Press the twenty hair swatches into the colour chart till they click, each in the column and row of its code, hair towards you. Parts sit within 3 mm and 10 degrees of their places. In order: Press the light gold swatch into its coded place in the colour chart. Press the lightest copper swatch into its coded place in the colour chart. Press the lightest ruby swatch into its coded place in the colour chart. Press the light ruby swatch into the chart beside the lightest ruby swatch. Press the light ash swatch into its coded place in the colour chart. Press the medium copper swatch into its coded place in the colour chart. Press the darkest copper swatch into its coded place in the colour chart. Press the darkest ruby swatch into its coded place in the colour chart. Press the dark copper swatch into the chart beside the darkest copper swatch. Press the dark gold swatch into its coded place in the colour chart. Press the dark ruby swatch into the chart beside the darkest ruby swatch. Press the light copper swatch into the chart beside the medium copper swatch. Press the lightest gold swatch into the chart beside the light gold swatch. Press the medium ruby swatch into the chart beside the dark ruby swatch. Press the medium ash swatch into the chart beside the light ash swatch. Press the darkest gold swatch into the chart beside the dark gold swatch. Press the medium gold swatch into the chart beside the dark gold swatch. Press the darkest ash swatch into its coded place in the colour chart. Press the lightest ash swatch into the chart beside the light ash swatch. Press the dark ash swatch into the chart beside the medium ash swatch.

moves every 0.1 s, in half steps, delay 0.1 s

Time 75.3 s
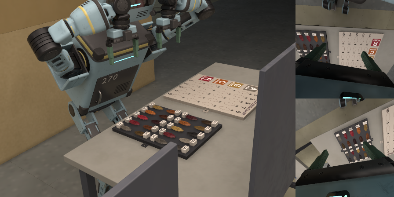C525 R470605572501600500575499566110e401578547 L517611637500600499575500566110e565581692

hold
B500499499
B500495496
B499489492
B498483488
B498478484
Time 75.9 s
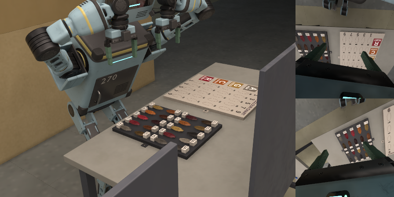C525 R469605571501600500576500565110e398578546 L517611635500600499576501565110e564581689

B498474480
B498471478
B497468476
B497466475
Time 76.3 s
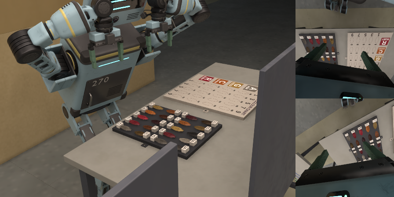C525 R452605562501600500580500561110e382578542 L504611623500600499580501561110e555581675

B497464473
B497464473
B496465473
B496466474
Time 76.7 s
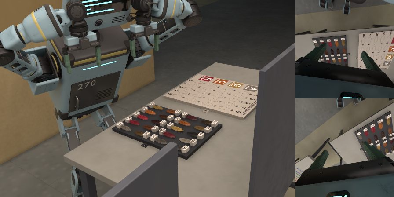C525 R431605551501600500584499554110e359578537 L487611609500600499584500554110e543581657

B497468476
B498470478
B498474480
B498478484
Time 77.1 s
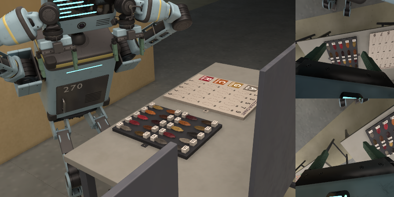C525 R410605544501600499588499548110e337578535 L471611597500600499588500548110e530581640

B498483488
B499489491
B500495495
hold
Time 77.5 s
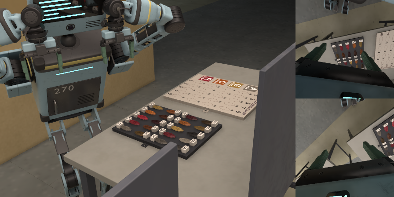C525 R398605541501600499590499544110e326578535 L461611591500600499590500544110e522581632

hold
hold
hold
hold
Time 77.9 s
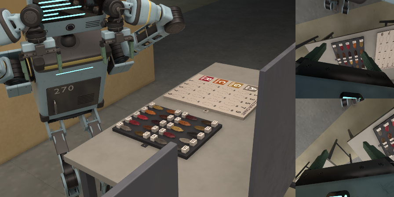C525 R398605540501600499590500544110e325578535 L461611591500600499590501544110e522581632

hold
hold
L504506501500508500460
L509512502498520500460
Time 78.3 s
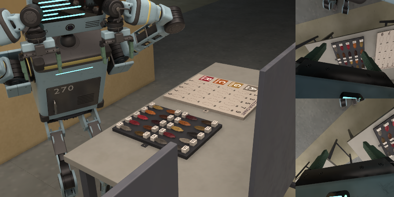C525 R398605540501600499590500544110e325578535 L461611591500600499590501544110e522581632

L516522504498534499460
L522532507496550499460
L529544509496568499464
L535552509494582501500e536560526
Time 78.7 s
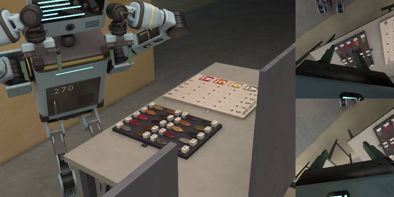C525 R398605540501600499590499544110e325578535 L464616591500600497598501520060e525587632

L540558510494590501500e536564536
L540562512492596502500
L538562513493598504500
L538560513495596505500
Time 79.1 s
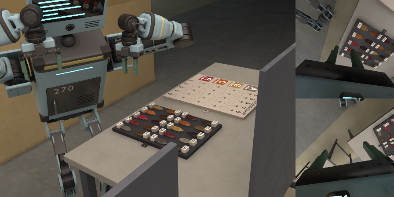C525 R398605540501600499590499544110e325578535 L474630594495600493586500449038e533601639

L538560513495594505500
L536558513496594507500e514552554
L536558513496592507500e510538555
L537556515498590507500
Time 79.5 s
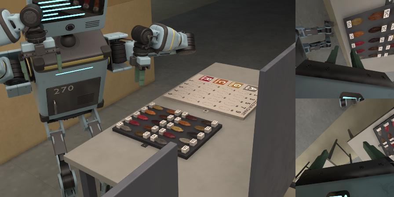C525 R398605540501600499590499544110e325578535 L481641597488599495540501408038e537615651

L537558515500590506500
L537560515500588506500
L533558514500578506500
L528552511501564506500
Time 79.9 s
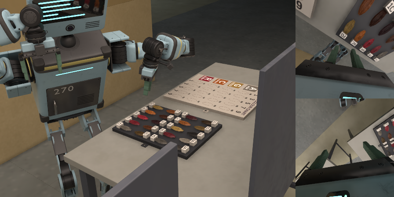C525 R398605540501600499590499544110e325578535 L490656600482598506468500405038e538623659

L520540507501548504500
L514528505500532500500
L507518504500518500500
L503510503500508500500
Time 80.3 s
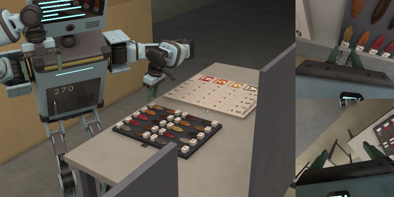C525 R398605540501600499590500544110e325578535 L494664602483598513440500420038e538627661

L502504501500504500500
hold
hold
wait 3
L498512499
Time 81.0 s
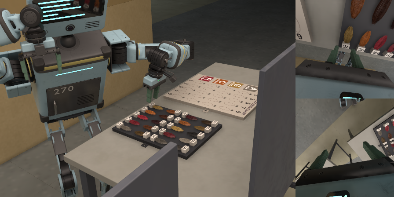C525 R398605540501600499590500544110e325578535 L494665602484598513438500422038e538627662

L497526497
L500530498
L500526500e500500506
L500518500
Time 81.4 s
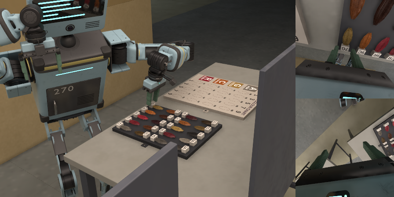C525 R398605540501600499590500544110e325578535 L494669602484598513437500422038e538629662

L500510500
L500504500500498502500
L500500500500498502476
L500500500500500500500
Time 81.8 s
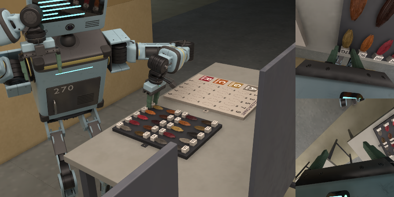C525 R398605540501600499590500544110e325578535 L494672602483598513438500422038e538629662

hold
hold
hold
L500494500
L500486500
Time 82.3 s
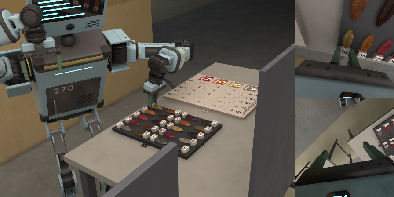C525 R398605540501600499590500544110e325578535 L494672602483598513438500422025e538629662

L500476500
L502470500500496500500
L510470499500488500500
L518472499500478500500
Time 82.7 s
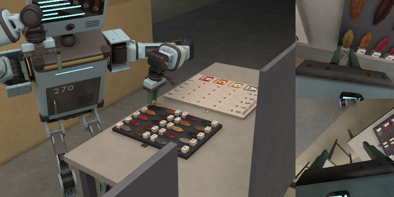C525 R398605540501600499590500544110e325578535 L494668602483598513438500421025e538627662

L533476500500462500500
L548478500500444498500
L566486500500422498500
L581496500500404498500
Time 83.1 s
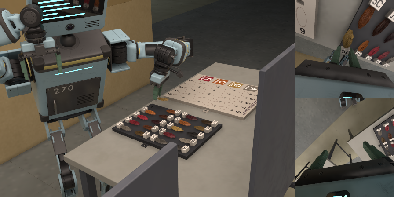C525 R398605540501600499590499544110e325578535 L501661602480598508463500407025e537625668

L591502501501394498500
L597502500501390498500
L601500499501386496500
L599500501501386496500
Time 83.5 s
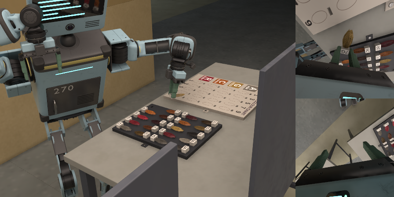C525 R398605540501600499590499544110e325578535 L518661602480598494529500404025e535623681

L602500503501384498500
L602500505501386498500
L604502504501384498500
L602502505501386498500
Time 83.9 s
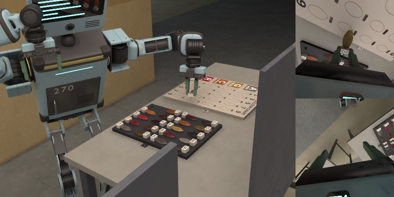C525 R398605540501600499590499544110e325578535 L542661603494598482595500470025e533622687

L597506506502392500500
L586512507502402500500
L572518506502418500500
L553520505502438500500
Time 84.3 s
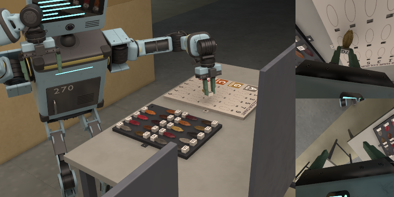C525 R398605540501600499590500544110e325578535 L564662604508598484588500548025e534623684

L538518503500456500500
Re500502500 L525512502500472498500e502496493
L513508501500484498500
L506502500500492500500
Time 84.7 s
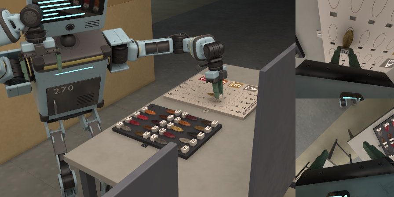C525 R398605540501600499590500544110e325578535 L572666605513599489565500576025e535624681

hold
L500502500500500500500
hold
hold
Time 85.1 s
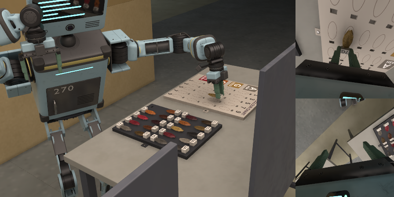C525 R398605540501600499590500544110e325578535 L573666605514598489562500578025e535624681

hold
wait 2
L500504502
L503508505
L503510503
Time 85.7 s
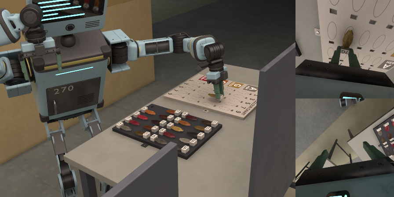C525 R398605540501600499590500544110e325578535 L573667606514598489562500578025e535624681

L500512502
L500514500
L500516500
L500520502
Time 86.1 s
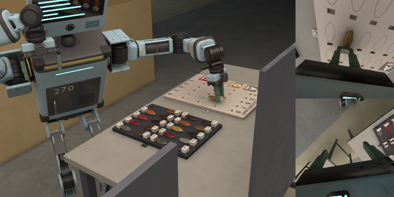C525 R398605540501600499590500544110e325578535 L574670606514598489562500578025e535624682

L500528500
L500534500500500502500
L500544500
L500546500503500503500
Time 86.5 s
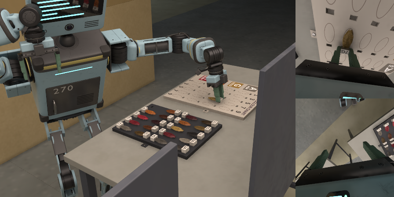C525 R397605541501600499590499544110e325578535 L574671606515598488562500578025e534624682

L500544500
L500532500
L500518500
L500508500
L500500500
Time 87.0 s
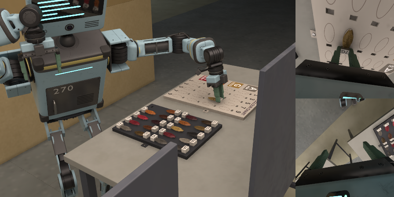C525 R398605541501600499590499544110e325578535 L574671606515598488562500578025e534624683

L500498500
hold
hold
L500498500502500501514
hold
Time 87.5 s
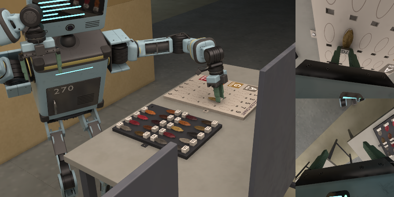C525 R398605540501600499590500544110e325578535 L574671606514598488562500578025e534624682

hold
hold
L500496500
L500486500
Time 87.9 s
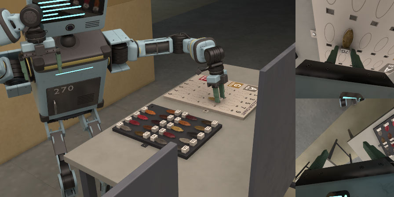C525 R398605540501600499590500544110e325578535 L574671606514598489562500578039e535624682

L500476500
L500470498500502500500
L495472497500508500500
L485476498500516500500
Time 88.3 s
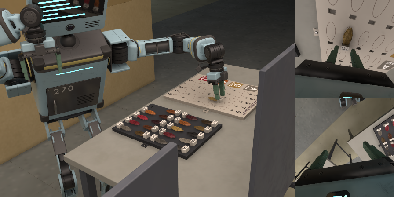C525 R398605540501600499590500544110e325578535 L574667606514598489563500578039e535624681

L469484493500530500500
L452492490500548500500
L432498486500568500500
L413500483498586500500
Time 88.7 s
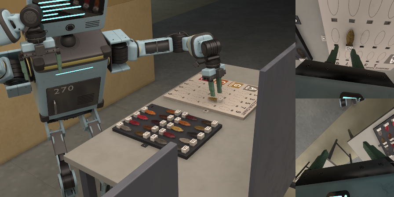C525 R398605540501600499590500544110e325578535 L567663605511598486579500562039e534623683

L400500480499600502500
L391500479499610502500
L387500480498612500500
L383500481498614500500
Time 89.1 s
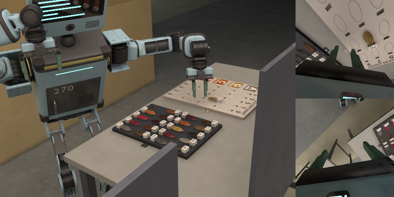C525 R398605540501600499590500544110e325578535 L547663600499598482600500494039e534623685

L386500482499614502500
L386500484499616504500e513504453
L389500485499616502500e514502441
L388500483499616502500
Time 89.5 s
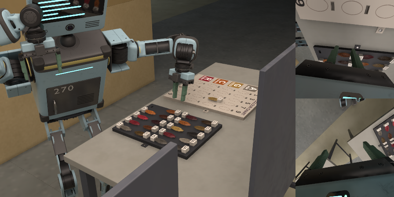C525 R398605540501600499590500544110e325578535 L522663596485598488561500421039e536624678

L393502486500610502500
L401504486500604502500
L416510489500590502500
L434512492501572504500e496508429
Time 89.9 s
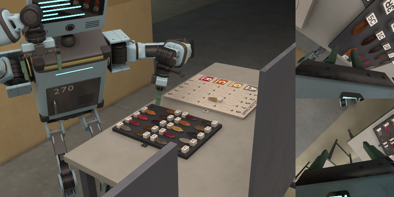C525 R398605540501600499590500544110e325578535 L499663593480598504482500402039e538627660

L451512494500552502500
L468510496499534502500
L481508497499522502500
L491504498500510500500
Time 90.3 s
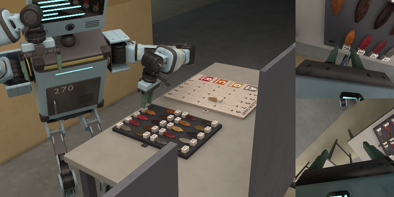C525 R398605540501600499590500544110e325578535 L487666591483598512442500418039e537629648

L496502499500504500500
hold
hold
hold
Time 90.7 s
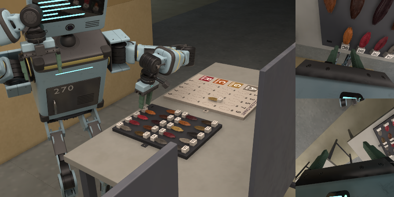C525 R398605540501600499590500544110e325578535 L486666591483598513438500421039e537629646

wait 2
L500508500
L500518500
L498522500
L498520500
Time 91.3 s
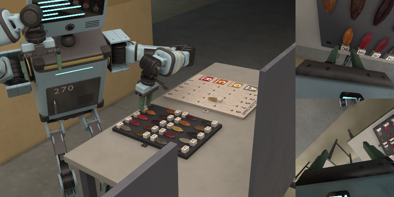C525 R398605540501600499590500544110e325578535 L486669591483598513438499421039e537630647

L500514500502500500500
L500508500
hold
L500500500500500500476
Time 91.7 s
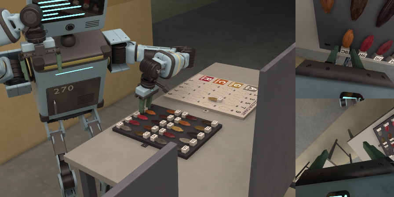C525 R398605540501600499590500544110e325578535 L486672591483598514438500421039e537631647

hold
hold
hold
hold
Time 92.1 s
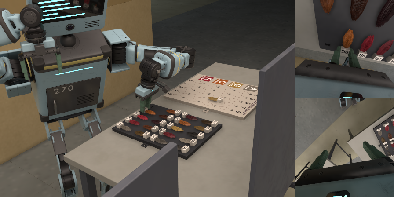C525 R398605540501600499590500544110e325578535 L486672591483598514438500421025e537632647

L500494500
L500486500
L502476500
L502470501500496500500
L507470502500488500500
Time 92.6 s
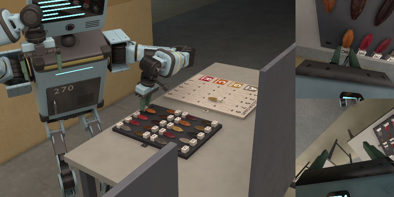C525 R398605540501600499590500544110e325578535 L486669591483598514438500421025e537630646

L514472505500478500500
L527478508500462500500
L538482511500444498500
L553490513500422498500
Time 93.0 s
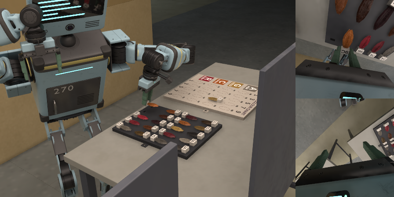C525 R398605540501600499590499544110e325578535 L489663592481598510453500412025e537628650

L564496515500406498500e500484587
L572500516501394498500e494482590
L577500517501388498500
L579500519501386498500
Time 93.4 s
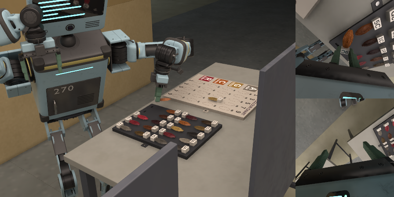C525 R398605540501600499590499544110e325578535 L500661595479598498508500400025e537625668

L580502521501388498500
L582500522501386498500
L583500524501384498500
L583500524502384500500
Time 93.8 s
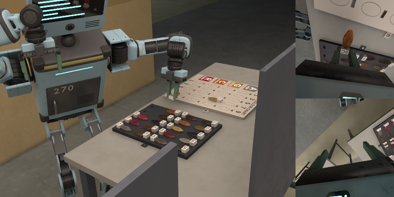C525 R398605540501600499590499544110e325578535 L517661599488598485581500441025e534622684

L583502524502386500500
L578506523502392500500
L570512523502402500500
L557516520502418500500
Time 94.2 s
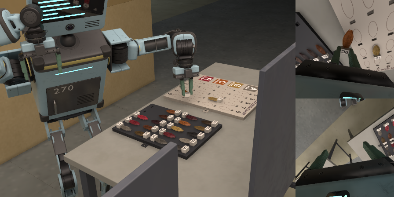C525 R398605540501600499590499544110e325578535 L537662605505598482595501532025e531621691

L543520516502438500500
L530518511500456500500
L520514507500472500500
L511508503500484500500
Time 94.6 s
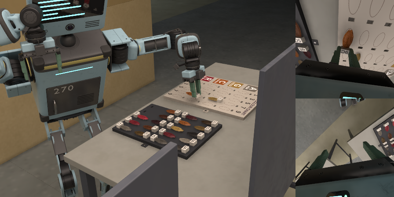C525 R398605540501600499590500544110e325578535 L547666609512598488568501573025e531621692

L504504501500492500500
hold
hold
hold
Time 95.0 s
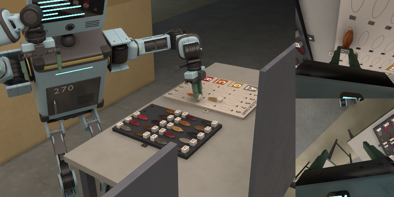C525 R398605540501600499590500544110e325578535 L549667610514598489562501579025e531621692

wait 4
L502504500
L502508500
L502512500
L502512500
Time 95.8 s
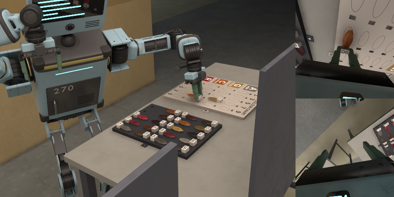C525 R398605540501600499590500544110e325578535 L549668610513598489562501578025e531621692

L502512500
L500514500
L500520500
L500528500
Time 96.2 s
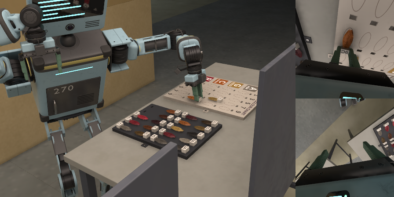C525 R398605540501600499590500544110e325578535 L550670609513598489562501578025e531621692

L500534500
L500546500
L500546500
L500544502
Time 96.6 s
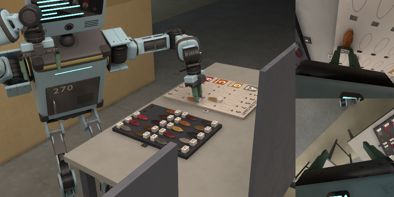C525 R397605541501600499590499544110e325578535 L549671609515598487562501579025e531621692

L500532500
L500518500
L500508500
L500500500
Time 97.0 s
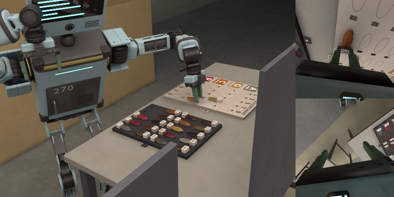C525 R398605540501600499590499544110e325578535 L549671609515598488562501579025e531621692

hold
L500498500
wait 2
L500498500503500503514
hold
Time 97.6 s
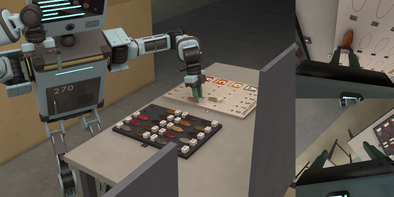C525 R398605540501600499590500544110e325578535 L549671609514598488562501579025e531621692

hold
hold
L500496500
L500486500
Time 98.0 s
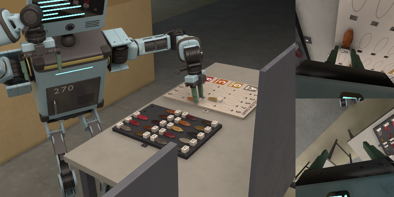C525 R398605540501600499590500544110e325578535 L549671609513599489562501579039e531621692

L500478500
L500472500
L495472497500506500500
L486476493500516500500
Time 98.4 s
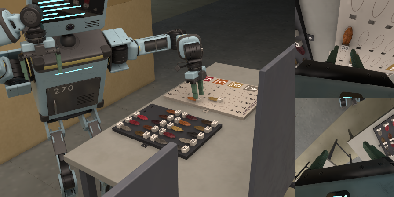C525 R398605540501600499590500544110e325578535 L549666609513599489562501578039e531621691

L474482488500532498500
L463492483500548498500
L444498475500568500500
L428500469498586500500
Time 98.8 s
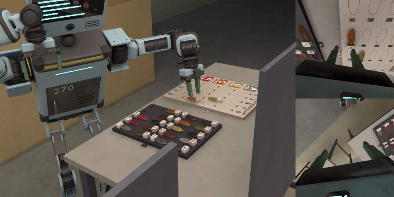C525 R398605540501600499590500544110e325578535 L544663607511598486578500562039e531621690

L418500463498600500500
L410500463498610500500
L406500462499614502500
L406500462499614502500e519514437
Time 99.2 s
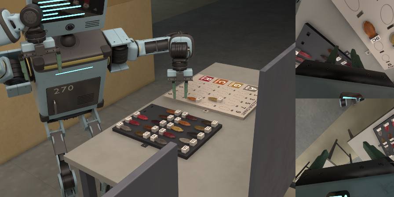C525 R398605540501600499590500544110e325578535 L524663598497598481599500484039e534623685

L406502464498616500500
L406500464498616500500
L407500466499616502500
L409500466499616502500
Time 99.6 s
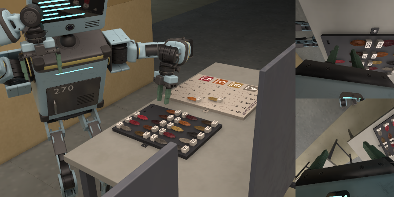C525 R398605540501600499590500544110e325578535 L507663591485598488561500421039e537627669

L413502469500610502500
L420506471500604502500e489518391
L429508475499592502500e484512407
L446510481499572502500
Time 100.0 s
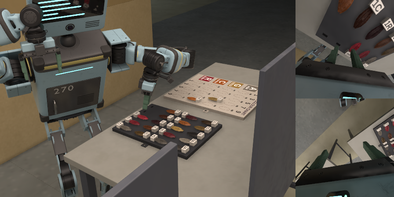C525 R398605540501600499590500544110e325578535 L486664583480598506473500404039e536632645

L462512487500552502500
L475512490500534502500e489500466
L486508493500522500500e495490481
L493502496500512500500e500488494
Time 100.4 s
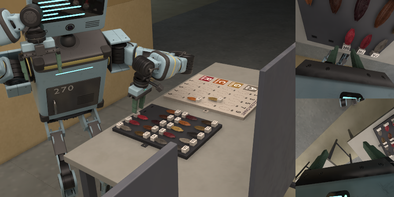C525 R398605540501600499590500544110e325578535 L478666580483598513441500419039e533634632

hold
L498502500
hold
L500500500
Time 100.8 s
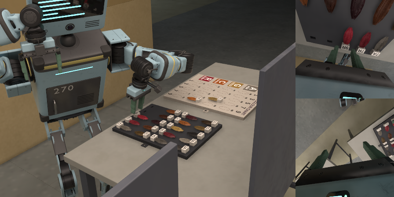C525 R398605540501600499590500544110e325578535 L477666580483598514438500421039e533632631

hold
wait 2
L500510500
L500518498498502500500
L500522500
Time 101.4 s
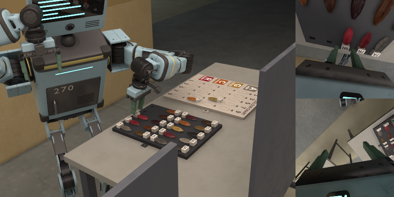C525 R398605540501600499590500544110e325578535 L477668580483598513438500421039e533633631

L500518500
L500514500
L500508500
L500504500
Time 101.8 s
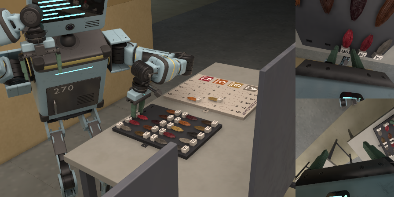C525 R398605540501600499590500544110e325578535 L477671580483598513438499422039e533635632

L500500500500500500476
hold
hold
hold
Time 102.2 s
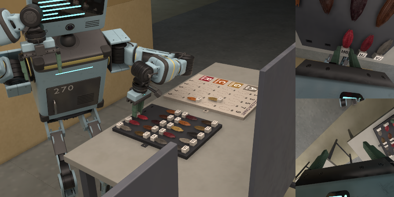C525 R398605540501600499590500544110e325578535 L477671580483598513438500422025e533635632

hold
L500494500
L500486500
L500478500
L502472501500496500500
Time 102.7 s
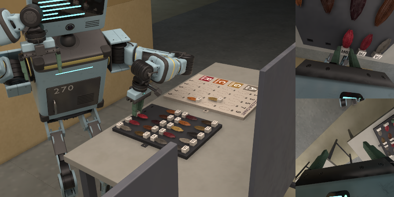C525 R398605540501600499590500544110e325578535 L477670580483598513438499422025e533634632

L507470504500488500500
L513472509500478500500
L521476517502462500500e514480540
L533482524502444500500e518480561
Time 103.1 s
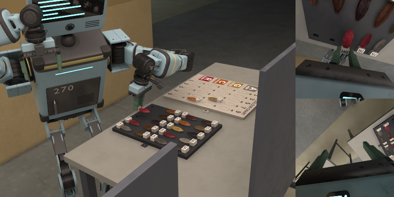C525 R398605540501600499590500544110e325578535 L479664581482598511445499417025e534632634

L544490534500422498500e522484592
L554498542500406498500e515484608
L563500546501396498500
L568500548501388498500
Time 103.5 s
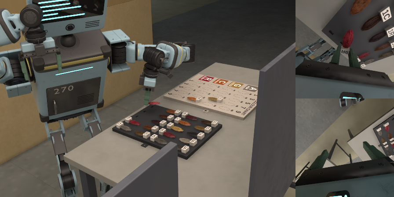C525 R398605540501600499590499544110e325578535 L490661589480598498507500400025e538628652

L569502550501386498500
L571500552501384498500
L571500552502386500500
L573500551502384500500
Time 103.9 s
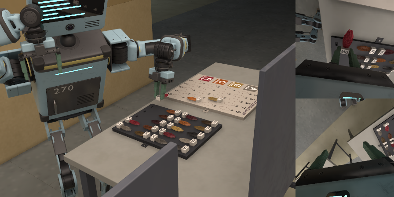C525 R398605540501600499590499544110e325578535 L503662599487598485573500432025e536624678

L574500553504384499500
L572502556504386499500
L567506553502392500500e471490557
L562512550502400500500
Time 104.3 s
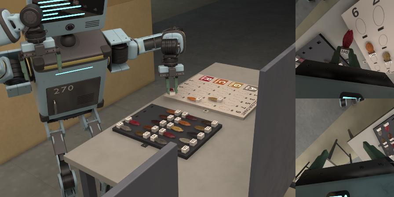C525 R398605540501600499590499544110e325578535 L521662613504598483598500522025e529619696

L552516540502418500500
L540520533502436500500
L526516522500456500500
L518512514500470500500
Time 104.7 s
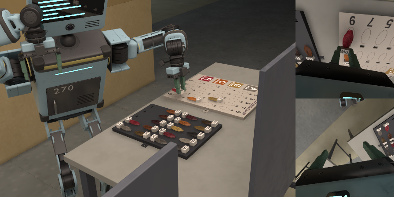C525 R398605540501600499590499544110e325578535 L531666621512598488570500571025e524617704

L508508508500484500500
L503506503500492500500
hold
L500500500
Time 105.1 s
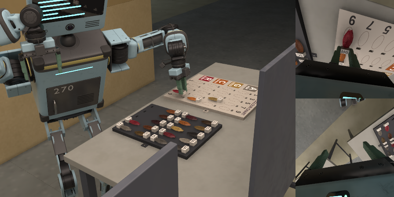C525 R398605540501600499590500544110e325578535 L533667623514598489562500579025e523617705

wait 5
L502504500
L504508499
L502510500
L500510500
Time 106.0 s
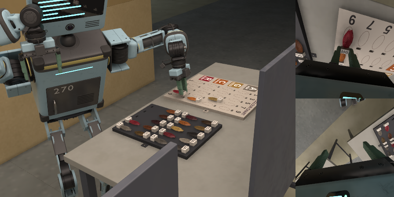C525 R398605540501600499590500544110e325578535 L533668623514598489562500579025e523617705

L500512500
L500514500
L500520500
L500528500
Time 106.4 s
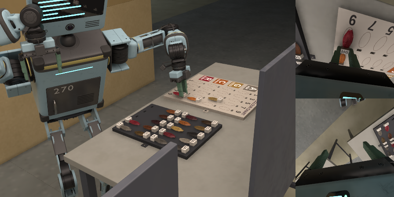C525 R398605540501600499590500544110e325578535 L533670623513599489562500579025e523617705

L500534500
L502544500
L502546500
L502544500
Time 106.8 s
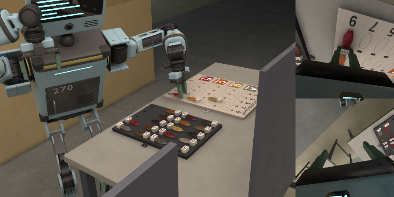C525 R397605541501600499590499544110e325578535 L533671623515598488562500579025e523616706

L502532500e504508493
L502518500e504508493
L502508500e503508497
L502500500e503506497
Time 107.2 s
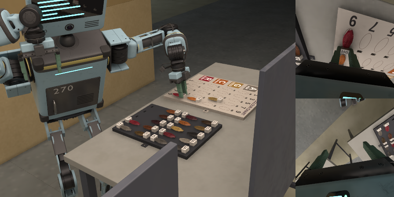C525 R397605540501600499590499544110e325578535 L533672623515598488562500579025e523617706

Le503498495
hold
hold
hold
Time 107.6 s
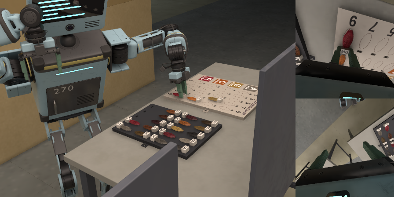C525 R398605540501600499590499544110e325578535 L533672623515598488562500579025e523617706

L502498500502500501514
hold
hold
hold
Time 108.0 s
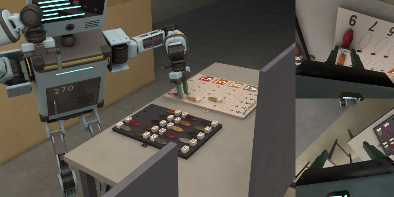C525 R398605540501600499590500544110e325578535 L533671623514598489562500579039e523617706

L498496500
L500486500
L500478498
L500472498
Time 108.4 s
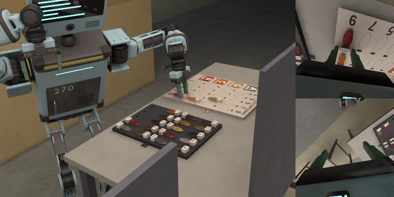C525 R398605540501600499590500544110e325578535 L533670623514598489562500579039e523617705

L495470495500506500500
L489476490500516500500
L479484481500530500500
L465492470500548500500
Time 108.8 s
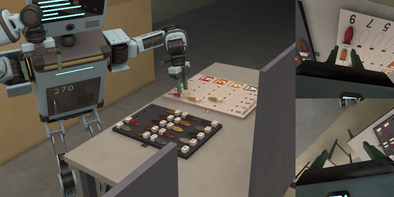C525 R398605540501600499590500544110e325578535 L532664621513598488566500575039e524617704

L452496457498568500500
L437498446498588500500
L426500437498602500500
L418502432498610500500
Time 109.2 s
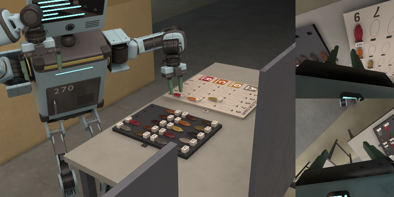C525 R398605540501600499590500544110e325578535 L522663612506598483594500535039e528619697

L417500433498612500500
L417500433498614500500e533520394
L417500433499616502500
L419498436499614502500
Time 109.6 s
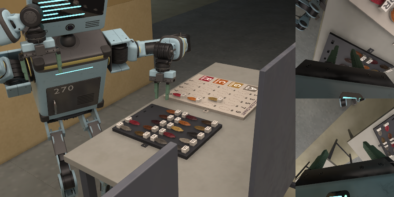C525 R398605540501600499590500544110e325578535 L504663597491598483588500453039e536624677

L416502437499616502500
L419500436497614503500e492518364
L422502439499612502500e479514363
L430506444499604502500e469514374
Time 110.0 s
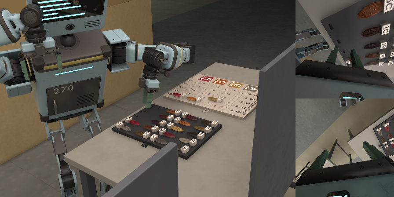C525 R398605540501600499590500544110e325578535 L486663583480598496521500402039e537629648

L440510451499590502500e464514392
L451512461498572500500e466510416
L464512472498552500500
L477510481498536500500
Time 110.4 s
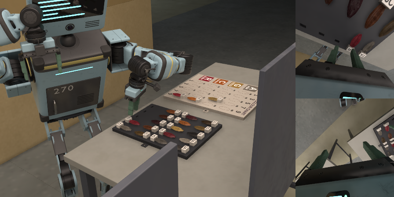C525 R398605540501600499590500544110e325578535 L472665572481598510454500411039e530632624

L489508488500522500500
L494504493500510500500
L497502497500504500500
hold
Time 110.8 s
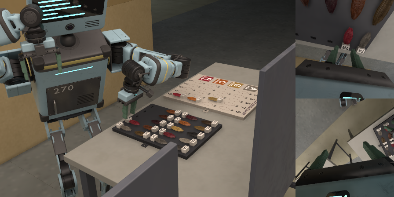C525 R398605540501600499590500544110e325578535 L469666569483598513438500421039e527633618

hold
hold
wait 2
L498510500
L499520502500498502500
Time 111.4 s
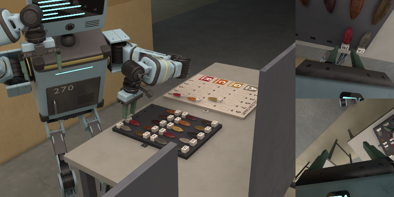C525 R398605540501600499590500544110e325578535 L469666569483598513438500422039e527633618

L500522502
L500518500
L498514500
L498508500
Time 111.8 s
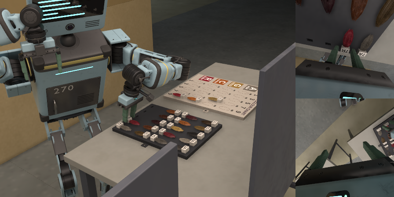C525 R398605540501600499590500544110e325578535 L469671569482598513438500421039e527635619

L500504500
L502502500500500500476
hold
hold
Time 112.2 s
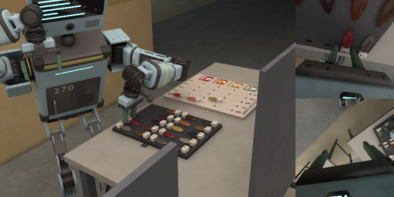C525 R398605540501600499590500544110e325578535 L468672569482598513438500421039e527636619

hold
L500498500
L500492500
L500486500
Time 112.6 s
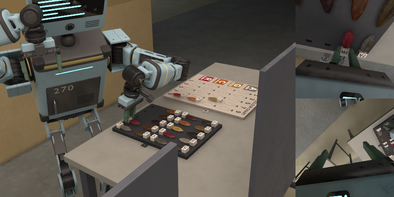C525 R398605540501600499590500544110e325578535 L469671569482598513438500421025e527636619

L500478500
L502470501500498500500
L508468506500488500500
L516472514500478500500
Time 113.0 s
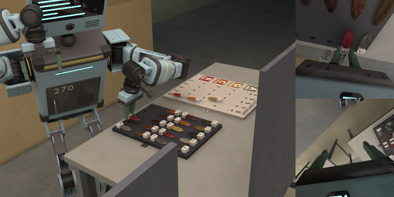C525 R398605540501600499590500544110e325578535 L469666570482598513440500420025e527634618

L530478527500462500500
L543484538500442500500e534482574
L559492553500422498500
L574496563501406498500
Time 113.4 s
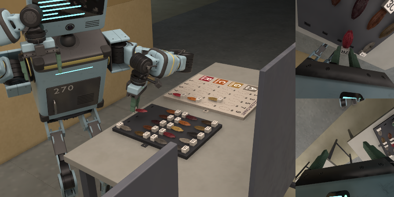C525 R398605540501600500590499544110e325578535 L476662576479598506471499404025e532631629

L582500570502394500500
L587500573502388500500
L592500575501386498500
L592500577503386497500
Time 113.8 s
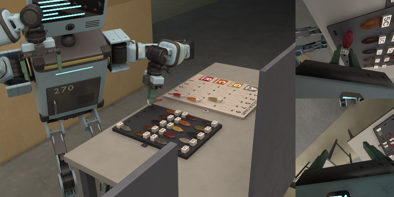C525 R398605540501600499590499544110e325578535 L495662592482598489549500413025e538627660

L592500577503384497500
L593500579502384500500
L595500581502384500500e449472616
L593502581504386499500e449482598
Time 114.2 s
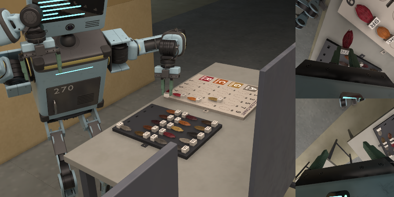C525 R398605540501600499590499544110e325578535 L515662609496598481598500481025e531620692

L588506576504394499500
L580512570504402499500
L567516559502418500500
L551520547502436500500
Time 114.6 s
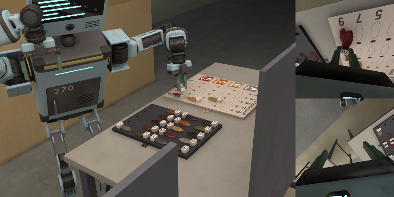C525 R398605540501600499590499544110e325578535 L531663624509598484588500548025e520616709

L535516532500456500500
L522514521500472500500
L513508511500484500500e496504507
L505504505500492500500
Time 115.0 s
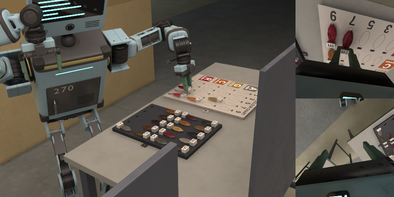C525 R398605540501600499590499544110e325578535 L540667632514598489563500578025e516614713

L502502501
hold
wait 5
L500502498
L498506499500502500500
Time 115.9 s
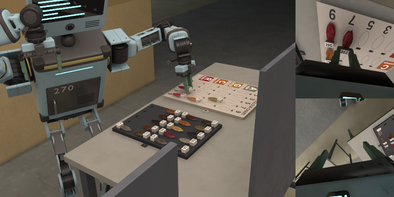C525 R398605540501600499590500544110e325578535 L540667633514598489562500579025e516614714

L498510500
L500512500
L500512500
L500514500
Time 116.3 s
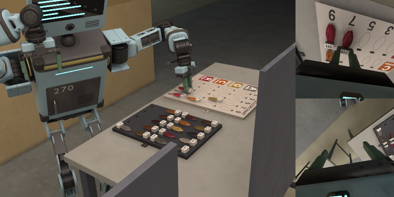C525 R398605540501600499590500544110e325578535 L540669632514598489562500578025e516614714

L500520500
L498528500
L498532500
L498542500
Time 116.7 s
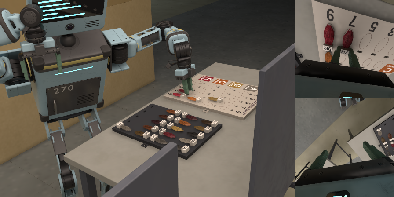C525 R398605540501600499590499544110e325578535 L540672632514598489562500578025e516614714

L498544500
L498542500
L498530500
L498516500
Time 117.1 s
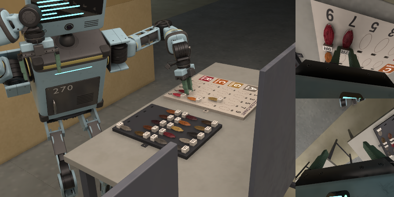C525 R397605541501600499590499544110e325578535 L541672633516598487562500579025e516613714

L498506500
L498498499
hold
L498496499
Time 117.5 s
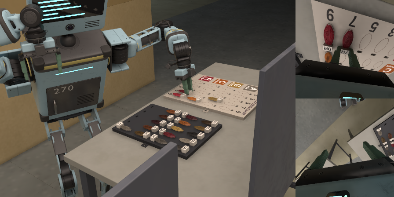C525 R398605540501600499590500544110e325578535 L540672633515598488562500579025e516613714

hold
hold
L500500500500500500500
hold
hold
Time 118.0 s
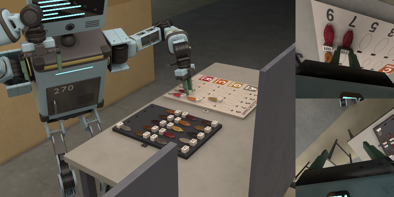C525 R398605540501600499590500544110e325578535 L540672633516598488562500579025e516613714

hold
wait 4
L500500500500500500514
hold
hold
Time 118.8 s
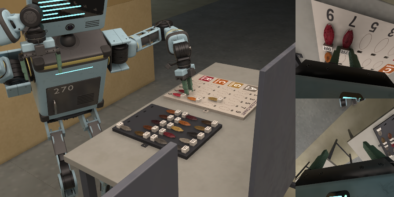C525 R398605540501600499590500544110e325578535 L540672633515598488562500579027e516613714

hold
L500498500
L500488500502500501500
L498476500503502503500
L498470499
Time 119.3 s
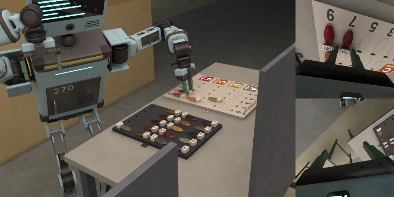C525 R398605540501600499590500544110e325578535 L540671633515598489562499579039e516613714

L497470497500504500500
L491474490500510500500
L483480482500520500500
L467490469500536500500
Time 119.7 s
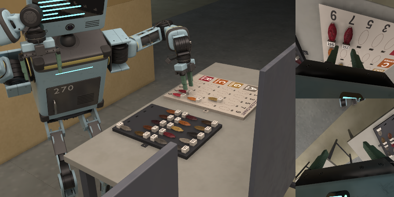C525 R398605540501600499590500544110e325578535 L539664632514598489565500576039e517613713

L453496454500552500500
L436498438498570500500
L423500427498586500500
L414502421498594500500
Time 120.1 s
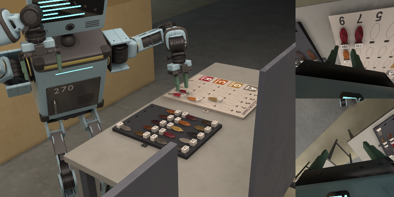C525 R398605540501600499590500544110e325578535 L532663624510598485584499554039e522615707

L409500418498598500500
L406500415498602500500
L406500415498602500500
L409500418499602502500e535534365
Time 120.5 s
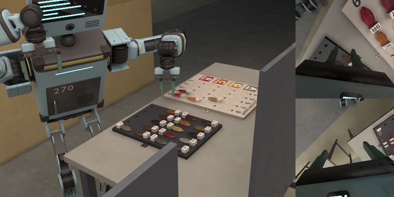C525 R398605540501600499590500544110e325578535 L510663604496598482597499476039e533622687

L409500420499600502500e522524360
L409498420496602501500
L409500420499602502500
L412502422499600502500
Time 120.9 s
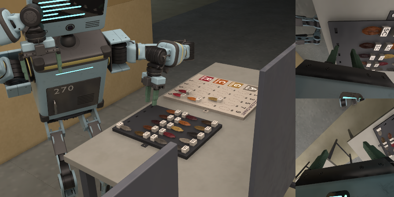C525 R398605540501600499590500544110e325578535 L490663586483598489553499415039e538628656

L412502422499598502500
L417504426499594502500e450508364
L425508433499586502500
L438510446498570500500
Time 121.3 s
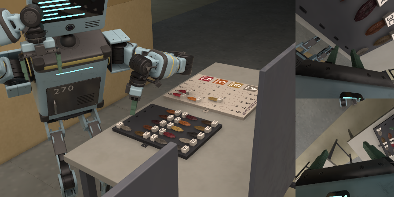C525 R398605540501600499590500544110e325578535 L472663569479598504482500402039e530633624

L455512460498552500500e461492438
L470512473498536500500e476478463
L481508482500524500500e483484475
L489506490500514500500
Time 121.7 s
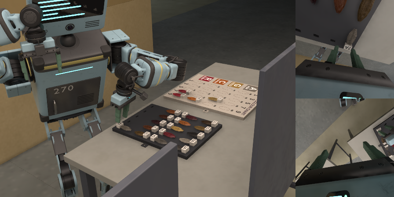C525 R398605540501600499590500544110e325578535 L462665560482598512445500416039e521631609

hold
L500500498
hold
hold
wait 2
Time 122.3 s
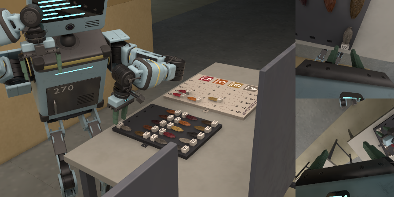C525 R398605540501600499590500544110e325578535 L460666558483598513438500421039e520630607

L500510500
L500520500
L500522500
L500520502
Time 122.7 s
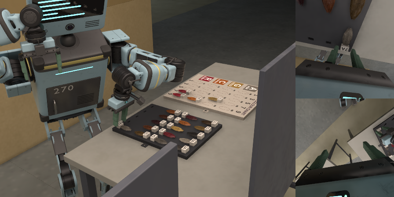C525 R398605540501600499590500544110e325578535 L460668558483598513438500421039e520632607

L500514502498502500500
L500508500
L500502500500500500500
L500500500500500500476
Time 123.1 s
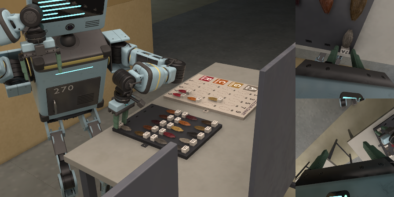C525 R398605540501600499590500544110e325578535 L460671558483598513438499422039e520633608

L500500500500500500500
hold
hold
hold
L500494500
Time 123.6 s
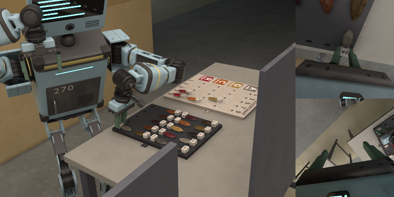C525 R398605540501600499590500544110e325578535 L460671558483598513438499422025e520633607

L500486500
L502476500
L504470499500498500500
L511470501500490500500
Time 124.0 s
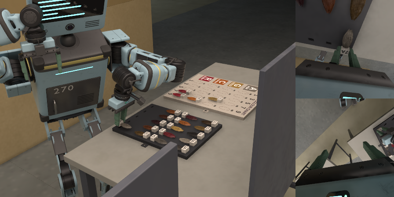C525 R398605540501600499590500544110e325578535 L460668558483598513438499422025e520632607

L522474507500482500500
L544478511500470500500
L564482516500456500500
L586492521502440500500e547488579
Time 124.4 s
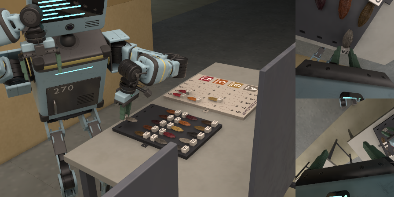C525 R398605540501600499590499544110e325578535 L467662560481598509453499412025e523629611

L604498525502426500500
L619500527500416498500
L627502529501412498500
L628500531501412498500
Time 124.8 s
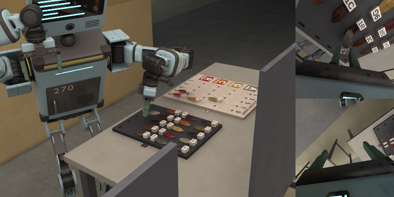C525 R398605540501600499590499544110e325578535 L491662566479598497509499400025e533628631

L628500531501412498500
L630500531501410498500e512486588
L632500530501410498500e506488579
L630500532501412498500e502488564
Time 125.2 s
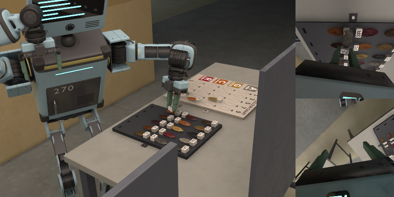C525 R398605540501600499590499544110e325578535 L515662572484598487563500422025e538626653

L632500532501410498500
L631502534501410498500
L631500534501412498500
L631500534501412498500
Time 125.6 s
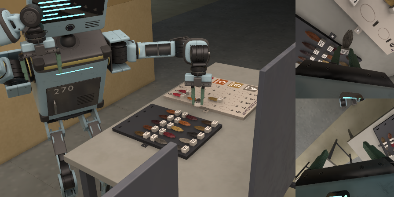C525 R398605540501600499590499544110e325578535 L548662581498598481599500488025e538625665

L630500532501412498500
L624506532502416500500
L613512531502422500500e501498481
L591518524501438498500e501496481
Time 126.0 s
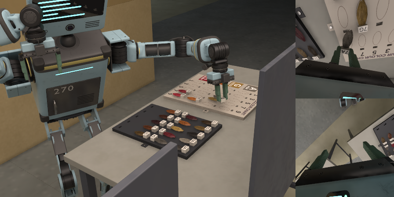C525 R398605540501600499590500544110e325578535 L575662589508598484587501550025e538625665

L569520519501452498500
L547518513500466498500
L531512507500478500500
L517508504500488500500
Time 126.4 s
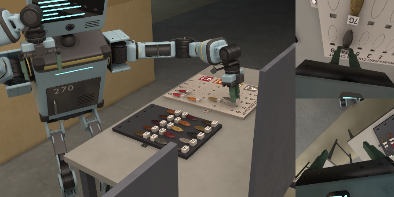C525 R398605540501600499590500544110e325578535 L589666593513598488565500576025e538625662

L508504500
L502502500
L500500500500500500500
hold
hold
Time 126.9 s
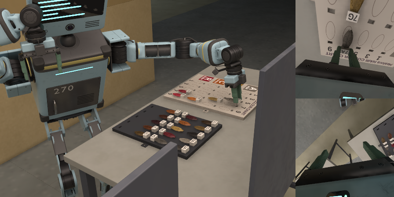C525 R398605540501600499590500544110e325578535 L591667593514598489562500578025e538625661

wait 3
L498504499
L497506497
L499510496500498502500
L500510498
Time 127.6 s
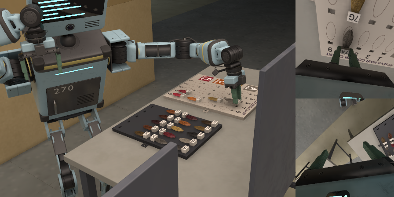C525 R398605540501600499590500544110e325578535 L590668593514598489562500578025e538625661

L500512500
L500514502
L498522500
L500530500
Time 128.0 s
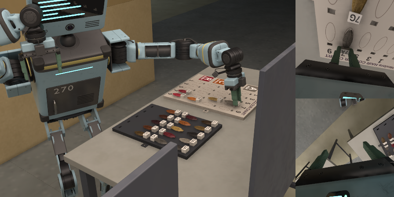C525 R398605540501600499590500544110e325578535 L590670593513599489562500579025e538626660

L501534498
L500544498
L500546498
L500544498
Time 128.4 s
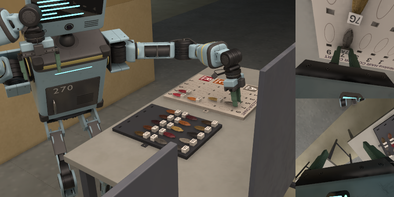C525 R397605541501600499590499544110e325578535 L590671593515598488561500579025e538627661

L500532498503502503500
L500518498
L500508498
L500502498
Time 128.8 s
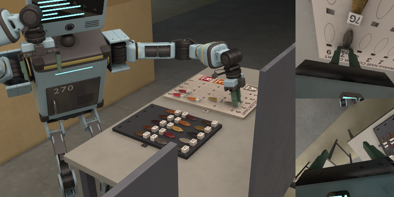C525 R398605541501600499590499544110e325578535 L590671593514598488561500579025e538627661

L500500498
hold
hold
L500500500500500500500
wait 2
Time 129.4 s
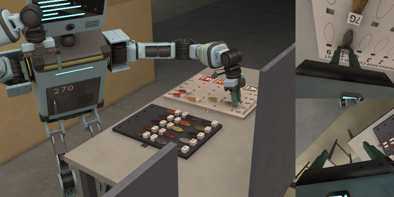C525 R398605540501600499590500544110e325578535 L590671593514598488561500579025e538627662

hold
L500500500500500500514
hold
hold
hold
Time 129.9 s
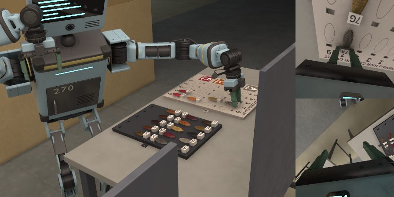C525 R398605540501600499590500544110e325578535 L590671593514598488561500579038e538627662

L500496498
L500488498502502501500
L500478498
L500472498500500502500
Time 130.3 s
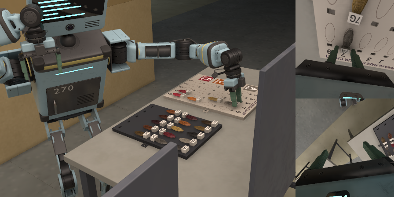C525 R398605540501600499590500544110e325578535 L590671593514598489561500579039e538627661

L495470497
L487474497
L472482495
L454490491
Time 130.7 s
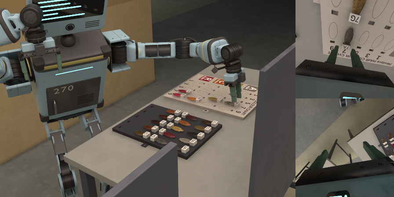C525 R398605540501600499590500544110e325578535 L589665593513599489562501579039e538625660

L432498486500500498500
L413502483
L397502479
L389500477498500500500
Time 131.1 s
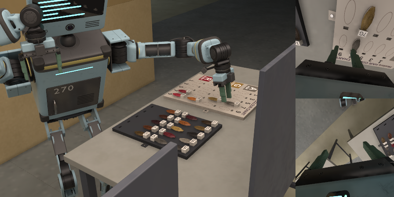C525 R398605540501600499590500544110e325578535 L575663590514598489562500579039e538625665

L383500479e500496506
L380500477500500500500e501496496
L384502476500500500500
L389506477498502500500
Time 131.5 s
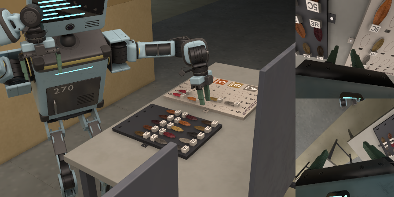C525 R398605540501600499590500544110e325578535 L550663584515598488562500579039e538625666

L402508482
L420512486500500500500
L441512488
L461512492
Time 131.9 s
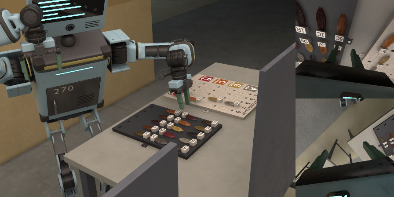C525 R398605540501600499590500544110e325578535 L529665580516598487562500578039e538627660

L476508496
L487504497
L493502498
hold
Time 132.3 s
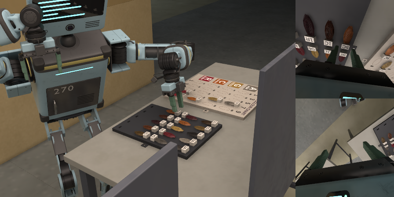C525 R398605540501600499590500544110e325578535 L523666579516598487562500579039e538628657

hold
hold
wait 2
L502508501498500499500
L501518504
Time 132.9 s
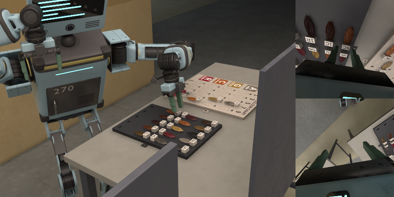C525 R398605540501600499590500544110e325578535 L523667579516598487562500578039e538628657

L501522504
L501520504
L500512502
L500506500
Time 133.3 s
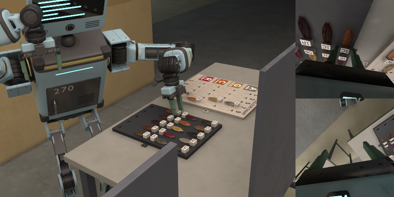C525 R398605540501600499590500544110e325578535 L523671579517598486562500578039e538629659

L500504500
L500502500500500500476
hold
hold
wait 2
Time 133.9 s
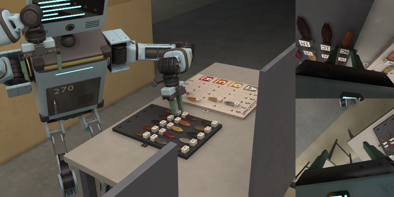C525 R398605540501600499590500544110e325578535 L523672579517598486562501578039e538629659

hold
hold
hold
hold
L500494500
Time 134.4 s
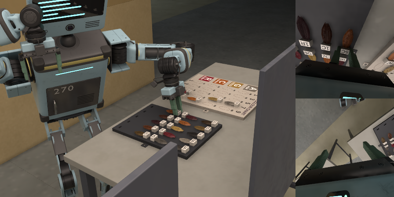C525 R398605540501600499590500544110e325578535 L523672579517598486562501578025e538629659

L500486500
L500476500e502486500
L502470501
L508468508
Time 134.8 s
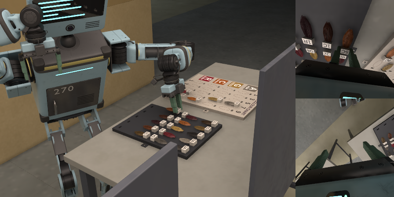C525 R398605540501600499590500544110e325578535 L523668580517598486562501578025e538628659

L515472517
L526478530
L538482542
L550490559500500502500
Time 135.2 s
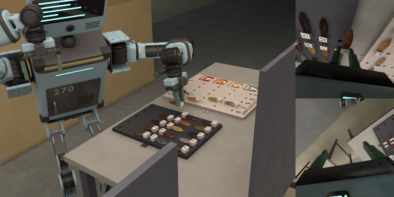C525 R398605540501600499590499544110e325578535 L527662585517598486562501578025e538626663

L560498571502500501500
L569500581502500501500
L571500585
L573500584
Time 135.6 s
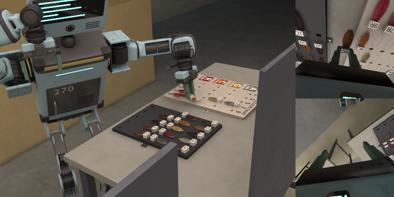C525 R398605540501600499590499544110e325579535 L539661598515598487562501578025e535624680

L574500586502500501500
L569506581
L562512573
L553518561502500501500
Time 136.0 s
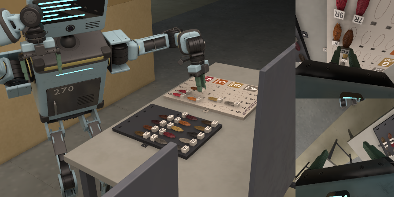C525 R398605540501600499590499544110e325579535 L556662619514598488562501578025e528621697

L541518547
L527518532
L518514522
L509508512
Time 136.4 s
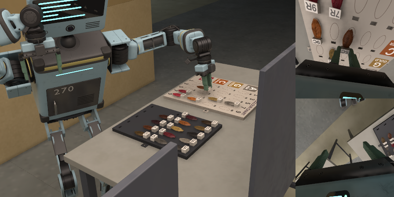C525 R398605540501600499590499544110e325579535 L564666628514598489562500578025e524619704

L503504505
hold
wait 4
L502500500
hold
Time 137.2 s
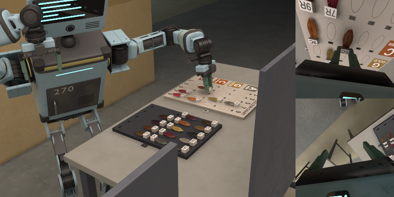C525 R398605540501600499590500544110e325579535 L564667629514598489562500578025e524619705

L500500500
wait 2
L500504500
L502508500
L502510500
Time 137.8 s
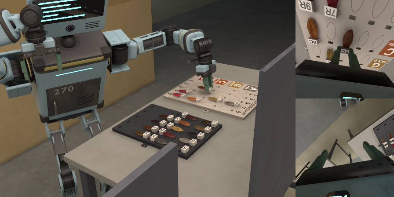C525 R398605540501600499590500544110e325579535 L565667629514598489562500578025e524619705

L500510500
L500512500500498502500
L500514500
L500522500500500500500
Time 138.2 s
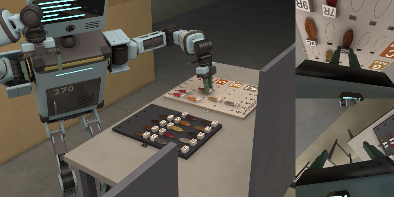C525 R398605540501600499590500544110e325579535 L565669629514598489562500578025e524619704

L498528500
L499532502
L499544502
L499546502
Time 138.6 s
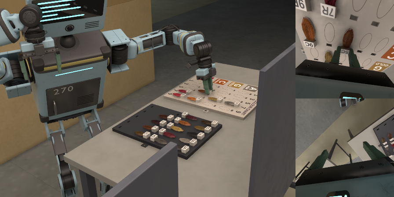C525 R397605541501600499590499544110e325578535 L565671629515598488562500579025e524618705

L499542502
L499530502
L499516502
L499506502
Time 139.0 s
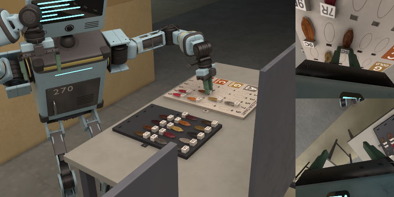C525 R397605540501600499590499544110e325579535 L565672629515598488562500579025e524618705

L499498502
hold
hold
hold
L499496502500500502514
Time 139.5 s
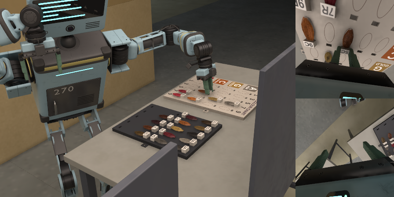C525 R398605540501600499590500544110e325579535 L565672629514598488562500579025e524618705

hold
L498498500
hold
L500496498
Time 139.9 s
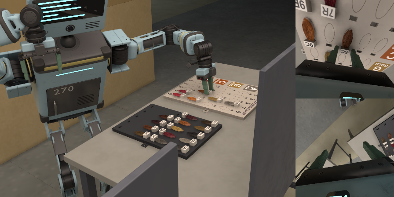C525 R398605540501600499590500544110e325578535 L565671629514598488562501579039e523618705

L502486500
L502476500
L500470498
L494472493
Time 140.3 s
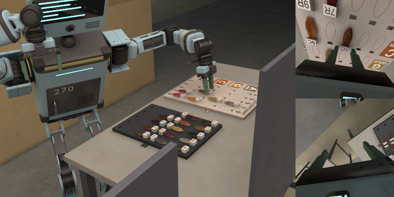C525 R398605540501600499590500544110e325579535 L565668629514598488562501579039e524618705

L489476488
L479482476
L470490462
L455498447
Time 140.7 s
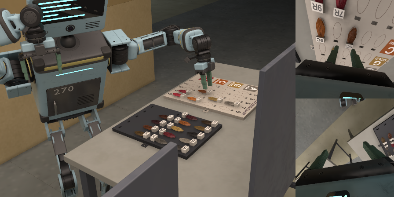C525 R398605540501600499590500544110e325579535 L562663625514598488562501579039e525618703

L443500432
L432500420500500498500
L429500417
L424502414e533516421
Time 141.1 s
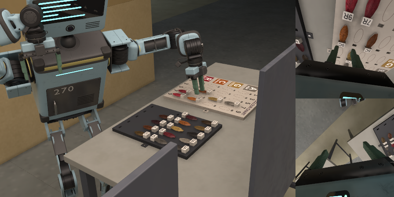C525 R398605540501600499590500544110e325579535 L549663610514598488562500579039e530621694

L424500412498502499500e529510414
L426500412e524510409
L423502410e520514400
L428502413e513512398
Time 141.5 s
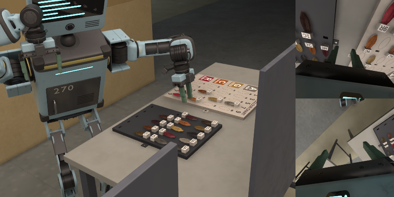C525 R398605540501600499590500544110e325578535 L533663591515598487562500578039e536624675

L432506420498500500500
L441510433498500499500
L453512446
L465512460
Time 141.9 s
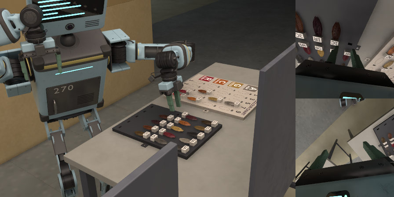C525 R398605540501600499590500544110e325578535 L519664574516598487562501578039e538627654

L478510473
L488508485
L494504493
L497502497
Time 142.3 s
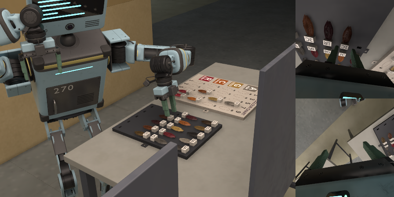C525 R398605540501600499590500544110e325578535 L514666569516598487562501578039e537629645

hold
hold
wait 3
L500508500500498500500
L500518500500498498500
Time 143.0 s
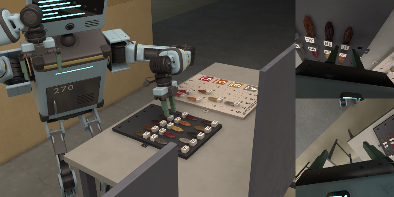C525 R398605540501600499590500544110e325578535 L514666569516598486562501578039e537629645

L498522500500498498500
L498520500
L500514500
L500508500
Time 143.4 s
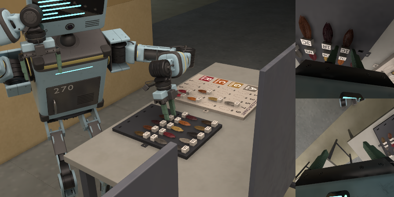C525 R398605540501600499590500544110e325578535 L514671569517598486561501579039e536630645

hold
L500500500500500500476
L500500500
hold
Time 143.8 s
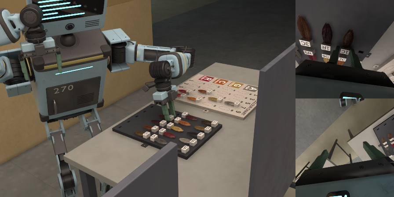C525 R398605540501600499590500544110e325578535 L514671569517598486561501579026e536631645

hold
hold
L500494500
L500486500
L500476500
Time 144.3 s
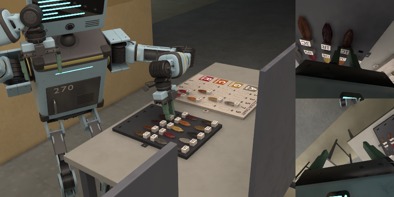C525 R398605540501600499590500544110e325578535 L514671569517598486561501579025e536631645

L502470501
L509470510e501482506
L518472520e506480523
L530478536
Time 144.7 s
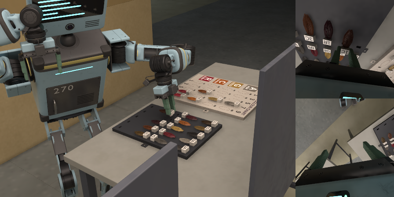C525 R398605540501600499590499544110e325578535 L515664570517598486561501579025e537628645

L542484551502500501500
L559490567
L571498583
L578500594
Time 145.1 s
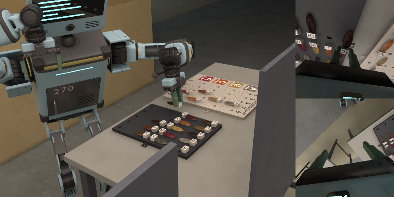C525 R398605540501600499590499544110e325578535 L526661583516598487561500579025e538626659

L581500599500500502500
L584500600502500501500
L584500600
L584500600
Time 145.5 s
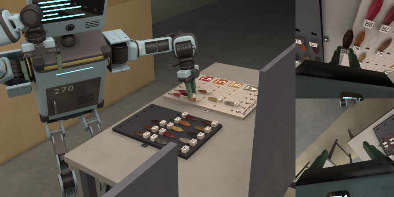C525 R398605540501600499590499544110e325578535 L544662604515598488561500579025e534623684

L584500600500500502500
L586500602e462488570
L583502598502500501500e466492554
L580506595e472494542
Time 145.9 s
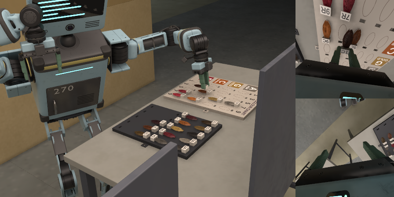C525 R398605540501600499590499544110e325578535 L562662626514598488561501579025e525619702

L572512587e477498533
L560516571
L545520554
L532518537502500500500
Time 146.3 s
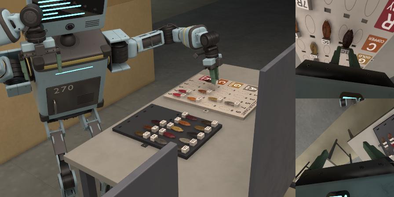C525 R398605540501600499590500544110e325578535 L576664644514598489561501579025e520618709

L521512526
L512508513
L506504507
hold
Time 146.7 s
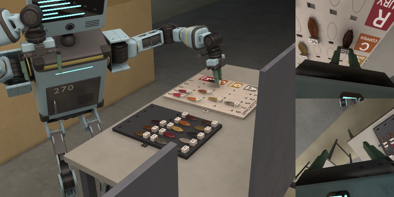C525 R398605540501600499590500544110e325578535 L580667649514598489561500579025e519618710

hold
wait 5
L502504500498502500500
L502508500498504500500
L502510500
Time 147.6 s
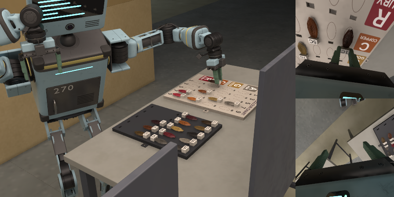C525 R398605540501600499590500544110e325578535 L580667649514598489562500579025e519618710

L500512500500502500500
L500512500
L500514500
L500520500
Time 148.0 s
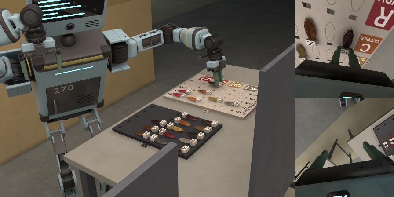C525 R398605540501600499590500544110e325578535 L580670649514598488563501578025e519618710

L500528500
L500534500
L500546502
L500546500
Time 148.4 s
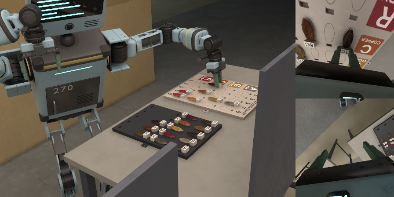C525 R397605540501600499590499544110e325578535 L580672649515598487563500578025e519618711

L500544500
L500532500
L500518500
L500508500
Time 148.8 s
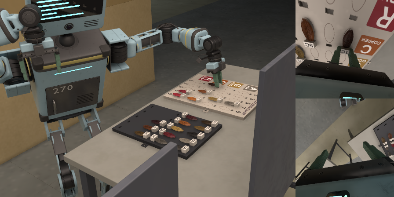C525 R397605540501600499590499544110e325578535 L580672649515598487563500578025e519617711

L500500500
hold
L500498500
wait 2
L500498500500500502514
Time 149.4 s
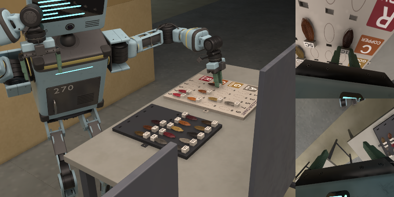C525 R398605540501600499590500544110e325578535 L580672649515598488563500578025e519617711

hold
hold
hold
L500496500
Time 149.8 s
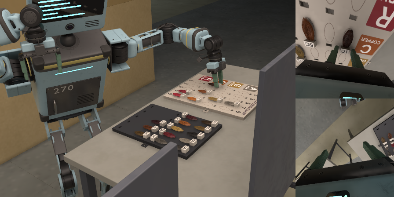C525 R398605540501600499590500544110e325578535 L580671649514598488563501578039e519617711

L500486500
L500478498
L498472499
L495472495e505506495
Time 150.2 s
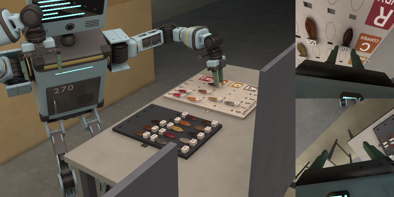C525 R398605540501600499590500544110e325578535 L580668649514598488563501578039e519617711

L488474487
L478482473
L466490457
L449498439
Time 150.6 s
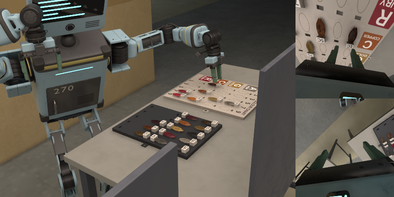C525 R398605540501600499590500544110e325578535 L577663644514598488563501578039e520618710

L435500424
L426500412
L420500405
L416500400498500499500
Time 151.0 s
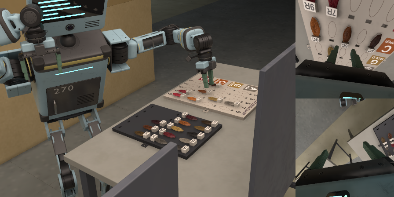C525 R398605540501600499590500544110e325578535 L562663627514598488563501578039e524618705

L416500400
L414502398
L419500401
L418500399e535520396
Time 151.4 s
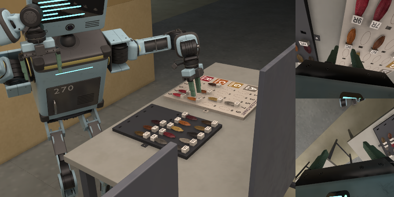C525 R398605540501600499590500544110e325578535 L544663605515598487563500578039e532621690

L416500400e527514390
L416500400500500498500
L416500400
L419502401498500499500
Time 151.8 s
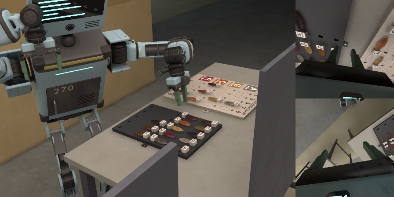C525 R398605540501600499590500544110e325578535 L526663583516598487563500578039e538625666

L425506410
L435510424e486506406
L447512437
L461512454
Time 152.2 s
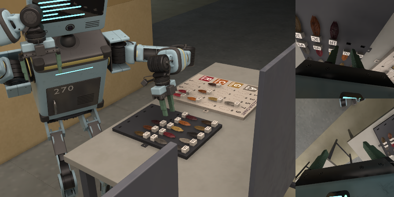C525 R398605540501600499590500544110e325578535 L511664564516598487562500578039e536628641

L474510470
L485506481
L493504489
L497502497
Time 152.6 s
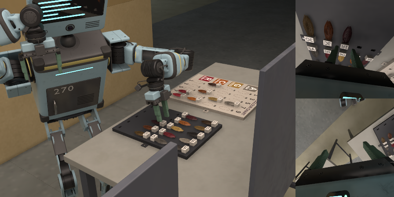C525 R398605540501600499590500544110e325578535 L506666558516598487562500578039e533629631

hold
hold
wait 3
L500510500
L500520500500498500500
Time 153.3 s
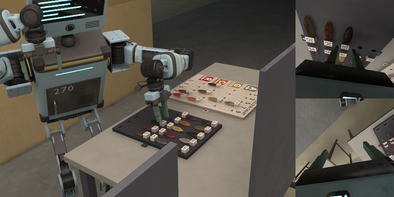C525 R398605540501600499590500544110e325578535 L506666558516598486563501578039e533629631

L500524502
L500520502
L500514500
L500508500
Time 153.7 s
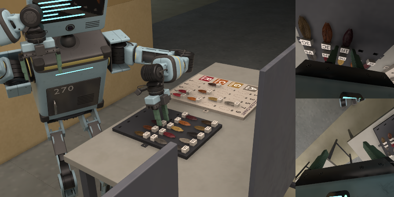C525 R398605540501600499590500544110e325578535 L506671558516598486562501579039e533631632

hold
L500502500500500498476
hold
L498500500500500500500
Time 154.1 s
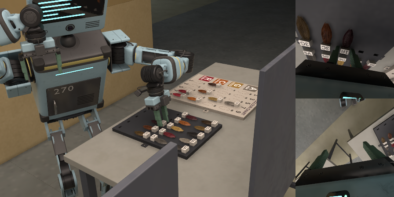C525 R398605540501600499590500544110e325578535 L506672558517598486562500579033e533632632

hold
L500498500
L500492500
L500484500
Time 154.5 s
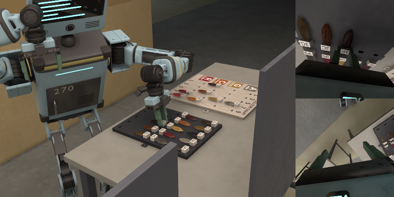C525 R398605540501600499590500544110e325578535 L505671558517598486562500579025e533632632

L500478500
L502472501
L507470511
L514472521
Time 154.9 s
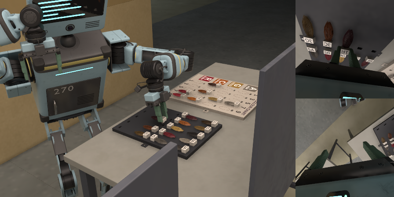C525 R398605540501600499590500544110e325578535 L506666558517598486562501579025e533630631

L523478540
L534484559e516484564
L545492579500500502500
L554498598
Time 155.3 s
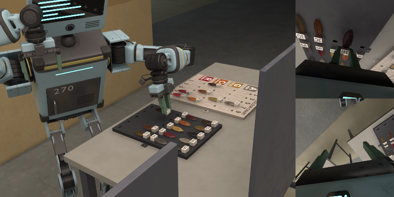C525 R398605540501600499590499544110e325578535 L511662568517598486562501579025e536627640

L559500609502500501500
L562500612
L565500615
L567500615502500501500
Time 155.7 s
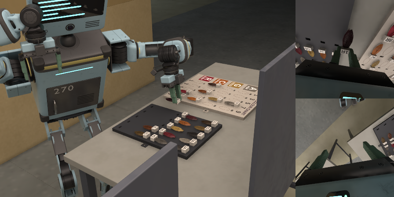C525 R398605540501600499590499544110e325578535 L523662589516598487562501579025e537625668

L565500615
L564500614
L567498615e438480613
L567500617500500502500e432486604
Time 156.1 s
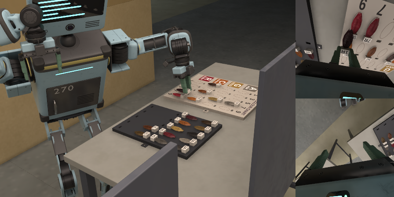C525 R398605540501600499590499544110e325578535 L539662617515598488562500578025e528619697

L565500615e432488588
L564502614e436490572
L563506608502500500500e444492556
L556512597e456494538
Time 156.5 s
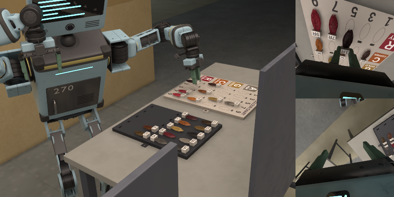C525 R398605540501600499590499544110e325578535 L553662643514598487562501578025e513617717

L546516581e464498530
L535518563e476500519
L524516543502500500500
L518512528
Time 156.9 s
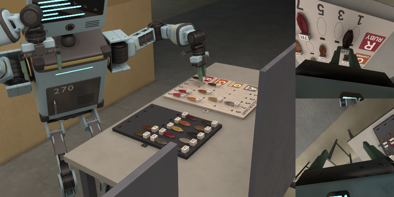C525 R398605540501600499590499544110e325578535 L561665658514598488562501578025e505616724

L510508514
L504506507
hold
hold
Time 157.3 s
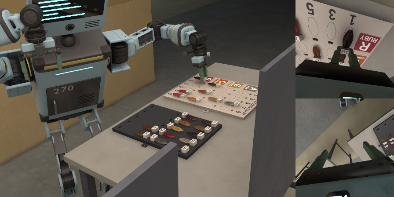C525 R398605540501600499590500544110e325578535 L563667662514598489562500578025e504616725

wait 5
L500502500500500502500
L502506500
L502508500
L500510500
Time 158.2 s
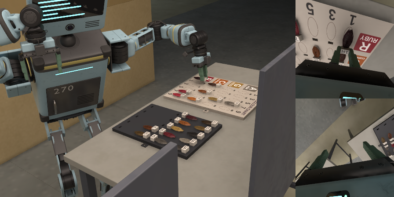C525 R398605540501600499590500544110e325578535 L563668662513598489562501578025e504616725

L500512500
L500514500
L500520500
L500528500
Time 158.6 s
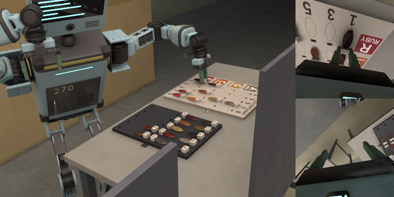C525 R398605540501600499590500544110e325578535 L564670662513598489562501578025e504616725

L498530500
L499542502e502510500
L499542502
L499540502
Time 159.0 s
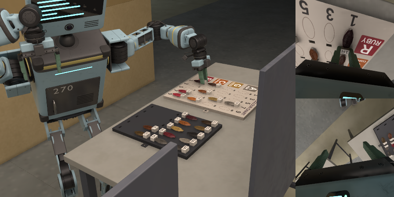C525 R397605540501600499590499544110e325578535 L564672662515598488562500578025e504617725

L499528502
L499514502
L498506500
L498498500
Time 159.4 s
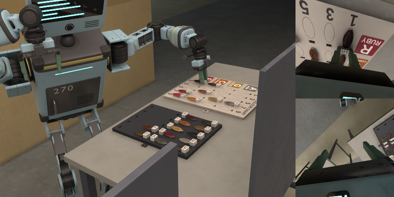C525 R398605540501600500590499544110e325578535 L564672662515598488562500578025e504617725

L498496500
hold
hold
L500500500500500500500
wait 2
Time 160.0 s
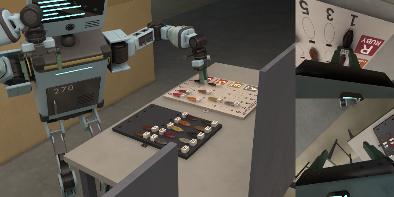C525 R398605540501600499590500544110e325578535 L564672662515598488562500579025e504616725

hold
L500500500500500500514
hold
hold
hold
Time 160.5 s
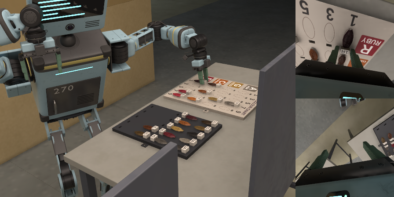C525 R398605540501600499590500544110e325578535 L564672662514598488562500579036e504616725

L498496500
L498484500500500502500
L498474500
L500470498500502502500
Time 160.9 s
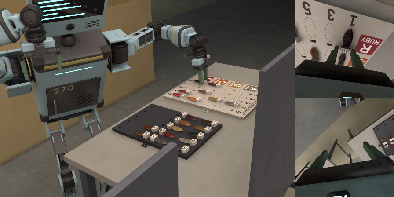C525 R398605540501600499590500544110e325578535 L564670662514598489562500579039e504616725

L499472496
L495474487500500500500
L485480473
L472490456
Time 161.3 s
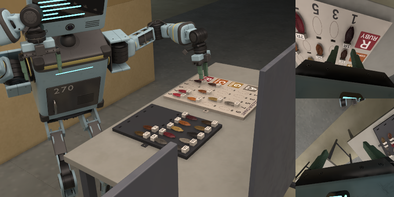C525 R398605540501600499590500544110e325578535 L563664660513598489562501578039e505615724

L461496438e524508481
L452498417
L443500401
L437500392500500498500
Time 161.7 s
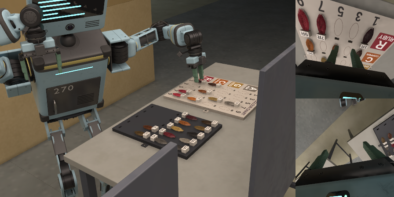C525 R398605540501600499590500544110e325578535 L555663647513598489562501578039e510616720

L434500387498500499500
L432500387
L434502387
L434502387
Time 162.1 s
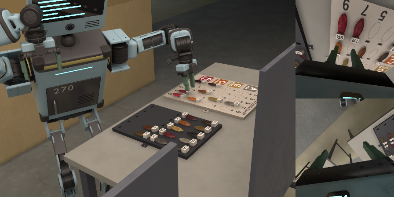C525 R398605540501600499590500544110e325578535 L539662620514598488562500578039e523617705

L433500385
L433500385498500499500
L433500385e532522362
L431500386e518514355
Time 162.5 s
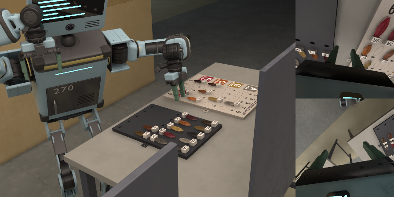C525 R398605540501600499590500544110e325578535 L525663595515598487562501578039e535624679

L433500385e507514358
L433502385500500498500e492514356
L435500391e479510363
L438504396498500499500e470506377
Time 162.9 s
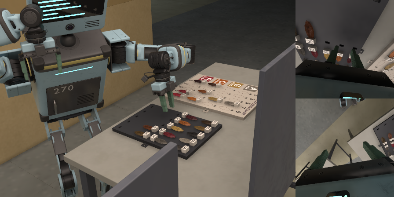C525 R398605540501600499590500544110e325578535 L511662570516598487562500579039e537627647

L445510407e467508397
L455510423e469504419
L467512444
L478510462
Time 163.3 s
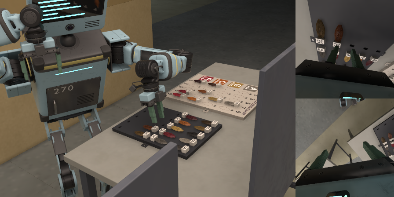C525 R398605540501600499590500544110e325578535 L501664553516598487562500579039e531628624

L486508477
L493506487
hold
L500500498
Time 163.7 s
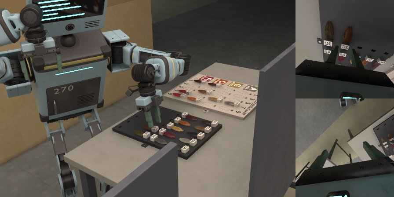C525 R398605540501600499590500544110e325578535 L497666547516598487562501579039e528629618

hold
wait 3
L499510502
L499520502
L499524502
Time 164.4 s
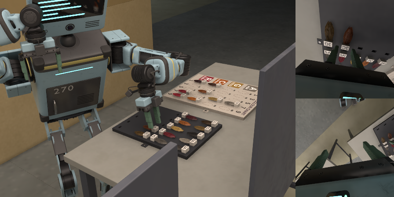C525 R398605540501600499590500544110e325578535 L497667547516598487562501579039e528630618

L500520500
L500514500
L500508500
L500504500
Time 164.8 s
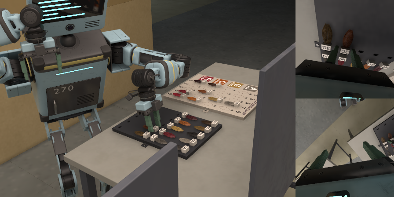C525 R398605540501600499590500544110e325578535 L497671547516598487562501579039e528632619

L500502500500498498476
hold
L500500500500500500500
hold
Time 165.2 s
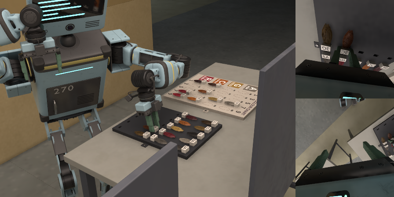C525 R398605540501600499590500544110e325578535 L497672547517598487561500579025e527632619

L502498500
L500492500
L500484500
L500476500
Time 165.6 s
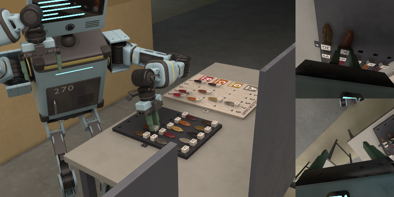C525 R398605540501600499590500544110e325578535 L497671547516598487561500579025e528632619

L502472501
L509472510
L518472520
L530478536
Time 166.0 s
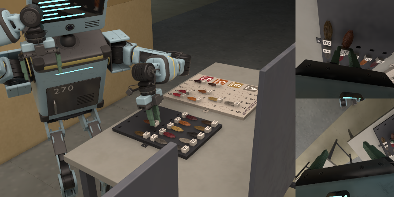C525 R398605540501600499590499544110e325578535 L498665549516598487561500579025e528630619

L542484551
L557492570502500501500e534490584
L570498585
L580500595
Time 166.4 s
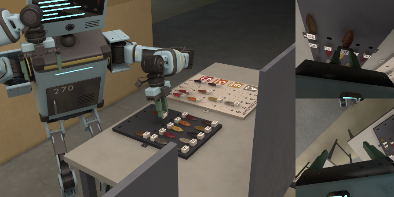C525 R398605540501600499590499544110e325578535 L506662559516598487562500579025e533628631

L584500600
L584500602
L582500601502500501500
L584500602
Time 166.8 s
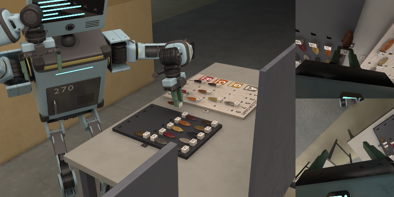C525 R398605540501600499590499544110e325578535 L526662583516598487562500579025e538627659

L586500602
L586500602
L584500602500500502500
L584500602
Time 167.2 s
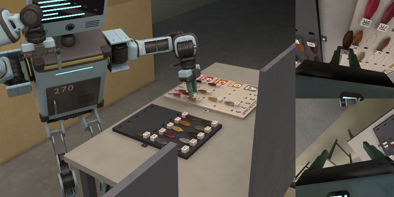C525 R398605540501600499590499544110e325578535 L542662603515598488562500579025e534623685

L584500600e462486578
L580506595502500500500
L574512586
L559518569
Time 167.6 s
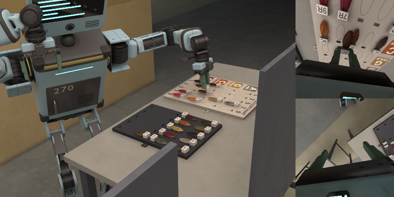C525 R398605540501600499590499544110e325578535 L562663627514598488562501579025e525619702

L547518556
L533516539
L521514524
L509510512
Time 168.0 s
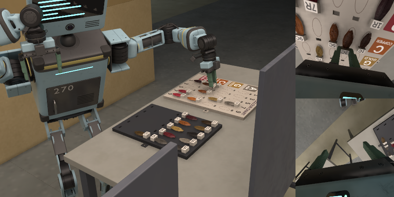C525 R398605540501600499590499544110e325578535 L571666638514598488562500579025e521617708

L506504507
hold
L500500500500500502500
hold
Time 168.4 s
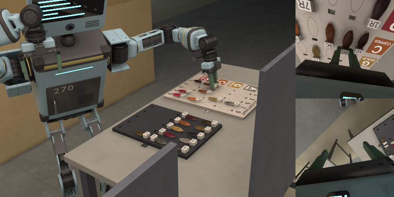C525 R398605540501600499590500544110e325578535 L572667639514598488562500579025e521617709

hold
L500500500
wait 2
L500504500
L498506499
L498508499500498498500
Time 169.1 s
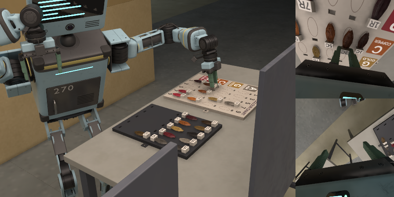C525 R398605540501600499590500544110e325578535 L572668639514598489562501579025e521617709

L500510500
L500512502500500500500
L500514500
L500520500
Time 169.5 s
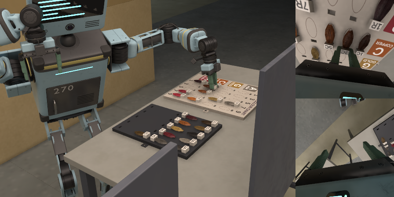C525 R398605540501600499590500544110e325578535 L572669639514598489561500579025e521617709

L498528500
L498532500
L499542502e505508495
L499544502
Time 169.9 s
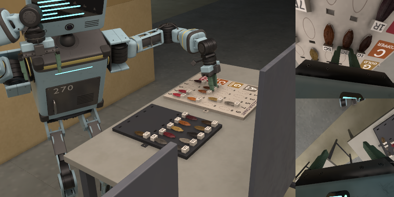C525 R397605540501600499590499544110e325578535 L572672639516598487561500579025e520616709

hold
L499530502
L499516502
L498506500
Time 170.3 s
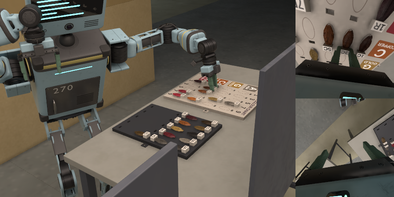C525 R397605540501600499590499544110e325578535 L572672639516598487561500579025e520617709

L498498500
L498496500
hold
hold
L500500500500500500500
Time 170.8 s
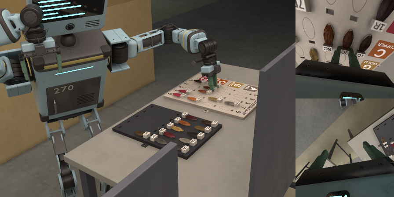C525 R398605540501600499590500544110e325578535 L572672639515598488561500579025e521617709

hold
hold
hold
L498500500500500500514
hold
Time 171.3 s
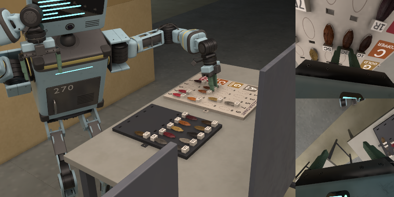C525 R398605540501600499590500544110e325578535 L572672639515598488561500579025e521617709

L500500500
hold
L500496500
L498486500500500502500
L498476500
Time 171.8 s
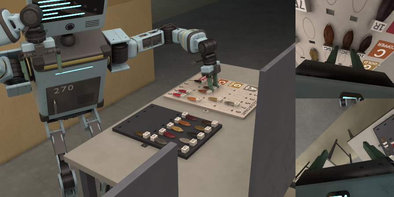C525 R398605540501600499590500544110e325578535 L572672639515598488561500579039e521617709

L500470500
L497470497502500500500
L491474488
L481480474
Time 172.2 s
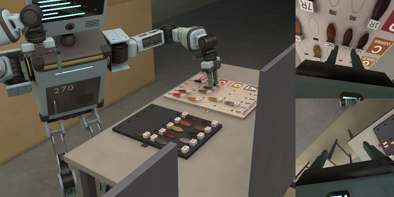C525 R398605540501600499590500544110e325578535 L572666639514598488561500579039e521617709

L467488459
L452496442
L437500425
L428500411
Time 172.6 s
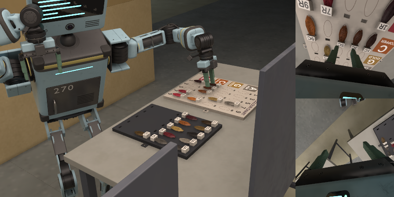C525 R398605540501600499590500544110e325578535 L565663631515598489561500579039e523617705

L422500405498500500500
L416500400
L416500400500500498500
L416500398
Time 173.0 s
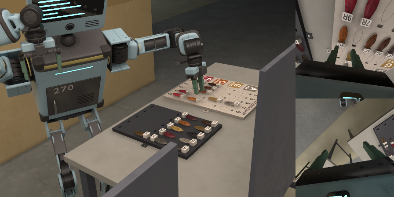C525 R398605540501600499590500544110e325578535 L548663610515598488561500579039e531620692

L416502398e530522391
L416500400498502500500e520514385
L416500398e512512377
L416500398e502514371
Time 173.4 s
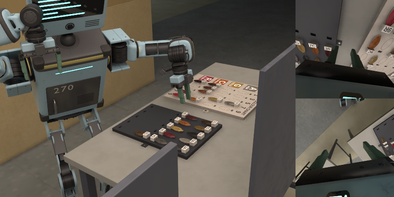C525 R398605540501600499590500544110e325577535 L530663588516598488562500579039e537625668

L418500399e489510369
L416500398498500499500e479508371
L416500398e467506370
L419502401e458504379
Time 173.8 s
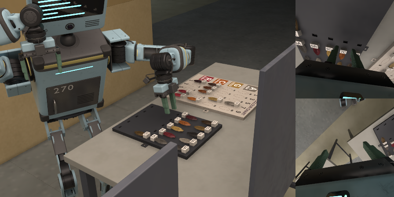C525 R398605540501600499590500544110e325578535 L512663565516598488562500579039e536627640

L422504406e454500392
L431510417
L446512433
L458512451
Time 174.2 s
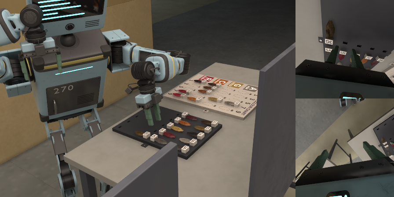C525 R398605540501600499590500544110e325578535 L495664545516598488562500579039e526628615

L473510468
L484508479
L491506488
hold
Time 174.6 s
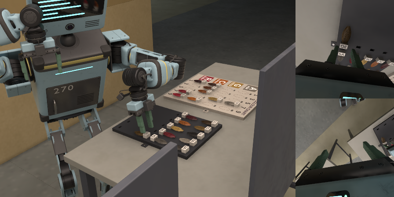C525 R398605540501600499590500544110e325578535 L489666537516598487562500579039e520629607

L498500499
L500500500500500498500
L500500500
hold
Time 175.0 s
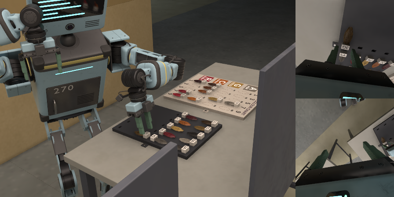C525 R398605540501600499590500544110e325578535 L488666536516598487562500579039e520629606

hold
L500508500
L500518502
L500522502
L500520502
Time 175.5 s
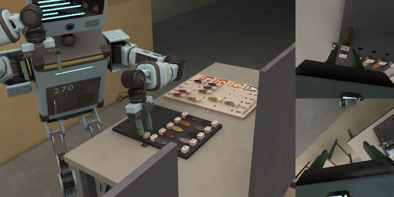C525 R398605540501600499590500544110e325578535 L488667536517598487562500579039e520630607

L500514500
L500508500
L500504500
L500502500500500502476
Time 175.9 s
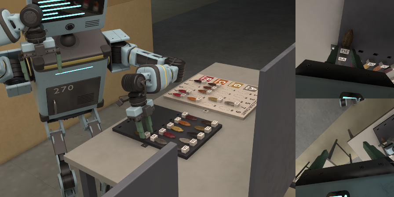C525 R398605540501600499590500544110e325578535 L488671536517598487562500579039e520632607

hold
hold
hold
L500498500
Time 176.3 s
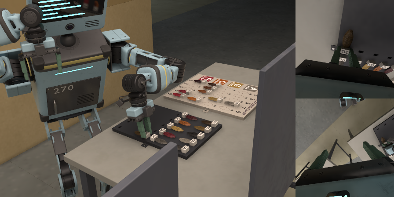C525 R398605540501600499590500544110e325578535 L488671536516598487562500579025e520632607

L500492500
L500486500
L500478500
L503472503
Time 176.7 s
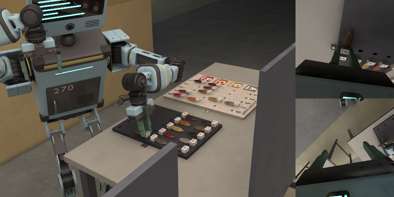C525 R398605540501600499590500544110e325578535 L488670536516598487562500579025e520631607

L511470510e508478508
L520472515
L535476530
L551484545
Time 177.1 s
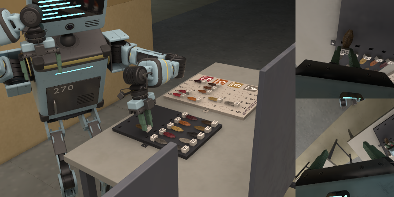C525 R398605540501600499590500544110e325578535 L490664538516598487562500579025e522628609

L569490561
L583498574
L594500583
L599500586502500501500e542494615
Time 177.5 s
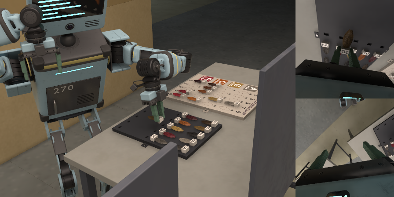C525 R398605540501600499590499544110e325578535 L502661548516598487562501579025e530628624

L601500588e532490616
L601500588e522492618
L601500588
L602502589
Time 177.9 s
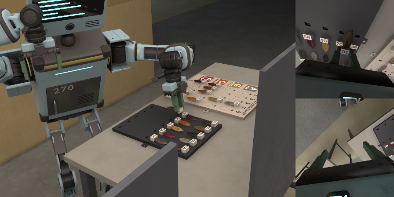C525 R398605540501600499590499544110e325578535 L526661570515598487562501578025e537626649

L599500588500500502500
L599500586
L601498586
L601500588
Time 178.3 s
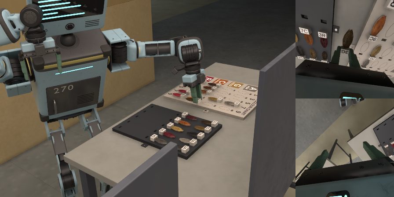C525 R398605540501600499590499544110e325578535 L548661589514598488562501578025e537625671

L601500588502500500500
L601502586
L593506581
L585512575
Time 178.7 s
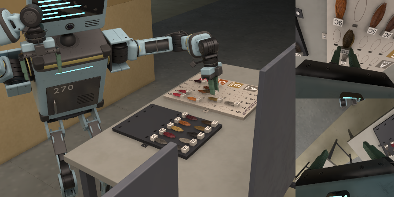C525 R398605540501600499590499544110e325578535 L570662609514598488562501578025e534622685

L572516562
L556518548
L538516534
L524514521
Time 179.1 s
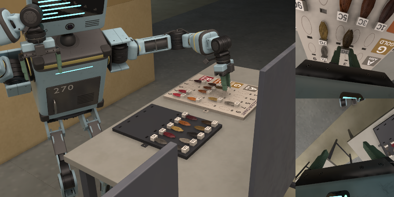C525 R398605540501600499590499544110e325578535 L586665623514598488562501578025e532621690

L513510511500500502500
L505504505
hold
L500500500
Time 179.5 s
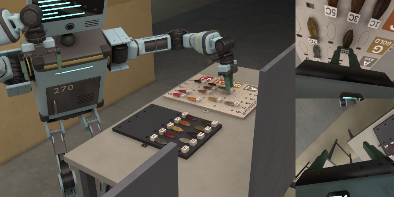C525 R398605540501600499590500544110e325578535 L589667626513598488562501578025e532621690

hold
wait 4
L502504500
L502508500501500498500
L500510500
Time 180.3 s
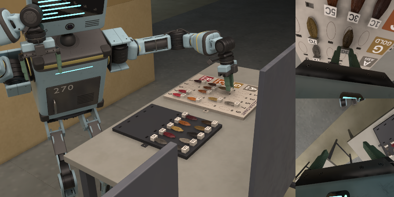C525 R398605540501600499590500544110e325578535 L589667626513598489562501578025e532621690

L500510500
L500512500
L500516500
L500522500
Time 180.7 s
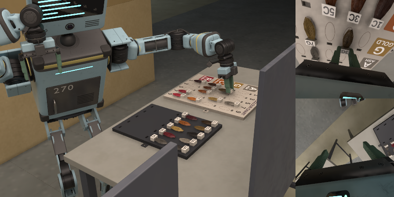C525 R398605540501600499590500544110e325578535 L589670626514598489562500578025e532621690

L500528500
L500534500
L500546500
L500546500
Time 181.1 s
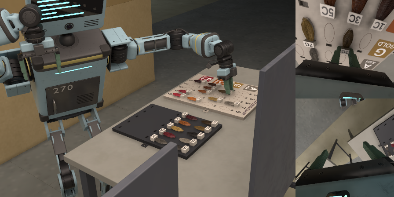C525 R397605541501600499590499544110e325577535 L589671626516598488562500579025e531621691

hold
L500532500
L500518500
L500508500503500503500
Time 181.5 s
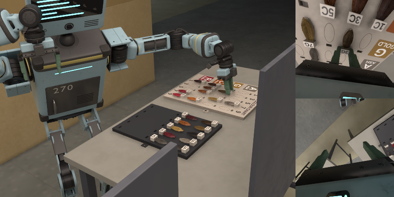C525 R397605540501600499590499544110e325578535 L589671626516598488562500579025e531621691

L500500500
L500498500
hold
hold
L500498500500500502514
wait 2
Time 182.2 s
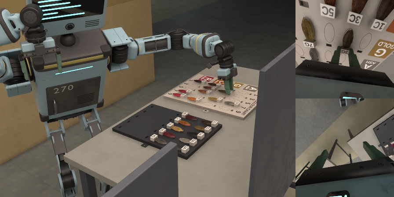C525 R398605540501600499590500544110e325578535 L589671626514598489562500579025e531621690

hold
hold
hold
L500496500
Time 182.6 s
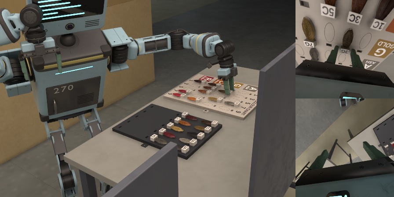C525 R398605540501600499590500544110e325577535 L589671626514598489562500579039e532621690

L500486500
L500476500
L500472500500502500500
L497472495500508500500
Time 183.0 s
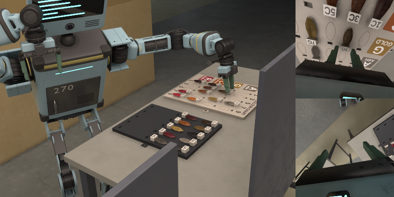C525 R398605540501600499590500544110e325578535 L589668626514598489562500579039e532621690

L489476490500516500500
L479482481500530500500
L468490471500548500500
L454496458500568500500
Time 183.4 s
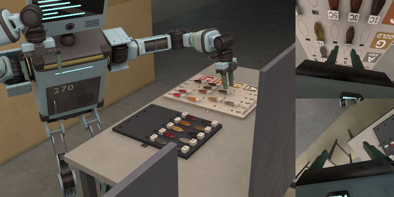C525 R398605540501600499590500544110e325578535 L586663623512598486575500567039e532621689

L439500448498586500500
L428500438498600500500
L423500433498610500500
L423500433498614500500
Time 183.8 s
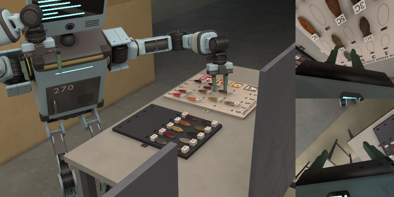C525 R398605540501600499590500544110e325578535 L575663613503598482599500516039e533622687

L423500435498614500500
L421500436498616500500e516512440
L421500436499616502500
L421498436499616502500
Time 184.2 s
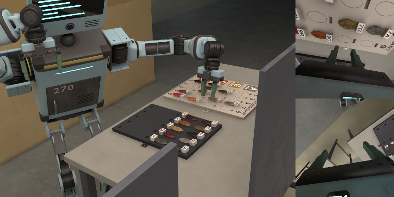C525 R398605540501600499590500544110e325578535 L558663598488598485576500435039e536625676

L422502438499616502500
L429502442499610502500
L435506447500602502500
L442510453500590502500e495500425
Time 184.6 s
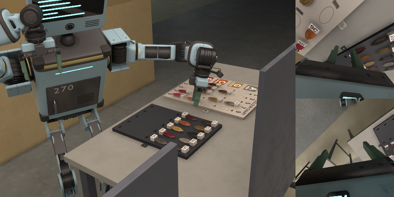C525 R398605540501600499590500544110e325578535 L540663583479598502492500400039e538629658

L455512460500574502500e494488446
L468510473498554500500e496488460
L479510483498536500500e497490474
L487508489500520500500e498490484
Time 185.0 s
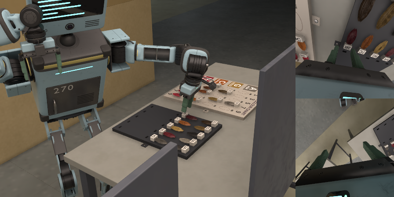C525 R398605540501600499590500544110e325578535 L530665575482598512444500417039e537628645

L494504493500510500500
hold
L500502500500502500500
hold
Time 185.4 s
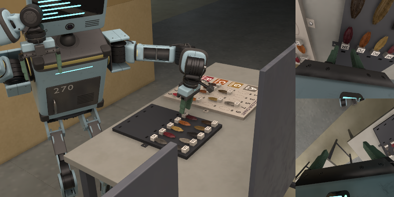C525 R398605540501600499590500544110e325577535 L529666574483598513438500421039e536627642

hold
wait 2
L500510500
L500520500
L500524500498500500500
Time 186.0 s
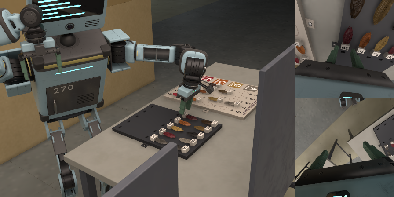C525 R398605540501600499590500544110e325578535 L529667574483598513438500421039e536627642

L500520500
L500514500
L500508500
hold
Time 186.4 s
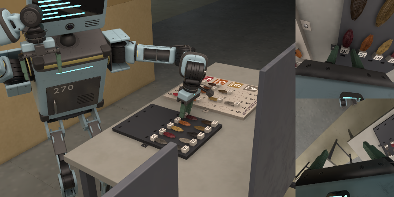C525 R398605540501600499590500544110e325578535 L529671574483598513438499421039e536629643

L500500500500500500476
hold
hold
hold
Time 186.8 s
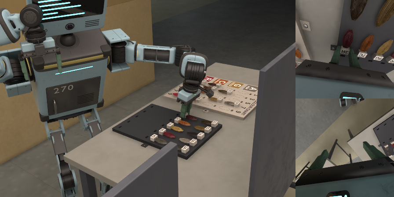C525 R398605540501600499590500544110e325578535 L529671574483598513438499421025e536629643

hold
L500494500
L500486500
L500476500
L500472502500496500500
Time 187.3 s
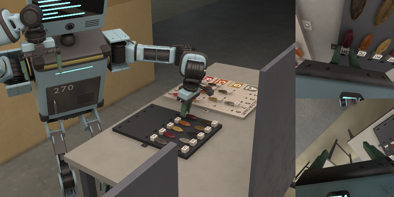C525 R398605540501600499590500544110e325578535 L529669574483598512438499421025e536629643

L502470510500488500500
L507472519500478500500
L510478532500462500500
L514484548502442500500
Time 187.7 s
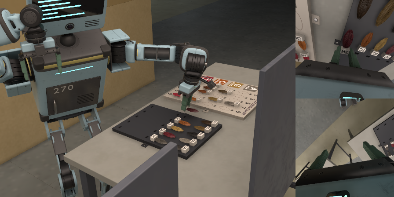C525 R398605540501600499590500544110e325578535 L530663577482598510448499414025e537627645

L521492565502422500500
L525496580500406498500e500484614
L529500590500394498500e490482629
L530500593500386500500e479480634
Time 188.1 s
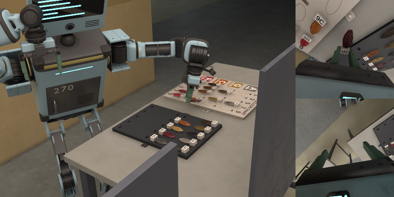C525 R398605540501600500590499544110e325578535 L535662592480598498508499400025e538625664

L533500595502386500500
L535500596502386500500
L535500596502386500500
L536498598502386500500e444482601
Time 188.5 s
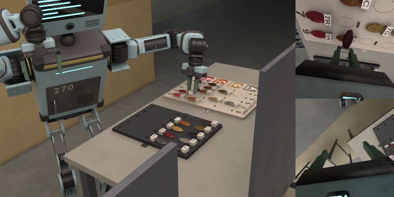C525 R398605540501600499590499544110e325577535 L542662613489598484581499441025e531620692

L538498600504384499500
L536502598502386501500
L535508594502392501500
L531512589502400500500e448486553
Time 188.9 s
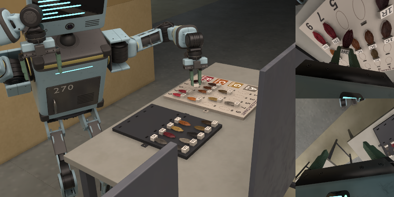C525 R398605540501600499590499544110e325577535 L550662635504598482597500523025e518616712

L525516574502418500500e460492537
L518518555502438501500e472494526
L514518538502456501500
L508514525500472500500
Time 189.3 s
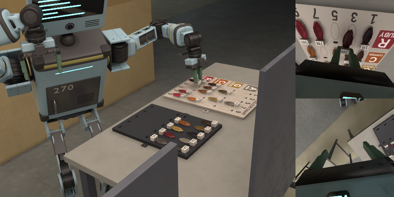C525 R398605540501600499590499544110e325577535 L555666650512599488570500572025e508613721

L503508514500484500500
L502504508500492500500
hold
hold
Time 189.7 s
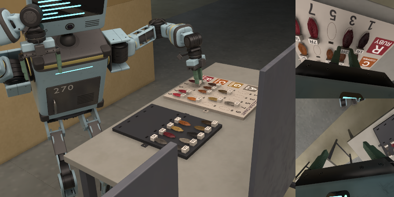C525 R398605540501600499590500544110e325578535 L556667652514598489561500579025e507612723

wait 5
L502504500
L502506500500502500500
L502508500
L500510500
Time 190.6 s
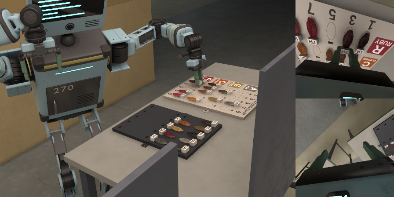C525 R398605540501600499590500544110e325578535 L556668652513598489562500578025e507612723

L500514500
L500516500
L500520500
L500526500
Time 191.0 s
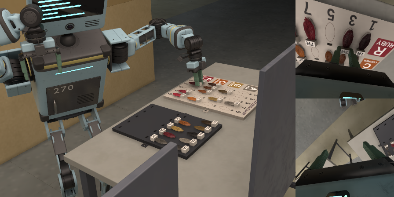C525 R398605540501600499590500544110e325578535 L556671652513598489562500578025e507612722

L498534500500500500500
L498544500
L498546500
L498542500
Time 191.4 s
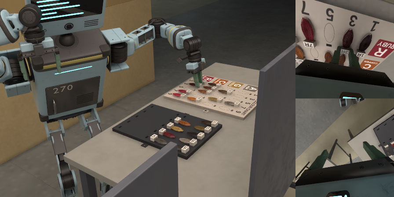C525 R397605540501600499590499544110e325578535 L556672652516598488562500578025e506612723

L500530500e504510499
L500516500
L500506500
L500500498
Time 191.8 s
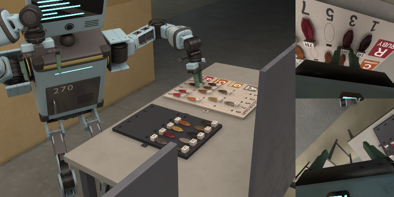C525 R398605540501600500590499544110e325578534 L556672652515598489562500578025e506613723

L500498498
hold
hold
L500498500500500502514
hold
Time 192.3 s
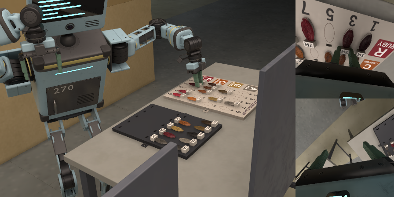C525 R398605540501600499590500544110e325578535 L556672652515598489562500578025e506613723

hold
hold
L498494500
L498486500
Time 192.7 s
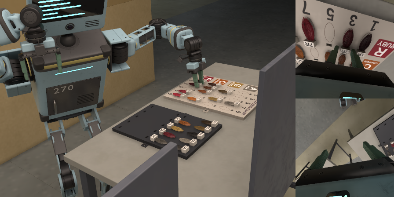C525 R398605540501600499590500544110e325578535 L556671652514598489562500578039e507613723

L500478500
L501472498500502500500
L498470492500508500500
L494474483500516500500
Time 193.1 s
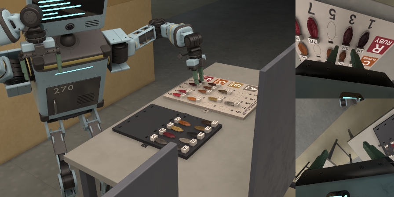C525 R398605540501600499590500544110e325578535 L556666652514598489563500578039e506612723

L488482468500530500500
L481490449500548500500e527514478
L472496431500568500500e537516468
L465500412498586500500e548518455
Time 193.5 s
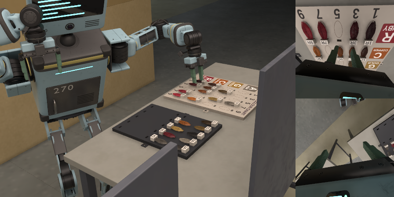C525 R398605540501600499590500544110e325578535 L553663643510598485582500557039e510613720

L459502397498600500500e560520435
L455500388498610500500
L450502387498614500500
L453500388498616500500
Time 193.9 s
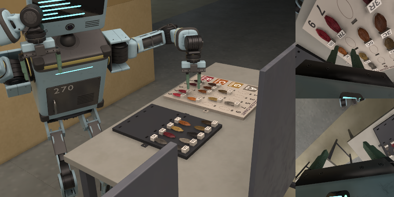C525 R398605540501600499590500544110e325578535 L544663620497598481599500483039e522617707

L453500388498616500500
L453500388498614500500e550524367
L453500390499614502500
L456500392499616502500
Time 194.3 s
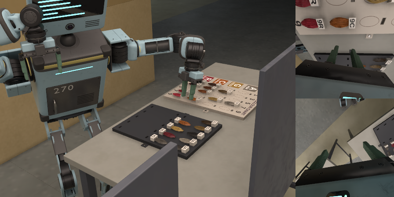C525 R398605540501600499590500544110e325578535 L533662596483598490551500414039e535623681

L458504395499612502500
L462506402498602500500e496508363
L466510416498590500500
L474512432498572500500
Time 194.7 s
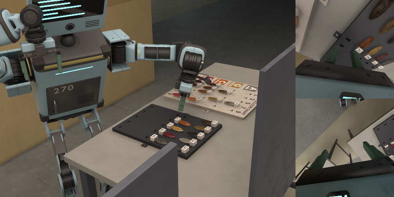C525 R398605540501600499590500544110e325578535 L525664574480598506473500404039e537627649

L481512449498554500500
L488510468498536500500
L493506481500520500500
L498504490500510500500e497488486
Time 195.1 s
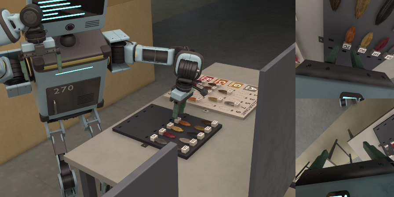C525 R398605540501600499590500544110e325578535 L521666564482598513440500420039e534628633

L499502496
hold
L500502500500500500500
hold
hold
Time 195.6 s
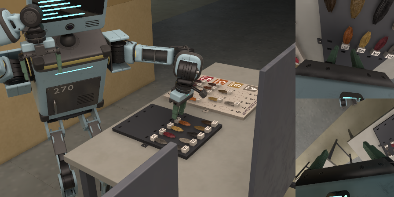C525 R398605540501600499590500544110e325578535 L521666563483598513438500422039e534626632

hold
L500508500
L500518500
L500522500
L500520500
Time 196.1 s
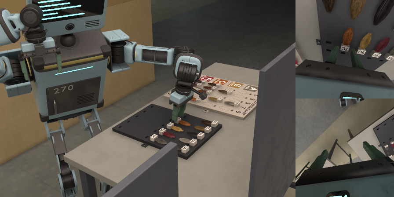C525 R398605540501600499590500544110e325578535 L521669563483598513438500422039e534627632

L500516500
hold
L500504500
L500502500500500498476
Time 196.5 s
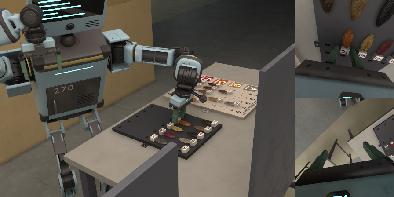C525 R398605540501600499590500544110e325578535 L521671563483598513438500422039e534629632

hold
hold
hold
L500498500
L500492500
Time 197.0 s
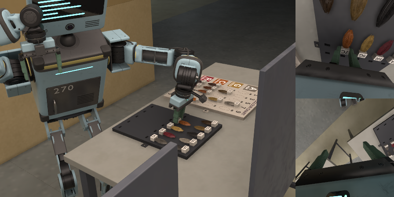C525 R398605540501600499590500544110e325578535 L521672563484598513438500422025e534629632

L500486500
L500476500
L502470501500498500500
L503470505500490500500
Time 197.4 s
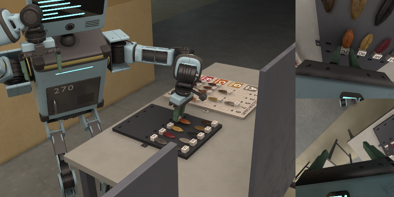C525 R398605540501600499590500544110e325578535 L521669563484598513438500422025e534628632

L507474513500478500500
L514476523500460500500
L522482536500442500500
L528492546500422500500e518490576
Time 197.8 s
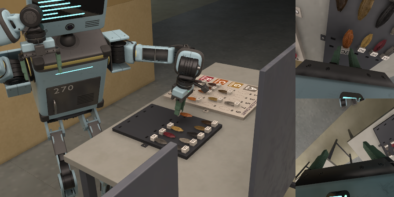C525 R398605540501600499590500544110e325578535 L522663565482598511448500415025e535626636

L535498555500406498500
L541498562500394498500
L544500567502388500500
L547500569502386500500
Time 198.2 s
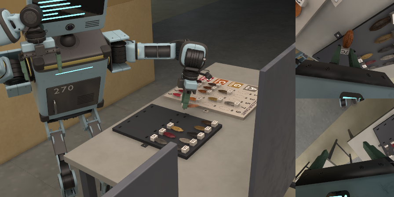C525 R398605540501600500590499544110e325578535 L529661576480598498507500400025e538625655

L547500570502384500500
L547500570501384498500
L547500570502384500500
L549500570502386500500
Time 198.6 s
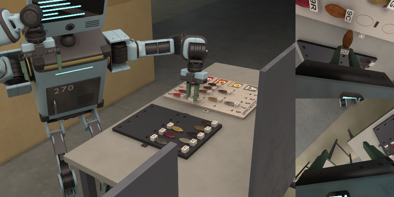C525 R398605540501600499590499544110e325578535 L539661591489598484581500441025e536623677

L550500572502384500500
L545506569502392500500
L541512564502400501500
L534518553502418501500
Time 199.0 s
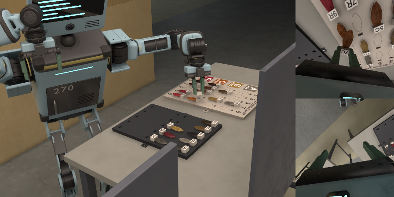C525 R398605540501600499590499544110e325578535 L550662608506598483595500531025e531621692

L527520541502436500500
L518518528500456500500
L511514520500472500500
L505508511500484500500
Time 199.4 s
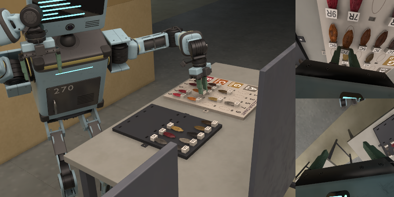C525 R398605540501600499590499544110e325578535 L556665617513598488570500571025e528619698

L501504506500492500500e500506502
hold
L501500498500500500500
L500500500
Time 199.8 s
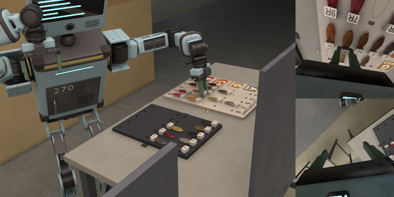C525 R398605540501600499590500544110e325578535 L557667620514598489562500578025e527620699

hold
hold
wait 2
L500504500
L500508500
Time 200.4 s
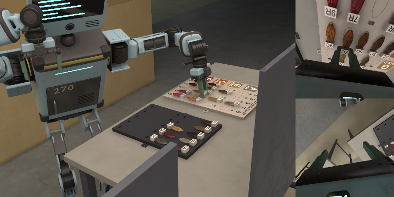C525 R398605540501600499590500544110e325578535 L557667619514598489562500578025e527620699

L500510500
L500512500
L500512500
L500514500
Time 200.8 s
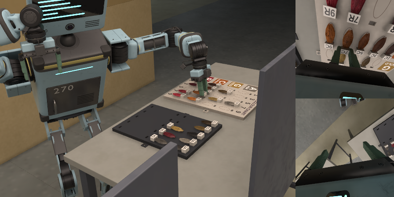C525 R398605540501600499590500544110e325578535 L557669619514598489562500578025e527620699

L500520500
L500528500
L498532500500500500500
L498542500
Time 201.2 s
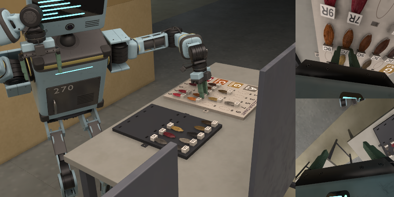C525 R398605540501600499590499544110e325578535 L557672619514598488562500578025e527620699

L499544502
L499542502
L499530502
L498516500
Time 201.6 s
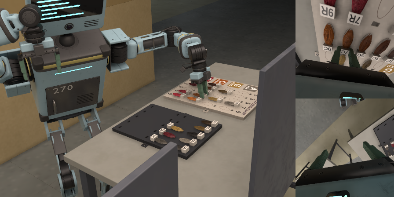C525 R397605541501600499590499544110e325578535 L557672619515598487562501578025e527619700

L498506500
L498498500
hold
L498496500
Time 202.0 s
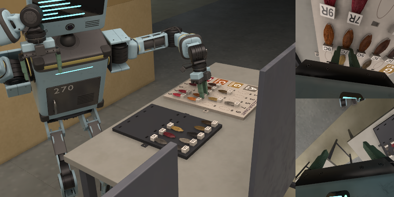C525 R398605540501600499590500544110e325578535 L557672619515598488562500578025e527619700

hold
hold
L500500500500500500500
hold
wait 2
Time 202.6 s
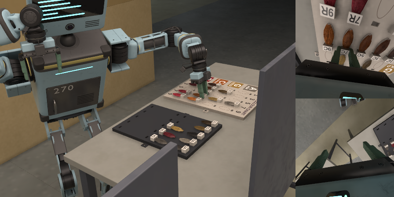C525 R398605540501600499590500544110e325578535 L557672619515598487562500578025e527619700

L500500500500500500514
hold
hold
hold
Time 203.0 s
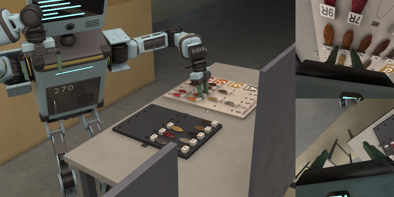C525 R398605540501600499590500544110e325578535 L557672619515598488562500578039e527619700

L500496500
L498486500502500501500
L498476500
L498470499500502502500
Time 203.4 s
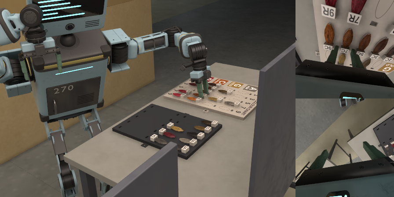C525 R398605540501600499590500544110e325578535 L557670619514598489562500578039e527619699

L497470497500506502500
L493476489500514500500
L488482478500526500500
L478490464500544500500
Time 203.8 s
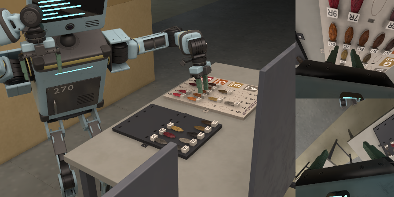C525 R398605540501600499590500544110e325578535 L556664618513598488566500575039e528619698

L468496448500564500500
L456500435500582500500
L449500424498596500500
L446500417498608500500
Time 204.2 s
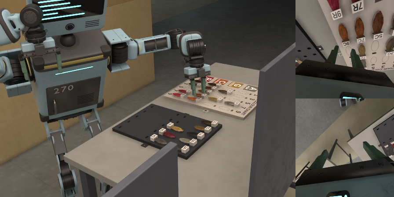C525 R398605540501600499590500544110e325578535 L548663606505598483596500530039e531621691

L441502414498614500500
L439502415498616500500e523514405
L441500416498616500500e517510398
L441498416496616501500e511510390
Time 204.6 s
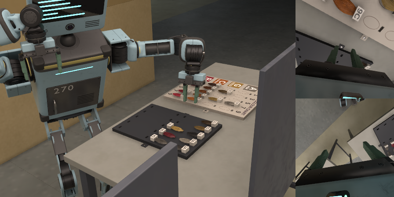C525 R398605540501600499590500544110e325578535 L535663587490598484585500448039e536625674

L442500418499616502500
L444500419498614500500
L446502419498614500500
L449506424499608502500e476500382
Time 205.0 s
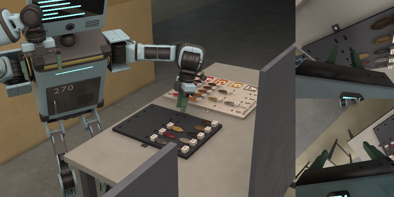C525 R398605540501600499590500544110e325578535 L523663569480598497515500401039e537627649

L457508437499594502500
L466510449498576500500
L475512461500558500500e477490442
L483512473500538500500e485484465
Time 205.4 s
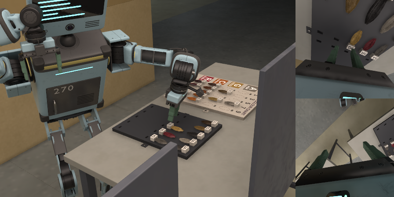C525 R398605540501600499590500544110e325578535 L514665556481598510452500412039e532628627

L489508482498524500500e491490480
L496506493498512500500
L499502496500506500500
hold
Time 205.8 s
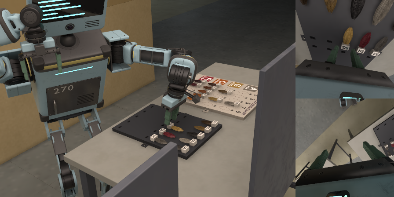C525 R398605540501600499590500544110e325578535 L512666553483598513438500421039e529626621

hold
hold
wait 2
L500510500
L498518500498498499500
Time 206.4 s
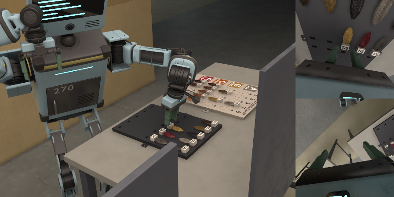C525 R398605540501600499590500544110e325578535 L512666552483598513438500422039e529626621

L499522502
L500518502
L500514500
L500508498
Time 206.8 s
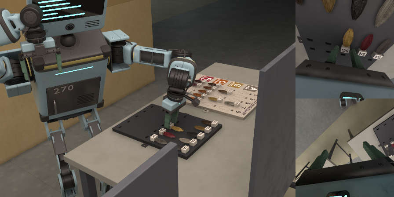C525 R398605540501600499590500544110e325578535 L512670553483598512439499421039e529628622

hold
L500500500500500500476
hold
hold
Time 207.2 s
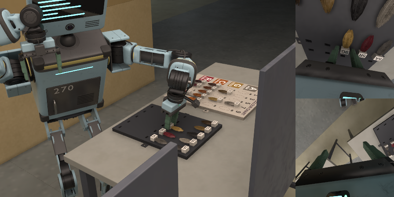C525 R398605540501600499590500544110e325578535 L512671552483598512439499421036e529628622

hold
hold
L500494500
L500486500
L500476500
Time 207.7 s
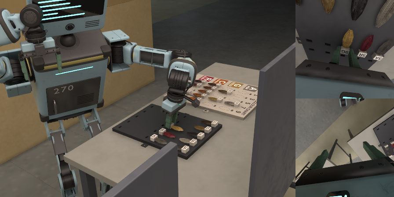C525 R398605540501600499590500544110e325578535 L512671553483598512439499421025e529628622

L502470501500496500500
L505470505500488500500
L513472509500478500500
L521478519500462500500
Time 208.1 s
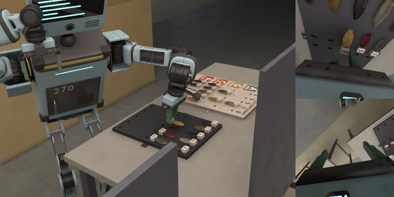C525 R398605540501600499590500544110e325578535 L513664553483598511444499417025e530626622

L532484527500444500500
L544490536500422500500e525494564
L554496542502406500500e525494580
L562500548501394498500e523496591
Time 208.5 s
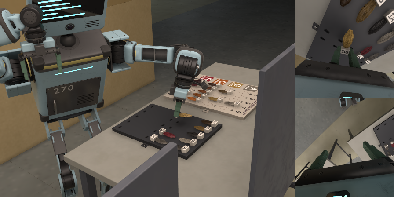C525 R398605540501600499590499544110e325578535 L519661558480598504479499402025e534625632

L565502551501388498500e519498588
L567500553502384500500e513500590
L569498552502384500500e507494585
L570500554501384498500
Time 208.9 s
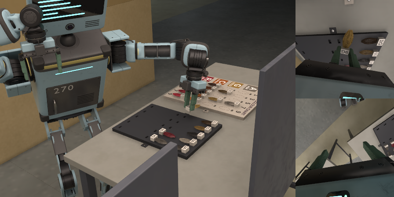C525 R398605540501600499590499544110e325578535 L533661570484598489558500418025e538624651

L568500555501386498500
L570500556502386500500
L570502556502388500500
L565506553502392500500
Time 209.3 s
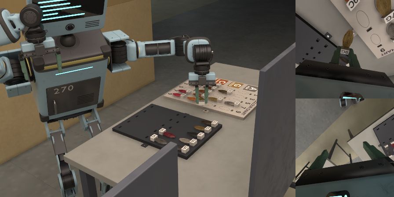C525 R398605540501600499590499544110e325578535 L549661582498598482600500491025e538623666

L559512551502400500500
L548518543500418500500
L538520534500436500500
L526516522500456500500
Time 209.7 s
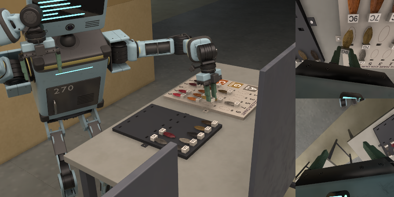C525 R398605540501600499590499544110e325578535 L562664594511598486576500565025e536624674

L516512514500472500500
L510510508500484500500
L505506503500492500500
hold
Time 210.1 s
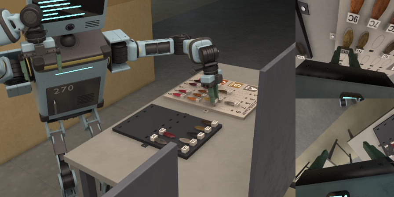C525 R398605540501600499590500544110e325578535 L566667597514598489562500578025e536624676

hold
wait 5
L500502500
L501506498500500502500
L501510498
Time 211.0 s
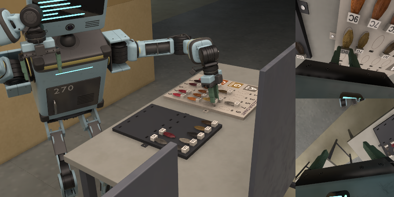C525 R398605540501600499590500544110e325578535 L566667596514598489562500578025e536624676

L500510498
L500512500
L500514502
L500522502
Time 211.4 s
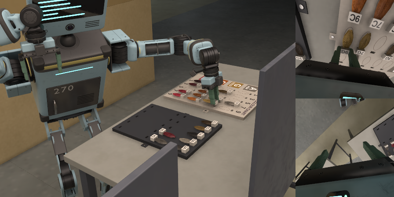C525 R398605540501600499590500544110e325578535 L566669596513599489562501578025e536625675

L500528500
L498532500e500498502
L498544500
L500546500
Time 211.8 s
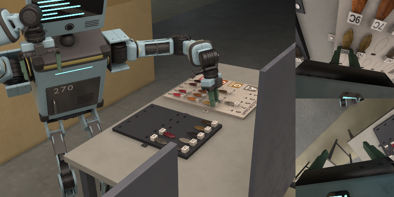C525 R398605541501600499590499544110e325578535 L566671596514598488562501579025e536624676

L500542500
L500530500
L500516500
L500506500
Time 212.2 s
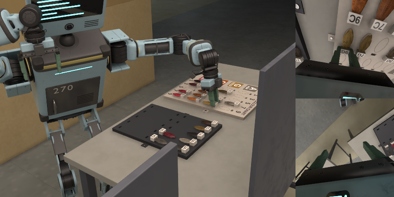C525 R397605541501600499590499544110e325578535 L566671596514598488562501579025e536624676

L500498500
hold
hold
hold
L500496498502500501514
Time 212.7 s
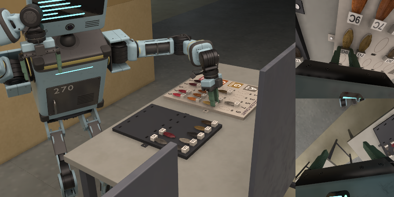C525 R398605540501600499590500544110e325578535 L566671596514598489562501579025e536624676

hold
hold
hold
L500496502
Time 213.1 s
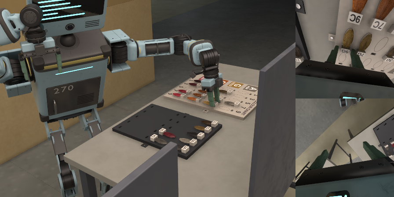C525 R398605540501600499590500544110e325578535 L566671596513599489562500579039e536624675

L500486502
L500478500
L498472499500502500500
L495470495500508500500
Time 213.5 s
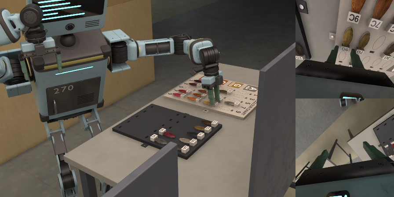C525 R398605540501600499590500544110e325578535 L566668596513599489562500579039e536624675

L489476490500516500500
L480484480500530500500
L467490467500546500500
L451496455498568500500
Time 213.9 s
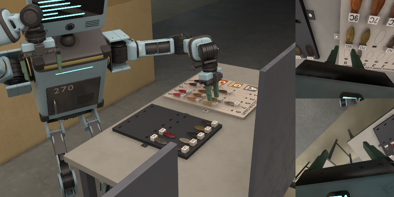C525 R398605540501600499590500544110e325578535 L564663594512599488571500570039e537623673

L438500444498588500500e505498470
L428500436498600499500e505496457
L422500431498610499500
L418502430498614500500
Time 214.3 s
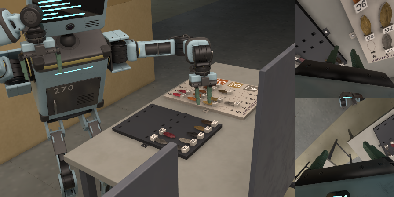C525 R398605540501600499590500544110e325578535 L551662582503598482599500516039e538623667

L418500430498614500500
L418500432498616500500
L421500434499616502500e489502410
L423500435500614502500e482496399
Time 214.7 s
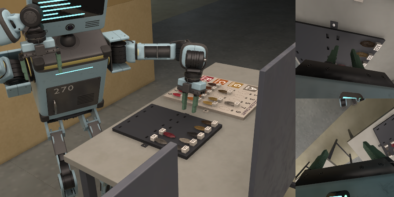C525 R398605540501600499590500544110e325578535 L533662567488598485576500435039e538625650

L421500434498616500500e474496393
L424504437498610500500
L431504439499604502500
L442510451500590502500
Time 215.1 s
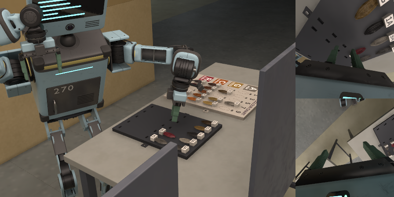C525 R398605540501600499590500544110e325578535 L514663551480598502491500400039e532624628

L453512461499574502500
L465512470498554500500
L479510481500536500500e480496470
L489506488500522500500
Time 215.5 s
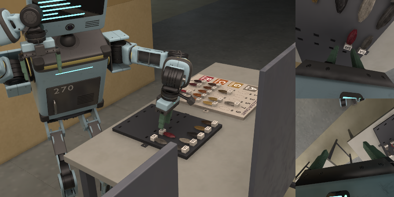C525 R398605540501600499590500544110e325578535 L505665543482598511444500417039e524626613

L494504493498510500500
hold
L500502498500502500500
hold
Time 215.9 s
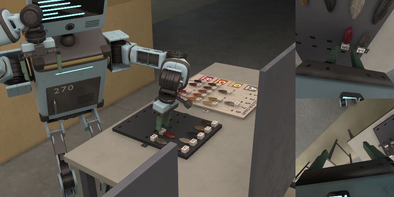C525 R398605540501600499590500544110e325578535 L504666542483598512438499421039e523625610

hold
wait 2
L500508502
L500518502500498500500
L500524500
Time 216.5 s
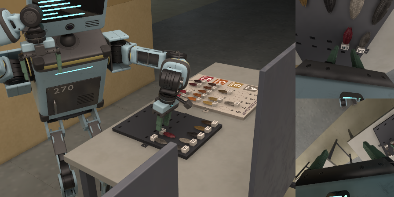C525 R398605540501600499590500544110e325578535 L504667542483598513438499422039e523625610

L498520500
L498514500
L500508500
hold
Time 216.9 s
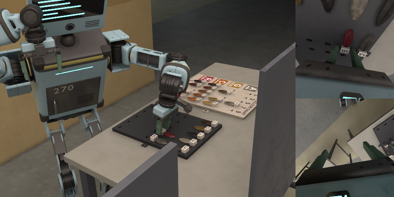C525 R398605540501600499590500544110e325578535 L504671542483598513439500421039e523628610

L500502500500500500476
hold
hold
hold
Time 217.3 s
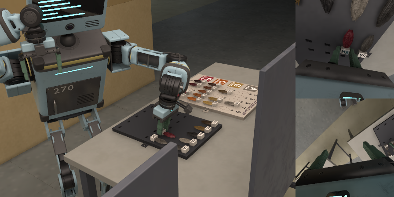C525 R398605540501600499590500544110e325578535 L504671542483598513439500421026e523628610

L500498500
L500492500
L500484500
L500478500
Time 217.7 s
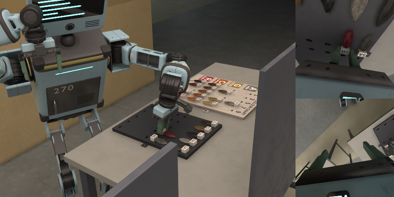C525 R398605540501600499590500544110e325578535 L504671542483598513439500421025e523628610

L500472502500498500500
L505470511500490500500
L509472520500480500500
L516478537500466500500e528492546
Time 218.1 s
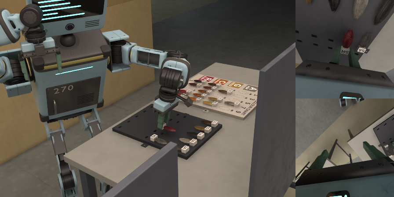C525 R398605540501600499590499544110e325578535 L504664543483598512443499418025e523625611

L523484556500450500500e540490568
L532490576500432500500
L540496591502416500500
L544498600502406500500
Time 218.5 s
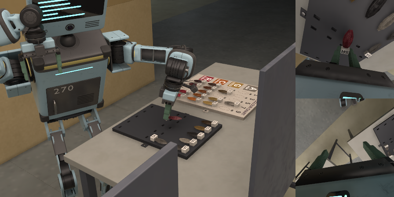C525 R398605540501600500590499544110e325578535 L510661557480598503482499402025e532624626

L546502606502402500500
L549500609502400500500
L549500611502398500500
L551498609502398500500
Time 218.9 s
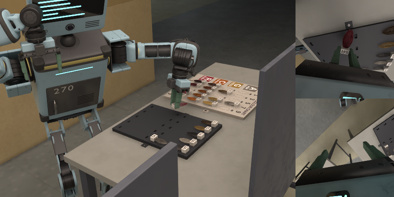C525 R398605540501600499590499544110e325578535 L520661580484598489553499415025e538625657

L551500611504400499500
L551500611504400499500
L552500613502398500500
L554498612502398500500e449486614
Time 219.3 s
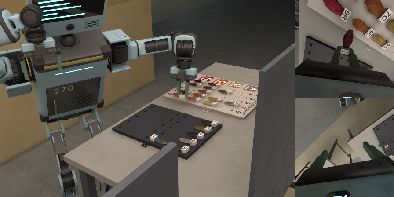C525 R398605540501600500590499544110e325578535 L531662604496598482597500475025e533622686

L552500613502400501500e442492604
L548506605502406501500e443492585
L544514600502412501500e444490572
L536516582502430500500e454492553
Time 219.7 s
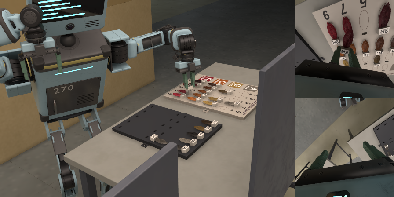C525 R398605540501600499590499544110e325578535 L541662626506598483592501539025e521619709

L529518565502444500500e464494538
L519518543502462500500
L513514526500476500500
L508508514500486500500
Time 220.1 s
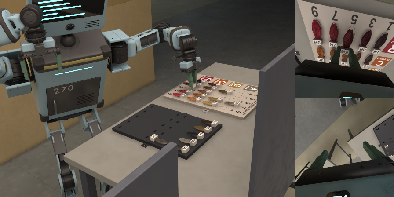C525 R398605540501600499590499544110e325578535 L547666640512599488567500575025e512618718

L504504507500494500500
L501502504500498500500
hold
hold
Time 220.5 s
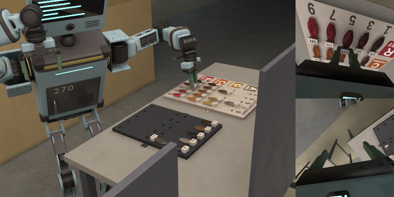C525 R398605540501600499590500544110e325578535 L548667643513599489561501579025e511617719

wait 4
L500504500
L502508500500502498500
L502510500
L500512500
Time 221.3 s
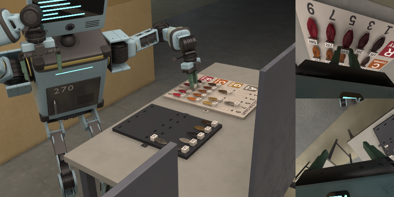C525 R398605540501600499590500544110e325578535 L548668642514598489562500579025e511617719

L500512500
L500514500
L500520500
L498528500
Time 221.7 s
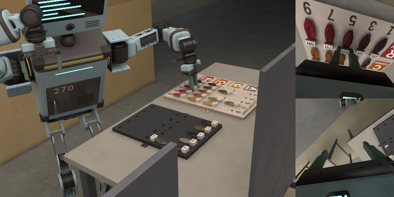C525 R398605540501600499590500544110e325578535 L548670642514598489562500578025e511617719

L498534500
L498544500
L498546500
L498542500
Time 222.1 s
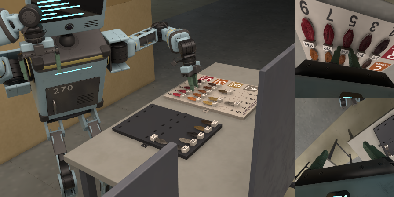C525 R397605540501600499590499544110e325578535 L548672642516598488562500579025e510617720

L498530500e505510497
L498516500
L498506500
L498500500
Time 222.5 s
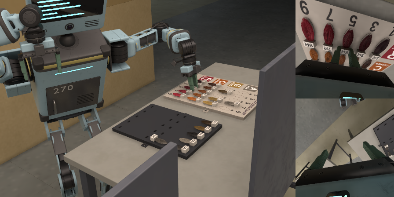C525 R398605540501600499590499544110e325578535 L548672642515598488562500578025e511618720

L498498500
hold
hold
L498498500503500503514
hold
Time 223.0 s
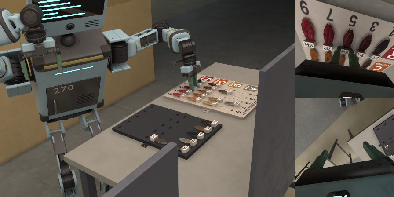C525 R398605540501600499590500544110e325578535 L548672642515598488562500578025e510618720

hold
hold
L500494500
L500486500
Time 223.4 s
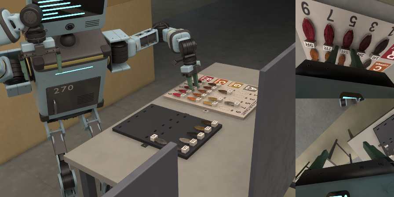C525 R398605540501600499590500544110e325578535 L548671642514598489562500578039e511618719

L500478500
L500472498
L498470492500506500500
L494474485500512500500
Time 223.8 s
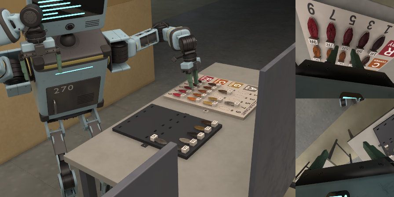C525 R398605540501600499590500544110e325578535 L548667642514598489562500578039e511617719

L486482469500524500500
L477490450500538500500
L467496430498554500500e538512457
L459500413498568500500e548516444
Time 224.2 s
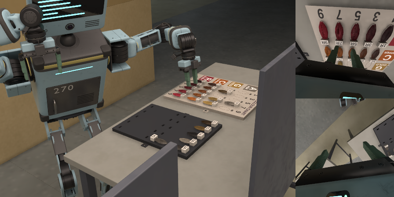C525 R398605540501600499590500544110e325578535 L545663636512598487575500566039e515617715

L452500401498578500500
L448500394498584500500
L444500388498588500500
L444502388498590500500
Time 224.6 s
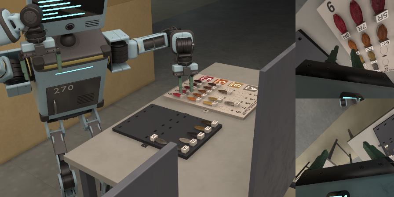C525 R398605540501600499590500544110e325578535 L534662611501598481600500506039e527620700

L445502390498590500500
L445500390498588500500
L444500388498590500500e525512364
L447500390498590500500e512508363
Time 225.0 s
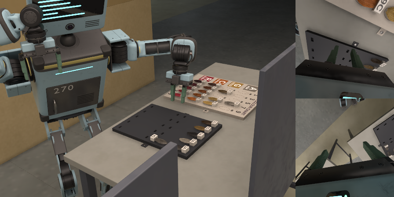C525 R398605540501600499590500544110e325578535 L523663590490598484586501449039e536623674

L447498392498590500500e499506360
L445500392498590500500e484508359
L448502394498590500500e473502362
L447502392499590502500
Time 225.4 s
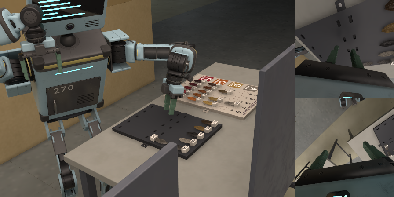C525 R398605540501600499590500544110e325578535 L512662566481598493536501407039e537625644

L450502395498586500500
L454504402498582500500
L460510417498572500500
L470512431498556500500
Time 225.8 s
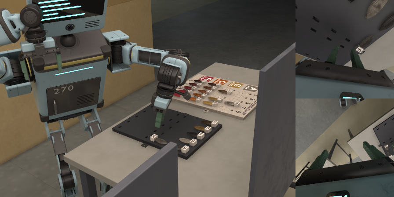C525 R398605540501600499590500544110e325578535 L500663541480598508465500406039e526625614

L479512450498542500500
L488510468500528500500
L493508481500516498500
L497504488498508499500
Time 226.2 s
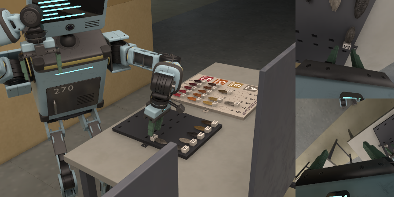C525 R398605540501600499590500544110e325578535 L495666532482598513440500420039e515625600

L499502494
hold
L500500500500500500500
hold
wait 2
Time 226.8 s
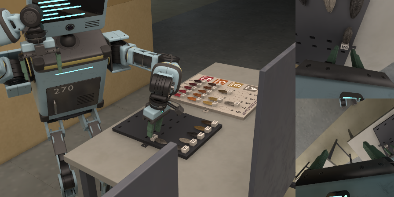C525 R398605540501600499590500544110e325578535 L495666531483598513438500421039e513625599

L500510502
L502520501e503504503
L502524501e503504503
L502520501
L500516500
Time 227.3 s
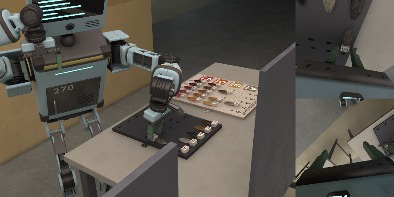C525 R398605540501600499590500544110e325578535 L495669531483598513438500421039e514625600

L500508500
hold
L500500500500500500476
L500500500
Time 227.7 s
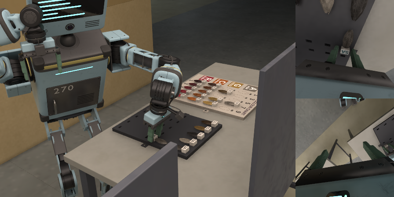C525 R398605540501600499590500544110e325578535 L495671531483598513438500421039e514627600

hold
hold
hold
L500494500
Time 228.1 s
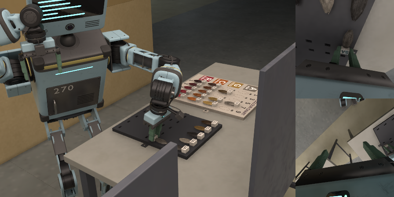C525 R398605540501600499590500544110e325578535 L495671531483598513438500421025e514627600

L500486500
L502476500500498500500
L502470501500496500500
L508470506500492500500
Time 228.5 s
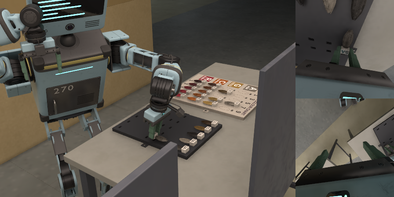C525 R398605540501600499590500544110e325578535 L495668531483598513439500421025e514625600

L518472514500484500500
L535478524500470500500
L550484535500456500500
L568492547500438500500e553500569
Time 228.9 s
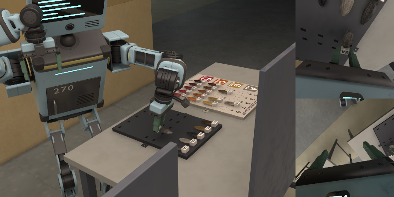C525 R398605540501600499590499544110e325578535 L501662535481598510453500412025e518623604

L580498556500426500500e557502586
L591500563500418500500e556502595
L598500566502414500500
L600500567501412498500
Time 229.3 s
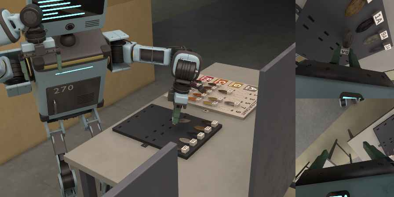C525 R398605540501600499590499544110e325578535 L519662548479598498509500400025e529624621

L600502567501412498500
L604500568501410498500
L602500569502410500500e516494587
L602500569502410500500e510494580
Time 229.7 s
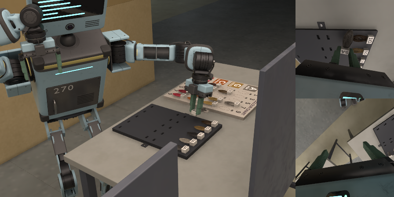C525 R398605540501600499590499544110e325578535 L539662561485598487563500422025e536625642

L605500570501410498500e506492573
L605500570501412498500
L603500571502412500500
L603500571502412500500
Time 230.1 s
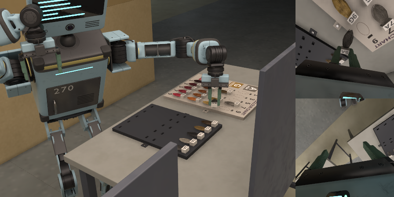C525 R398605540501600499590499544110e325578535 L564662578497598481599500487025e538623658

L606502574501410498500
L599506570501416498500
L586510562502424500500
L571516552502436500500
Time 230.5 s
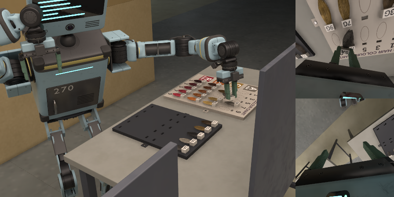C525 R398605540501600499590499544110e325578535 L586663594509598484587500550025e538623664

L556520539500452500500
L540518529500466498500
L525512518500478498500
L513508509502488500500
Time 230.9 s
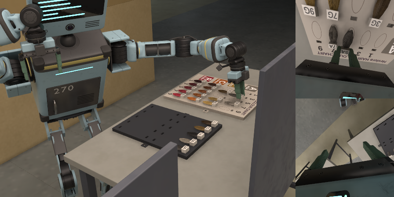C525 R398605540501600499590500544110e325578535 L597666602514598488566500575025e538624665

L505504505500494500500e500496500
L502502501500498500500e500494500
Le500496500
hold
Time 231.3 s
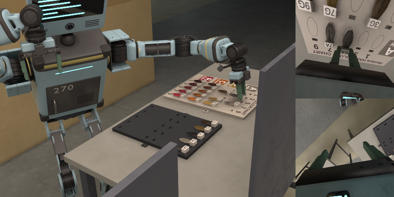C525 R398605540501600499590500544110e325577535 L598667603514598489562500578025e538624664

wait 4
L500502498500498500500
L500506498499498502500
L500508500
L500510500
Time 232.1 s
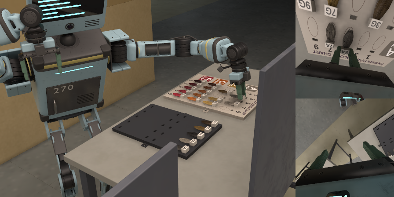C525 R398605540501600499590500544110e325577535 L598668603513599489562501579025e538624664

L500512500
L500514500
L500520500500498500500
L500528500
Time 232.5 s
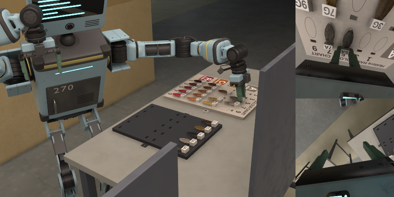C525 R398605540501600499590500544110e325577535 L598671603513599489562501579025e538624664

L500532500
L500544500
L500544500
L500542500
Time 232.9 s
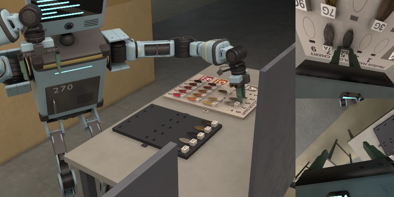C525 R397605541501600499590499544110e325577535 L598672603514598488561501579025e538625665

L500530500
L500516500
L500506498
L500500498
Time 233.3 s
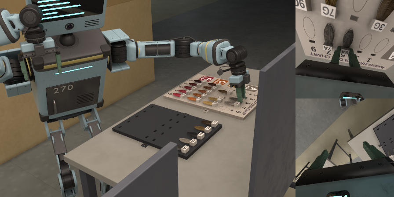C525 R398605540501600499590499544110e325578534 L598672603514598488561501579025e538625665

L500498498
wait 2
L500498498502502501514
hold
L500498500500500502500
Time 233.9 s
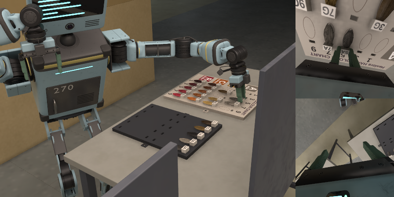C525 R398605540501600499590500544110e325577535 L598672603514598488561501579030e538625665

hold
L500494502
L500486500
L500476498
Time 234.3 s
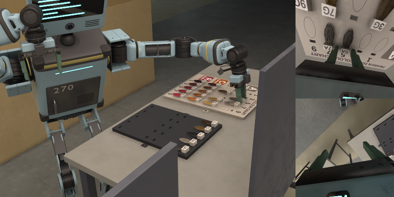C525 R398605540501600499590500544110e325577535 L598671603513599489561501579039e538625664

L498472499
L495472495
L491474488
L481482476
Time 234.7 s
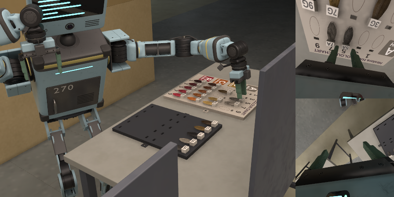C525 R398605540501600499590500544110e325577535 L598666603513599489561501579039e538623663

L469492460
L457498445500500498500e502496483
L448500433e502494475
L436500421500500498500
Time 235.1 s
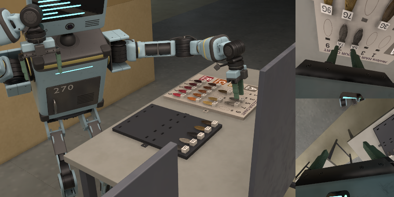C525 R398605540501600499590500544110e325578535 L591663594513598489561501579039e538623661

L430500415
L430502413498500499500
L428502411
L430502415
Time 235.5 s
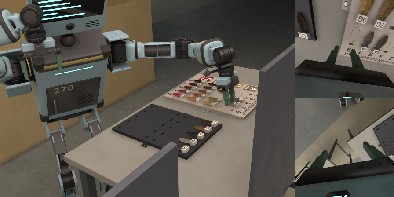C525 R398605540501600499590500544110e325578535 L577663576515598488561500579039e538623652

L436506419500502498500e490498438
L445510430e489496449
L456512443
L469512460498500500500
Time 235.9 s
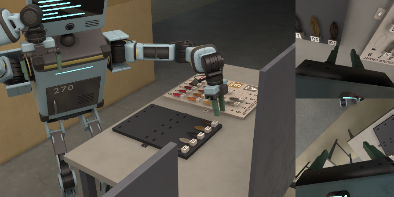C525 R398605540501600499590500544110e325578535 L563664559516598487562500579039e536623639

L479510474
L486508485
L494504491
hold
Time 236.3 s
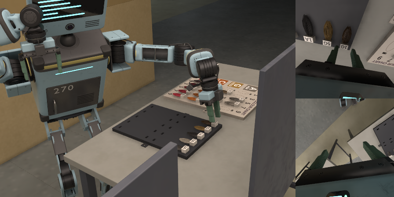C525 R398605540501600499590500544110e325578535 L558666552516598487562501579039e534624634

L500500500
hold
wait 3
L500510500
L500520500
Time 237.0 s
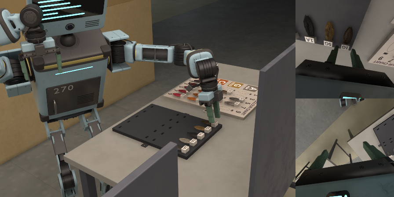C525 R398605540501600499590500544110e325578535 L558666552516598487562501579039e534624634

L500522500
L500520500
L498514500
L500508500
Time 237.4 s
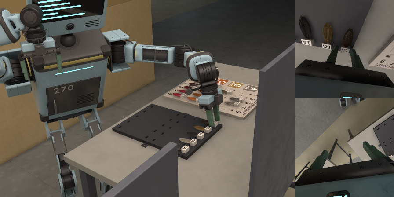C525 R398605540501600499590500544110e325578535 L558670552516598487562501579039e534626634

hold
L500502500500500500476
hold
hold
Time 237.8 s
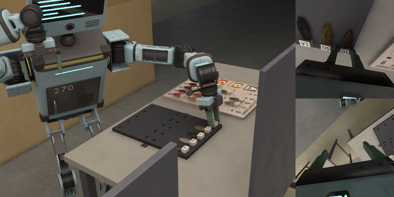C525 R398605540501600499590500544110e325578535 L558672552516598487562501579038e534627634

hold
L500498500
L500492500
L500484500
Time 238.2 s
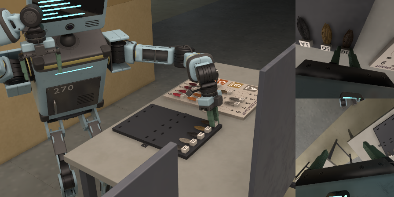C525 R398605540501600499590500544110e325578535 L558672552516598487562501579025e534627634

L500476500
L501472504
L505472513
L512472524
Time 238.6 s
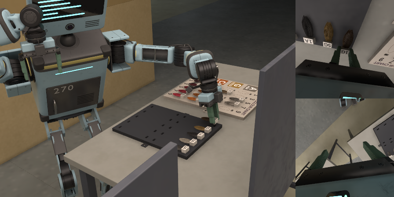C525 R398605540501600499590500544110e325578535 L558667552516598487562501579025e534625634

L521476542
L531484562
L540494585502500501500e514492577
L547498602
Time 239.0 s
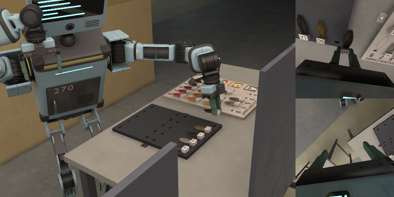C525 R398605540501600499590499544110e325578535 L562662561516598486562501579025e536624642

L554498614
L556500620500500502500
L558502621
L558500621502500501500
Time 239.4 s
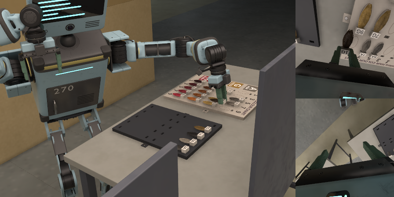C525 R398605540501600499590499544110e325578535 L572662582515598487562500579025e538623662

L558500621
L558500621502500501500
L554506614
L550512607
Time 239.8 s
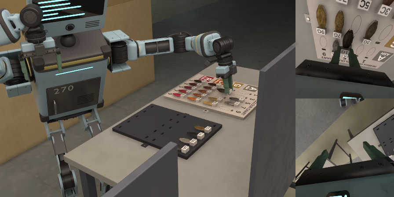C525 R398605540501600499590499544110e325578535 L584662608514598488562500578025e535623680

L540516585
L532518566
L522518546502500501500
L514514529
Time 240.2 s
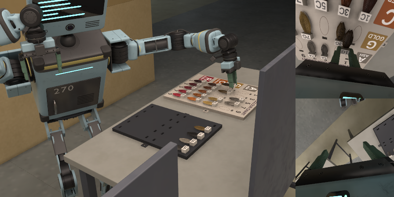C525 R398605540501600499590499544110e325578535 L594665630514598488562500578025e532622690

L506508515
L502504508
hold
hold
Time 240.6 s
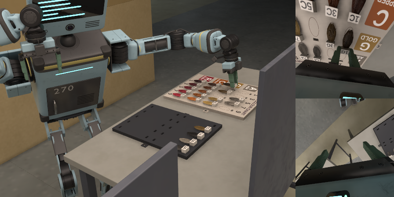C525 R398605540501600499590500544110e325578535 L596667636513599489562500578025e531622691

L502500500
hold
L500500500
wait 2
L500504500498500500500
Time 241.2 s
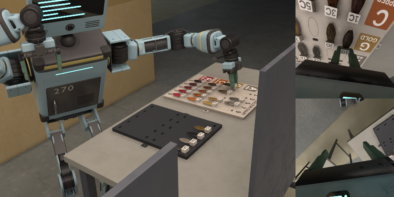C525 R398605540501600499590500544110e325578535 L597667636513599489562500578025e531622691

L500506502
L500508502
L500510500
L500512500
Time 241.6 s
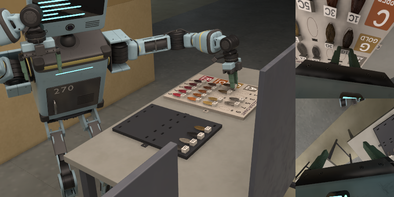C525 R398605540501600499590500544110e325578535 L597668636513598488562501578025e531622692

L500514500
L500520500
L500528500
L498532500
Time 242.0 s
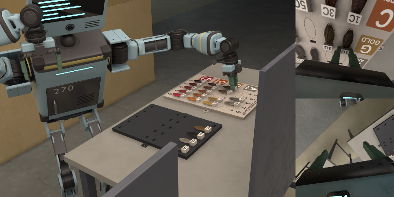C525 R398605540501600499590500544110e325578535 L597671636513598488562501578025e531622692

L499542502
L499544502
L499542502
L498530500503500503500
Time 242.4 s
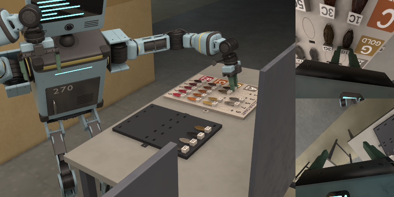C525 R397605540501600499590499544110e325578535 L597672636515598487562501578025e531622692

L498516500
L498506500
L498498500
L498496500
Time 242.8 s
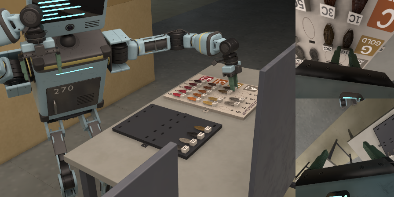C525 R398605540501600499590500544110e325578535 L597672636514598488562501578025e531622692

hold
hold
L498498500500500500500
hold
hold
hold
L500500500
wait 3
L500500500500500500514
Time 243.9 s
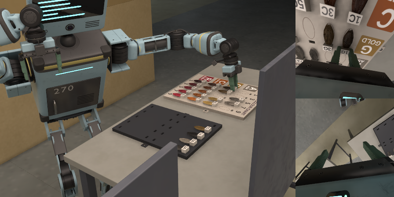C525 R398605540501600499590500544110e325578535 L597672636514598488562501578025e531622692

hold
hold
hold
L500496500
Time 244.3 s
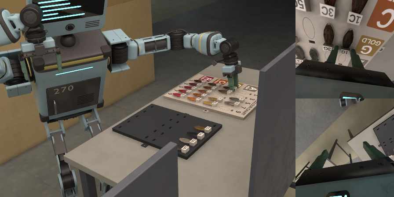C525 R398605540501600499590500544110e325578535 L597672636514598488562501578039e531622692

L498488500
L498478500
L498470500
L497470497
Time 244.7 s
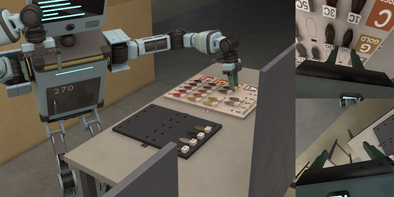C525 R398605540501600499590500544110e325578535 L597668636514598488562501578039e531622692

L495474487
L489480474
L478488456
L467494436
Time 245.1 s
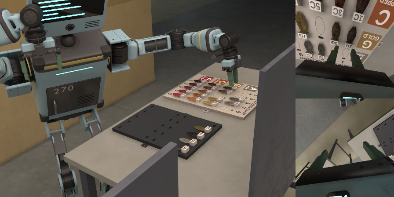C525 R398605540501600499590500544110e325578535 L595663632514598488562501578039e531622691

L455498414
L449500399
L444502388
L439502384500500498500
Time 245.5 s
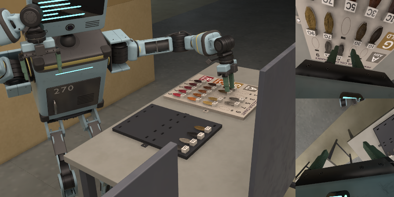C525 R398605540501600499590500544110e325578535 L587663616514598488562501578039e534623683

L438500380
L438500382498500499500e512506418
L438500382e508498411
L440498381e502502402
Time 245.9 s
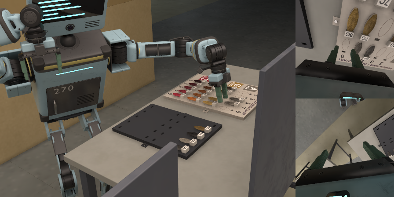C525 R398605540501600499590500544110e325578535 L572663586515598487562501579039e538625666

L440500379e495506394
L440504381498500499500e489506393
L442504389e483504401
L450506401e478502413
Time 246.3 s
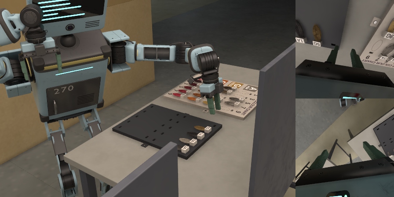C525 R398605540501600499590500544110e325578535 L559663560515598487562501579039e537626644

L458510418
L467514436
L479512458
L487508472
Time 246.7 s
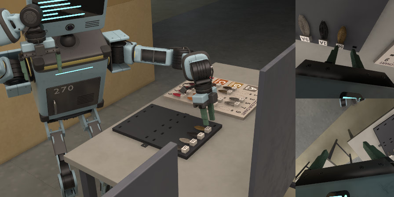C525 R398605540501600499590500544110e325578535 L551665545516598487562501579039e532627627

L494504485
L496502493
hold
L500500500
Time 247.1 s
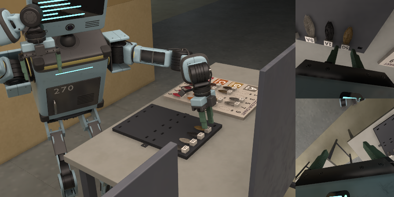C525 R398605540501600499590500544110e325578535 L549666541516598486562501579039e530627623

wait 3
L500510500500498500500
L500520500
L500522500502498500500
L500520502
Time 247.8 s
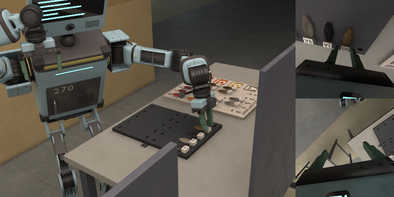C525 R398605540501600499590500544110e325578535 L549669541516598487561501579039e530628623

L498514500
L500508500
hold
L500500500500500500476
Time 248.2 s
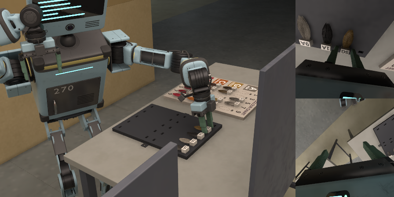C525 R398605540501600499590500544110e325578535 L549671541516598487561500580039e530629623

hold
hold
L500500500
hold
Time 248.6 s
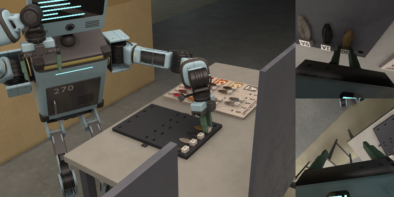C525 R398605540501600499590500544110e325578535 L549671541516598487561500580025e530629623

L500494500
L500486500
L500476500
L501470504
L505470511
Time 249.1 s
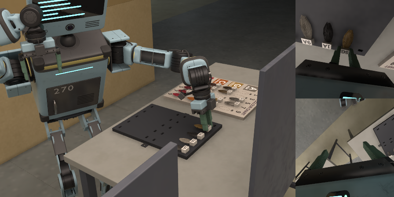C525 R398605540501600499590500544110e325578535 L549669541516598487561500580025e530628623

L509474520
L516478537
L525484556e521490550
L535490578e526492576
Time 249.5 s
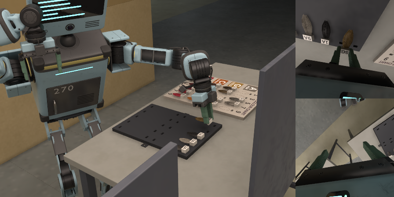C525 R398605540501600499590499544110e325578535 L551663546516598487561500580025e532626627

L540496591
L545500602502500501500
L546502608503502503500
L547500610
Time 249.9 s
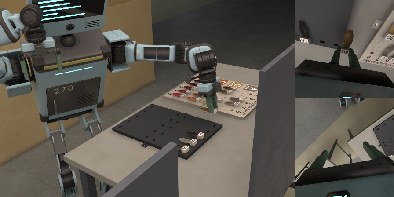C525 R398605540501600499590499544110e325578535 L558661562516598487561500580025e537626645

L547502612
L549500609
L546500608502500501500
L545506602
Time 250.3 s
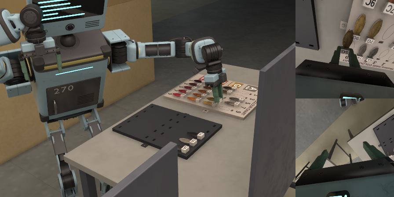C525 R398605540501600499590499544110e325578535 L568662586515598488561500579025e537625667

L540512593500500502500
L535516578
L526520561
L519518541502500500500
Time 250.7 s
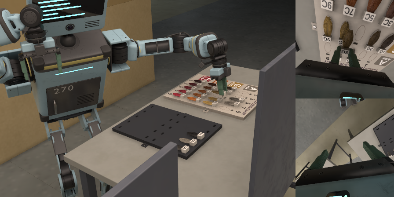C525 R398605540501600499590499544110e325578535 L578664609514598488561501579025e534623682

L511514526
L506508515
L504504507
hold
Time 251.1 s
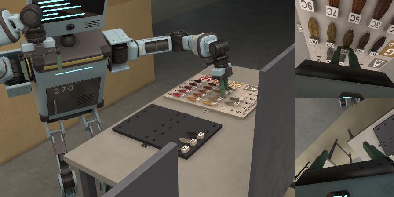C525 R398605540501600499590499544110e325578535 L581667616514598489562500579025e533623687

hold
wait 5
L500504500500502502500
L500508500
L500510500
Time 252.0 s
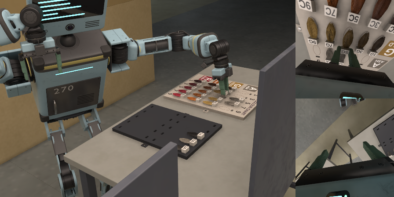C525 R398605540501600499590500544110e325578535 L581667616514598489562500579025e533623687

L500510500
L500512500
L500514500
L500520500
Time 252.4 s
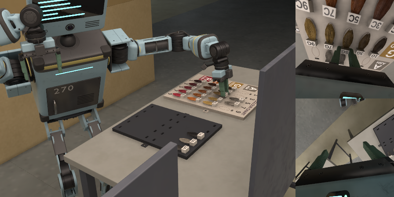C525 R398605540501600499590500544110e325578535 L581670616513598489562500578025e533623687

L500528502
L500534502
L500544502
L499546502
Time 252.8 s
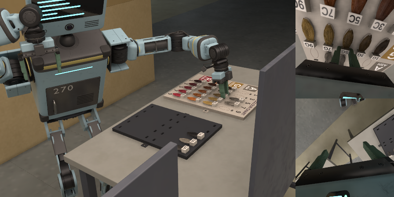C525 R398605540501600499590499544110e325578535 L581672616514598488562501578025e533623687

L499544502
L499532502
L499518502
L498508500503500503500
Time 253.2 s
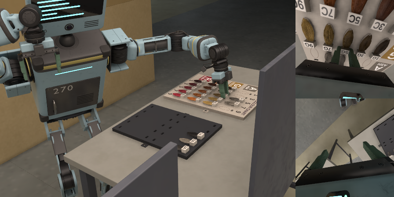C525 R397605540501600499590499544110e325578535 L581672616515598487562501578025e533623688

L498500500
L499498502
hold
hold
L500500500500500500500
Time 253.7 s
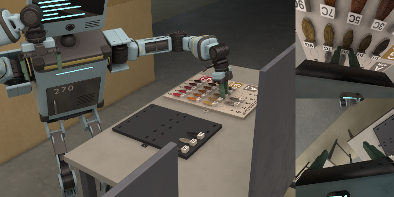C525 R398605540501600499590500544110e325578535 L581672616514598488562501578025e533623687

hold
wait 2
L500500500500500500514
hold
hold
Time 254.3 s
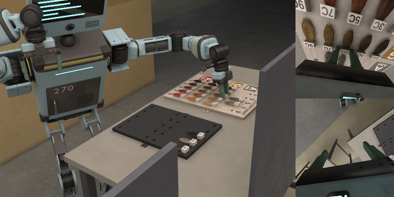C525 R398605540501600499590500544110e325578535 L581672616514598488562501578032e533623687

hold
L500496500
L498486500500500502500
L498476500
L500472498
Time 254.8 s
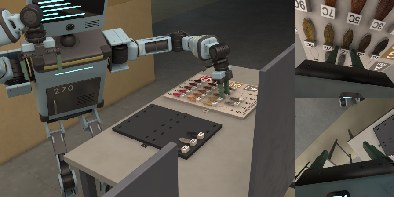C525 R398605540501600499590500544110e325578535 L581670616514598488562501578039e533623687

L499472494
L495474487
L489480474
L479488458
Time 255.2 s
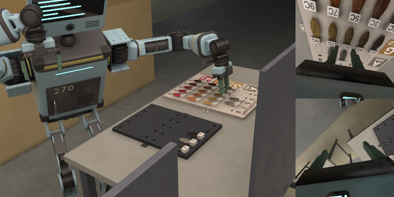C525 R398605540501600499590500544110e325578535 L581664615513598488562501578039e533623686

L470494440
L461498421
L455500406500500498500
L451502397
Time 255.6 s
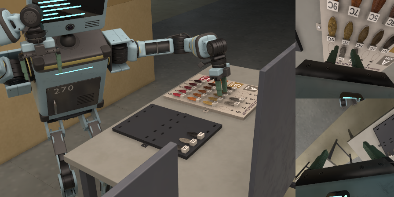C525 R398605540501600499590500544110e325578535 L575662602513598488562501578039e536625677

L450500393
L447500390e504510404
L447500390500500498500e498502405
L448500394
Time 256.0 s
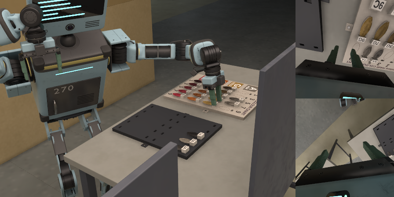C525 R398605540501600499590500544110e325578535 L565663582514598488562501578039e538628658

L447500392498500499500
L449500391
L450502395
L451506399
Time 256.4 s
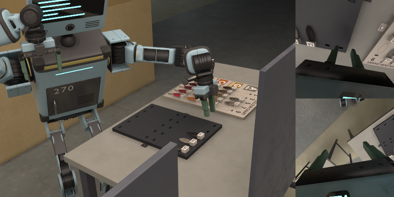C525 R398605540501600499590500544110e325578535 L553663556515598488562501578039e535629636

L457510414500500498500
L465510428
L476510446498500499500
L485510465
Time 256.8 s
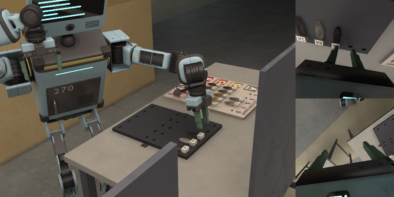C525 R398605540501600499590500544110e325578535 L543664536515598488562500579039e527629617

L490508478
L495504489e495492489
L497502495
hold
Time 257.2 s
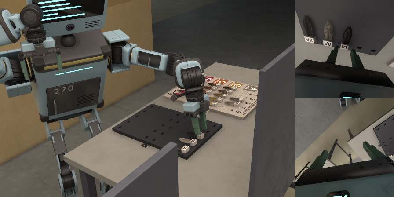C525 R398605540501600499590500544110e325578535 L541666530515598487562500578039e524629612

hold
hold
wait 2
L500510500
L500520500
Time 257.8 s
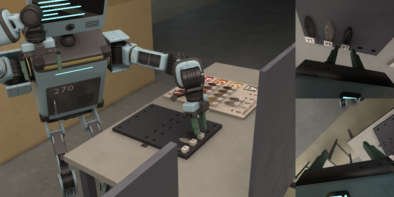C525 R398605540501600499590500544110e325578535 L541666530516598487562501578039e524628612

L500524500500498500500
L500520500
L500514500
L500508500
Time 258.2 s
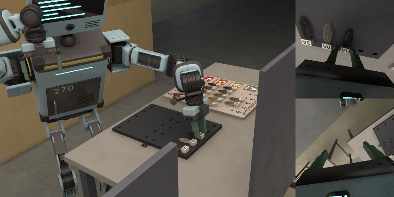C525 R398605540501600499590500544110e325578535 L541670530516598487561501579039e524630613

L500504500
L500502500500500500476
hold
hold
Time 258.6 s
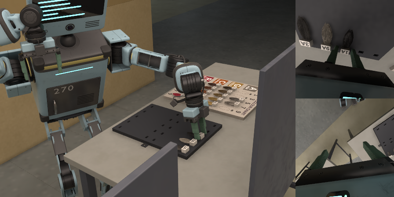C525 R398605540501600499590500544110e325578535 L541672530516598487561501579035e524631613

hold
L500498500
L500492500
L500486500
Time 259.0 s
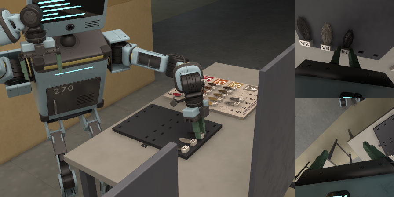C525 R398605540501600499590500544110e325578535 L541671530516598487561501579025e524631613

L500478500
L502470501
L509468510
L516472521
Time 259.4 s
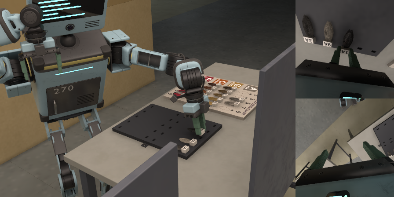C525 R398605540501600499590500544110e325578535 L541666531516598487561501579025e524629613

L528480536
L542484551502500500500
L557492570
L567498584e536496575
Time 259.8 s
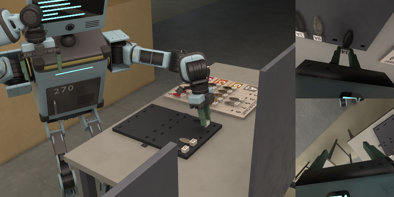C525 R398605540501600499590499544110e325578535 L547662538516598487561500579025e528628619

L576500596500500502500
L580500601
L582502601
L582500601502500501500
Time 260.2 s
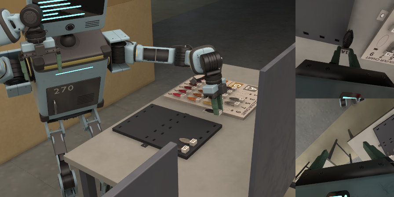C525 R398605540501600499590499544110e325578535 L565662561515598487561501579025e535628637

L582500603
L582500603
L582500603e506488563
L582500603
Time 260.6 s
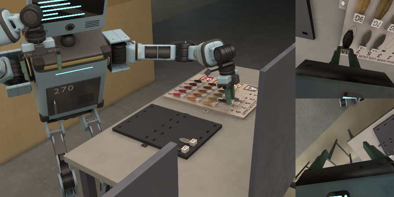C525 R398605540501600499590499544110e325578535 L582662583514598488562501579025e538627653

L582498601
L581500599502500500500
L576506594
L570512587502500500500
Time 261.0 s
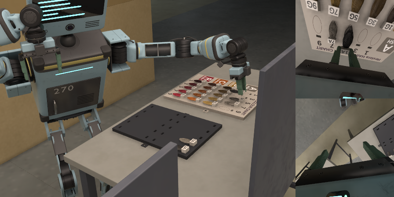C525 R398605540501600499590499544110e325578535 L600662605514598488562500579025e538625663

L558516572
L546518556
L532516537
L521514524
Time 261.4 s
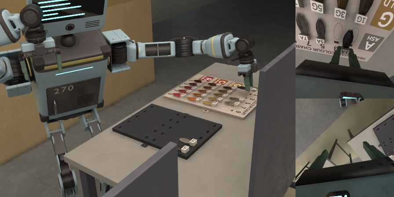C525 R398605540501600499590499544110e325578535 L611666620514598489562500579025e538625664

L512508513
L506504507
hold
hold
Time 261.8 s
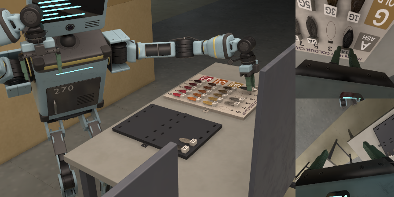C525 R398605540501600499590500544110e325578535 L613667622514598489562500579025e538625663

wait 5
L498504500499502502500
L498508500
L498510500
L500512500
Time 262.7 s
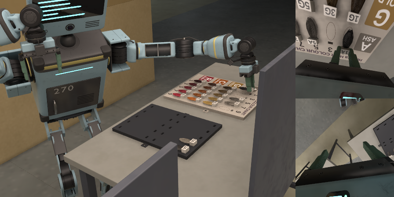C525 R398605540501600499590500544110e325578535 L613668622513598488562501578025e538626663

L500512500
L500514500
L500520500
L500528500
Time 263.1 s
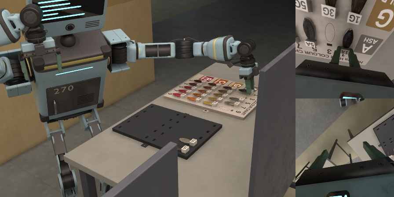C525 R398605540501600499590500544110e325578535 L613671622513598488562501578025e538627663

L500534500
L500544502
L498546500
L498544500503500505500
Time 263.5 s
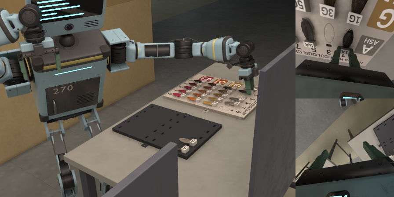C525 R397605540501600499590499544110e325578535 L613672623515598487562501578025e538627664

L498532500
L498518500
L498508500
L498500500
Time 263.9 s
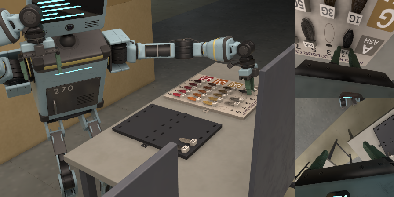C525 R398605540501600499590499544110e325578535 L613672623514598488562501578025e538627664

L498498500
Le501490496
hold
hold
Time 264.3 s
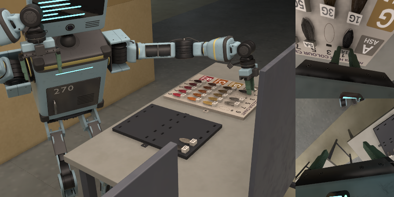C525 R398605540501600499590500544110e325578535 L613672622513598488562501578025e538627664

hold
L498498500502500501514
hold
hold
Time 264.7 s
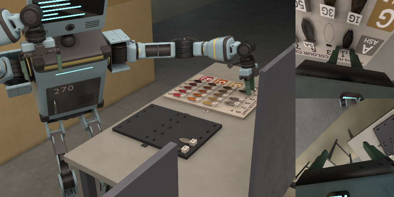C525 R398605540501600499590500544110e325578535 L613672623513598488562501578033e538626664

hold
L500496500
L500486500
L500476500
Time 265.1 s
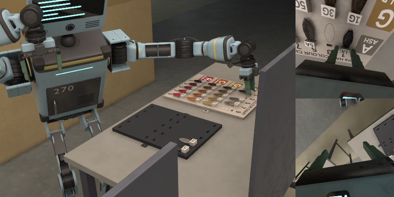C525 R398605540501600499590500544110e325578535 L613671623513599489562501578039e538626663

L500470498
L494472493
L488476487
L479482474
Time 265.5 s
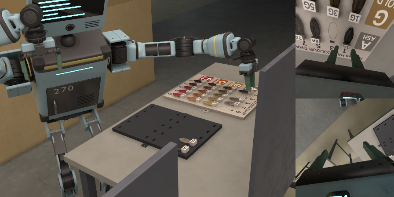C525 R398605540501600499590500544110e325578535 L613666622513599489562501578039e538624663

L466490457
L451496438
L436498421498500500500
L427500409
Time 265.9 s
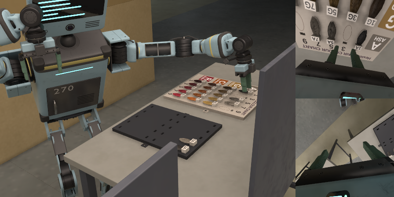C525 R398605540501600499590500544110e325578535 L604663611513599489562501578039e538625664

L422500405
L420502399500500498500e500502469
L420502399
L418500397
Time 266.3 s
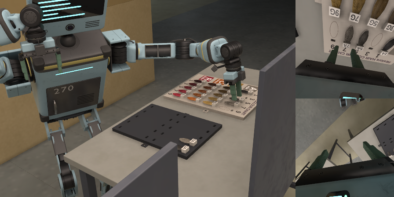C525 R398605540501600499590500544110e325578535 L589663592514598488562500578039e538626660

L418500399
L418500399498500500500
L418500399
L420500399e483496420
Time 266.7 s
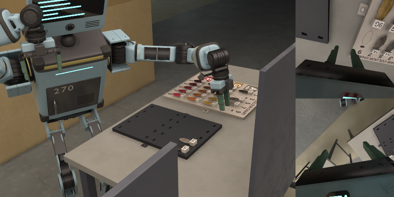C525 R398605540501600499590500544110e325578535 L572663570514598488562501578039e537628646

L420500397
L420500399500500498500
L418500399
L421502403498500499500
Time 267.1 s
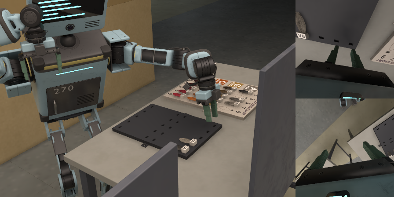C525 R398605540501600499590500544110e325578535 L552663545515598488562500578039e532628628

L427506407
L436510421
L449512437
L463510454e468490457
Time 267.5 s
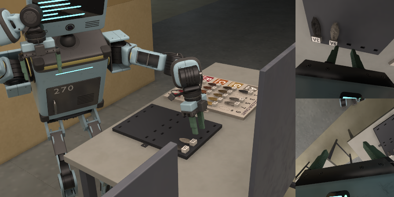C525 R398605540501600499590500544110e325578535 L538664528515598487562501579039e522628609

L477508469e478490473
L487506481e486500485
L492506492
L497502497
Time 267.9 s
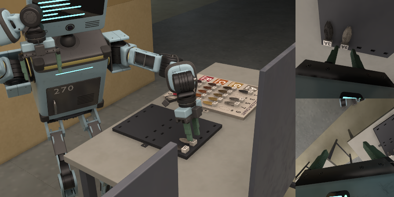C525 R398605540501600499590500544110e325578535 L532666520515598487562501579039e516627602

hold
hold
L500500500
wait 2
L500510500
L500520500500500498500
L500524500
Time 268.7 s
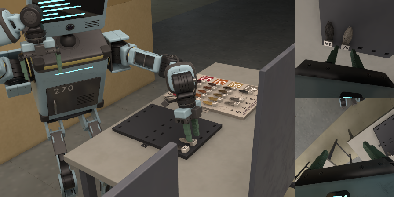C525 R398605540501600499590500544110e325578535 L532667519515598487562501578039e516627602

L500520500
L500514500
L500508500502498500500
hold
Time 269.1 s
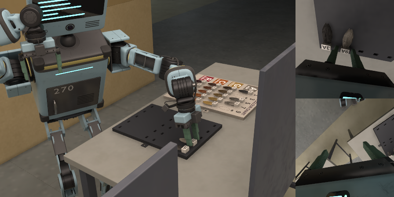C525 R398605540501600499590500544110e325578535 L532671519516598487562500579039e516630603

L500500498500500500476
hold
hold
hold
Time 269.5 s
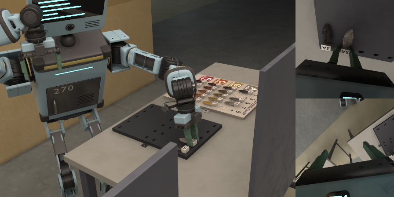C525 R398605540501600499590500544110e325578535 L532672519516598487561500579030e516630602

L500500500
L500494500
L500486500
L500476502
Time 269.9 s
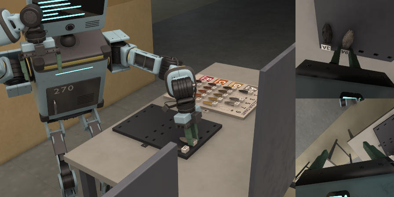C525 R398605540501600499590500544110e325578535 L532671519516598487561500579025e516630602

L501470504
L508470508
L515472517
L525478533
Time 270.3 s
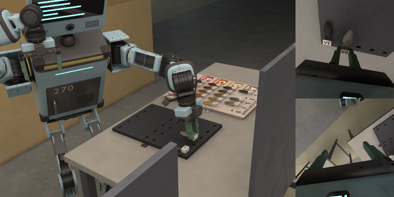C525 R398605540501600499590499544110e325578535 L533665521516598487561500579025e517627602

L537482546
L552492565500500502500e545500561
L561498577e548502574
L570500587502500501500e545504579
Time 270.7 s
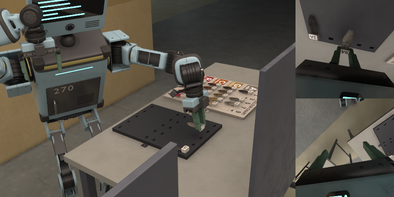C525 R398605540501600499590499544110e325578535 L542661532516598487562500579025e524626612

L573500591502500501500e540504583
L573500593e536502584
L573500593500500502500
L573500593
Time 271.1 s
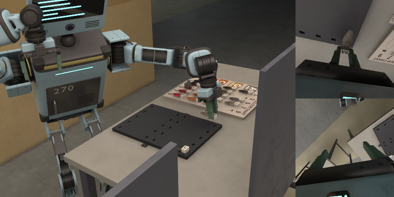C525 R398605540501600500590499544110e325578535 L558661552515598488562500579025e533627630

L573500591502500501500
L570506587502500501500
L564514579
L554518567
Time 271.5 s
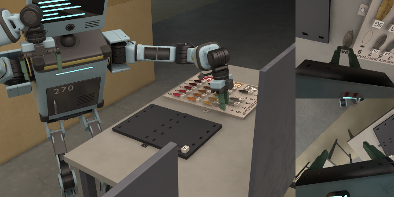C525 R398605540501600499590499544110e325578535 L571662570514598488562500579025e537628645

L540518552
L527516534
L518512522
L509510512500500502500
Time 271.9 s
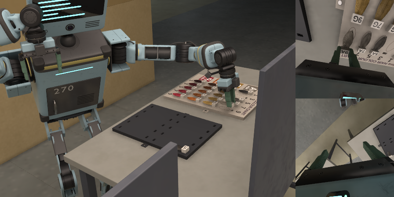C525 R398605540501600499590499544110e325578535 L581666581514598488562500579025e538628654

L505506505
L502502501
hold
hold
hold
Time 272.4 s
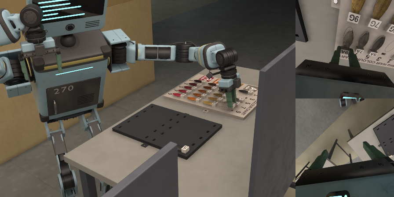C525 R398605540501600499590500544110e325578535 L582667583513598489562501579025e538629655

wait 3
L500502500
L498506500
L499510502e501496504
L500512502
L500512500
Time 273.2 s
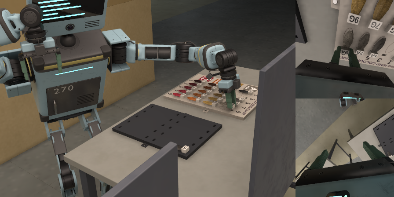C525 R398605540501600499590500544110e325578535 L582669584513598489562501579025e538629656

L500516500
L500520500
L499530502502500500500
L499536502
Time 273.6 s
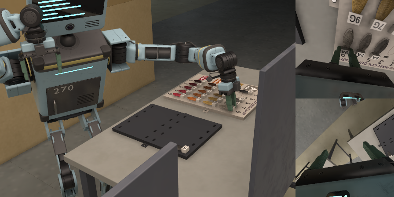C525 R398605540501600499590500544110e325578535 L582671583514598488562501579025e538629656

L499544502
L499546502
hold
L499530502
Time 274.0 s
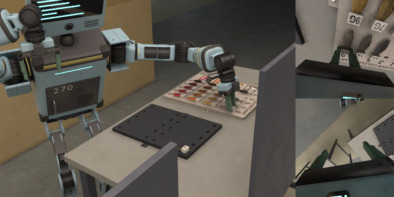C525 R397605541501600499590499544110e325578535 L582672583516598486562501579025e538630657

L499518502
L498508500
L498500500
L498498500
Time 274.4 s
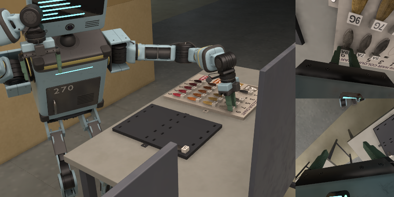C525 R398605540501600499590500544110e325578535 L582672583515598487562501579025e538630657

hold
hold
L498498500503500503514
hold
hold
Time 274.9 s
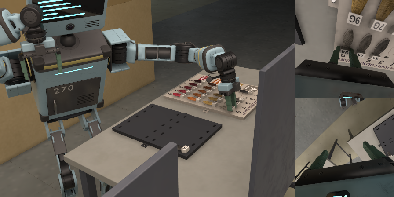C525 R398605540501600499590500544110e325578535 L582671583514598488562501578036e538630657

hold
L500496502
L500486502
L500476500
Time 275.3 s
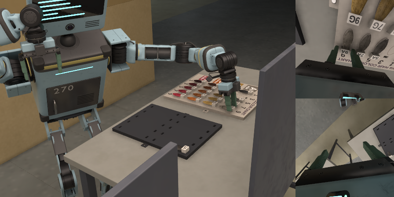C525 R398605540501600499590500544110e325578535 L582671583513598489562501579039e538630656

L500470498
L494472493
L490476486
L481482474
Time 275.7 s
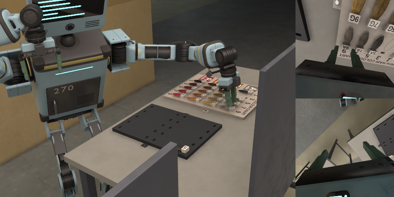C525 R398605540501600499590500544110e325578535 L581665582513598489562501578039e538628655

L469490460
L454498444500500498500e497496466
L443500430
L433500416
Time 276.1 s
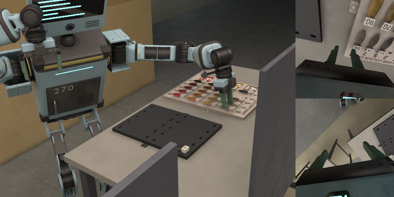C525 R398605540501600499590500544110e325578535 L574663573514598489562500579039e537627649

L427500409
L424500406500500498500
L424500406e475498420
L424500406e469494419
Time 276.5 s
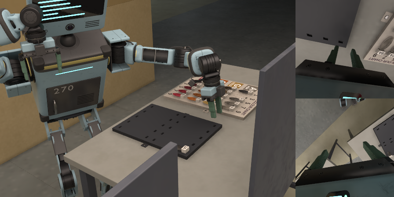C525 R398605540501600499590500544110e325578535 L558663553515598489562500579039e534628634

L426500404498500499500e462496417
L426500404e455494414
L424502404e446490411
L427502407
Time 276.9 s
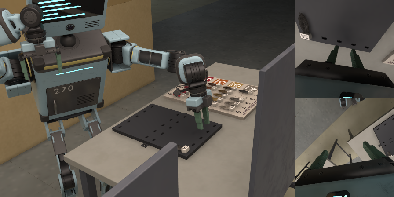C525 R398605540501600499590500544110e325578535 L542663532515598488562500579039e526627615

L433504416
L442508428498500499500
L452512440
L466512457
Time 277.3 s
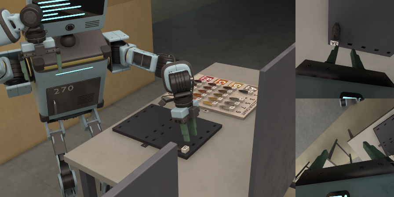C525 R398605540501600499590500544110e325578535 L528664514516598488562500579039e512625598

L478510471
L487506483
L494504491
hold
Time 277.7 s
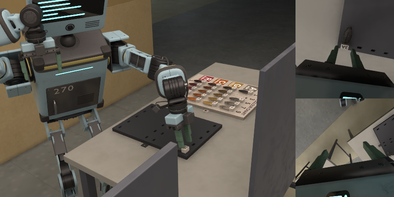C525 R398605540501600499590500544110e325578535 L524666509516598487562500579039e504625591

hold
L500500500
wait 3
L500512500
L500522502
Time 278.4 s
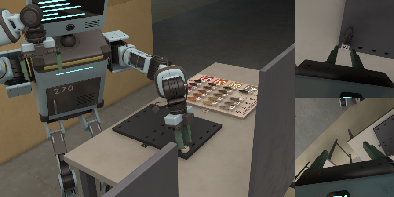C525 R398605540501600499590500544110e325578535 L523666508516598487562500579039e504625591

L500524502
L502518500
L500512500
L500508500
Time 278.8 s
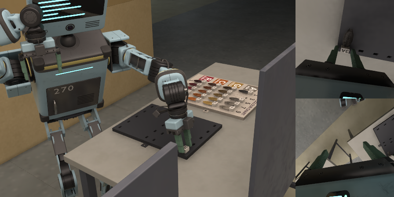C525 R398605540501600499590500544110e325578535 L524671509516598487562500579039e504627591

L500504500
L500502500500500500476
hold
hold
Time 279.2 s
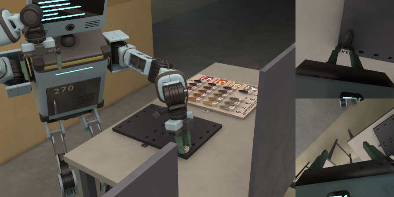C525 R398605540501600499590500544110e325578535 L523672509516598487562500579027e504628591

hold
hold
L500494500
L500486500
L500476500
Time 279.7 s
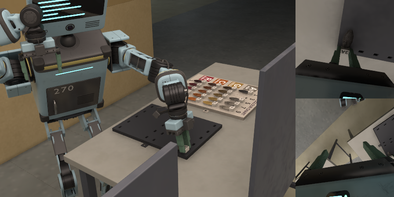C525 R398605540501600499590500544110e325578535 L523671509516598487562500579025e505628591

L501470504
L507470511
L518472520
L530478536e539492531
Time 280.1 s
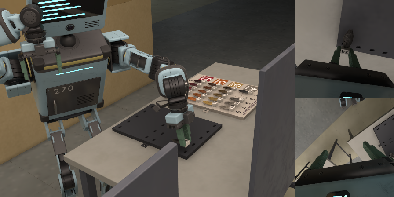C525 R398605540501600499590499544110e325578535 L524665510516598487562500579025e506625592

L542484551e554498548
L555492570502500501500e564504564
L568500586
L576500596
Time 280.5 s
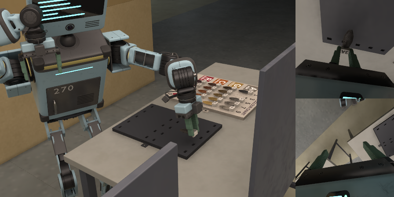C525 R398605540501600500590499544110e325578535 L535662523516598488562500579025e516625602

L580500603
L582500603500500502500
L582500603
L582500601e536496590
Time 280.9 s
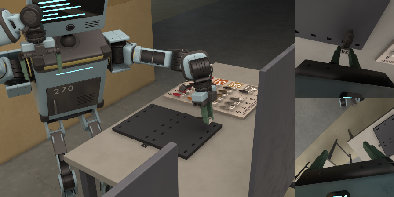C525 R398605540501600499590499544110e325578535 L552662545515598487562501579025e530628623

L582502603502500501500
L582500603
L582500603
L582500603
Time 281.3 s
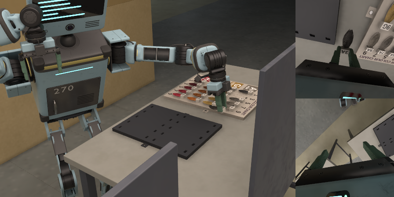C525 R398605540501600499590499544110e325578535 L570662567514598488562500578025e536627642

L585500604
L584500602
L581500599502500501500e500490548
L576506594e500486539
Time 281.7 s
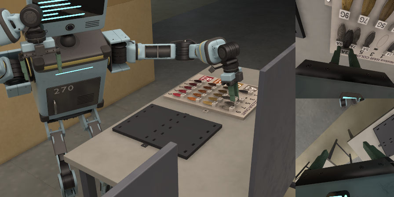C525 R398605540501600499590499544110e325578535 L588662590514598488562500578025e538627657

L570510585
L558516572
L546518556
L531518540
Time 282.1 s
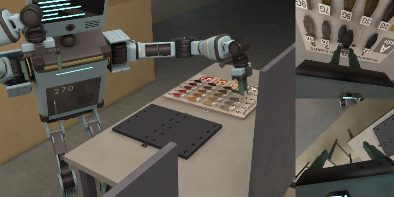C525 R398605540501600499590499544110e325578535 L601665608513599489562500578025e538625664

L519514526
L510508514
L506504507
hold
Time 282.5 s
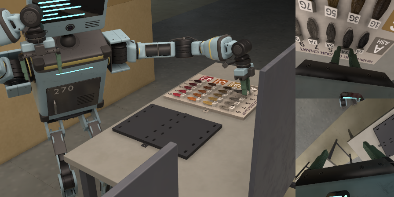C525 R398605540501600499590500544110e325578535 L605667613514598489562500578025e538626665

hold
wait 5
L500502498
L500506498498498500500
L500510500
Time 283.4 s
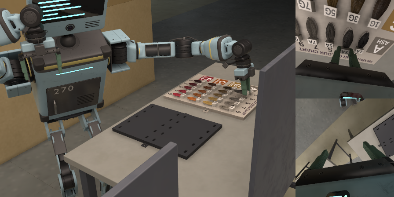C525 R398605540501600499590500544110e325578535 L605667613514598489562500578025e538626665

L500510500
L500512500
L500514500
L500522500
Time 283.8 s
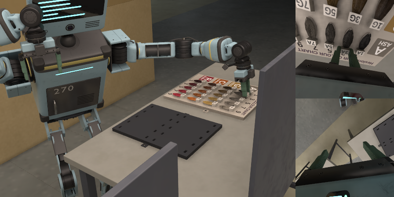C525 R398605540501600499590500544110e325578535 L605670613514598488561501579025e538627665

L500528500
L498532500
L498544500
L498546500
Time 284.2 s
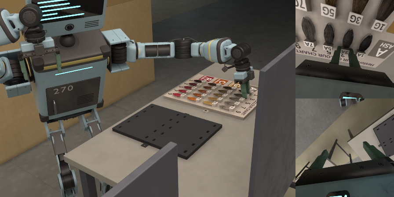C525 R397605541501600499590499544110e325578535 L606672613515598487561501579025e537627667

L498542500
L498530500
L498516500
L498506500
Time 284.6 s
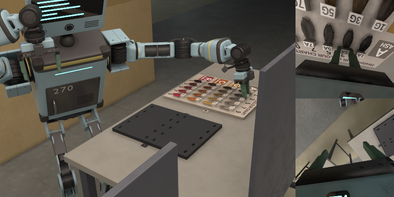C525 R397605540501600499590499544110e325578535 L606672613515598487561501579025e537628666

L498498500
hold
hold
hold
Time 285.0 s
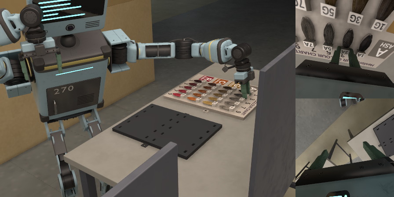C525 R398605540501600499590500544110e325578535 L606672613514598488561501579025e537627666

L498496500500500502514
hold
hold
hold
L500498498
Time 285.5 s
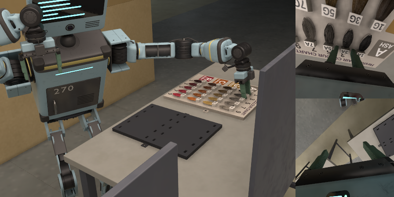C525 R398605540501600499590500544110e325578535 L605671613514598488561501579039e538627666

L500488500
L500474500
L500462500
L494448501
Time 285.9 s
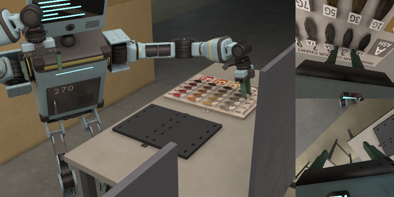C525 R398605540501600499590500544110e325578535 L605669613513598488561501579039e538627665

L485434504
L477426506
L471426507
L467432508
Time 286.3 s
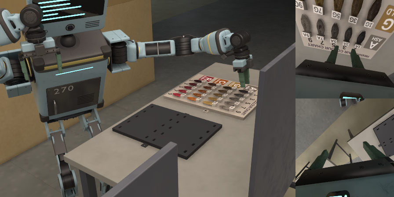C525 R398605540501600499590500544110e325578535 L602655613513598488561501579039e538623666

L465442509e499482521
L469456508
L479470505
L488484503
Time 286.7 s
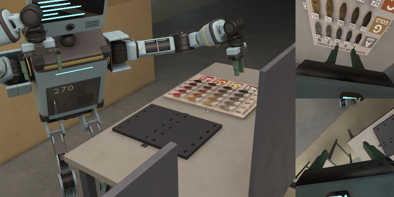C525 R398605540501600499590500544110e325578535 L596643615514598488561501579039e537620670

hold
L498500500
hold
hold
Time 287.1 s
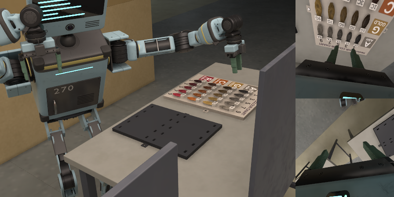C525 R398605540501600499590500544110e325578535 L594640616513598488561501579039e537620671

hold
hold
hold
hold
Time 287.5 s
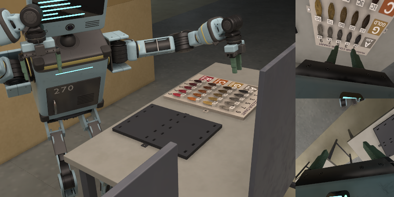C525 R398605540501600499590500544110e325578535 L594640616513598488561501579039e537620671

hold
hold
hold
hold
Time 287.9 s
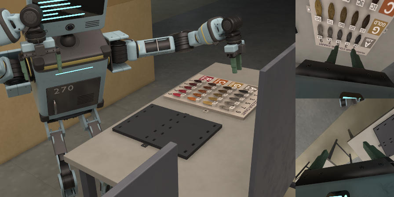C525 R398605540501600499590500544110e325578535 L594640616513598488561501579039e537620671

done
